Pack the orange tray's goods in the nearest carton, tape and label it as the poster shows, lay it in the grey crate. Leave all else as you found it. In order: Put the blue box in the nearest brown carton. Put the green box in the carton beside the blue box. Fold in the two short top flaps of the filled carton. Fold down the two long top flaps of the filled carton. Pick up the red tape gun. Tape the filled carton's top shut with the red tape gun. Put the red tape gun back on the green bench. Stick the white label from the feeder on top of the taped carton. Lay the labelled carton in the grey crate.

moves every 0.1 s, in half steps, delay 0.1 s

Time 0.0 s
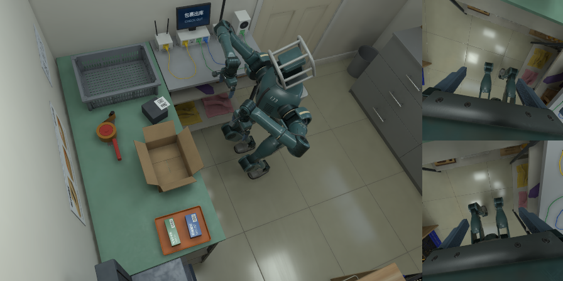C561 R564861529500600500456500590110e555818602 L581860462500600500457500590110e643819421

hold
R500496500 L500496500
R500484500e500484500 L500484500e500484500
R500468500e500466500 L500466500e500466500
R500454500e500456500 L500454500e500456500
R500450500e502456499 L500450500e499456502
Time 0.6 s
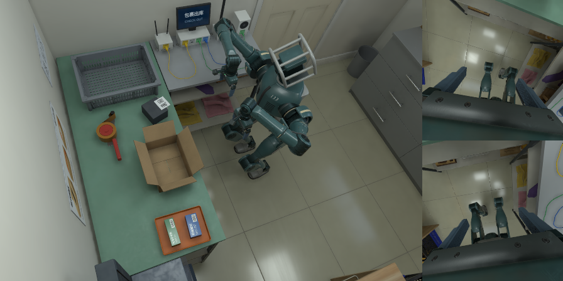C561 R564856529500600500456500590110e555815602 L581854462499600500457500590110e643815421

R500450500e502458499 L500452500e499456502
R500458500e500460500 L500458500e500458500
R500460500e500460500 L500460500e500460500
R500462500e500460500 L500462500e500460500
R500462500e500460500 L500462500e500460500
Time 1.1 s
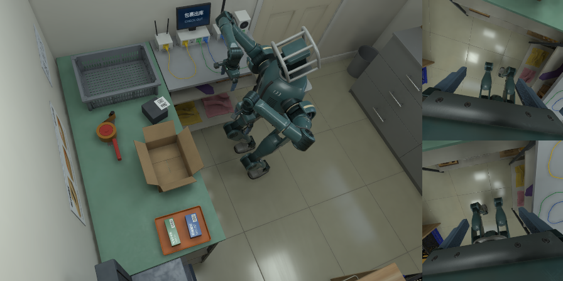C561 R564844529500600500456500590110e555803602 L581842462499600500457500590110e643803422

R500464500e498460501 L500464500e499460498
R500472500e496462501 L500472500e499464496
Le501480498
hold
hold
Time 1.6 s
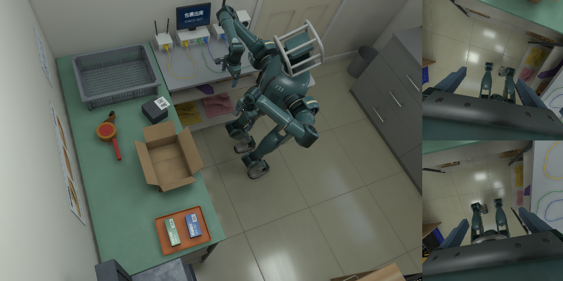C561 R564837529500600500456500590110e555794602 L581836462500600500457500590110e643794421

hold
hold
hold
B504502499
B510507498
B519513498
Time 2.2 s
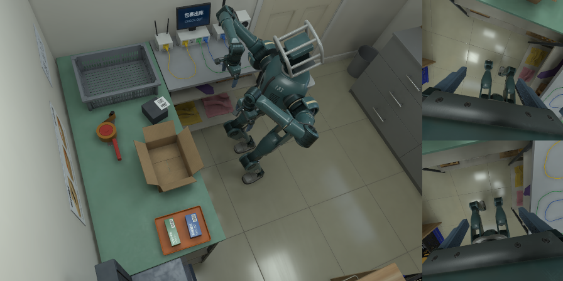C561 R564837528500600500456500590110e554794601 L581835462499600500457500590110e641794420

B527519497
B534523495
B540527494
B545530493
B549533493
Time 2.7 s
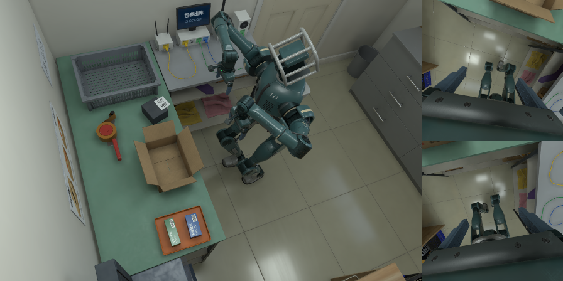C561 R555837514500600500458500591110e546794588 L570835447499600500458500591110e631794405

B552535493
B553536492
B553536492
B552535492
B550534493
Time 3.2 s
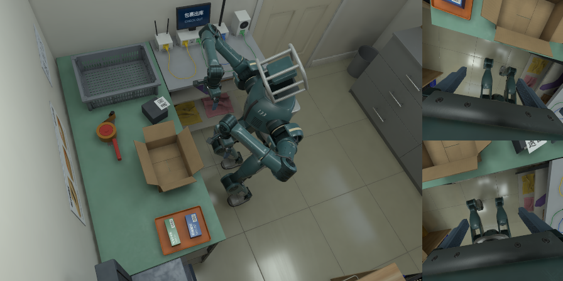C561 R537837488500600500460500592110e531794562 L550835420499600500461500592110e610794377

B546531494
B541528494
B535523495
B529519496
B521514497
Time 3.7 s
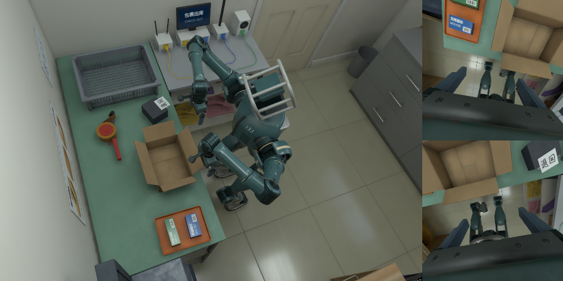C561 R520837465500600500462500593110e516794540 L533835398500600500463500593110e592794353

B513509498
hold
hold
hold
hold
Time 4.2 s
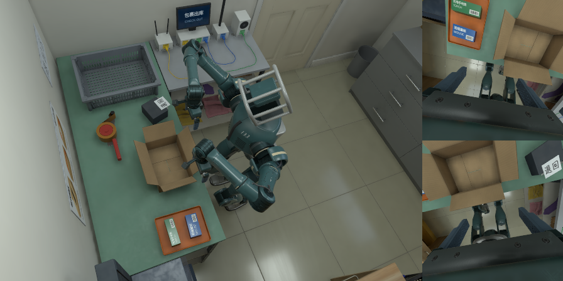C561 R516837460500600500463500593110e513794534 L528835392500600500463500593110e587794347

hold
hold
R502500499499500498500
R506502498498500494500
R513502494495502491500
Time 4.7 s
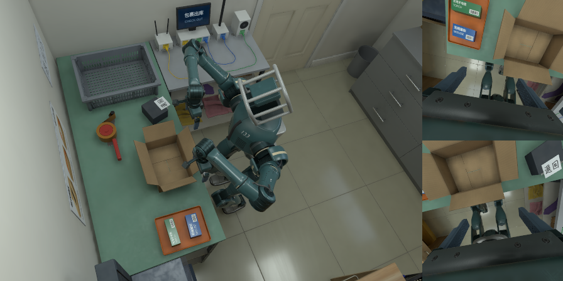C561 R516837460500600500463500593110e512794534 L528835392499600500463500593110e587794347

R518504491492502486500
R526504488490502478500
R531502485486504473500
R536498481484506467500
R540492480483508461500
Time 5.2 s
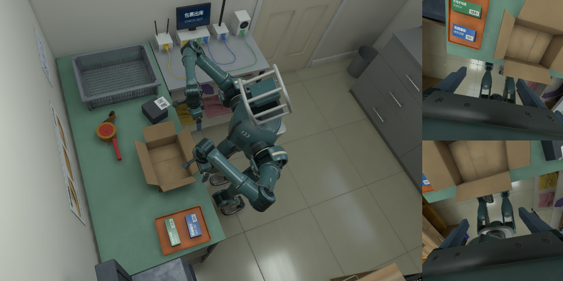C561 R523838457520598490467516593110e510799536 L528835392499600500463500593110e587794347

R543484477479510456500
R545474477478512452500
R543464475478514446500
R538452474477516440500e491538521
R528440475476520436500
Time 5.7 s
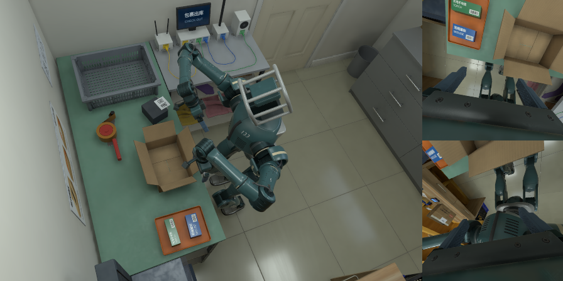C561 R535831450557576468492544590110e507809541 L528835392499600500463500593110e587794347

R517428479477522434500
R501418481477526427500
R480410483480528423500
R457406489481530418500
R432404496484532415500
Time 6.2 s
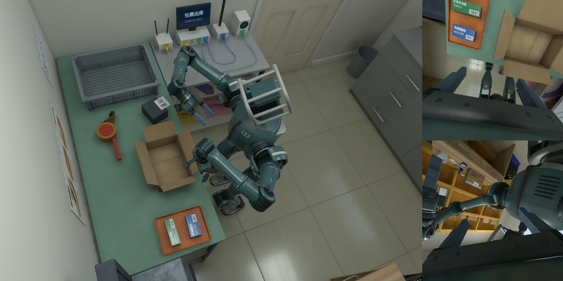C561 R536812445578526443539550577110e506820547 L528835392499600500463500593110e587794347

R408412506485534413500
R383422513488534408500
R361442523491534405500
R341464535493534402500
R330490546495532402500
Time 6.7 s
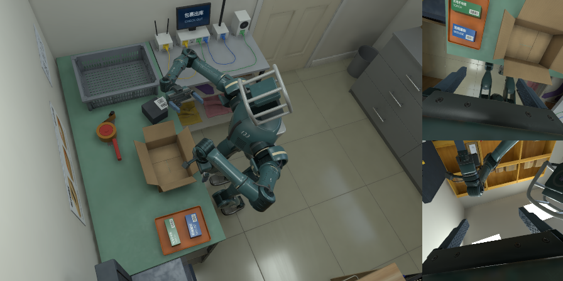C561 R505790448542456420587494549110e511836559 L528835392499600500463500593110e587794347

R324520554496530399500
R322550561499528396500
R327576566501528396500
R340596565506528396500
R367600551510524405500
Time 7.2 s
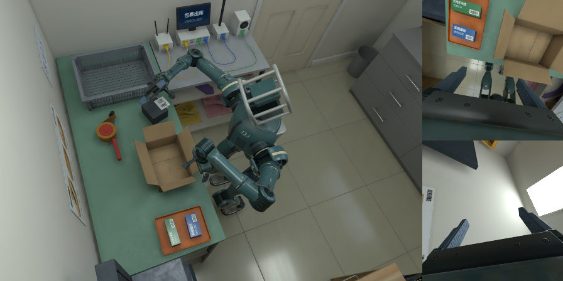C561 R463799462475448418561426528110e518843567 L528835392499600500463500593110e587794347

R398592535515520421500
R422586524517516429500
R442582523516512433500
R459580524517508435500e494506493
R477580521517504437500e491510490
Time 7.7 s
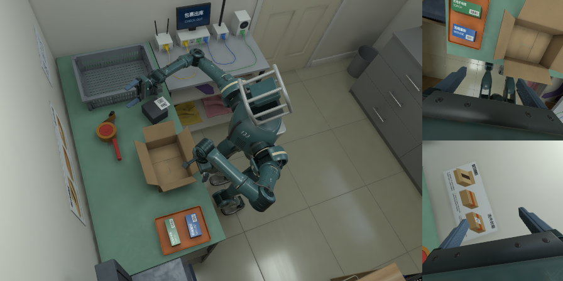C561 R437824472437494423497401510110e520844569 L528835392499600500463500593110e587794347

R493580521515502437500e491504492
R508574521514502440500e495500495
R523566521515498442500e494504493
R533560520513496444500e494504493
R541554519512494449500e494504493
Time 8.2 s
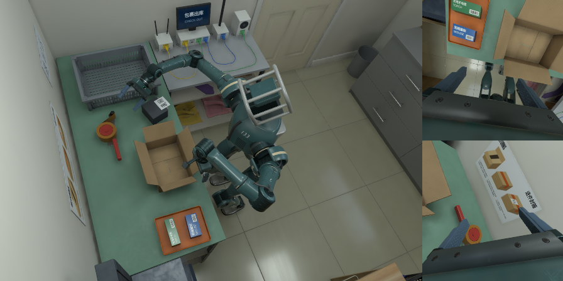C561 R437845478448544427439421496110e518846567 L528835392499600500463500593110e587794347

R547546520513492451500e494504493
R552538521513490452500e494504493
R554530520512488455500e494502493
R554522520511488459500e494502493
R554516522510488464500e496506495
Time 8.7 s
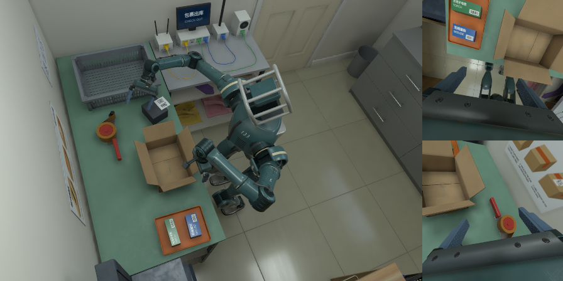C561 R450856484479569430412456483110e516846565 L528835392500600500463500593110e587794347

R552512523509488466500
R548508522508488471500
R543504521507488473500
R539502520508488477500e496506495
R534500517507490479500e493510491
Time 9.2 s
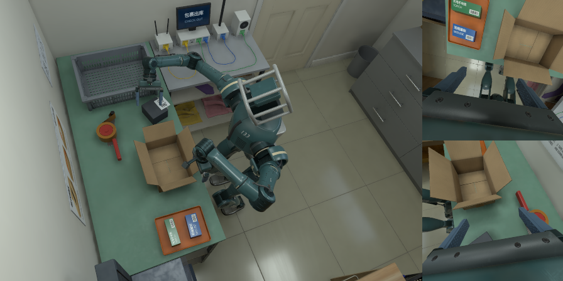C561 R463858489505575435406482472110e516847565 L528835392499600500463500593110e587794347

R529500515506490484500
R525498514504492486500
R520498513503494489500
R513498509502496493500
R507500504501498496500
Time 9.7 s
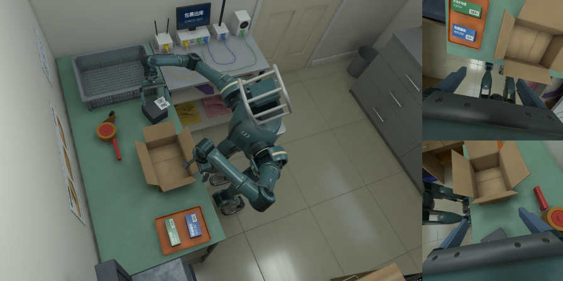C561 R470858494522576439407498464110e515848564 L528835392499600500463500593110e587794347

R503500503501498498500
R501500502
hold
hold
hold
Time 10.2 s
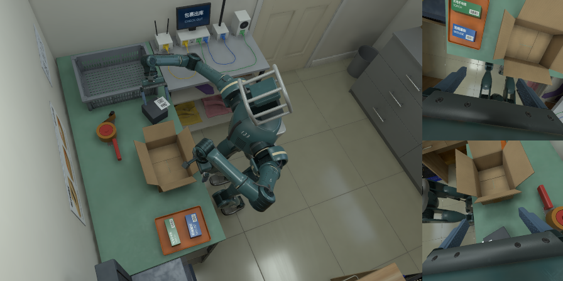C561 R471857494524577440407500463110e515848564 L528835392499600500463500593110e587794347

hold
L499500504504498501500
L499502513508496500500
L499502519513494501500
L497502526517490501500
L497502532523486502500e505504495
L496500538527484501500e507504494
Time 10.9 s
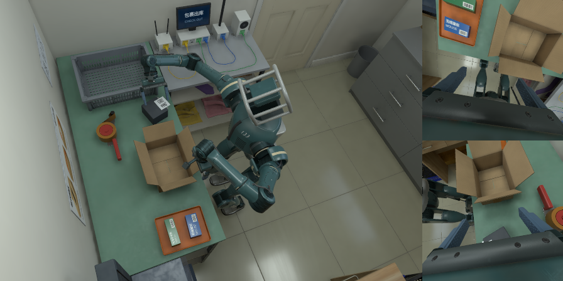C561 R471857494524577440407500463110e515848564 L528836396499600509459491591110e587796346

L495496547533480499500e506508492
L495490554539478497500e504512491
L493484556543474496500e505514488
L490476559546470493500e506516486
L488466560551466490500e506516486
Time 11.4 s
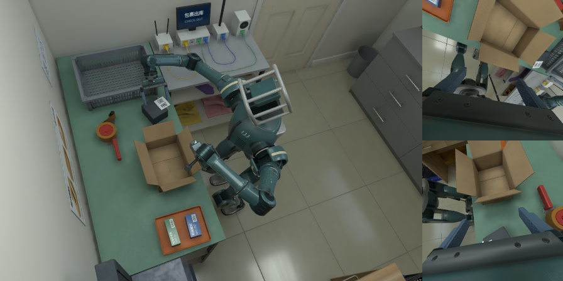C561 R471857494524577440407500463110e515848564 L526834409495592540442465574110e588798344

L485456558556462486500e510518485
L481444555561458480500e512520484
L476434546564456476500e510522485
L469424536566454471500e512522484
L463416523573452465500e514522484
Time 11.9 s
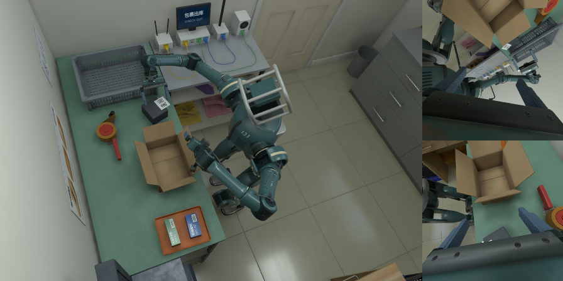C561 R471857494524577440407500463110e515848564 L521818425483556581414451516110e591804339

L454412505578450459500e516524483
L446412484580450454500
L439416461583450449500
L433424440585450442500
L429438418591450439500
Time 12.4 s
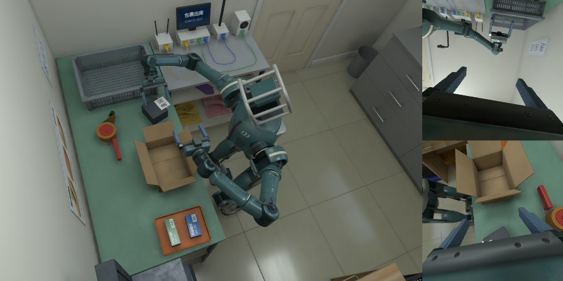C561 R471857494524577440407500463110e515848564 L509797423458508590409496458110e594809336

L430460399592452436500
L430484379597452433500
L435510367599452432500
L443540360601452432500
L457572358602450429500e525530487
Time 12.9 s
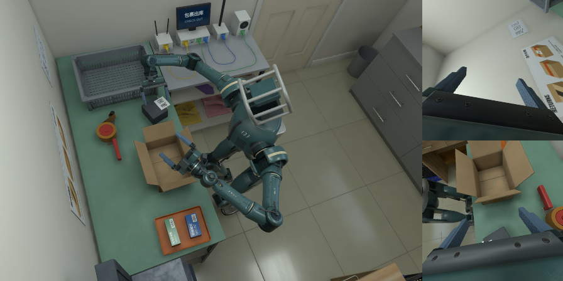C561 R471857494524577440407500463110e515848564 L489790391414481548464588470110e602817331

L477600363601450430500e524530489
L498624376599448430500
L521642390596446429500
L546652412592444428500
L568656431590442429500
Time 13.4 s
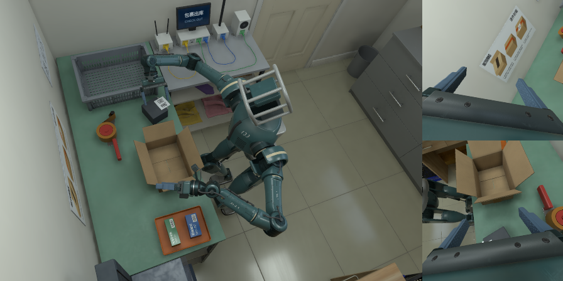C561 R471857494524577440407500463110e515848564 L487821358403524501520580557110e609824329

L573636450588438435500
L561598466579436450500
L539558476567436466500e485508500
L526536482557436473500e475504501
L525530485552436477500e475504501
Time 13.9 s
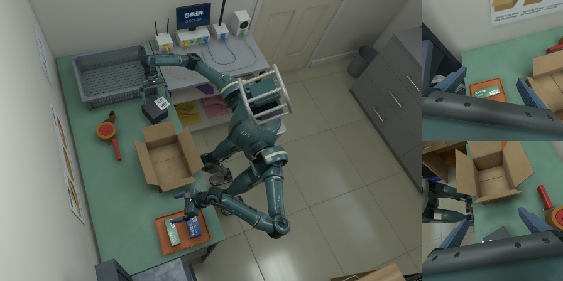C561 R471857494524577440407500463110e515848564 L502849347429570489495510599110e609827328

L525526487548436480500e482502501
L528526490544438481500e480506502
L529520494540438480500e482506501
L530520496536440479500e480506502
L529518498532442480500e482506501
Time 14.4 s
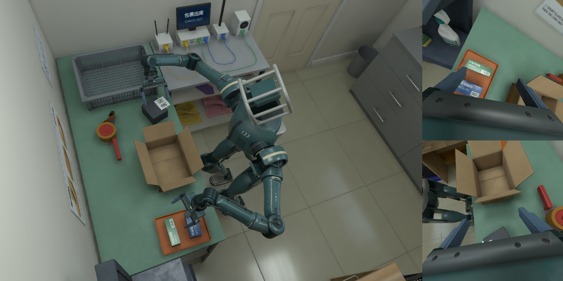C561 R471857494524577440407500463110e515848564 L509855344450586488444478580110e605829328

L529516500528444482500e486502502
L530514502526444482500e486504502
L530510502522448481500e486506502
L528508502520452482500e486504502
L526508503516454483500e488506501
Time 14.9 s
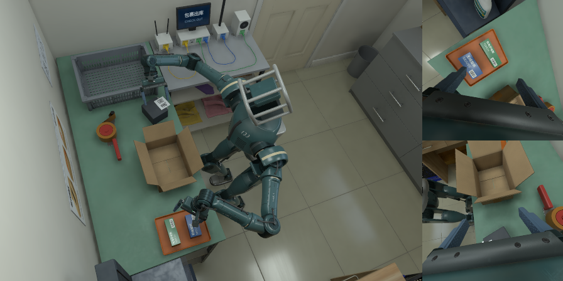C561 R471857494524577440407500463110e515848564 L518860344474596492407477529110e600830329

L524506504514458484500e488506501
L523504502510462485500e486508502
L521504502508466485500
L520502505507468488500
L518502503505472488500
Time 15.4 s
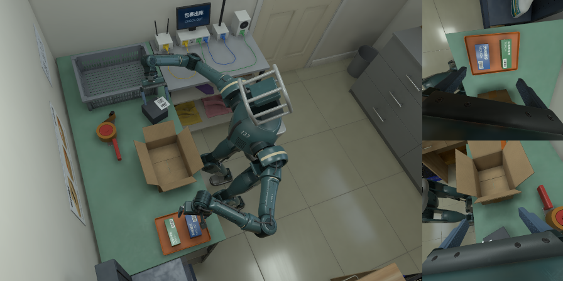C561 R471857494524577440407500463110e515848564 L523861345489599496401489494110e598832329

L515500502505478490500
L511500501504482491500
L509500502502484493500e492510500
Re500504500 L507500502503488495500e494508500
L504502501501492496500
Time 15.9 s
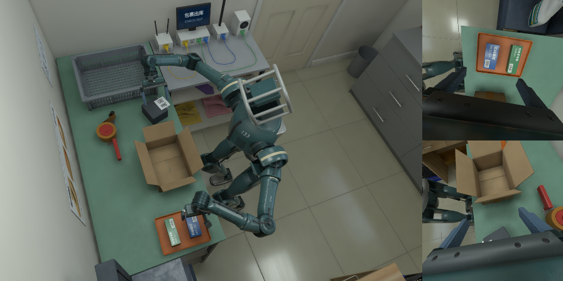C561 R471857494524577440407500463110e515847564 L527861346498600499404498473110e596832329

L502500499
hold
hold
hold
L500512500500500500482
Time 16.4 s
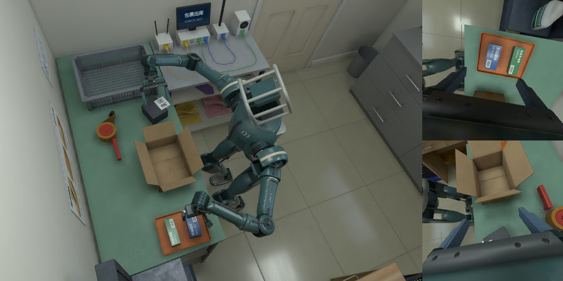C561 R471857494524577440407500463110e515848563 L528861346500600500405500470110e596832330

L501528502
L500552500
L500570500
L501584502
L502590499
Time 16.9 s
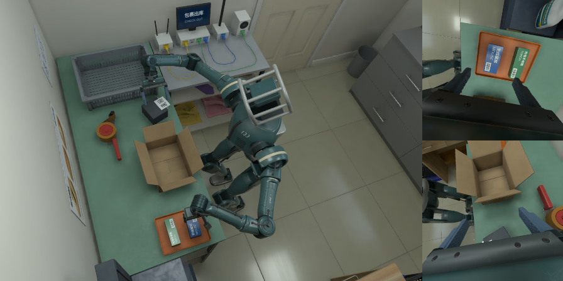C561 R471857494524577440407500463110e515848563 L528874346500600500405500470092e598836329

L502588499
L501580502
L501556502501502502500
L500534500
L500516500
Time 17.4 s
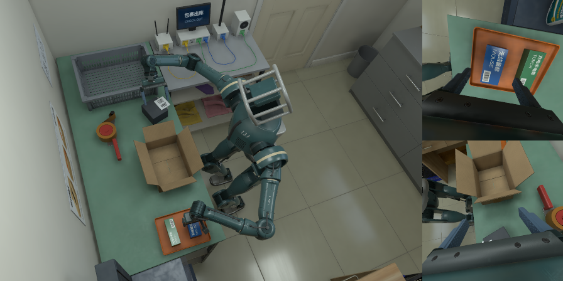C561 R471857494524577440407500463110e515848563 L528894346500600500404500471092e601844329

L500506500
hold
hold
L500512500
L500526500
L500546500e498504501
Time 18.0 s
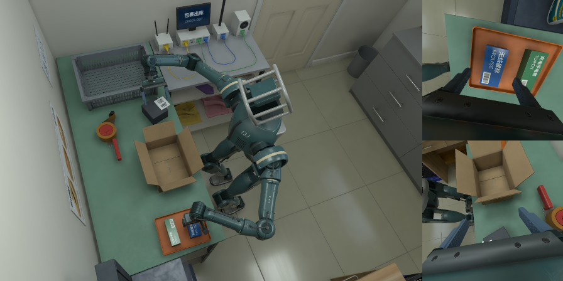C561 R471857494524577440407500463110e515848563 L528897346500600500404500470092e601845329

L498560501e496510501
L498566501500498500500
L500564500
L500550500
L501534502
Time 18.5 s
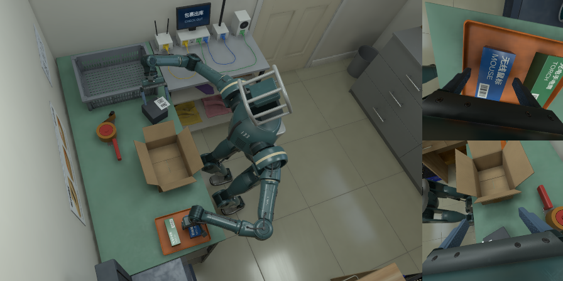C561 R471857494524577440407500463110e515848563 L528911346500600500405500470092e600848329

L501516502
L500504500
L500500500
hold
L500500500500500500463
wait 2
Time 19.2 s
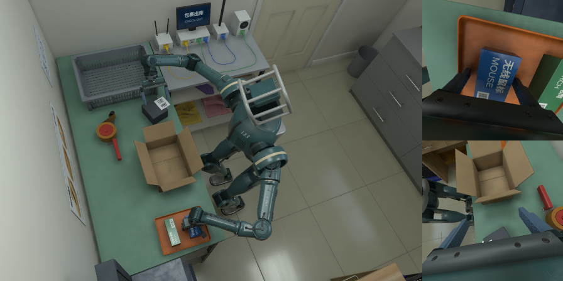C561 R471857494524577440407500463110e515848563 L528916346500600500405500470086e600850329

hold
hold
hold
L500498500
L500486500
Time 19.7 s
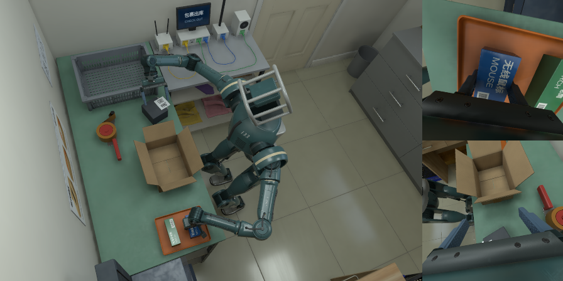C561 R471857494524577440407500463110e515848563 L528916346500600500405500470057e600850329

L500466500
L498436501500502500500
L497412503500506500500
L493400510500516500500
L490398517500524500500
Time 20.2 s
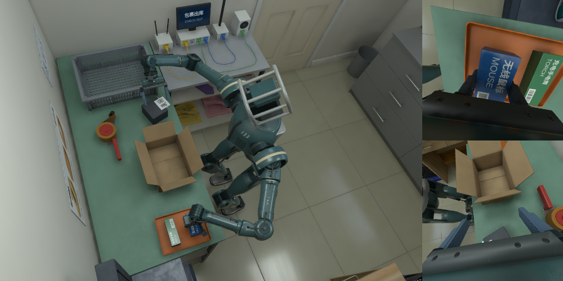C561 R471857494524577440407500463110e515848563 L527901347500600500404500473057e600845329

L488398524500530500500e476462503
L485402529502532499500
L481412537502534499500
L476428548500536500500
L470446561500536500500
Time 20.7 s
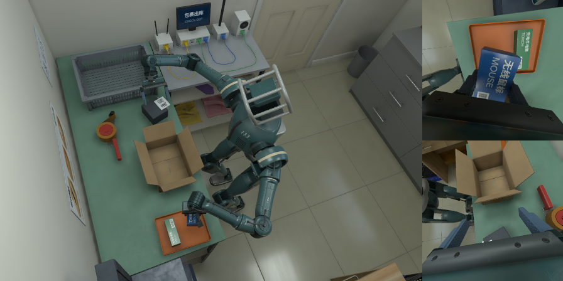C561 R471857494524577440407500463110e515848563 L523875355499600501400499503057e591837331

L467464572499534498500
L463482581500534500500e437468528
L461494588500536500500e437470533
L460498593500536500500e434482538
L459502595500534500500
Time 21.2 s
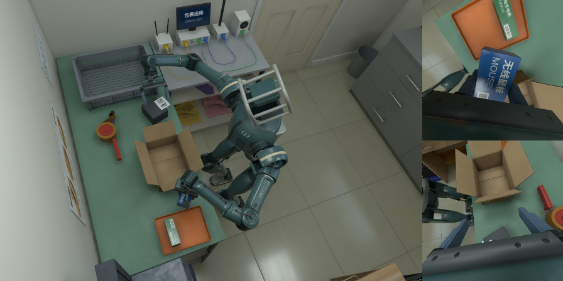C561 R471857494524577440407500463110e515848563 L515868374500600500405500533057e577831337

L458500593501534502500
L457500596501536502500
L459500595500536500500
L459500595502534499500
L459500595502534499500
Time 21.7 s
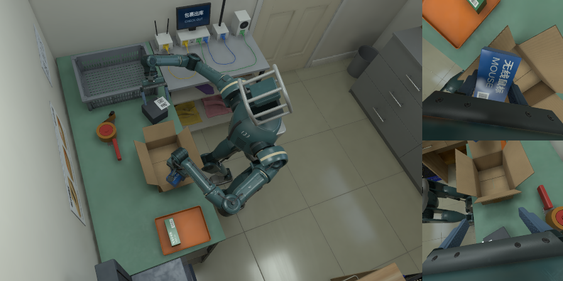C561 R471857494524577440407500463110e515848563 L503868400500600500421500562057e558830351

L459502595501536502500
L458502593501536502500e454490578
L458500593500534500500e458488585
L459498591500534500500e461492590
L463498588501532502500e469494588
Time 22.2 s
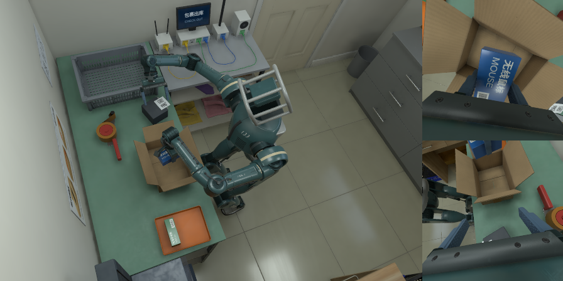C561 R471857494524577440407500463110e515848563 L492869425500600500446500584057e544828373

L471500565501524502500
L482500540501516502500
L492498517
L497498505
hold
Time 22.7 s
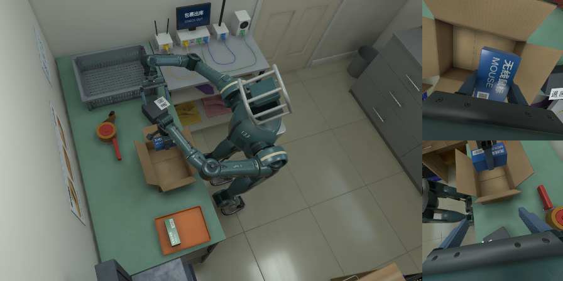C561 R471857494524577440407500463110e515848563 L485869441500600500463500593057e538828389

hold
L500516500
L502534501
L502562501
L501586502
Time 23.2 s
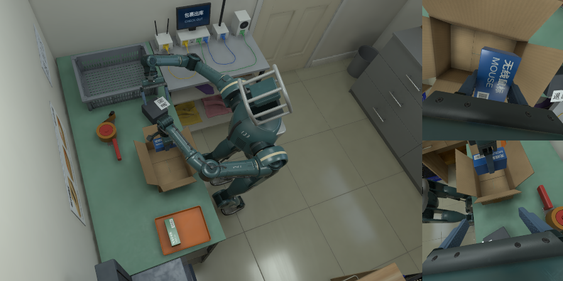C561 R471857494524577440407500463110e515848563 L485876441499600500463500593057e538832388

L502602501e496550495
L502604501e502548493
L500602500e502552499
L500596500e501548504
L500580500
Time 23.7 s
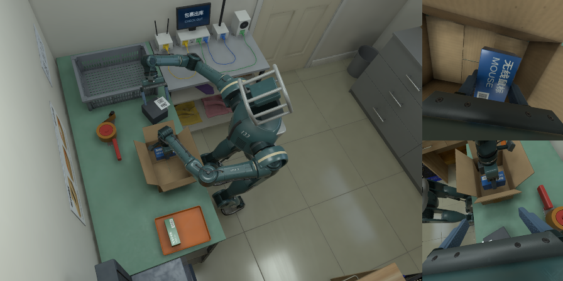C561 R471858494524577440407500463110e515848563 L486901441500600500463500593057e538843387

L500560500
L501542502
L501530502
L500514500
hold
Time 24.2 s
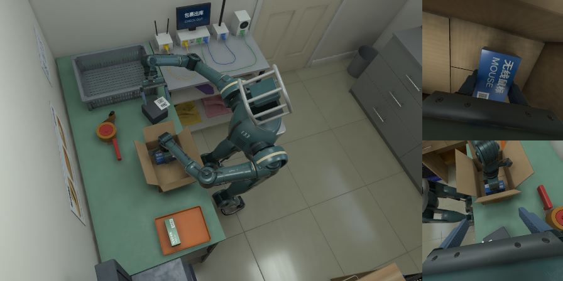C561 R471857494524577440407500463110e515848563 L486915441500600500463500593057e539851389

hold
L500500500500500500523
hold
hold
hold
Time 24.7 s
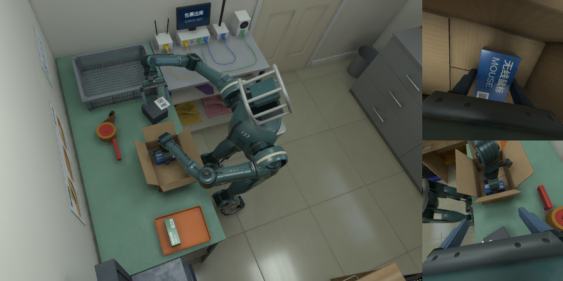C561 R471857494524577440407500463110e515848563 L486915441499600500463500593080e539851389

hold
hold
L500492500
L500476500
L500450500
L500420500
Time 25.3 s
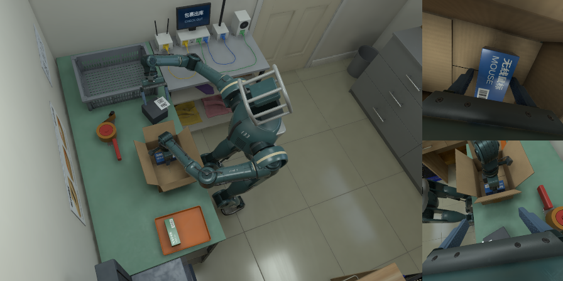C561 R471857494524577440407500463110e515848563 L486909441499600500463500593080e539849388

L499402498e498446492
L499394498e497440497
L499394498e500440500
L500392494499498498500
L503398480499490498500
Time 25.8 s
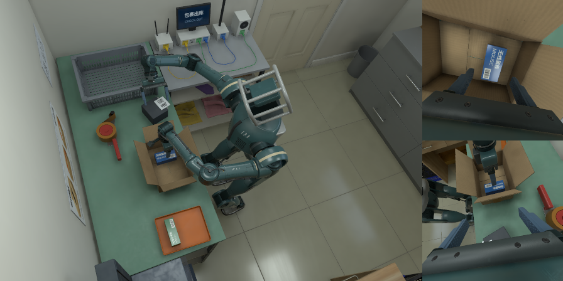C561 R471858494524577440407500463110e515849563 L486881441500600500463500593080e538834387

L507410459500480500500
L510434439500470500500
L513464430500466500500
L514488425500464500500
L514498425500464500500
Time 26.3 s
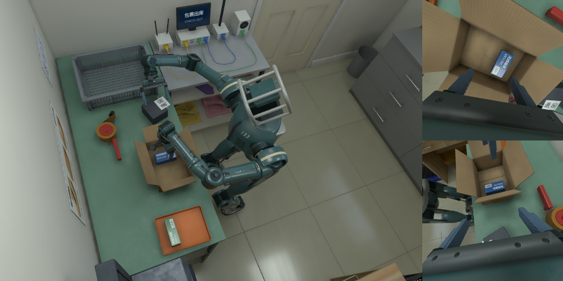C561 R471857494524577440407500463110e515849563 L488866427499600500442499582080e542827379

L512502426499464498500e526498445
L512504426499462498500
L514504425500462500500
L514504425500464500500
L513502423500464500500
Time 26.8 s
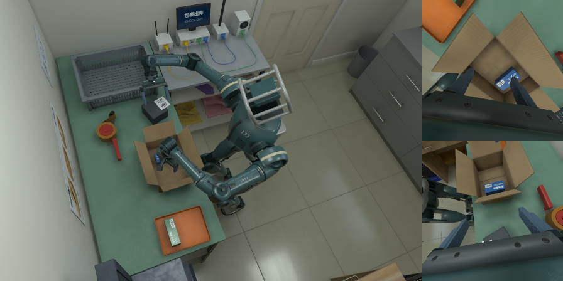C561 R471858494524577440407500463110e515848563 L492867407499600501418499557080e549828363

L513502423499464498500
L512502426498464499500
L513502428498464501500
L515502427500464500500e539496462
L514502425500464500500
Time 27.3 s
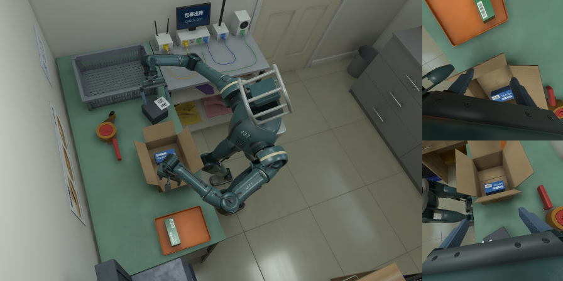C561 R471857494524577440407500463110e515848563 L496867384500600500403500522080e560829349

L512502426500464500500
L514504425500462500500
L514502425500462500500
L512502426500464500500
L512508424500464500500
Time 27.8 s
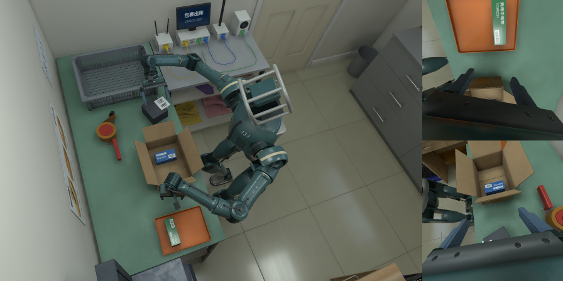C561 R471857494524577440407500463110e515848563 L499868364500600501401500487080e569830342

L512520420498464501500
L510540420498470499500
L509566429499480498500e525520485
L503584439500490500500
L502592449
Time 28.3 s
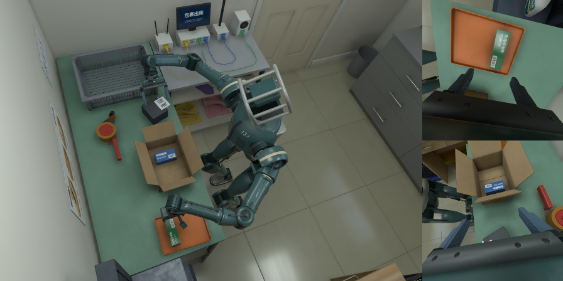C561 R471857494524577440407500463110e515848563 L502881344500600500406500465080e576836337

L500580463
L499556475
L500530485
L500512494
hold
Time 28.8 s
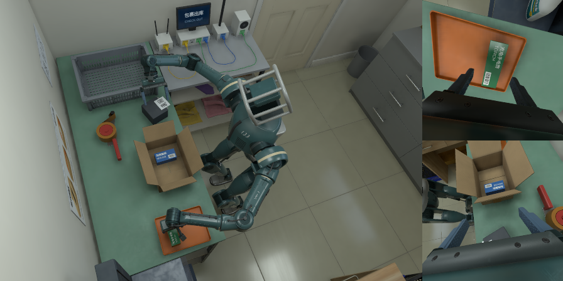C561 R471857494524577440407500463110e515848563 L502895338500600500406500465080e577841337

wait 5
L501500502
hold
L500500500
hold
L500506500
L500518500
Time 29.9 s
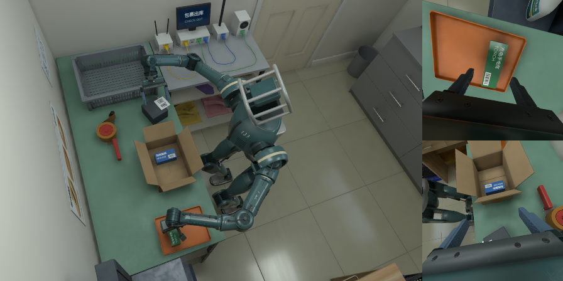C561 R471857494524577440407500463110e515848563 L502895338500600500406500465080e577841337

L499536498
L499554498
L499566498
L499568498
L501560498e499520504
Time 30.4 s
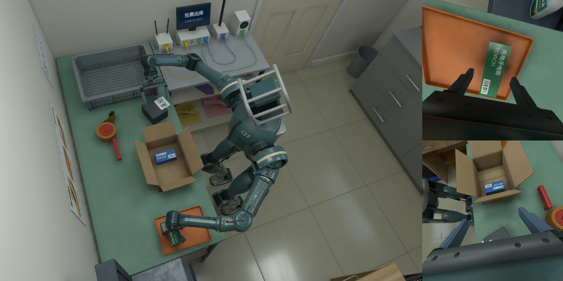C561 R471857494524577440407500463110e515848563 L502906337500600500406500465080e577846337

L499542498e495508504
L500524500e501508502
L500510500e498504501
hold
hold
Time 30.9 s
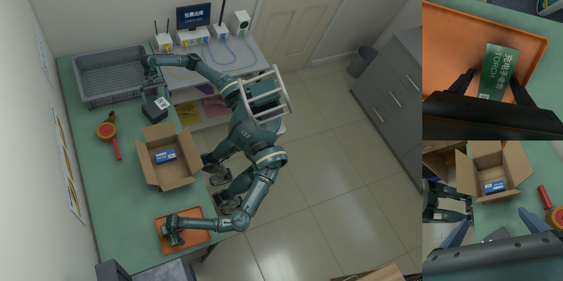C561 R471857494524577440407500463110e515848563 L502916337500600500406500465080e576850338

hold
L500500500500500500463
hold
hold
hold
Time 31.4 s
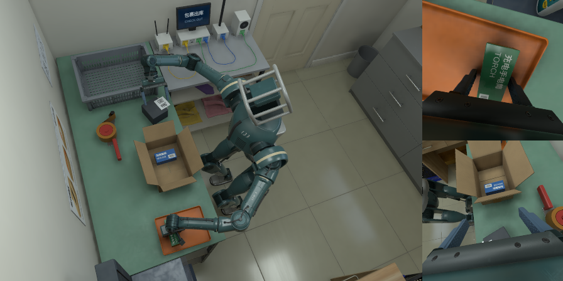C561 R471857494524577440407500463110e515848563 L502916337500600500406500465059e576849338

hold
hold
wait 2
L500492500
L500476500
L501448502500502500500
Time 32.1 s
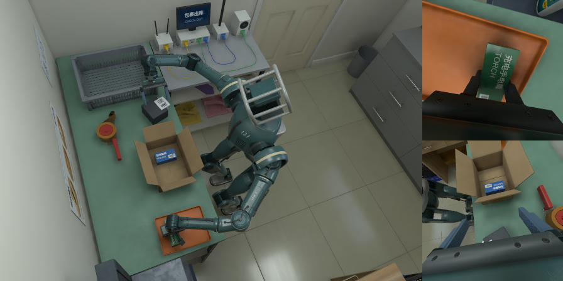C561 R471857494524577440407500463110e515848563 L502915337500600500406500465045e576849338

L501420504500504500500
L501400510500510500500
L501396518500522500500
L501396527500530500500
Re500498500 L502398530500534500500e497454503
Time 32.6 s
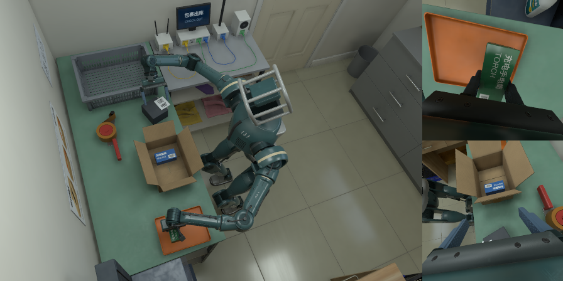C561 R471857494524577440407500463110e515848563 L502892340500600500403500476045e577839336

L500406537500536500500
L500422544502536499500
L496440553502536499500
L494458560499536498500
L493472569500536500500
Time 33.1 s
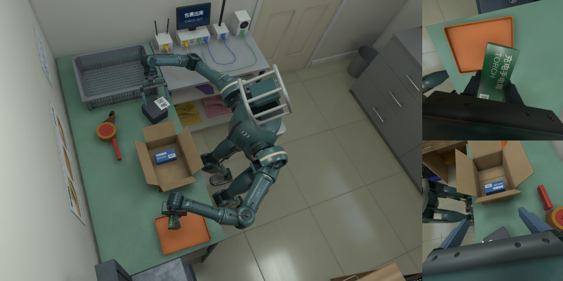C561 R471857494524577440407500463110e515848563 L502871352499600500400499510045e574831339

L492488575500536500500
L492498575500536500500
L490500576500536500500e471494521
L491500577502536499500e469490523
L491500577502536499500
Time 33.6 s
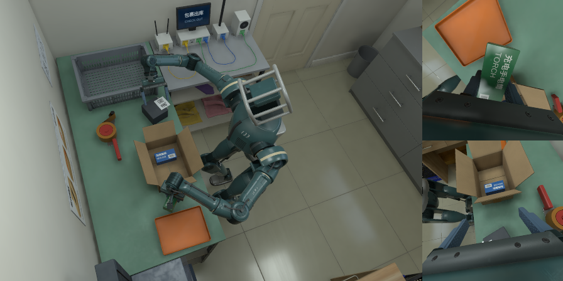C561 R471857494524577440407500463110e515848563 L500868370500600500408500540045e568830343

L491500577500536500500
L491500577500536500500
L491500577500536500500
L491500577500536500500
L491500577502536499500
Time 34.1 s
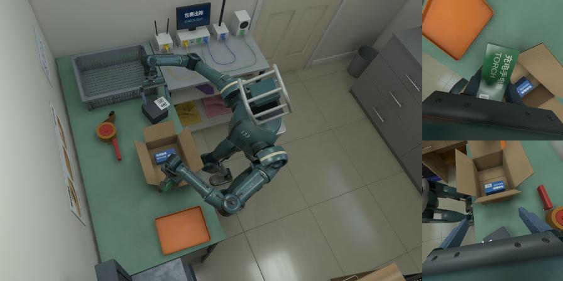C561 R471857494524577440407500463110e515848564 L498869391500600500427500568045e559830351

L491500577502536499500
L490500576500534500500e468494542
L492500573501534502500e469490544
L493500564501530502500
L494500545500520500500
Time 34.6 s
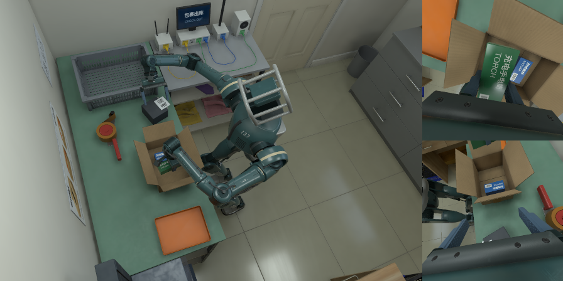C561 R471857494524577440407500463110e515848564 L495869412500600500454500589045e550829362

L496498524500512500500
hold
L501498502
hold
hold
L499514502
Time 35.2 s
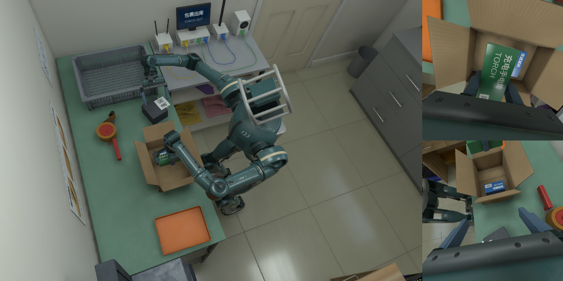C561 R471857494524577440407500463110e515848564 L494869418500600500463500593045e547829367

L499532504
L499560504
L501584504
L501600502
L501602502e501548498
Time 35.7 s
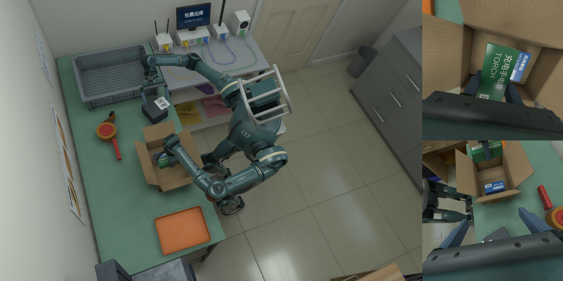C561 R471857494524577440407500463110e515848564 L494881419500600500463500593045e546835366

L501600502e502544499
L500594500e502542501
L500578500
L500556500
L502540501
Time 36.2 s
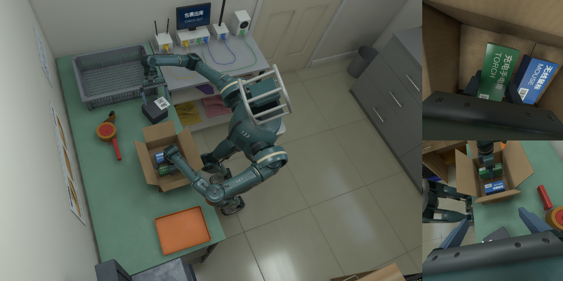C561 R471857494524577440407500463110e515848564 L494909420500600500463500593045e547849367

L502528499
L500514500
hold
hold
L500498500
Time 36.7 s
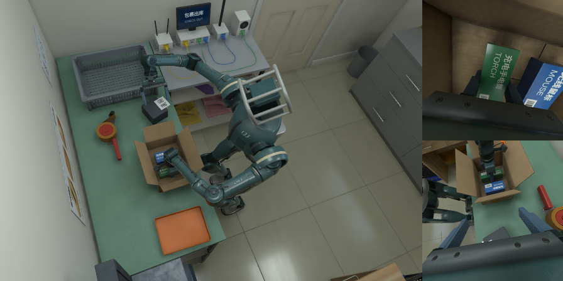C561 R471857494524577440407500463110e515848564 L494914420500600500463500593045e547851367

R500500500500500500460 L500500500500500500540
R500500500500500500460 L500500500500500500540
R500500500500500500460 L500500500500500500540
R500500500500500500460
R500500500500500500460
hold
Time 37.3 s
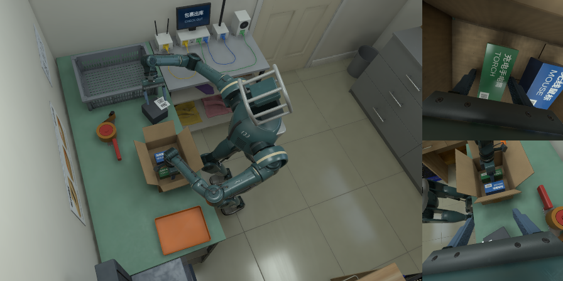C561 R471857494524577440407500463081e515848564 L494914420500600500463500593075e547851367

hold
hold
hold
hold
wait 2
L500496500
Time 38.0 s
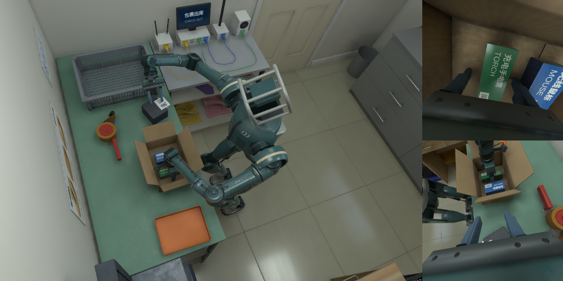C561 R471857494524577440407500463050e515848564 L494914420500600500463500593088e547851367

L500484500
L500466500
L499436498
L499412498
L500398500e497448497
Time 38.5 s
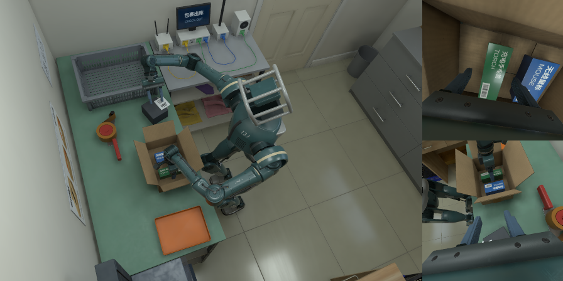C561 R471857494524577440407500463050e515848564 L494901419499600500463500593088e547845366

L500396500e498444499
L503396495502500499500e503446495
R501502498 L509398489504500501500e507450490
R504510493 L523406471509500502500
R508520483 L538422452512500505500
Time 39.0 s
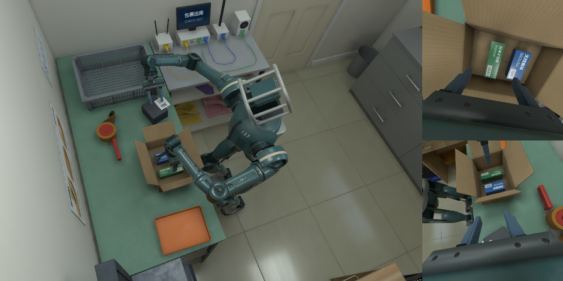C561 R471858494524577440407500463050e515848564 L497873417498600503463496593088e549832362

R514540469498500501500 L551444438516500506500
R519556457 L559464429521500507500
R520566455498500499500 L562478424521500507500
R519566457498500499500 L559494429519500507500
R514562469498500499500 L541530455514500504500e574528448
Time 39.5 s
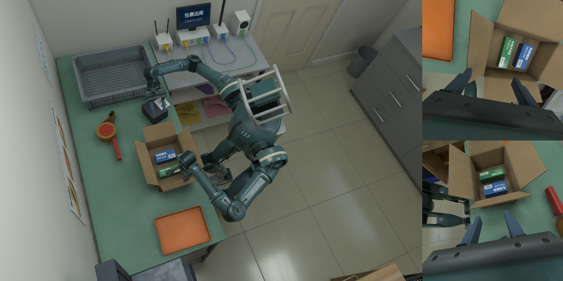C561 R476871484524576439407500463050e517852564 L510864400492598519464480591088e566833344

R507558479498500499500 L521560479509500502500
R501546489 L507560496504500499500
R502532493 L500544500
R503516497 L498524501
hold
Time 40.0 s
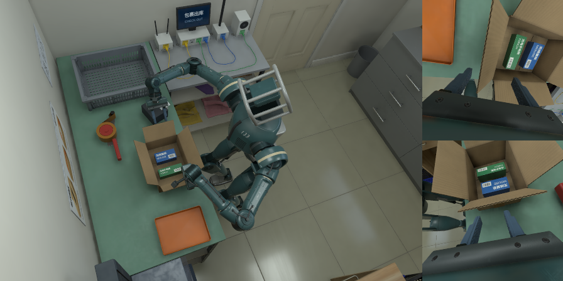C561 R478883480525574438407500463050e518857564 L515876395490597524465474590088e577840337

hold
hold
hold
R505498488498500501500 L494500516500500500522
R511496474498500499500 L485500534
R519492457497500497500 L477498552
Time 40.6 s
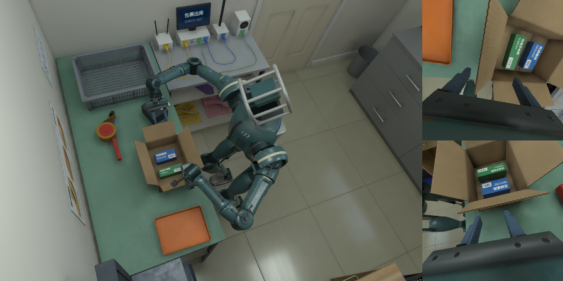C561 R479883477525574437407500463050e518858564 L513876399491597524465474590102e574841338

R523488443495500497500 L473494564
R526484438493500498500 L470490571
R526484438493500498500e483506476 L469490573
R526492437491500496500e485508477 L471498573
R526506437488500495500 L473510572501500502500
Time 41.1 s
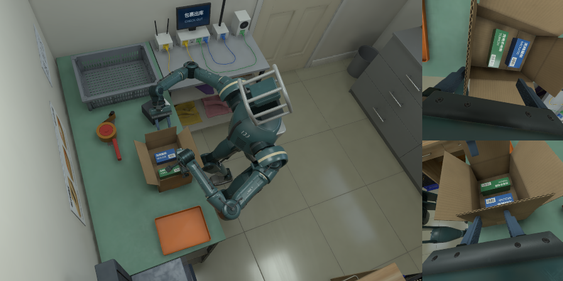C561 R485880461527569433407500463050e513860557 L505874417491597524464474590110e559839350

R523526441488500495500 L475528565
R517540451488500495500 L477544557498500499500e466508541
R510550470488502495500 L482558545491500496500
R502556487489502497500 L487564535484500494500
R498554501493500498500 L492566523479500491500
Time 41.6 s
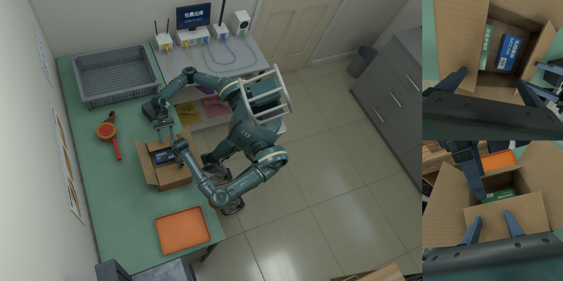C561 R490888451529561426407500463050e513866554 L500884430493598518463481591110e551840360

R495540510498500499500 L496562514476500490500
R496522509 L496548507479500493500
L499534504486502496500
L498518501
R497502503500500500500 L499510498499500498500
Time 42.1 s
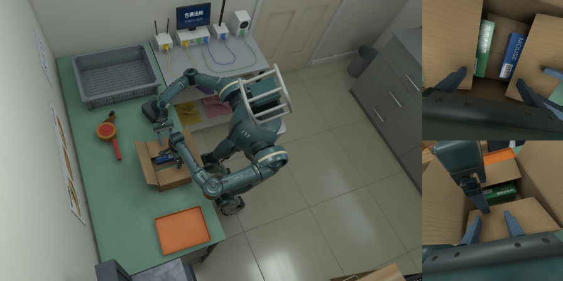C561 R490895452530559425407500463050e516870554 L499896433499600500463500593110e543843372

hold
hold
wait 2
R493490510502502501460
R484478523502504501460
R467460538504506501460
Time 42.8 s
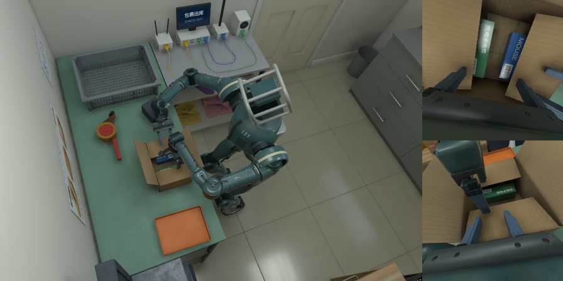C561 R489894453529559425407500463044e516869555 L499896433500600500463500593110e543843372

R447450546506510500465
R422458533507518502500
R402474513507524502500
R391486498509526502500
R389490490509528502500
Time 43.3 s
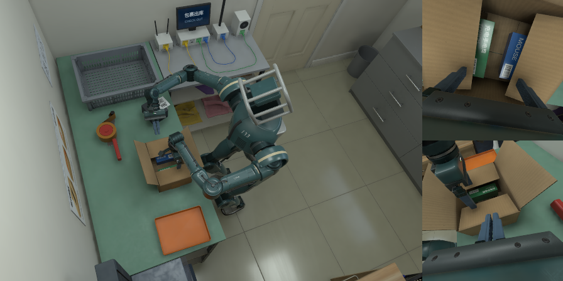C561 R472884461518564425403500476000e513864555 L499896433500600500463500593110e543843372

R391494477508528500500e458484441
R395496461506526500500e457482431
R407500443507522502500
R422504431506520500500
R457506423504514501500
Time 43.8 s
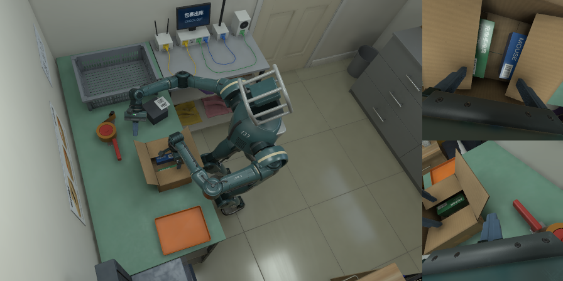C561 R444882453501569428400500499000e502860537 L499897433500600500463500593110e543843372

R494506423502508501500
R525504428
R542502436501500502500 L501504498
R552500448500496500500
R558492454498492501500e500502500
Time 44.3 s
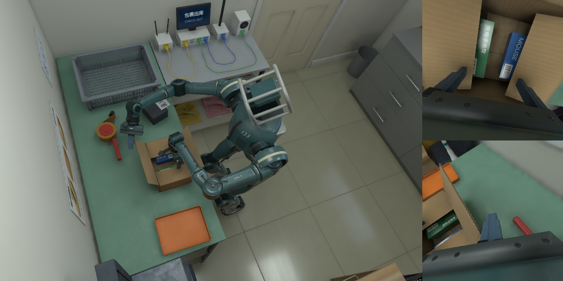C561 R444883433496571429400499506000e498860523 L499897433500600500463500593110e543843372

R562480476498488501500 L499504498
R564468498496484499500
R564466513494478500500
R564474519492470500500
R565488523491466498500
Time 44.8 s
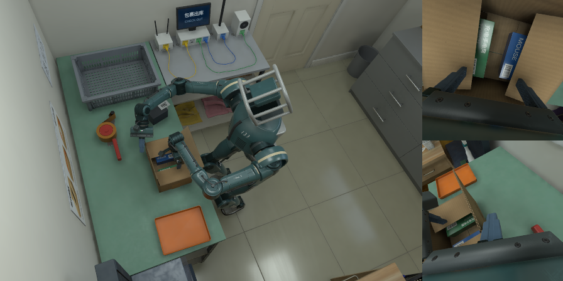C561 R459877430505569427400500493000e499860528 L499897433500600500463500593110e543843372

R563504526491466498500
R560522529491470498500
R556536528493476496500 L499502498
R545550525497486497500e522524533 L501490496
R533556520499494498500e521520531 L502470493
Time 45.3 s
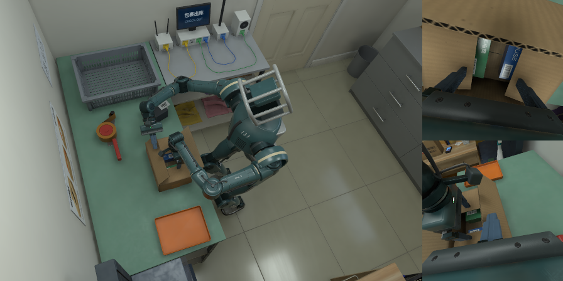C561 R476879436526562426406499466000e503866535 L499896433500600500463500593109e543843372

R518556513e517518522 L504440491
R507550509 L505416490
R500544506 L514402492498500501500e507444490
R501538502 L527402494499500502500
R500526500 L553424504498500507500
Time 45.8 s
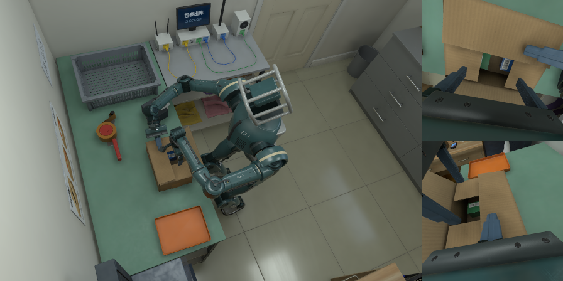C561 R481890439529561426407499463000e507870540 L501879432499600500463500593110e544834371

L578452511495500512500
L592478515493500512500
L597494518495500512500
L599504519496500514500e509478493
L593510519494500514500e502476506
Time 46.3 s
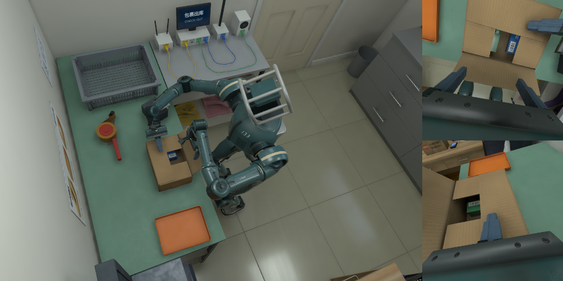C561 R481892439529560426407499463000e508871540 L522867435489599496463500593110e548826366

L566538514494500514500
L535566507495500512500
L513564501496500507500
L499544498499500504500
L496522499
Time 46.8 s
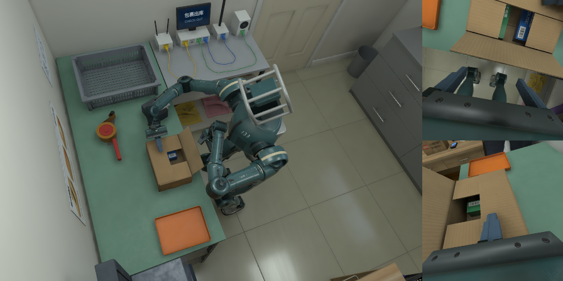C561 R481892439529560426407499463000e508871540 L537878438477597491463500593110e547826368

L498506499500500500500
hold
L498500501
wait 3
L498502499
hold
hold
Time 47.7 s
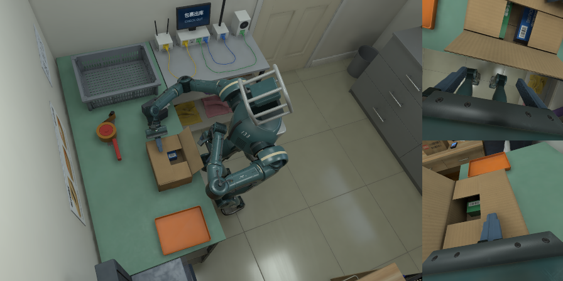C561 R481892439529560426407499463000e508871540 L537881437476597491463500593110e547828367

hold
L484496494
R498518501 L468490488
L451484481
L440480478
L432478474
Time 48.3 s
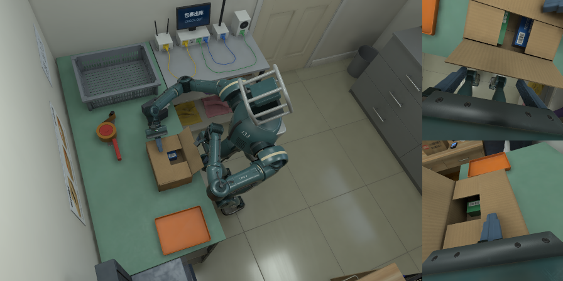C561 R481892439529560426407499463000e508871540 L529878435476597491463500593110e548827364

L430480472501500498500
L430490472501500496500
L430500472502498493500
L433516476504498491500
L439532476505498488500
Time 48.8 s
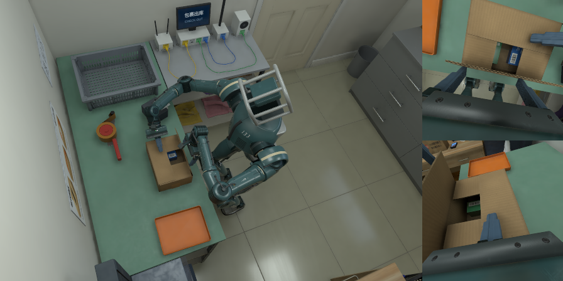C561 R481892439529560426407499463000e508871540 L511875428480598493464500593110e549829362

L448546479504498486500
L458554483504498486500
L466562485504496486500
L478566488502494485500e494528508
L492550494500494485500
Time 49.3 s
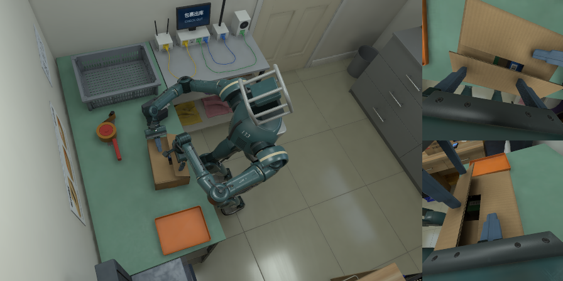C561 R481892439530560425408499462000e508871540 L500886424493600500465497594110e548837364

L499534498499496488500
L501522498
L502512499499500498500
hold
hold
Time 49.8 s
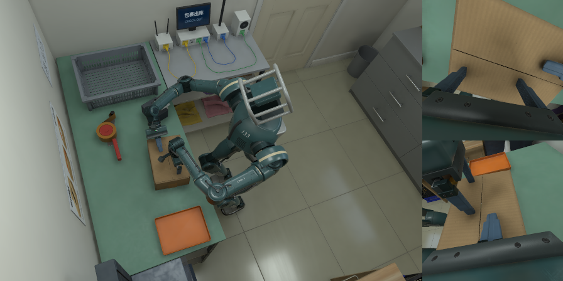C561 R481892439529560426407499463000e508871540 L500891423499600501464499593110e547839365

R494504502504500499540 L502490501499500498460
R491484507504500499540 L504470501499500498460
R488450510502502501540 L509436502500500500460
R488424516502506501540 L513410501500498500466
R491426526502514499540 L508404491502490499500
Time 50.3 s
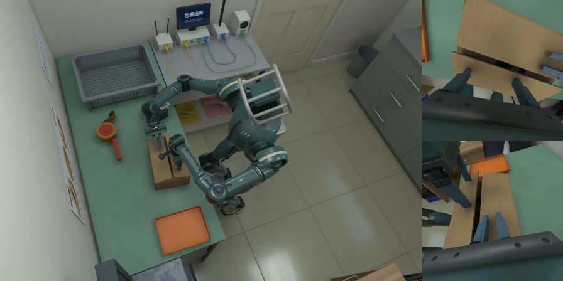C561 R479882441528561426407500464025e506867541 L501879423500600501463499593082e548833364

R495440533502524499540 L501416481506482498500
R499458534502532501540 L492450471512474499500e517478479
R503472532502534501540 L486484466514468498500
R504480534502534499540 L481502462516466498500
R504480534502530499539 L481506462516466498500
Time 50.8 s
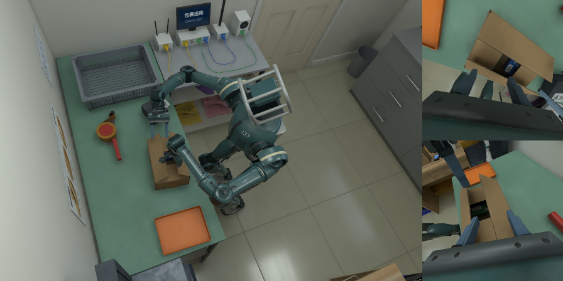C561 R479871449508563423401499489066e510861552 L499867417500599510444492583066e551829360

R503484526502524499500 L481508462516466499500
R502492516502516499500 L481508462515466500500
R502498506 L480506460514466498500
L481506462516466498500
R500500500 L479506462516466499500
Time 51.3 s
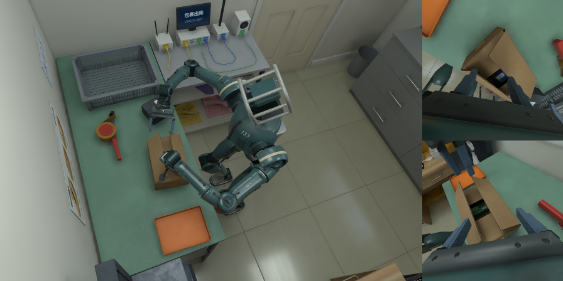C561 R480869454496564423400500505100e514857560 L494868406496597524421482559066e556833353

R500500500500500500500 L478506460515466500500
L478506460514466498500
L480506460516468498500
L480506460516466499500
L478506460515466500500e518506482
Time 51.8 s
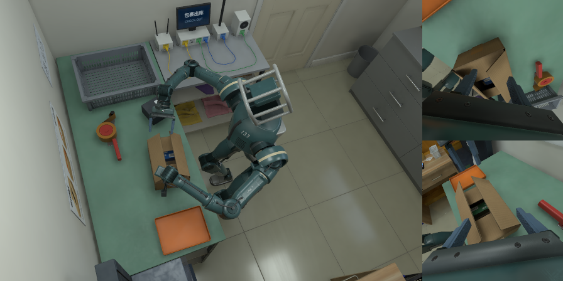C561 R480868454496564423400500505100e514857560 L488870395488592536407477528066e561838347

L478504460514466498500
L478504459516466498500
L478506459516466498500
L478506459515468500500
L478508460515468500500
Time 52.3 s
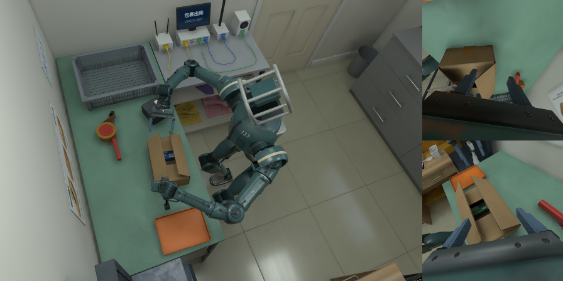C561 R480869454496564423400500505100e514857560 L482871383475586544403477490066e567841343

L480512460516466498500
L477514457516466498500
L477516457515466500500
L477520457515466500500
L478522459516466498500
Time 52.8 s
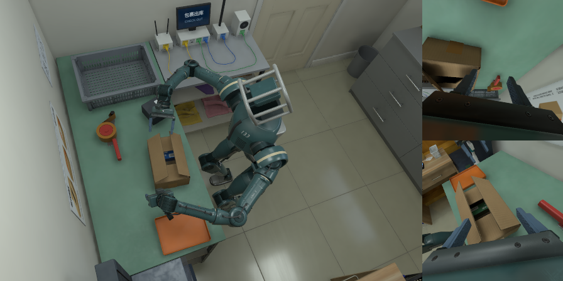C561 R480869454496564423400500505100e514857560 L476875372463580546410481460066e570844341

L477524457516466498500
L477524457514466498500e511508495
Re501496504 L479524456514466498500
L479522454515466500500
L477524455516466499500
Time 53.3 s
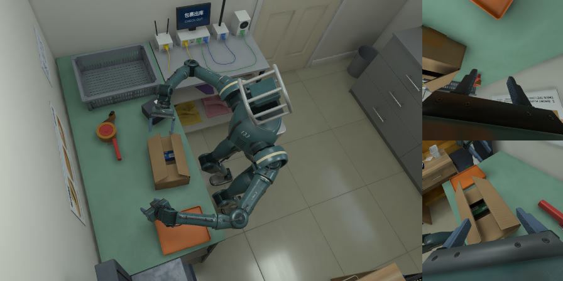C561 R480868454496564423400500505100e514857560 L470881359448574543430492429066e573848340

L480524460514468498500
L483518470510476499500
L490512478506484500500
L495506491
L499502496500498500500
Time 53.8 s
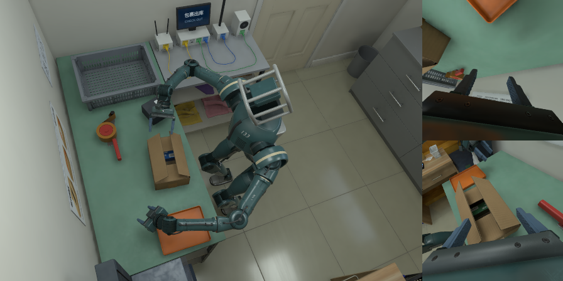C561 R480869454496564423400500505100e514857560 L466886352441571540444500417066e573851340

L500500500
hold
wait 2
L500498500
L502498499
hold
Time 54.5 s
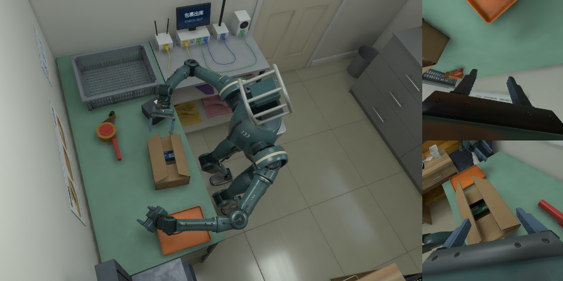C561 R480869454496564423400500505100e514857560 L466886352441571539445500417066e573851340

hold
hold
B500500497
B501499488
B503498475
B505498461
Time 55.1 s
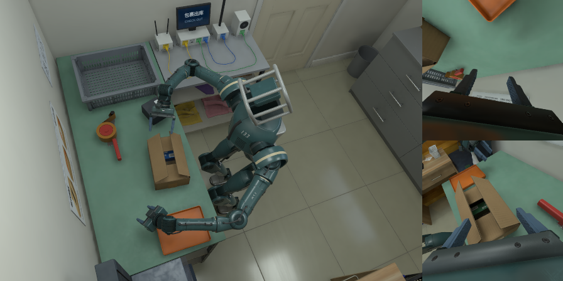C561 R479868457494564424400500507100e517857563 L463886355442571541443500418066e568851341

B507498449
B508497440
B508496433
B509496427
B510496425
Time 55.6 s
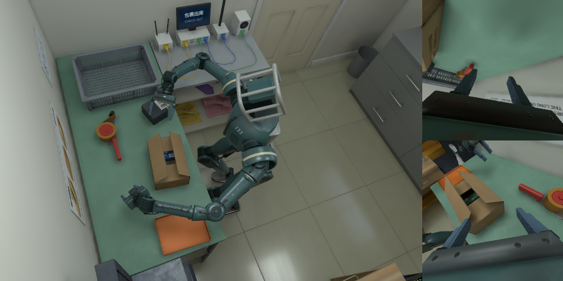C561 R476869481480564426403500526100e533857577 L442886384451571551428500430066e544851350

B510496425
B509496429
B508496435
B507496441
B506497451
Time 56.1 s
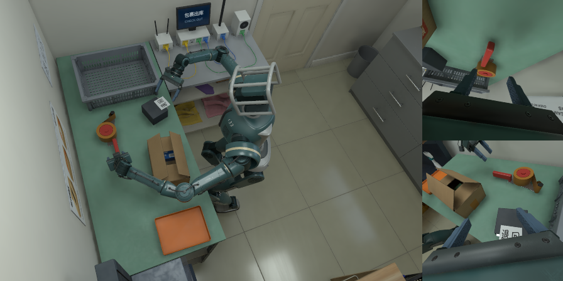C561 R482869519459564435415500553100e566857595 L420886435468571563411500454066e505851375

B505498462
B503499475
B501500489
hold
hold
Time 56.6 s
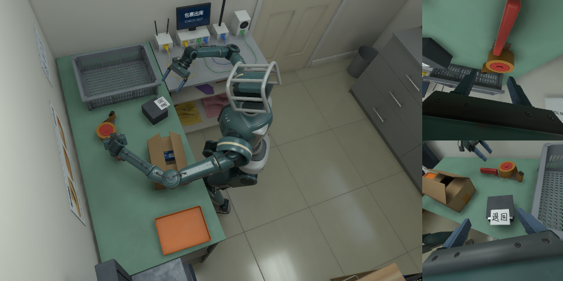C561 R486869531453564439421500561100e575857598 L416886455474571566407500464066e497851384

hold
hold
hold
L499516502
L497534505
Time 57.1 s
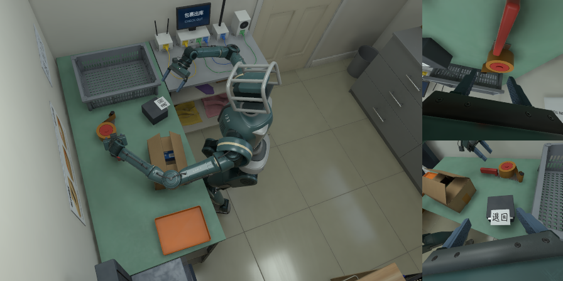C561 R486869531453564439421500561100e575857597 L416886454474571566407500464066e497851383

L495554510
L493568510
L493576512
L493574512500498500500
L495558510
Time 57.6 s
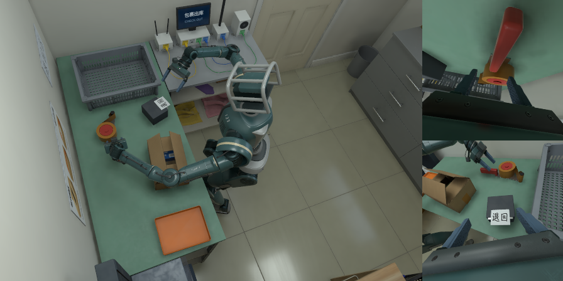C561 R486869531453564440421500561100e575857597 L414905457474571566407500463066e497860390

L498540507
L499522502
hold
hold
hold
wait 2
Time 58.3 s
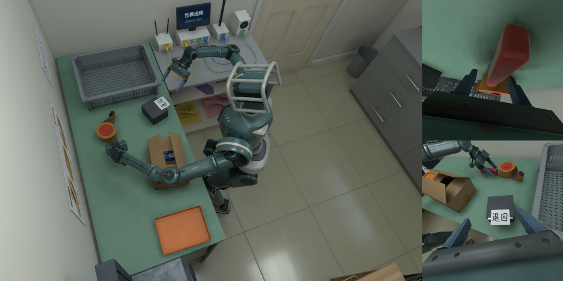C561 R486869531453564439421500561100e575857597 L414910458474571566407500463066e497862392

L498498499
hold
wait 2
L500500500500500500460
L500500500500500500460
L500500500500500500460
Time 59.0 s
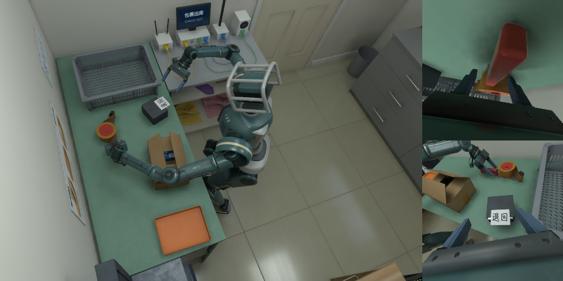C561 R486869531453564439421500561100e575857597 L414910458474571566407500463064e497862393

L500500500500500500460
L500500500500500500460
L500500500500500500463
hold
hold
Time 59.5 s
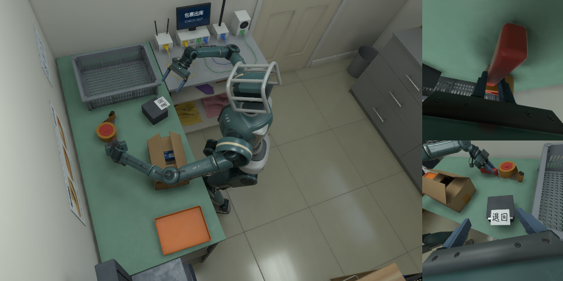C561 R486869531453564439421500561100e575857597 L414910458474571566407500463022e497862393

hold
hold
L500492500
L500478500
L501448502
L499416502e496460478
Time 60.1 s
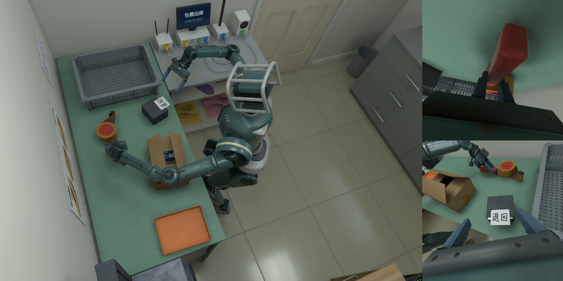C561 R486869531453564439421500561100e575857597 L414905458474572565407500463022e496860392

L501394502503502503500e492450479
L500388500502502506500e494452481
L503396503499506511500e496456485
L503404503494512516500
R498500492500502500500 L504420505490518522500
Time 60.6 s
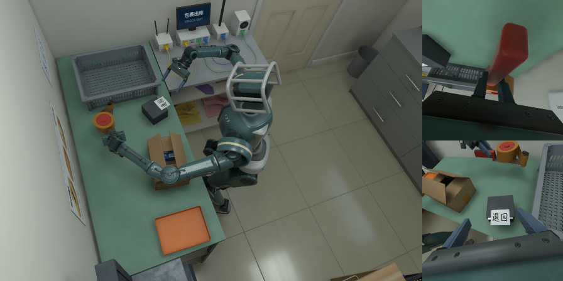C561 R486869531453564439421500561100e575857597 L414881458473572564406495466022e495849388

R492500479500504500500 L504444505489520526500
R484500459500508500500 L505460505487522527500
R476500438500512500500 L503464503487520527500
R470502425500514500500 L504462505489520526500
R469502421500514500500 L505466505489520526500
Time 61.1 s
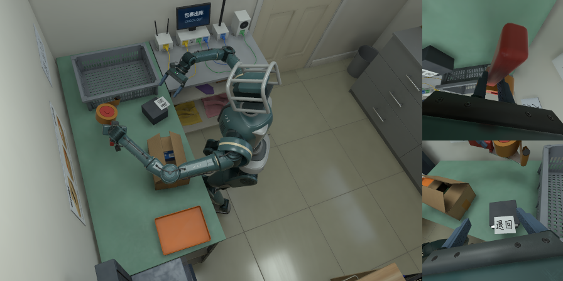C561 R481869518448564444426500568100e564859593 L416867460468574559406468489022e495841387

R469502421500516500500 L505464505489522526500
R469500421500516500500 L505462505489522526500
R469500421500516500500 L504462505489520526500
R469500421500516500500 L504462505489520526500
R470502423500514500500 L504464505487520527500
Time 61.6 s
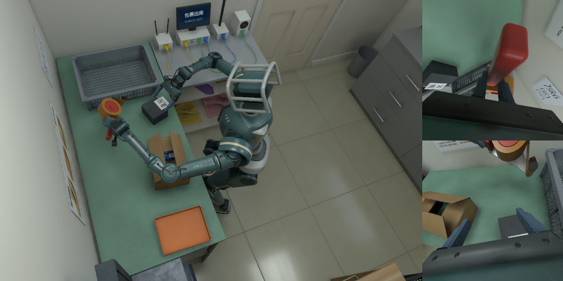C561 R472869497440564452437499578100e545862580 L417858461462573556416447513022e495837386

R469502421498514501500 L504462507487522527500
R470502423498516501500 L506462507488522524500e503478495
R470502423500516500500 L506462507489520526500
R471500421500516500500 L505462505489520526500
R472500423500514500500 L505464503486520525500
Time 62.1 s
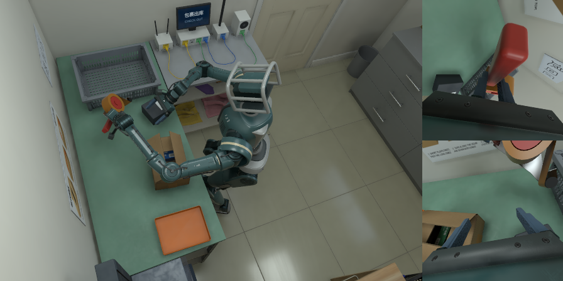C561 R463870475434564461449500586100e530862560 L418848463455571554436432537022e496832385

R475500434500512500500e464486431 L504462505486520525500
R480500452500510500500 L504462507489520526500
R490500472500506500500 L506462507489522526500
R497500488 L505462505488522524500
R499500498 L504460507486520525500
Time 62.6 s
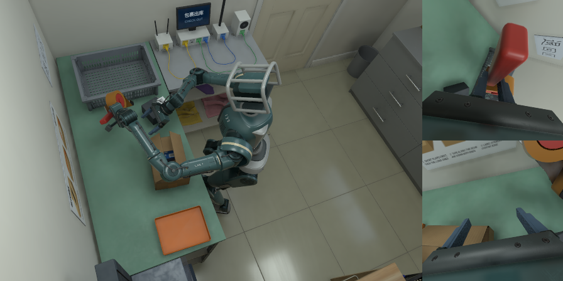C561 R459870464431564466456500590100e524860548 L419839464449568553463427557022e496829385

L504462507487520527500
L506462507489520526500
L505462505488520524500
L506462507486522525500
L507464509486522525500
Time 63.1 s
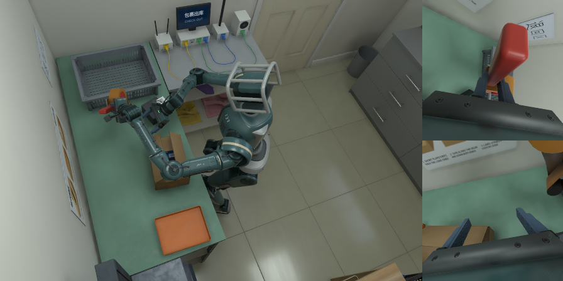C561 R459870464431564466456500590100e524860548 L420830465444564553489431571022e496826385

L506462507488520524500
L506460507488520524500
L504468505490518522500
L504478505494512514500
L502486501498506509500e501490498
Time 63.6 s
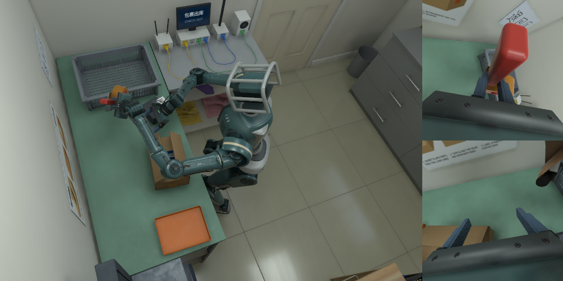C561 R459870464431564466455500590100e524860548 L422821467441559556517441579022e497824385

hold
hold
hold
L500498500502500499500
hold
B499499504
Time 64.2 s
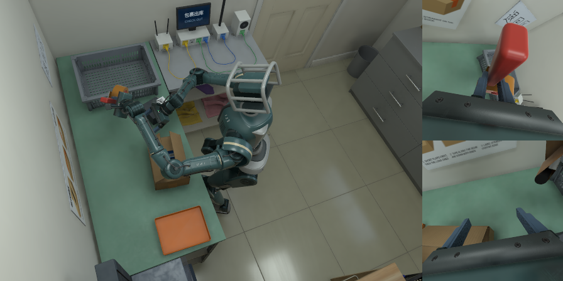C561 R459870464431564466456500590100e524860548 L422820467441558556519443580022e497822385

B496497514
B493494528
B489491543
B486488555
B484485564
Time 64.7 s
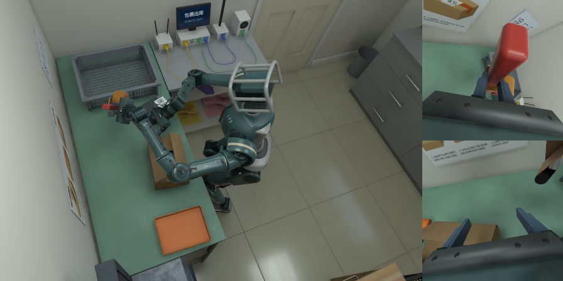C561 R464870453435564459447500585100e520860542 L426820453436558550511443581022e513822377

B483484570
B483483573
B483484572
B483485567
L501498502 B485487559
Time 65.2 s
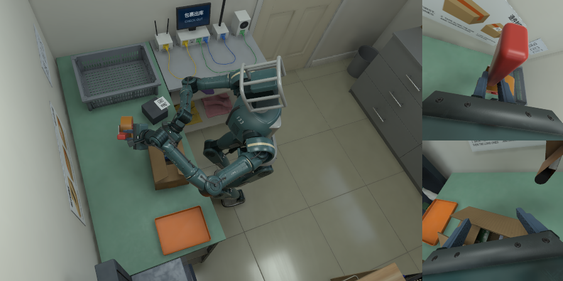C561 R482870426448564444427500568100e513860526 L447820416425558531490443581022e550822365

B488489549
B492492536
B495495522
hold
hold
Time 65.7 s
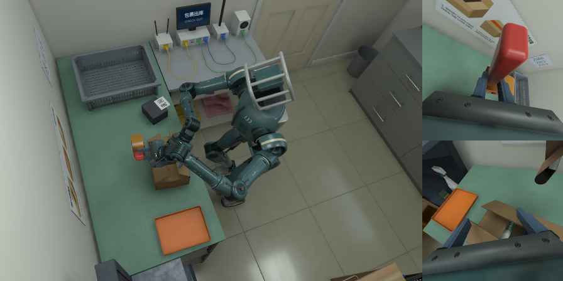C561 R495870414456564437418500557100e511860519 L461820399421558520478443579022e567823364

hold
hold
hold
R500512500 L502496516498500501500
R500526500 L502496537494500500500
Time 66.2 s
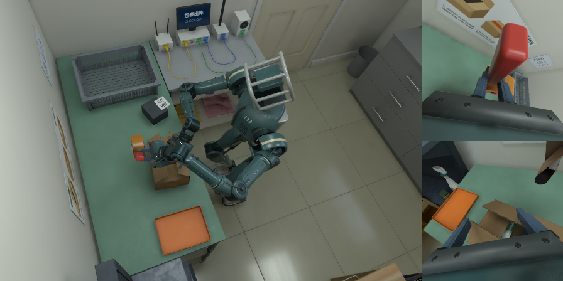C561 R495870415456564437418500557100e511860519 L461820400421558521478443579022e566823364

R501540502 L503494570487500498500
R499548502 L506492592482500495500
R499554502 L505490605480502495500
R499556502 L506490607478502496500e459454566
R500560500 L506490607477500494500e461452576
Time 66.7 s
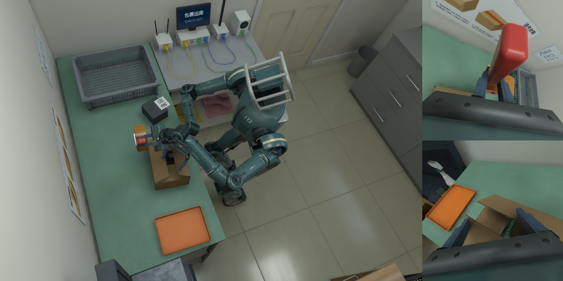C561 R495880415456564437418500557100e513866521 L461819419423563512477456587022e559816373

R501560502502502499500 L505490605480500495500e463456581
R501552502 L505492605480502495500
R501542502 L507492604478502496500
R501530502 L511496605478500496500
L516508606480500495500
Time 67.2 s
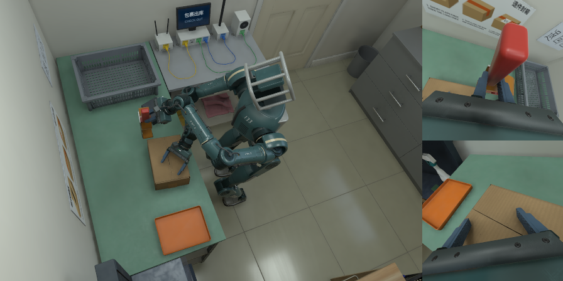C561 R495891415455562436418499557100e515873523 L463818451428569496475479595022e548804402

L526526597482500495500e487484587
L535540588484500496500e493490571
L543554577487502498500e491500557
L544568566489502497500
L536586546493500498500
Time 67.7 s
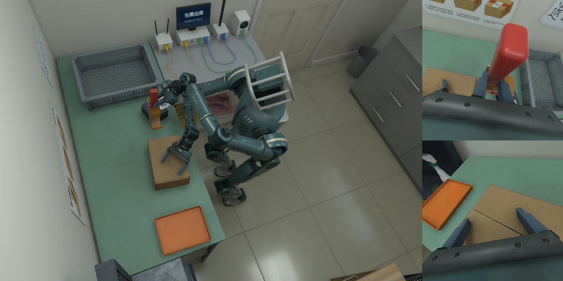C561 R495891415455562436418499557100e515873523 L471826474430570485474495597022e546802418

L524598524498500499500
L512602505e482536497
L506594492499500498500e487532491
L505562482
L507532473
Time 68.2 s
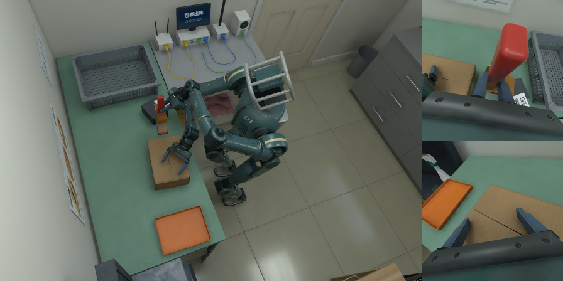C561 R495891415455562436418499557100e515873523 L478854480432571482474500597022e542812419

L506510469
L506504471
L506500477
L505498480
hold
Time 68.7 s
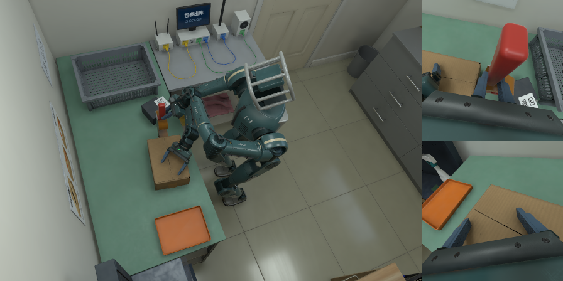C561 R495891415455562436418499557100e515873523 L479856474431571484475498597022e542812412

L499500490
hold
L500500492
L500498492
L500490492
R499520502 L499480490
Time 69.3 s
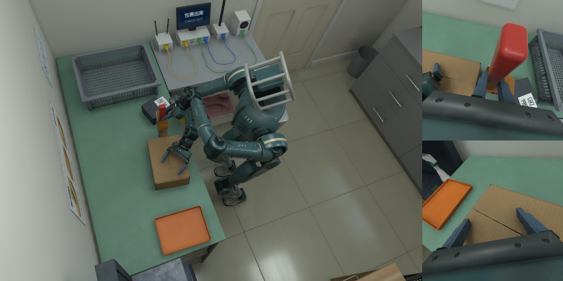C561 R495891415455562436418499557100e515873523 L479856473431571485475496597022e542813410

L499472490
L499466490
R500520500 L500464492
L500464492
L501468489e509476508
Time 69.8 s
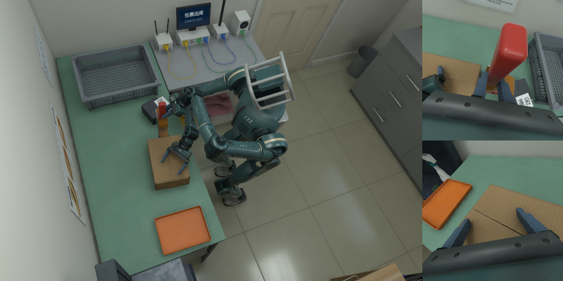C561 R495891415455562436418499557100e515873523 L480849472431571485475496597022e543810410

L500472485494498500500e507478504
L502480479e507484496
L504488476496498499500
L504496478500500500500
L505498474500500500500
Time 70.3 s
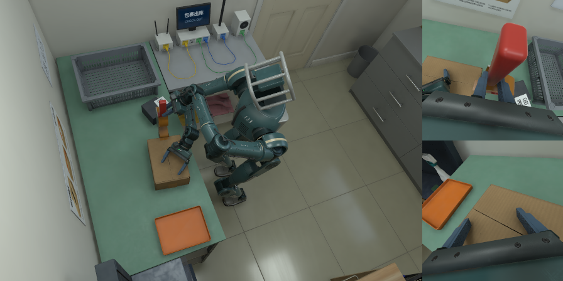C561 R495891415455562436418499557100e515873523 L480843470430570485475495597022e545806408

L506502471499498498500
L504504472499498496500
L504506476
L501506483502500499500
L501506489
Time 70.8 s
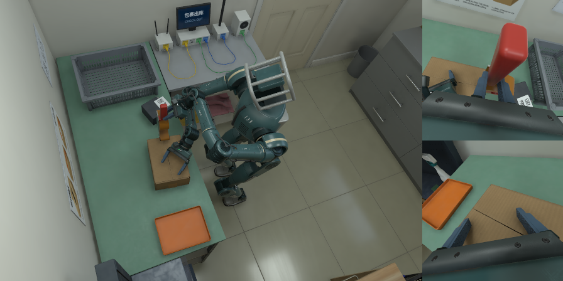C561 R495891415455562436418499557100e515873523 L482842463430570486475493597022e547807400

hold
hold
hold
R504506505503502495500 L498508492501500498500
R511494509505506495500 L498510486503500497500
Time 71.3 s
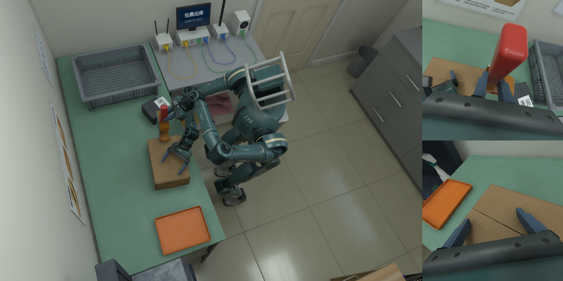C561 R495891415455562436418499557100e515873523 L482841462429570487475493596022e548807399

R522480519503516495500 L500510479506498498500
R537472527503526495500e499492484 L505512474506498498500
R545482535505532495500 L507512473506500498500
R544494537505534496500 L506512471505500496500
R534502546503536495500 L506512471505500496500
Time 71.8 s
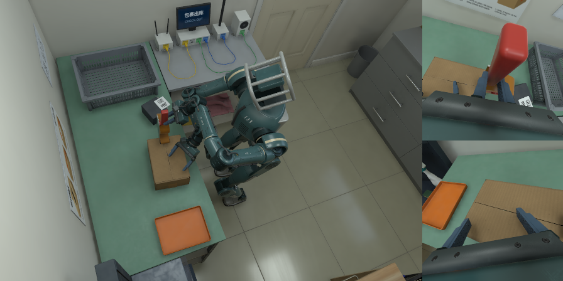C561 R504887422446566449431500573100e516872521 L483841456429569490475488596022e550808393

R519502553503536495500 L507512473505500496500e513504471
R495502564505534495500 L507512473505500496500
R479504571505534495500 L506512471505500496500
R472514568503530497500 L508512469506498498500
R476524555501524498500 L509514464506498498500
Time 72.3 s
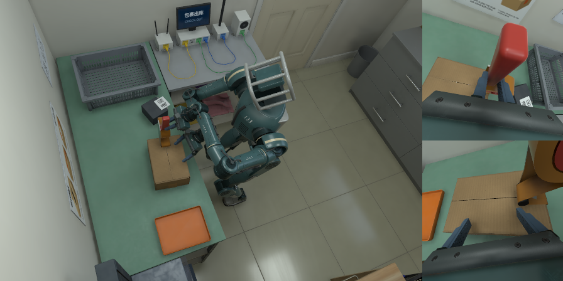C561 R504887439435570470458500591100e517875521 L485841449428569494475482595022e554809384

R486530531501514498500e502510522 L510514462508500498500
R495530510e501506512 L510514455510500497500
R498520501 L512516449510500497500
R499520498 L514518446510500497500
L513520444512500499500
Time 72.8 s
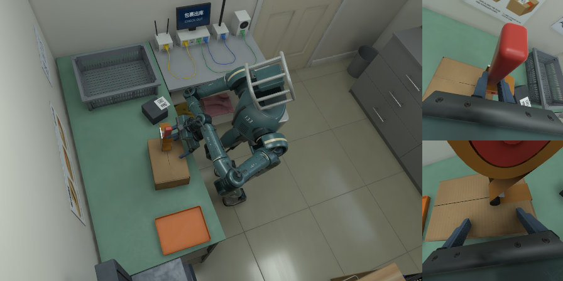C561 R502891444432569476466499594100e517877525 L488841438426567500476472593022e561814372

L512520440512500497500e548524451
L512520440510498497500e550518457
L513520442508498498500
L513520442508500498500
L512520440508500498500
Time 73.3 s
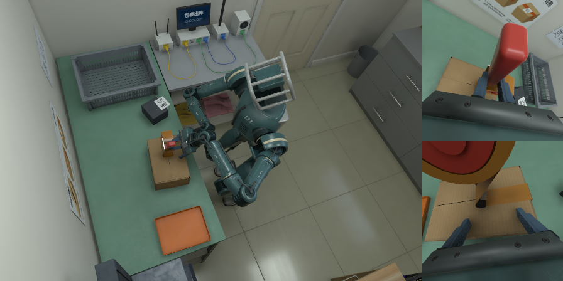C561 R502891444432569476466499594100e517877525 L493843421423563510477458588022e578822356

L513520442508500498500
L513518442508500498500
L513520442508500498500
L513520442510498497500
L513522444510498497500
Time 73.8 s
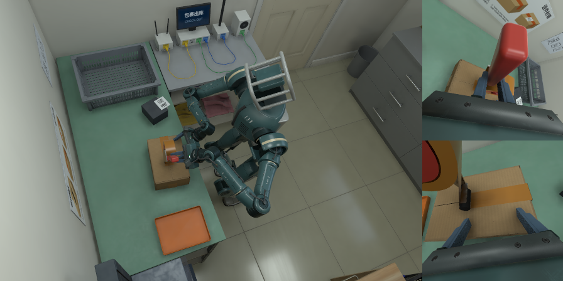C561 R502891444432569476466499594100e517877525 L497844407421559518479446582022e595830348

L513524442508500498500
L513524442508500500500
L511526443508500498500
L511526443508500498500
L513526442508500498500
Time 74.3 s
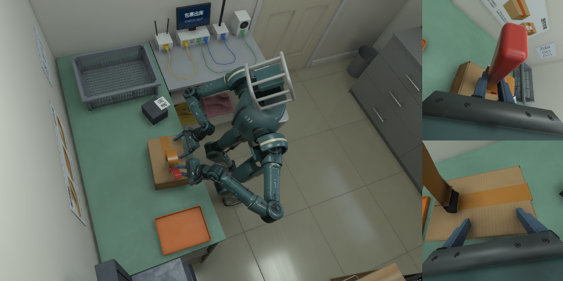C561 R502891444432569476466499594100e517877525 L501848392419553527481434573022e610835345

L513526442508500498500
L513526442506500498500
L513526442506498498500
L513524442506498498500
L512524447506500498500
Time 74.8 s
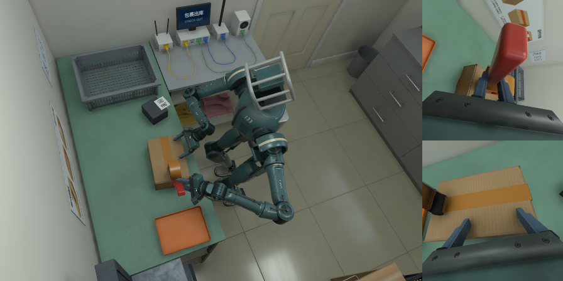C561 R502891444432569476466499594100e517877525 L504851379418547532483426564022e621837346

L510522449508500500500
L509520452508500500500
L508516456508500500500
L507516465511500501500
L506518469511500501500
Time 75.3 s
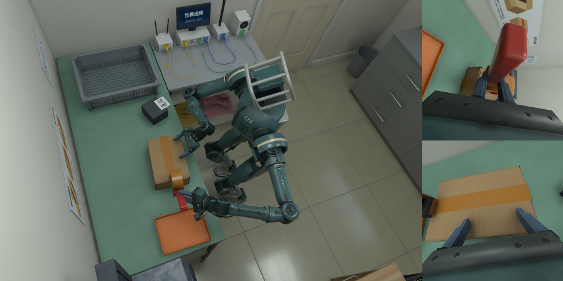C561 R502891444432569476466499594100e517877525 L508855366417541538485418555022e628838347

L505520474511500503500
L505520474511498503500
L503520480511498503500
L501522487511498503500
L498520499509500504500
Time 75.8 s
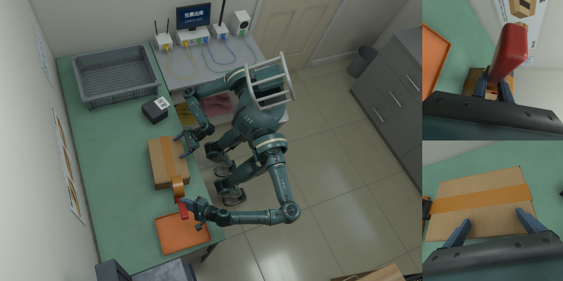C561 R502891444432569476466499594100e517877525 L509862360416536541486413547022e630839347

L496512507
L495506518
L496502522
L495498518
hold
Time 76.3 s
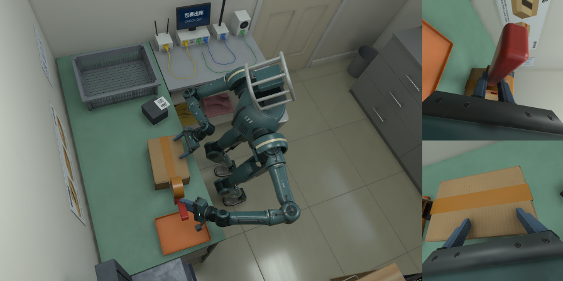C561 R502891444432569476466499594100e517877525 L509864361416536539486414549022e630839347

hold
L496504514
L496516516
L496526516
L494526516509502502500
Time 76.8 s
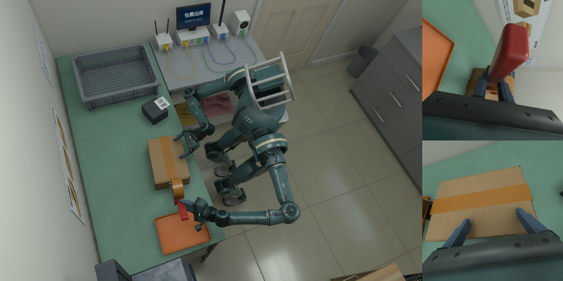C561 R502891444432569476466499594100e517877525 L509868361416536539486414549022e629839347

L491510527499502498500
L488486539490502495500
L485466550481504493500
L484460554477504494500
L482460555476502495500
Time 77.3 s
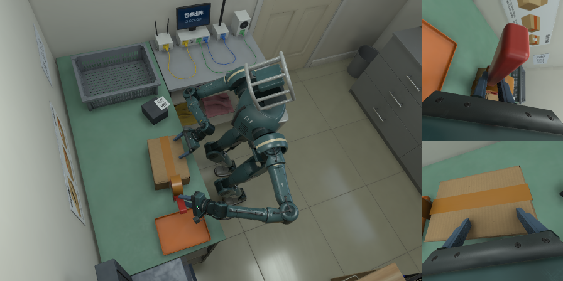C561 R502891444432569476466499594100e517877525 L507866368418548532481425563022e628839346

L482464555476502495500
Re504508505 L485472544482502497500e468488497
L490482532491502498500
L493490521
L495494512
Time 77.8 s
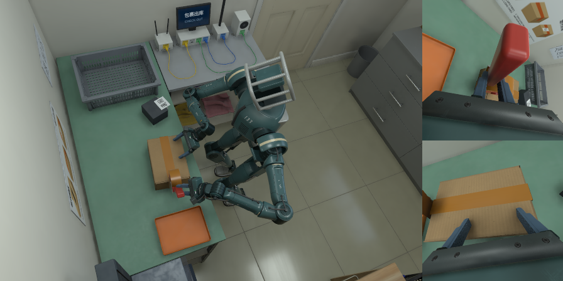C561 R502891444432569476466499594100e517877525 L505860376422559520477443579022e619837345

hold
hold
L499492496
L502486479514500504500
L501474454516500506500
R502516499 L496462437516500506500
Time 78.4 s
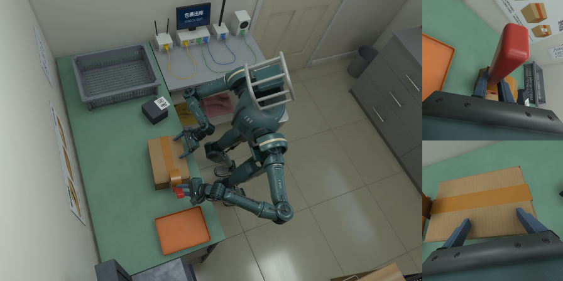C561 R502891444432569476466499594100e517877525 L505858373421557524479438576022e622837346

R502504501 L482442438521498507500
R503484503 L469426449524496505500
R504446507 L461436465529492500500
R506414513498498499500 L462462484530486496500
R503408526500490500500e472444512 L467492501528482490500
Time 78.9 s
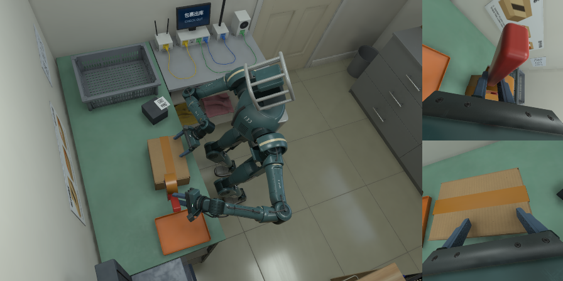C561 R502886445433571476466500594100e517875524 L500844360419550532479425563022e617836345

R498418538502480499500e460420551 L470512513527480484500
R491446548502472499500e470432585 L473524520526480482500
R486472554502466499500e490468605 L473524522526480482500
R485488556502464499500 L474524520526480482500
R485492556502464499500 L474522520526482482500
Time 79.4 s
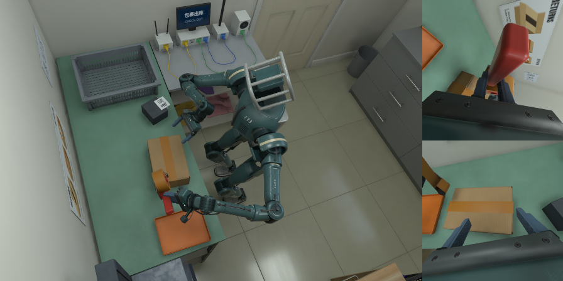C561 R501868456440571464448499585100e510861539 L491847363421554530458418537022e608834346

R484492554502464499500 L474522520527482484500
R486494554502464499500 L474524520527480484500
R487494556502466499500 L476524519526480482500
R485492558502466499500 L477522521526480482500e467492507
R485492556502464499500 L475522522526480482500e467488509
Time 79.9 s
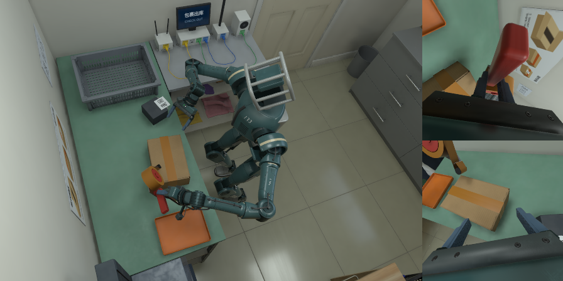C561 R497866471456573448422498563100e518860567 L484854368426561529439421509022e598834347

R485492556502464499500e543484569 L475522522527480484500e465494510
R485492558502464499500 L474522520527480484500
R487492558502464499500 L474522520527482484500
R487492558502464499500 L475524522526482482500
R487492558502464499500 L475522522526480482500
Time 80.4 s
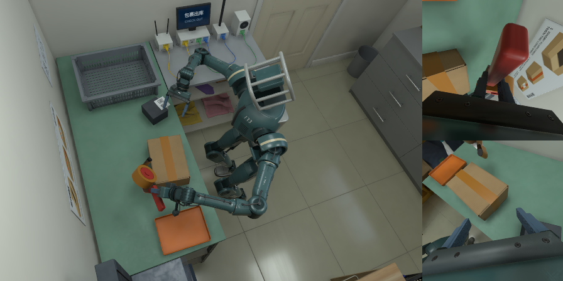C561 R493864487476574437406498534100e529856585 L477861374432566531427435479022e589832350

R488492560502464499500 L475522522526480482500
R488494560504462501500 L475522522527480484500
R488494560504464501500 L475520522525482485500
R487492558502464499500 L474520520525482485500
R488492560502464499500 L475520522527480484500
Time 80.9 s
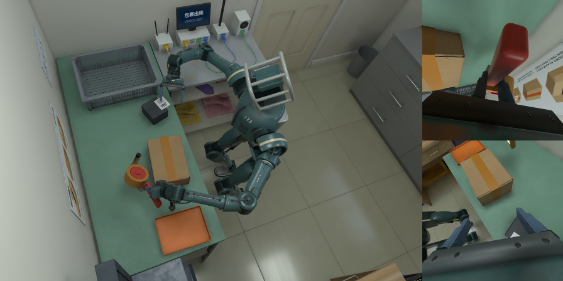C561 R489862503499576435400499500100e533854590 L470868379438570535424456452022e578833354

R489494555502468499500 L475522522527480484500
R491496542502476501500 L474520520525480485500
R495498526502484501500 L475520522524482483500
R498498513502492499500 L475520522525482485500
R499500504 L476518519523482485500
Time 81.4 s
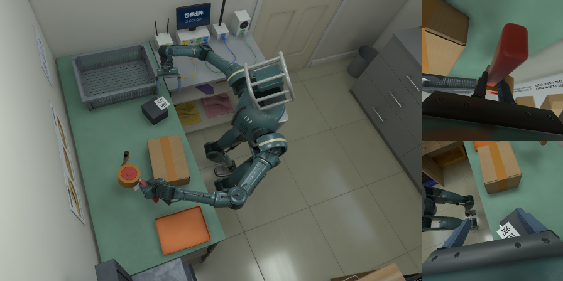C561 R487861515516577438403500475100e532853589 L462874385444572540429483431022e568835361

R500500500500500500500 L481512514518486489500
L488506510513492494500
L495502505508496500500
hold
hold
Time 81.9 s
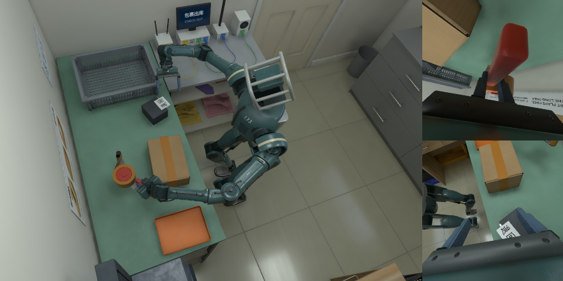C561 R486860516517577438404500474100e531853588 L458878389447572545436501423022e563838365

L500496500
B500500499
B502502492
B506505479
B511507464
B514510450
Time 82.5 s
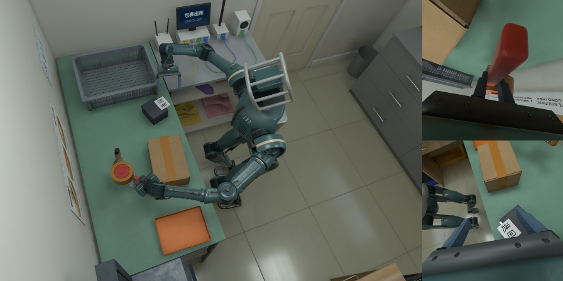C561 R487860520513577437402500479100e536853590 L451878395449572548432501427022e554838366

B517512439
L500496500501500504500 B519513432
B521514429
B521514428
L500498500501500502500 B520514432
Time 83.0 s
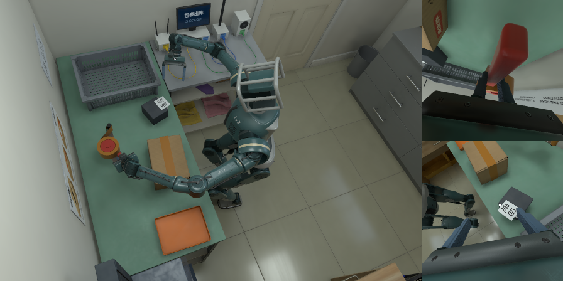C561 R491860539499577436400500502100e552853596 L428878425461571558417500444022e526838372

B517512439
L502496499 B514510448
B511508460
B507505475
hold
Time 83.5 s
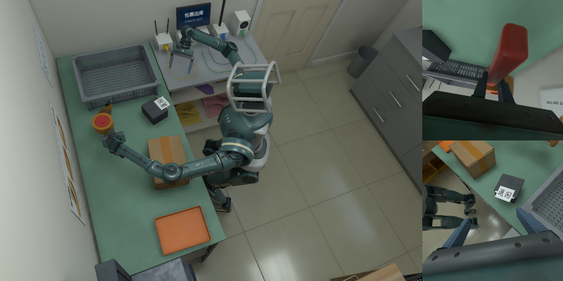C561 R498861555486577437402500522100e572853598 L414878456474572564408500462022e495838386

hold
hold
hold
hold
hold
L502512499
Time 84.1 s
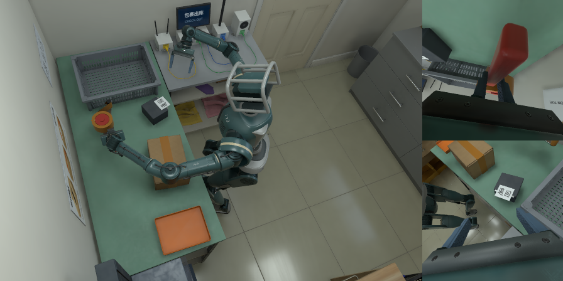C561 R499861555486577437402500522100e572853598 L414878456473572564408500462022e495838386

L502530501
L501560504
L500578506
L502592508502502499500
L502588508
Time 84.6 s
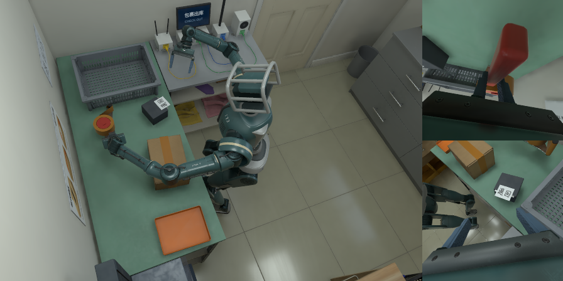C561 R499860555486577437402500522100e572853598 L414891457473572564408500462022e495844387

L503570503
L502548501
L500532500e502512506
L500522500
L500510500502500501500
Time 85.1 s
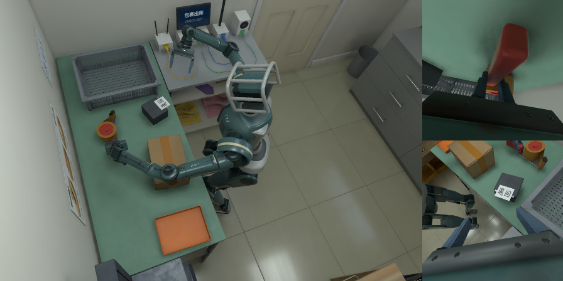C561 R499860555486577437402500522100e572853598 L414909458474572565407501462022e495853392

hold
hold
R501504504500500500484 L502504499499500498532
R504508505
hold
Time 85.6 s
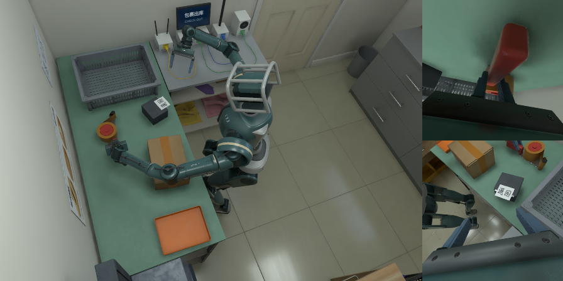C561 R499861556486577437402500522095e573853598 L414910458474571565407501462027e495854392

L500498500
L501484498
L502464493
L502434487
L506410484498502501500
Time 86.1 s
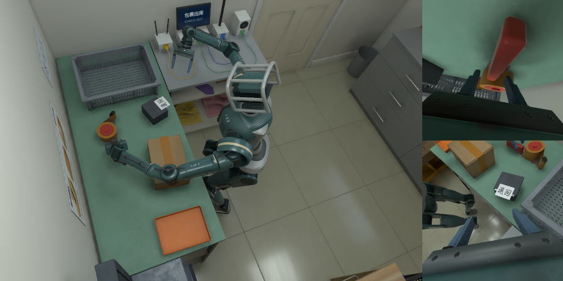C561 R499862556486577437402500522084e573853598 L415902457474571565407501462054e495850388

L513398482496506501500
L525402485492512502500
L537428491487522504500e506450477
L546458499483530505500
L558478506479540506500
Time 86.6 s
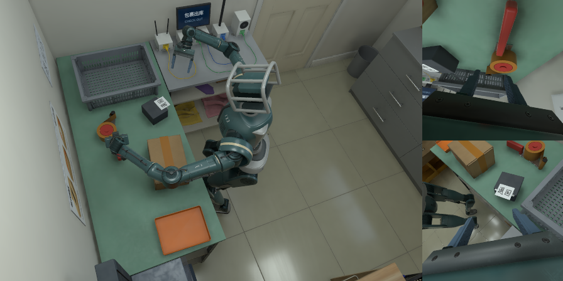C561 R499861556486577437402500522084e573853598 L421882454480576562403496474054e497839382

L569486507473548508500
L577488509470554511500
L584486509466560512500
L588484508465562510500e500462508
L588482510465562510500
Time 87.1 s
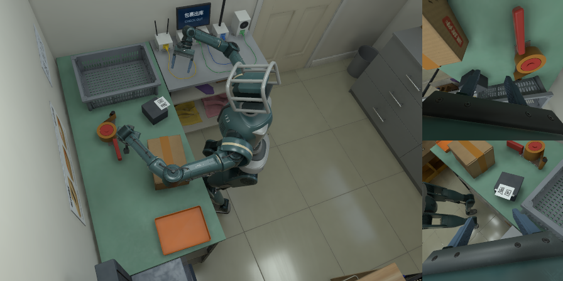C561 R499861556486577437402500522084e573854598 L442878456499590544404486525054e498832381

L586484509463562510500
L586484509464564512500
L581484508466564512500
L576484510467562509500e496464530
L572486513471564508500e495466535
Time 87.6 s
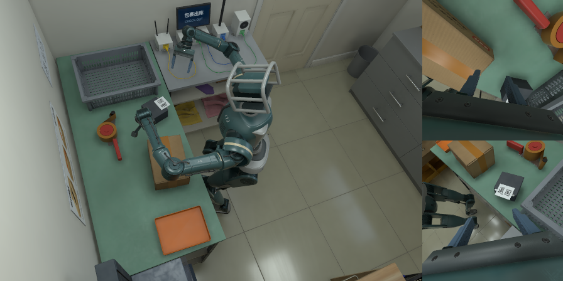C561 R499861556486577437402500522084e573854598 L464873458504599511437494577054e497823385

L567490516475566507500e495474535
L561494518478568504500e495480535
L556496521480570504500
L552500523482570503500
L550500523482570503500
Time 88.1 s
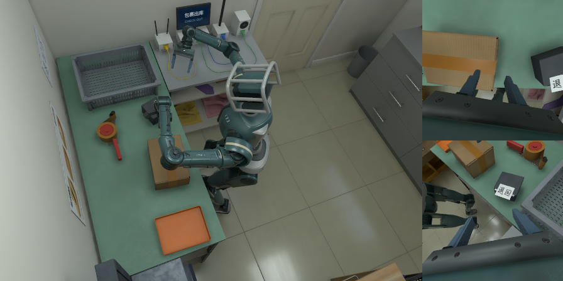C561 R499861556486577437402500522084e573853598 L483872464495599487502513599054e496815397

L548500524482570503500
L549498526484568501500e498486544
L547498526484566501500e500482544
L546500524484564502500
L539500520488554501500
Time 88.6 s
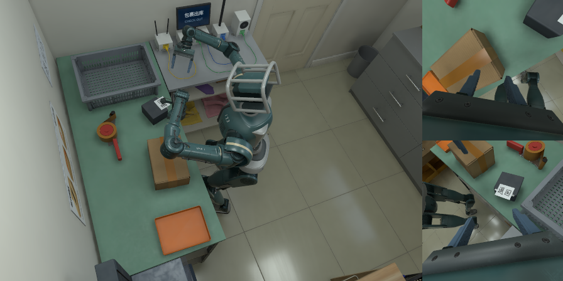C561 R499861556486577437402500522084e573853598 L495871470482596479555528579054e495812406

L530500516490542501500
L518500512494528500500
L512500507496518501500
L507500502498508501500
hold
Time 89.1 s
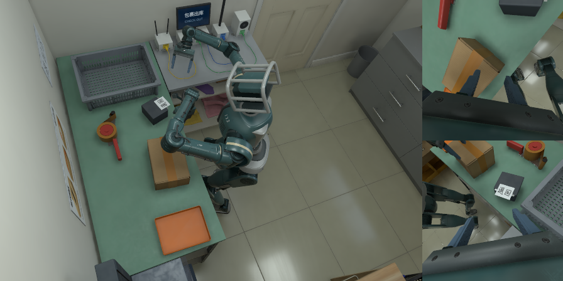C561 R499861556486577437402500522084e573853598 L501872473474594479575534556054e495811413

hold
hold
B501496501
B504489502
B508482504
B511476505
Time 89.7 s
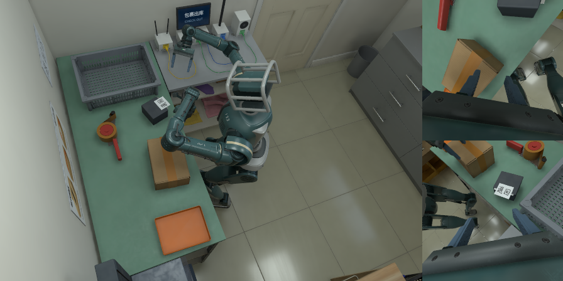C561 R498861559486577437402500522084e572853603 L501871477474594478575534557054e495811417

B512471506
B513468506
B514467507
B513469506
B512472506
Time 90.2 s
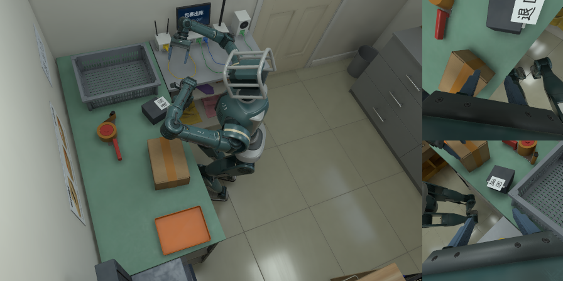C561 R493862574488577437402500519084e567853616 L497871491475594478574534559054e493811429

B510476505
B508482504
B504489502
hold
B500500500
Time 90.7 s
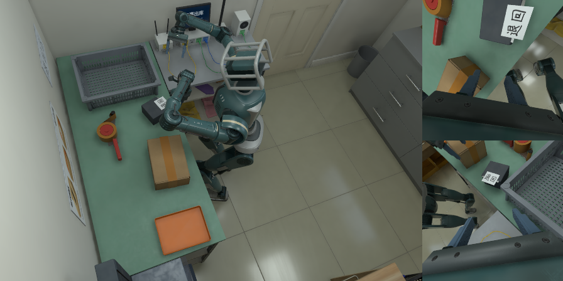C561 R490862583488577437402500518084e562853629 L495871501475594477573534560054e492811440

B501500500
B501498501
B502496501
B502495501
B502494501
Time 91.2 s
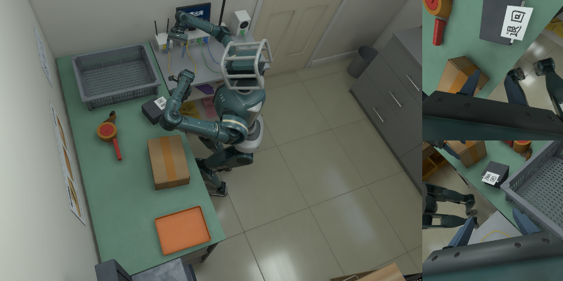C561 R489861584489577437402500518084e561853629 L495871501475594477573534560054e491811441

B502494501
B503493501
B503492501
B504492502
B504492502
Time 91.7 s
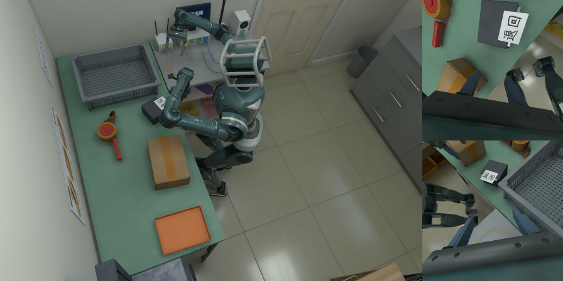C561 R488861588489577437402500517084e560853634 L494871505475594477572534560054e491811445

B504491502
B504490502
B504490502
B504490502
B504490502
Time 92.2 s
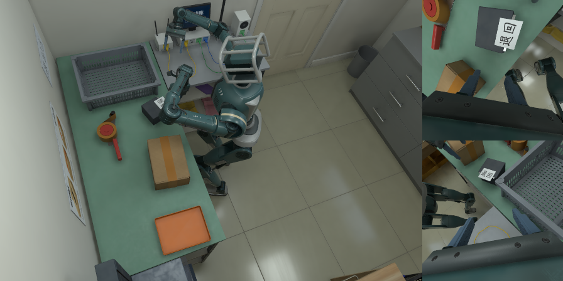C561 R486862592489577437401500517084e558853638 L493871509475594477572534561054e490811449

B504490502
B504491502
B504491502
B504491502
B504491502
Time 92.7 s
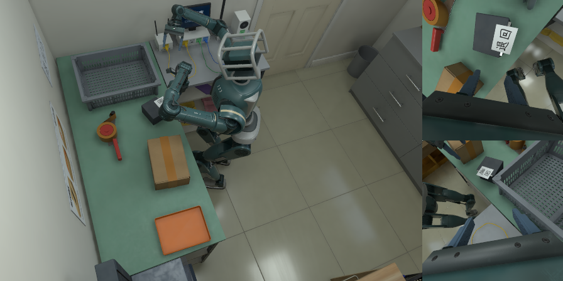C561 R484861597490577437401500516084e556853643 L491871514475594477571534561054e489811454

B503492501
B503492501
B503493501
B503493502
B502494501
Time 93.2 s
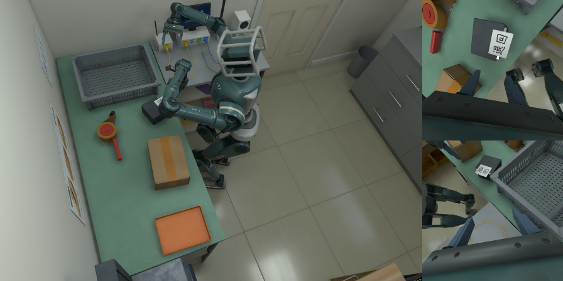C561 R482861601490577436401500515084e553853649 L490871519476594477571534562054e488811458

B502495501
B502496501
hold
B501498500
hold
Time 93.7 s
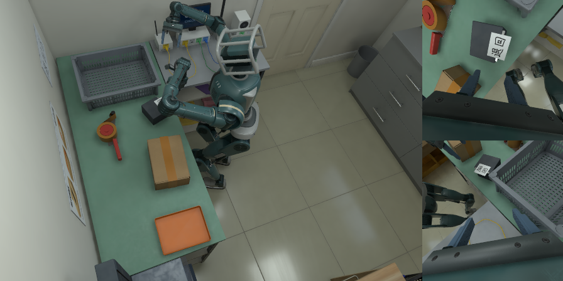C561 R482861603490577436401500515084e553853650 L490871520476594477571534562054e488811460

hold
hold
B500499501
B501497501
B501497501
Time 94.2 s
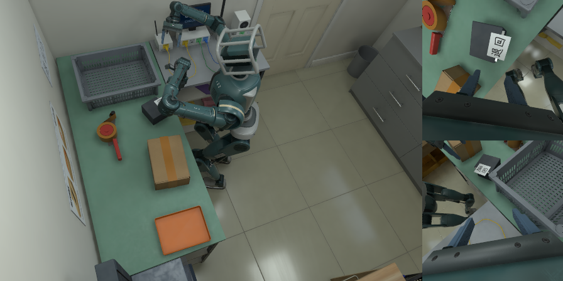C561 R481861603490577436401500515084e552853651 L489871521476594477571534562054e488811461

B501496500
B502496500
B502496501
B502496501
B502495501
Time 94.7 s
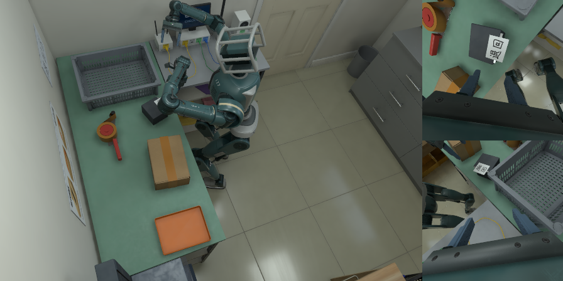C561 R481862605491577436401500515084e552853653 L489871523476594477571534562054e488811462

B502495501
B502495501
B502496501
B502496501
B501496501
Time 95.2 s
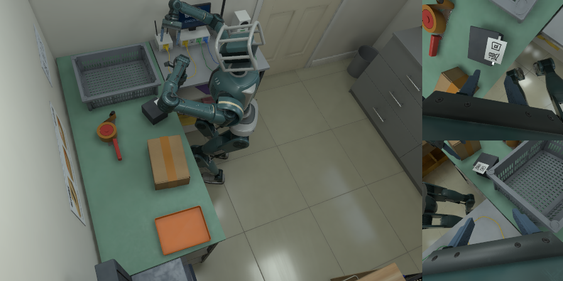C561 R480861607491577436401500514084e550853656 L488871525476594477570534562054e487811465

B501497501
B501498500
B501498500
hold
hold
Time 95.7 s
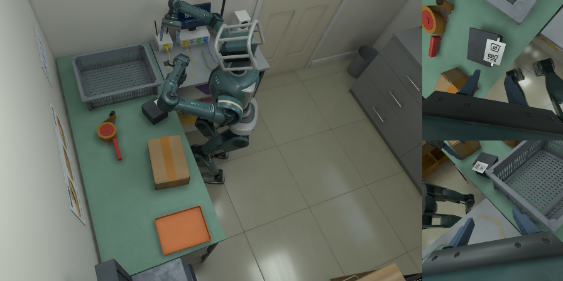C561 R479861609491577436401500514084e550853657 L488871526476594476570534563054e487811466

hold
hold
hold
L500508500497500505500
L501516502493500510500
L501530504486502516500
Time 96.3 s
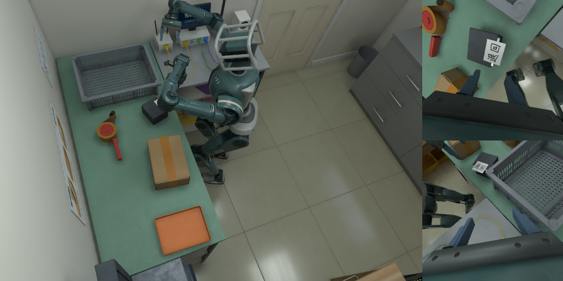C561 R479861609491577436401500514084e550853657 L488872526475594476570535562054e487811467

L501542504479502523500e504490565
L501546504479502527500e515476581
L501546504477502527500e517486589
L504546505477502527500e518496593
L504544505478502525500e524500593
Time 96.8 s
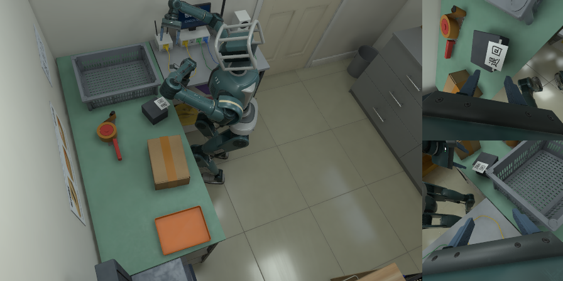C561 R479861609491577436401500514084e550853657 L488884527454578458559562551054e490808490

L501532504485500519500e522502569
L501520502491500513500
hold
hold
hold
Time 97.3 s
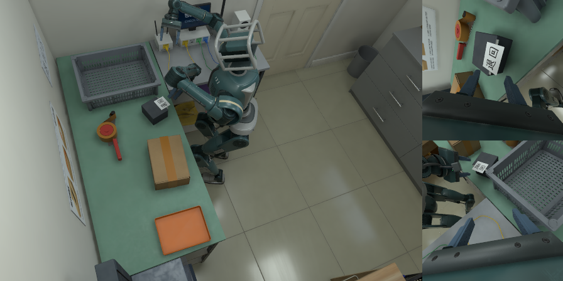C561 R479861609491577436401500514084e550853657 L488890528444567451550574544054e493809501

L493510491
L487518483500498500500
L481522478
L480524481
L482524482
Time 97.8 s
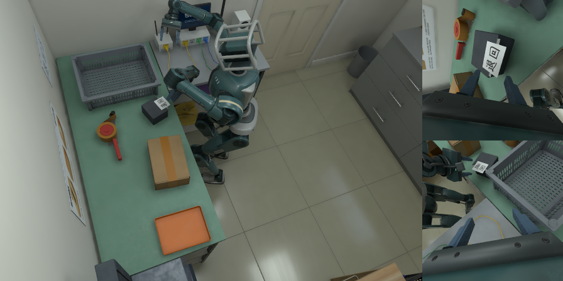C561 R479861609491577436401500514084e550853657 L485894525444567451550574545054e491811498

L485520485
L491512492
hold
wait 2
L500498500500500500460
L500500500500500500460
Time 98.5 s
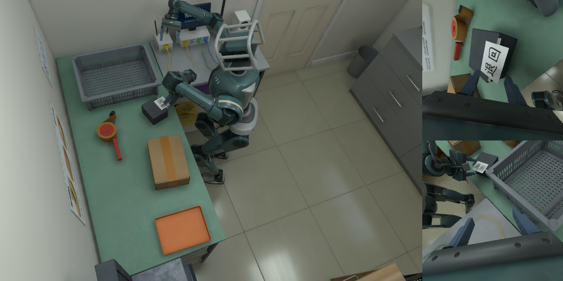C561 R479861609491577436401500514084e550853657 L483898522444567451550574545054e490813497

L500500500500500500460
L500500500500500500460
L500500500500500500465
hold
hold
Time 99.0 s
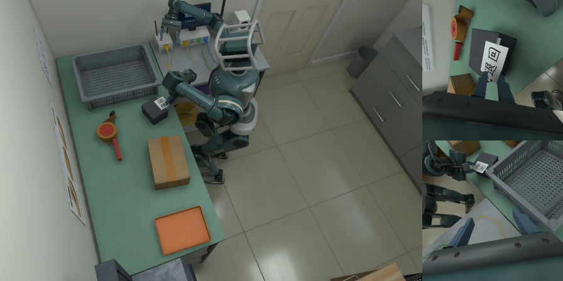C561 R479861609491577436401500514084e550853657 L483898523444567451550574545017e490813497

hold
hold
hold
hold
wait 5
L497504497497500497500
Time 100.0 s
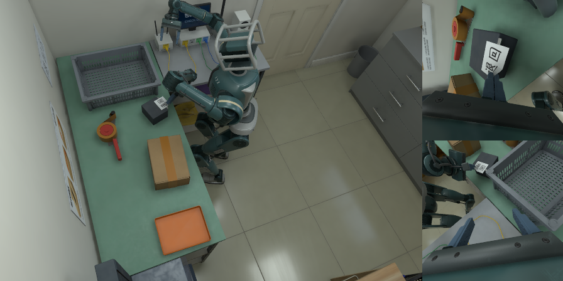C561 R479861609491577436401500514084e550853657 L483897523444567451550575545000e490812497

L497504497493500491500
L495502497488500489500
L495500497485500485500
L495500497483500484500
L495498497481500485500
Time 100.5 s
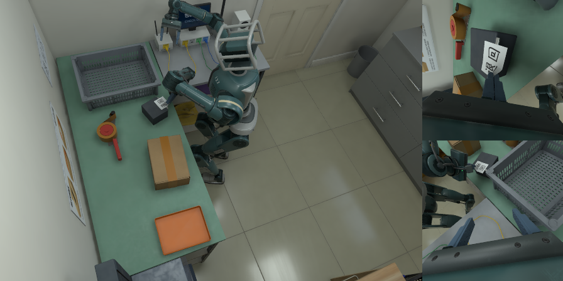C561 R479861609491577436401500514084e550853657 L483897523450567445556573538000e490813498

L498498499482500487500
L498496499484500486500
L497496497486500487500
L497494497484500488500
L497494497484500488500
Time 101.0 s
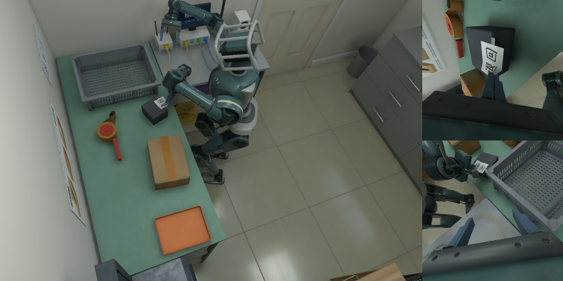C561 R479861609491577436401500514084e550853657 L483896523459564436566570528000e490816500

L498494499485502490500
L498494499488502493500
L499494498493500496500
hold
hold
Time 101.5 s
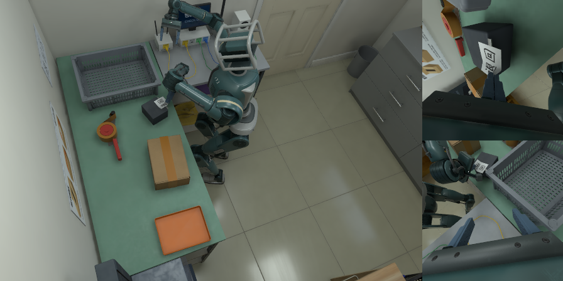C561 R479861609491577436401500514084e550853657 L482896523464562430572566522000e491818502

L499494496494500500500
L498498499493500496500
L499498502491502492500
L501498502491502492500
L500500500495500495500
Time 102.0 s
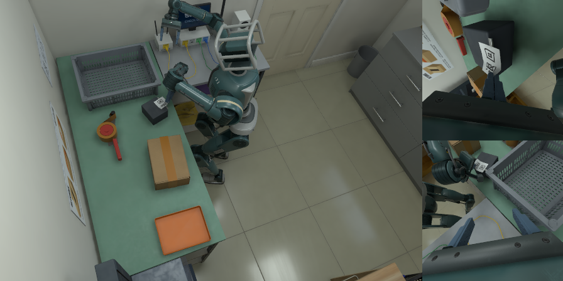C561 R479861609491577436401500514084e550853657 L482894523466559426575564517000e491819503

L500500500
hold
hold
hold
L500500500504500505500
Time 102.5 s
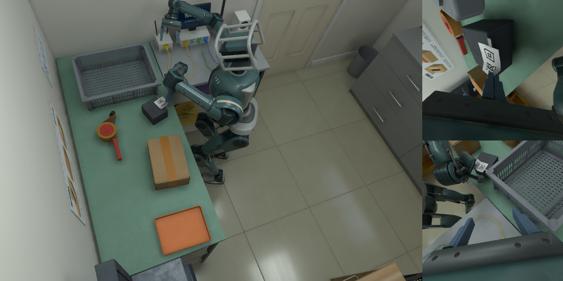C561 R479861609491577436401500514084e550853657 L482894523467558426575564517000e491819503

L500498500509500510500
L501496498517500516500e502474487
L501494498524500520500
L501488498529500523500
L501478498531500520500
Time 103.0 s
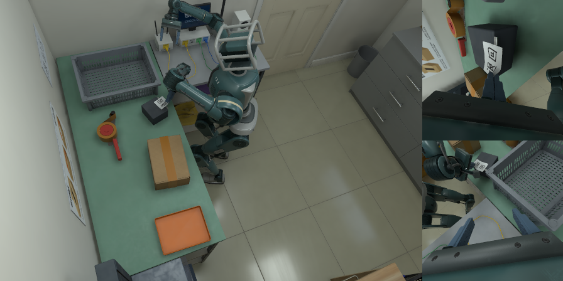C561 R479861609491577436401500514084e550853657 L482893523457564437564571529000e491813499

L501452498533498513500
L499426498535498505500
L495420497533506499500
L492430494528516496500
L488456493517526493500
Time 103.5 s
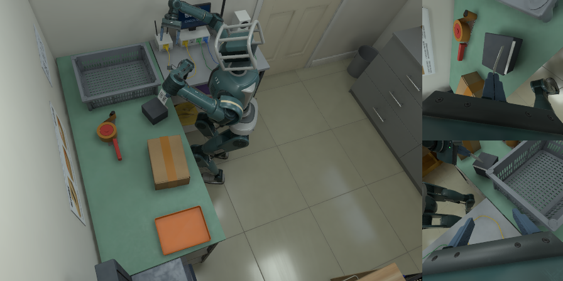C561 R479861609491577436401500514084e550853657 L482877522452577458562564546000e492801483

R499502498 L484480494508534491500
R501506487 L484494494502536493500e504494447
R502514470498502501500 L485498492500536494500e505496451
R505526445496504501500 L485498492500536494500e504502447
R507536423496506499500 L485496492502536493500e504506443
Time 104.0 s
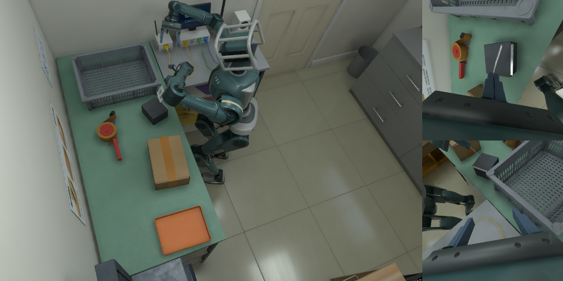C561 R480865602490576435401500516084e550855657 L478873520447583481579556524000e493798463

R508540412496506499500 L488496493502536493500
R509542408496506501500 L488498493502536493500
R508544406494506502500 L488498493502536491500
R508542406494506502500 L488498493502536491500
R510542410494504500500 L488498493502536493500
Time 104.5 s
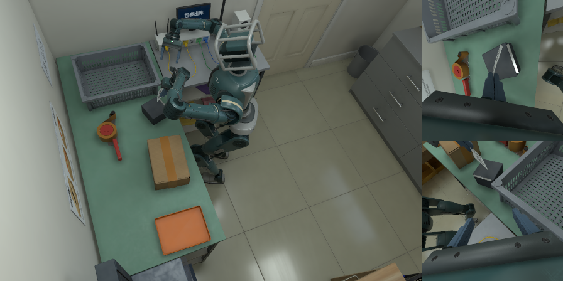C561 R482875579486573433402500521084e549861655 L474872518449586498586551500000e495801450

R507538417496504499500 L490498493501534496500
R505530438496504501500 L492498494501526496500
R504518462 L495498497501518496500
R503508482
L498500501500502500500
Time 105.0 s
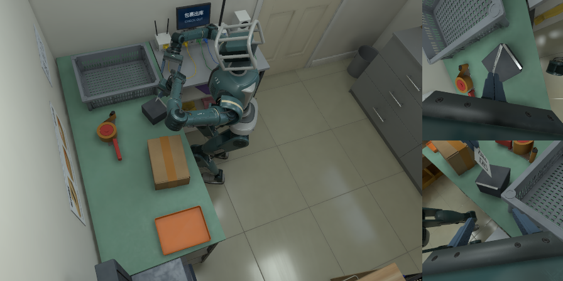C561 R484883562483571431403500524084e544868650 L472871517454588511586547479000e498805438

R500500500
hold
hold
B500503506
B499509516
B497516527
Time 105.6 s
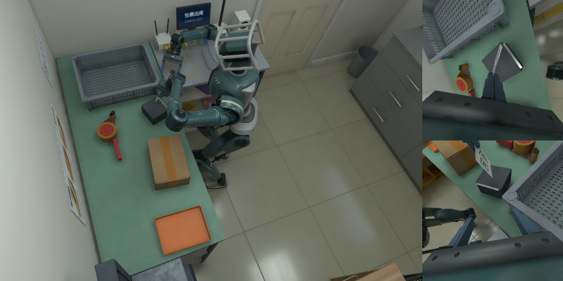C561 R483883559485571431402500522084e541868647 L472871514454588510586547480000e500805435

B496521537
B496526545
B495530552
B494533557
B493534560
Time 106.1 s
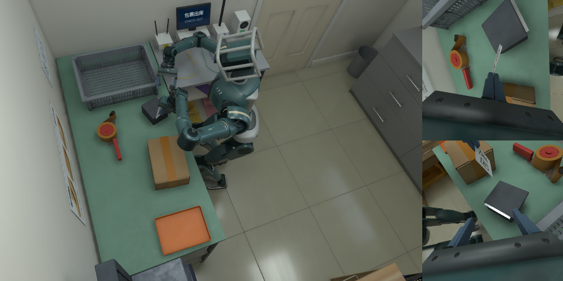C561 R480883527497571429400500504084e522869624 L477871480453588502588547496000e518805407

B493535562
B494533559
B494531556
B495529551
B495525545
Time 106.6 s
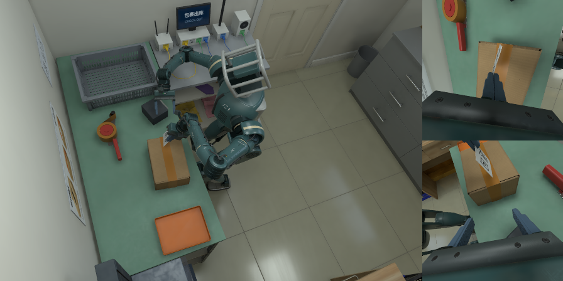C561 R484883487512571430402500482084e504869591 L492871441454588492587547515000e548805379

B496520536
B498514526
B499508514
hold
hold
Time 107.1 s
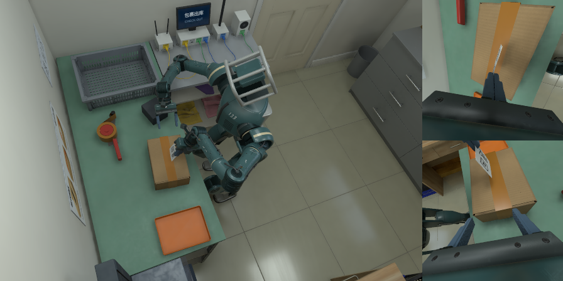C561 R488883472518571432403500474084e499868578 L500871427454588488585547522000e560805370

hold
hold
hold
hold
R499512498 L500514500499500502500
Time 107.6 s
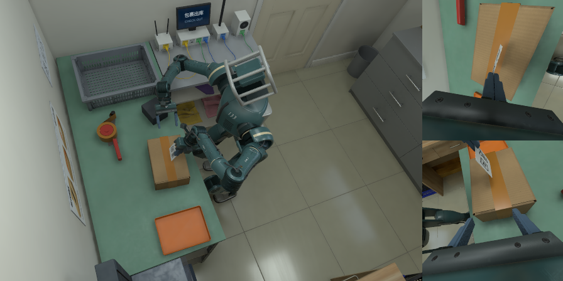C561 R488883473518571432403500474084e499868578 L500871427454588488585547522000e560805370

R501530496 L502528499500500506500
R502554491 L504538499498500509500
R503570489 L506542498
R504566486 L511542501501500498500
R504550484 L516536504503500489500
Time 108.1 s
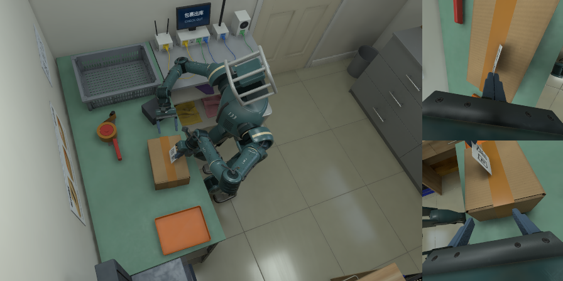C561 R489896470518571432403500474084e502874577 L501881427451586487584550522000e558810369

R503530482 L516532504506500477500
R504514484 L513528502508500471500
R504504491 L509526504507500473500
L505522503505500480500e489504505
L502518501502500487500
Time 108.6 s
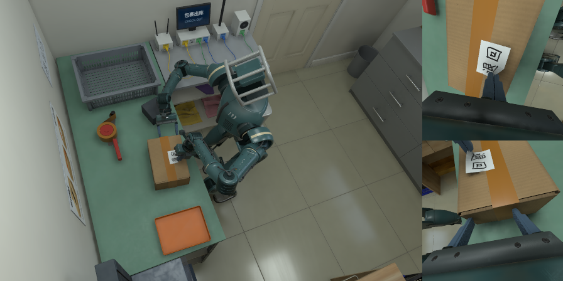C561 R490901467518571432403500474084e502877575 L504888428470595492592531524000e556813369

L502518499502500491500
L502518499
hold
hold
hold
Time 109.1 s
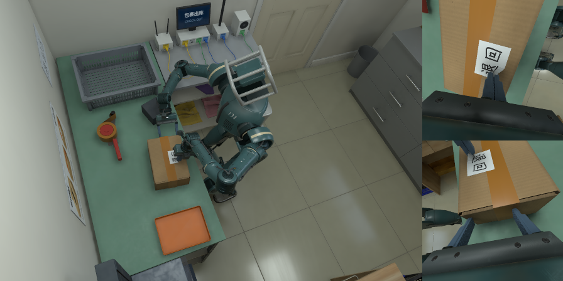C561 R490901467518571432403500474084e502877575 L504889428473596493593528524000e554813370

hold
L504514499
R498500499
hold
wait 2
L500500500500500500500
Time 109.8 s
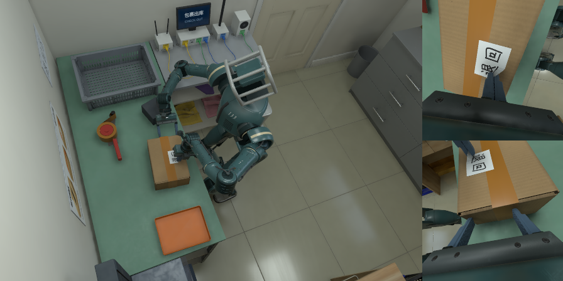C561 R490901467518571432403500474084e502877575 L504889428473596493593528524000e554814370

hold
hold
hold
L500500500500500500514
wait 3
L502496499
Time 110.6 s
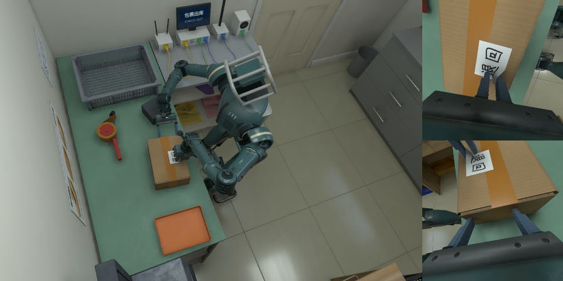C561 R490900467518571432403500474084e502877575 L504890428473596493593528524014e554814370

L506490500501500498500
L502484499501500496500
L482480495501500496500
L462484490500500494500
L446498486502500493500
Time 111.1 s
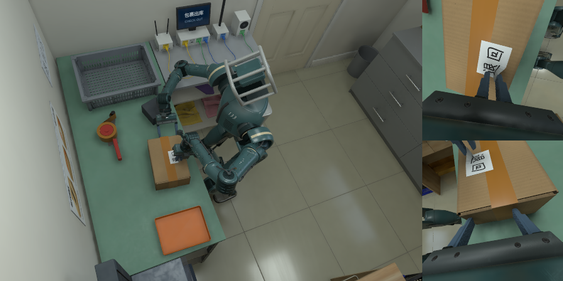C561 R490900467518571432403500474084e502877575 L503886427475597494594525525014e555813370

L446514486502500493500
L464522490
L486524496
L498522499
L500518500
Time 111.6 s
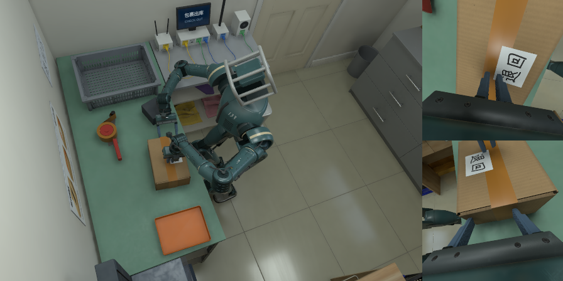C561 R490901467518571432403500474084e502877575 L492889425480598495595521525014e550816372

Le499496502
hold
hold
L497508505
L496508514
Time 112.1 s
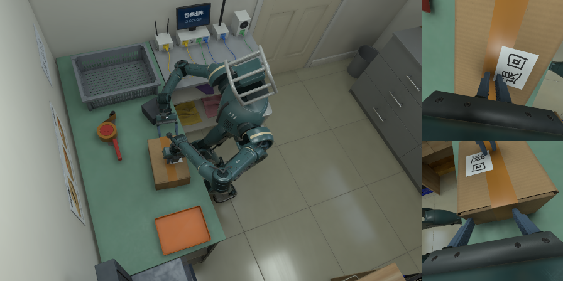C561 R490901467518571432403500474084e502877575 L492890425480598495595521525014e550816373

L490506532
L488508551
L486508560
L486508560
L487508543
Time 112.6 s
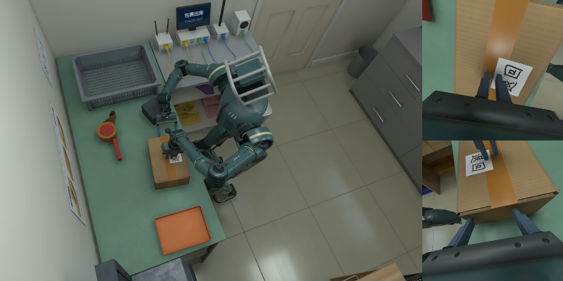C561 R489901467518571432403500474084e502876575 L490890432480598494595521524014e544816378

L493508527
L499500513
L506490500
L520486476e526488476
L534490453e543488461
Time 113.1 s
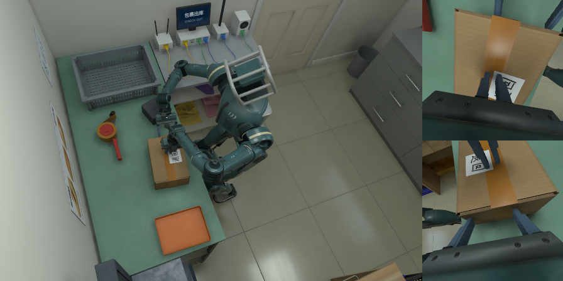C561 R489901467518571432403500474084e502877575 L489890438480598495595521525014e541816381

L540500443
L535506446
L520512469
R500500500500498500500 L506516492
L498514507
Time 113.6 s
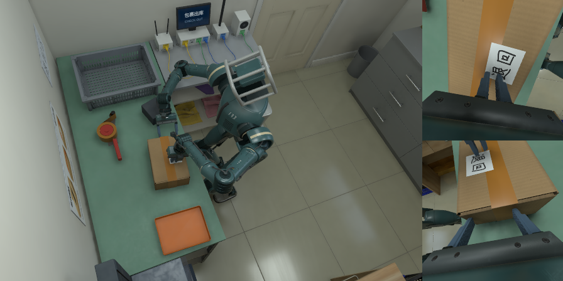C561 R490900467518571432403500474084e502877575 L498890426479598495595521525014e552816371

L494508516
L489506534
L484508554
L483508563e456494544
L485508558e460496543
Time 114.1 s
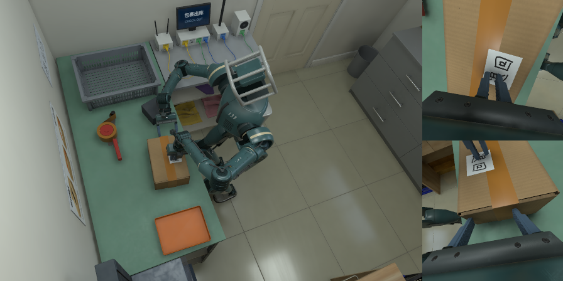C561 R489901467518571432404500474084e502876575 L496890431480598494595521525014e547815375

L490508545
L493506525
L499500511
L506490500
L520486476
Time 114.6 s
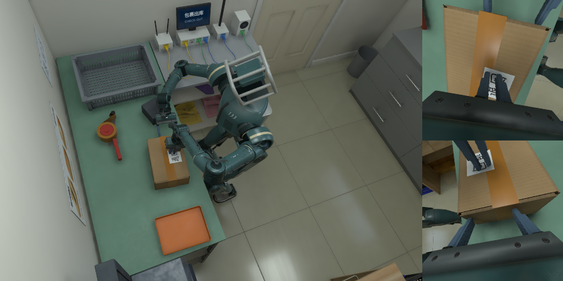C561 R489901467518571432404500474084e502876575 L494890439480598494595521525014e542814381

L532490453
L538500443
L535508448
L520514469
L506516492
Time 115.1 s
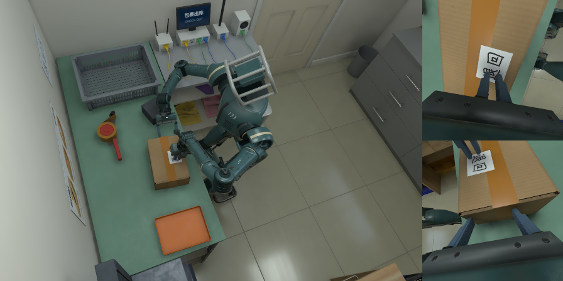C561 R490900467519571432404500474084e502876575 L502889428479598495595521525014e553815371

L498512507
L494508516e484494515
L490506536
L487508556
L484508561
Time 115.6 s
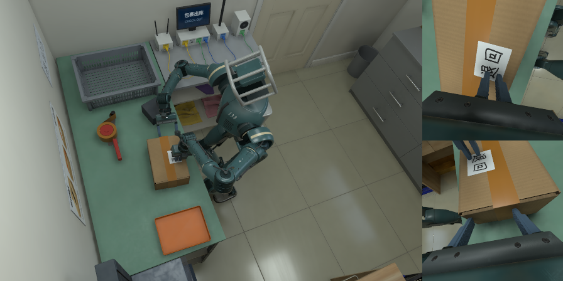C561 R490900467519571432404500473084e502876575 L502890430480598494595521524014e551814372

L484508559
L487508543
L491508526
L494508514
hold
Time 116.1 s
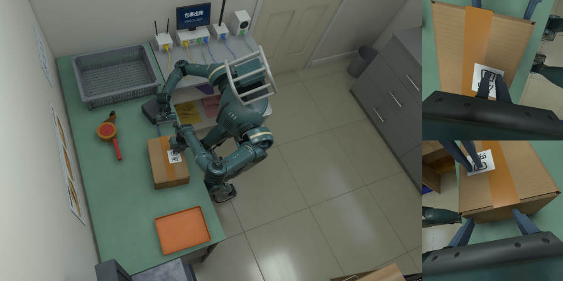C561 R490900467519571432404500473084e502876575 L500890440480598494595521524014e543814380

hold
hold
R501500496498502499476 L498492507502500501540
L502474506502498501540
R501500498500500500500 L506462498499486502540
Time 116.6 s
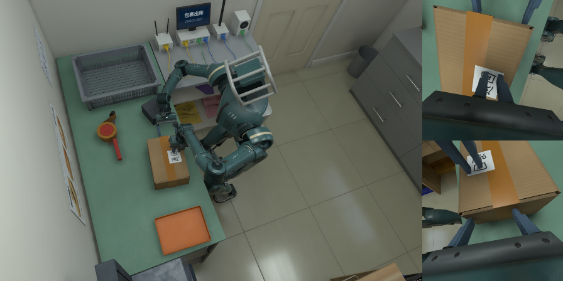C561 R490901467519570432404500474079e502876575 L499889441480598495595521525023e543814380

R499498498 L513458494497474503532e509466510
R498486501 L517474493494460502500e501466518
R495468505 L521492492490450503500
R488442510500502500500 L523500491490446503500
R484424509501506498500 L523502491491444505500
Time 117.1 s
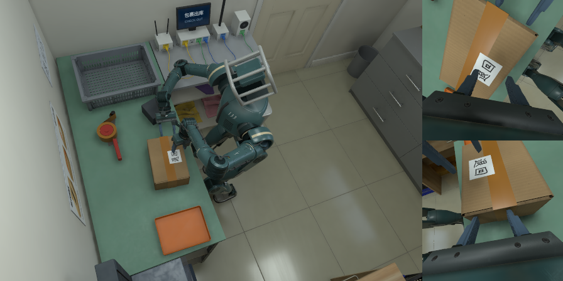C561 R489896468519571432404500474060e501875575 L504882440482597483581525553060e544807383

R478438488505516488500 L523502491491444505500
R473464464511528480500 L525502493492446502500e490484530
R471486448514538475500 L523500493492446502500
R471496442516542475500 L523500493490444503500
R471500442516544475500 L526502495490444503500
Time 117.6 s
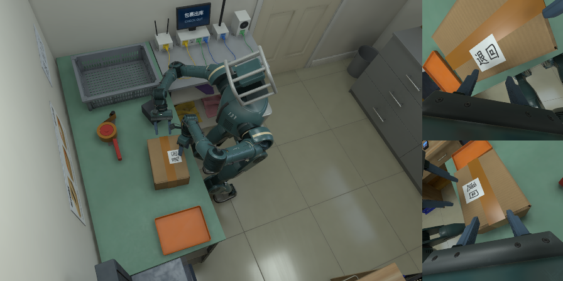C561 R481884459512575435402518502060e492870562 L511883437493594467539533586060e540802391

R471502442515544473500 L526502495493446504500
R471502442515544473500 L526500495493446504500
R471500442515544473500 L526500495490446503500e496490516
R471502442516544475500 L522502496492452502500e496490516
R473502441516544475500 L518500497494460502500
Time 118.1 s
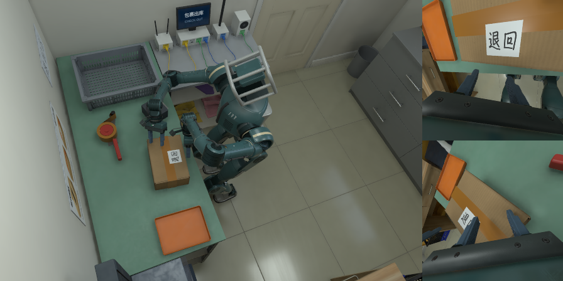C561 R473885443506582443418537544060e486867542 L518883436509591460493540591060e539800396

R473500441515544473500 L514500498496472501500
R473500443515544473500 L508500500496482501500
R473500443515544473500 L504500499
R473502443516542475500
R477502448514538477500
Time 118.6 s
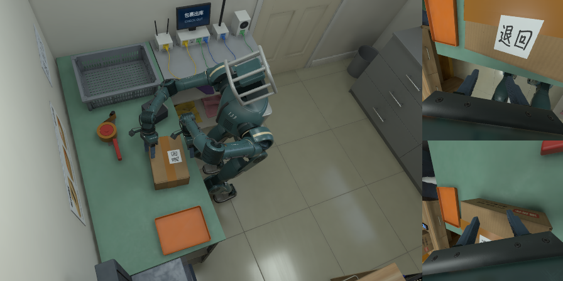C561 R466885429506588452450544575060e485862524 L520883436514590460479543588060e539800396

R482500459512532482500
R486500473507522488500
R491500484502512493500
R496500493501506498500
hold
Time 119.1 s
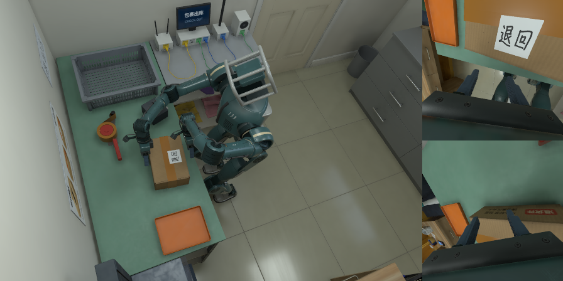C561 R463885420508590458474542587060e487855509 L520883436514590460479542588060e539800396

hold
hold
R501518502 L497518503
R501538502500498500500 L495538504500498500500
R501566504 L492566502
R503582503 L492584500
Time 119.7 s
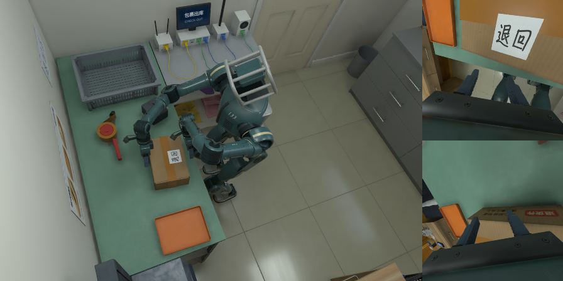C561 R463889420508591458474542587060e488858510 L519887436514590460479542588060e537802397

R509570504 L489572499
R514544504 L484546496
R520520505 L482522495
R520506505 L482506495
R514502504 L486500496e501496502
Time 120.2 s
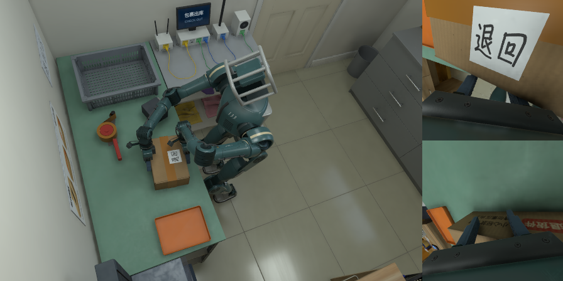C561 R466903421508590458473542587060e490866513 L516902436515590460479542588060e531812399

Re496498507
hold
hold
R515486500 L486484496501500502500
R513468501500500500500 L486466494500502500500
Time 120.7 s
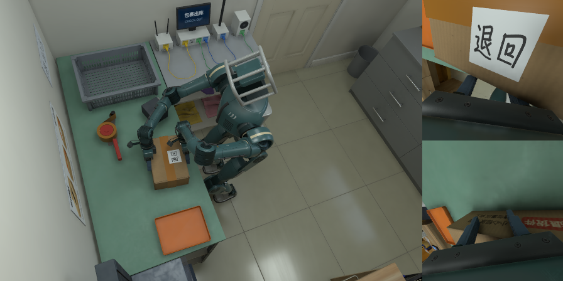C561 R466903422507590458474542587061e489866514 L515902436515590460479543588060e531812400

R513442502500502500500 L485442492500504500500
R509428508499506498500 L481426493501506502500
R491420521499512498500 L465418495501514502500
R473420535500518500500 L448418498500520500500e520462503
R459424547498524501500 L434422502500526500500e513468511
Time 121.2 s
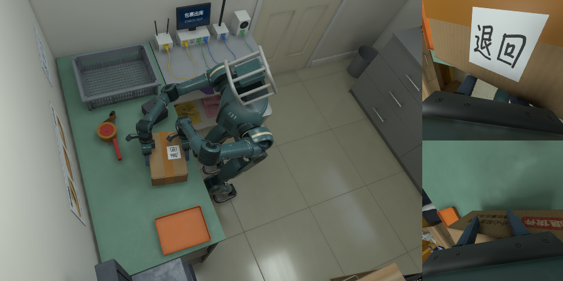C561 R463889425504591458481542589061e486860515 L513888435512590459486542589060e536804397

R453432553498528499500 L426430504501528502500e506478513
R451440554498528499500 L421438506501530502500e498488515
R449448554498528501500 L414446506502530501500e495494518
R449460554498528501500 L413458508502530501500
R448466552498528501500 L410466511502530501500
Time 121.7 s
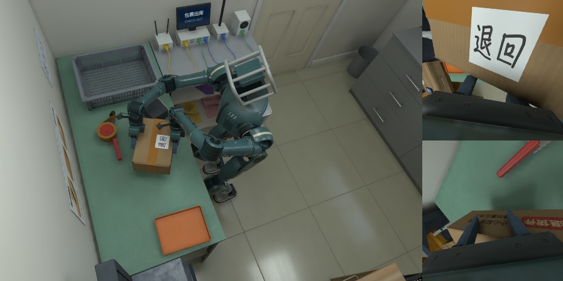C561 R443872442491591459508542591061e482851526 L495871436499590457513543590060e536799402

R448474552498528501500 L406474514502530501500
R448478552498528501500 L405480517502530501500
R450484552498528501500 L404482519502530501500
R450484550498530501500 L404484519502530501500e476518546
R451484547496530501500 L402484522501530502500
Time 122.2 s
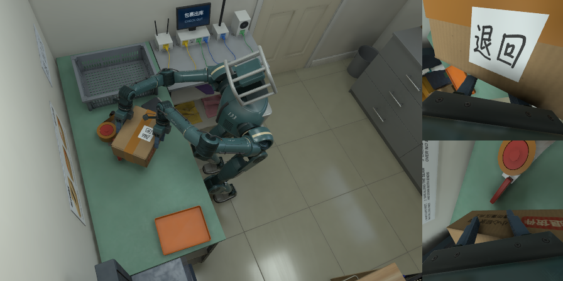C561 R425868459480591464534541585061e481847532 L473866439487590459538542582060e531804410

R453482547496528501500e497482520 L403484524501530502500
R452482545498528501500 L401484526502530501500
R456482542499528502500 L404486528502530499500
R468486528499522502500 L424488524502524499500
R484486511497512503500 L448490523502516501500
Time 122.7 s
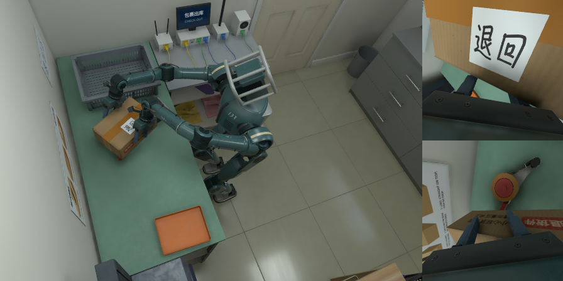C561 R410866475472591470554541573061e480843535 L451864442477590464558543570060e526810420

R498488494497504503500 L471492516
L487496514
R513492480499498502500
R513492480
hold
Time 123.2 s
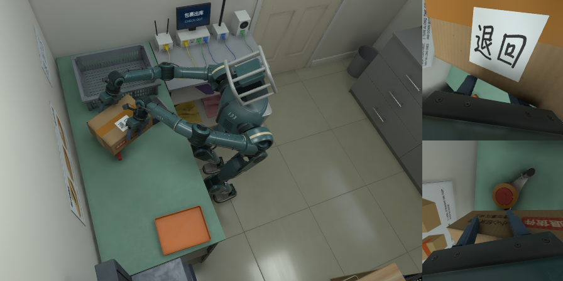C561 R406865479469591472560541569061e480841536 L445863443474590466562543565060e524814425

hold
B500499499
B501498496
B502496494
B502495492
B502494490
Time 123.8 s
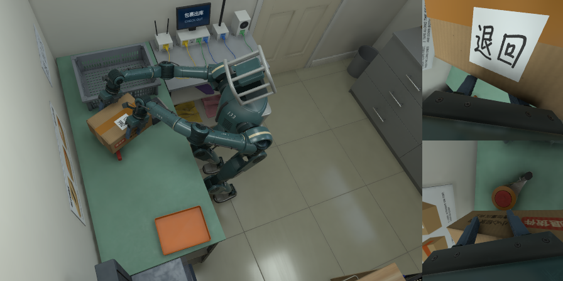C561 R405865483469591473561541568061e480841539 L443863447473590466563543564060e522813427

B502493487
B503492486
B504491485
B504490484
B503490484
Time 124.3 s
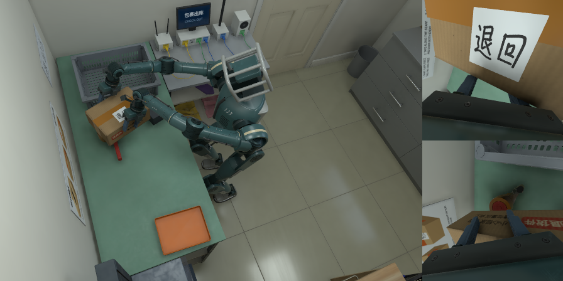C561 R402865496467591474564541565061e480841548 L438863459471590468567543561060e516814434

B503490484
R512492478 B503491485
B503492486
B503492487
B503493488
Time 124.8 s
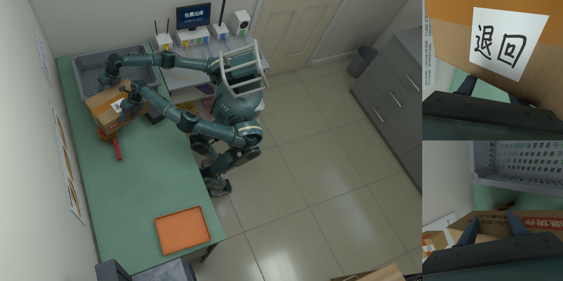C561 R400865510466591476567541561061e480841556 L434863470470590469570543557060e511814441

B502494490
B502496492
B501497495
hold
B500499499
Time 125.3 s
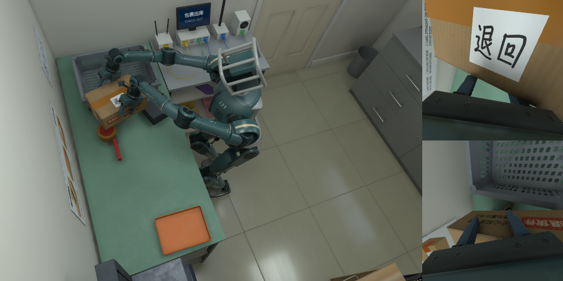C561 R399865518465591477569541559061e480841563 L432863477469590470571543555060e507814446

B501498497
B502497494
B502496492
B502494490
B502492488
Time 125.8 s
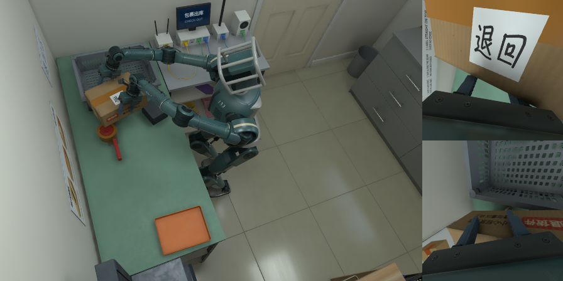C561 R398865522465591478570541558061e481841565 L430863481468590471572543554060e506813448

B503492487
B504491485
B504491484
B503490484
B503490484
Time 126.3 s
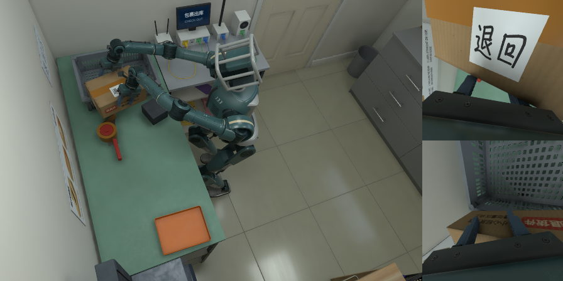C561 R397865538464591480574541553061e482841577 L426863495467590473576543549060e500814458

B503491485
B503492486
B503492487
B503493488
B502494490
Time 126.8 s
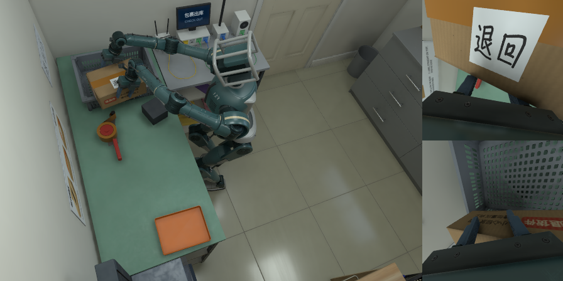C561 R397865551463591482576541550061e484841584 L424863506465590474578543546060e496814465

B502496493
B501498496
hold
B500499499
B501498497
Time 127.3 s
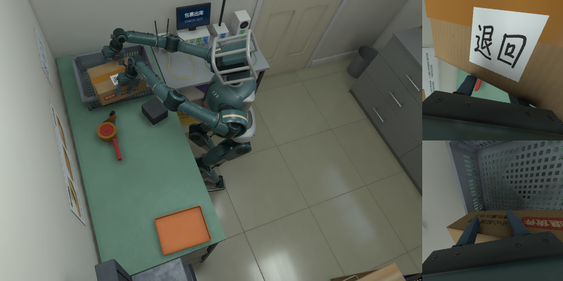C561 R397865555462591482577541548061e484841588 L424863510465590475579543544060e494814469

B502496494
B502494491
B502493489
B503492487
B503492485
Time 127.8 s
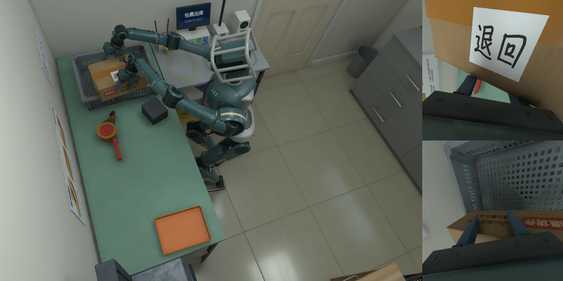C561 R398865565462591484579541546061e486841594 L422863519464590476580543541060e491813475

B503491484
B503491484
B504490485
B504491485
B503491485
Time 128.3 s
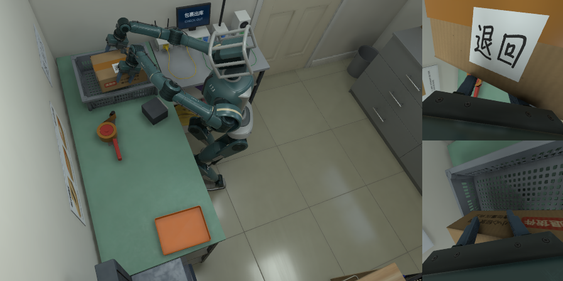C561 R399865579461591486581541541061e488841603 L421863532463590478582543537060e488813483

B503492486
B503493488
B502494491
B501496493
L504496513 B501497495
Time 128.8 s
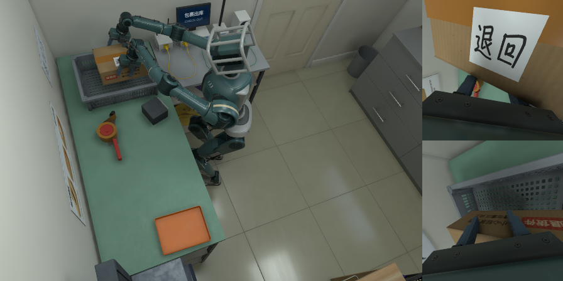C561 R400865590460591488583541538061e491841611 L421863542462590480584543533060e485814491

hold
B501499498
B501498496
B501497495
hold
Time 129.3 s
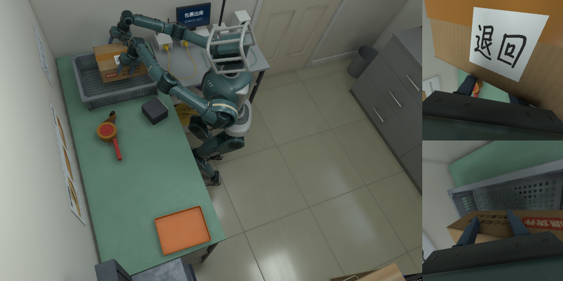C561 R401865594460591488583541537061e492841613 L421863545462590481584543532060e484813494

hold
hold
hold
hold
R502506479 L504510515499500498500
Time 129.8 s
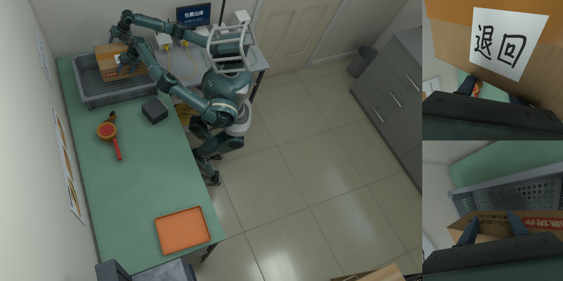C561 R401865595460591488583541536061e492841614 L421863546461590481584543532060e484813495

R503520480 L505526517
R501544483 L505550517
R500562479 L504566515
R502572477498498501500 L503576512
R502572479 L503576512
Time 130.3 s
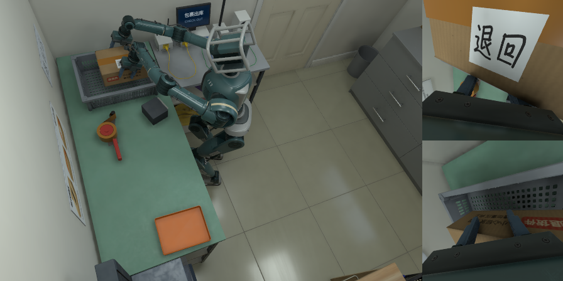C561 R401879595460591488583541537061e494850616 L421877547462590480585543532060e482821495

R502574479 L504576513e499536513
R500572479 L504574513e501534518
R500558479 L504560513
R500544479 L504544513
R500532479 L504532513
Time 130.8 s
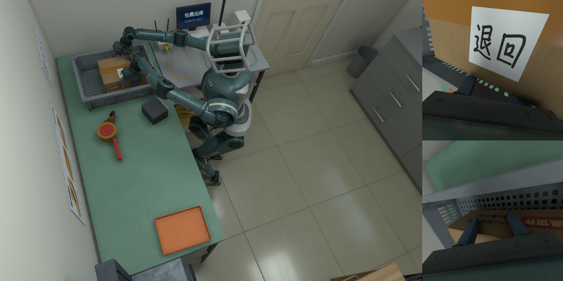C561 R401897595460591487583541537060e496858616 L421896547462590480585543532060e481829496

R502526479 L504526513
R500520479 L504520513
R501516481 L504516513
R501506481
hold
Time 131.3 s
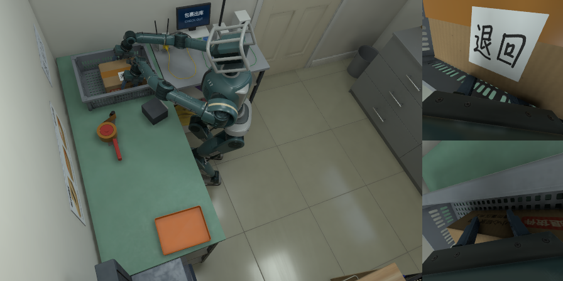C561 R401902595460591487583542537061e497861615 L421901547462590480584543532060e481832496

hold
R497502490 L505502503
R493496498 L511496495
R495468504 L512470492
R502434508 L511436495
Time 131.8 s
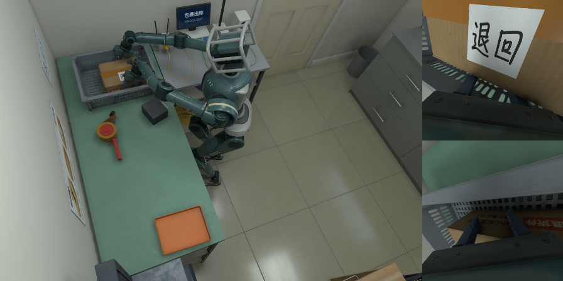C561 R401902595460591486583542538060e496860615 L422900546462590480585542532060e480832495

R518408512e504464530 L518410503e505442490
R529400513 L528398511e512434497
R538400518500500500500 L538400516e515438496
R543408519 L545410518e516446498
R538432516 L535432515e515460500
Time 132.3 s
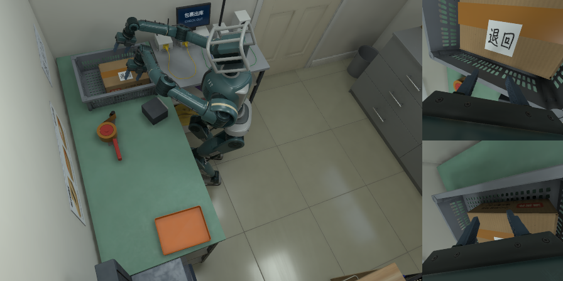C561 R407877598459590487583542537060e498852622 L430876548462590481585542532060e482817492

R524458510 L524456510
R509480504 L509480504
hold
R500500500 L500500500
hold
hold
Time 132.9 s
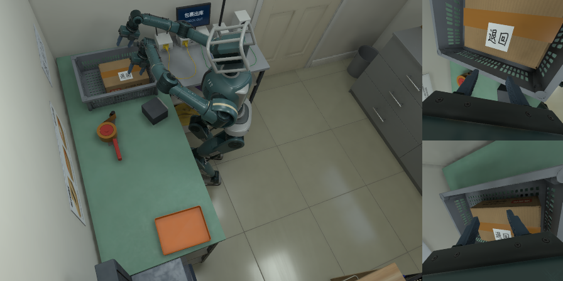C561 R412869600460591487583542537060e500849626 L434867550462591480585542532060e484811492

hold
hold
R502502499
hold
R500500500
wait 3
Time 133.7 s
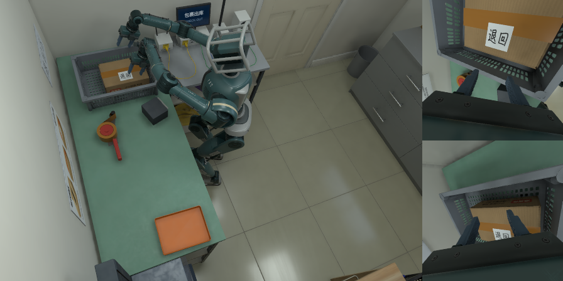C561 R412869600460591487583542537060e500849626 L434867550462591480585542532060e484811492

hold
hold
hold
hold
hold
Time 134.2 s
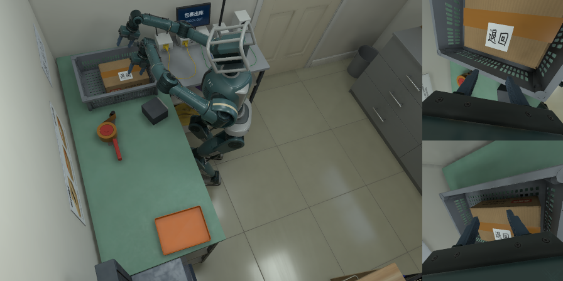C561 R412869600460591487583542537060e500849626 L434867550462591480585542532060e484811492

done
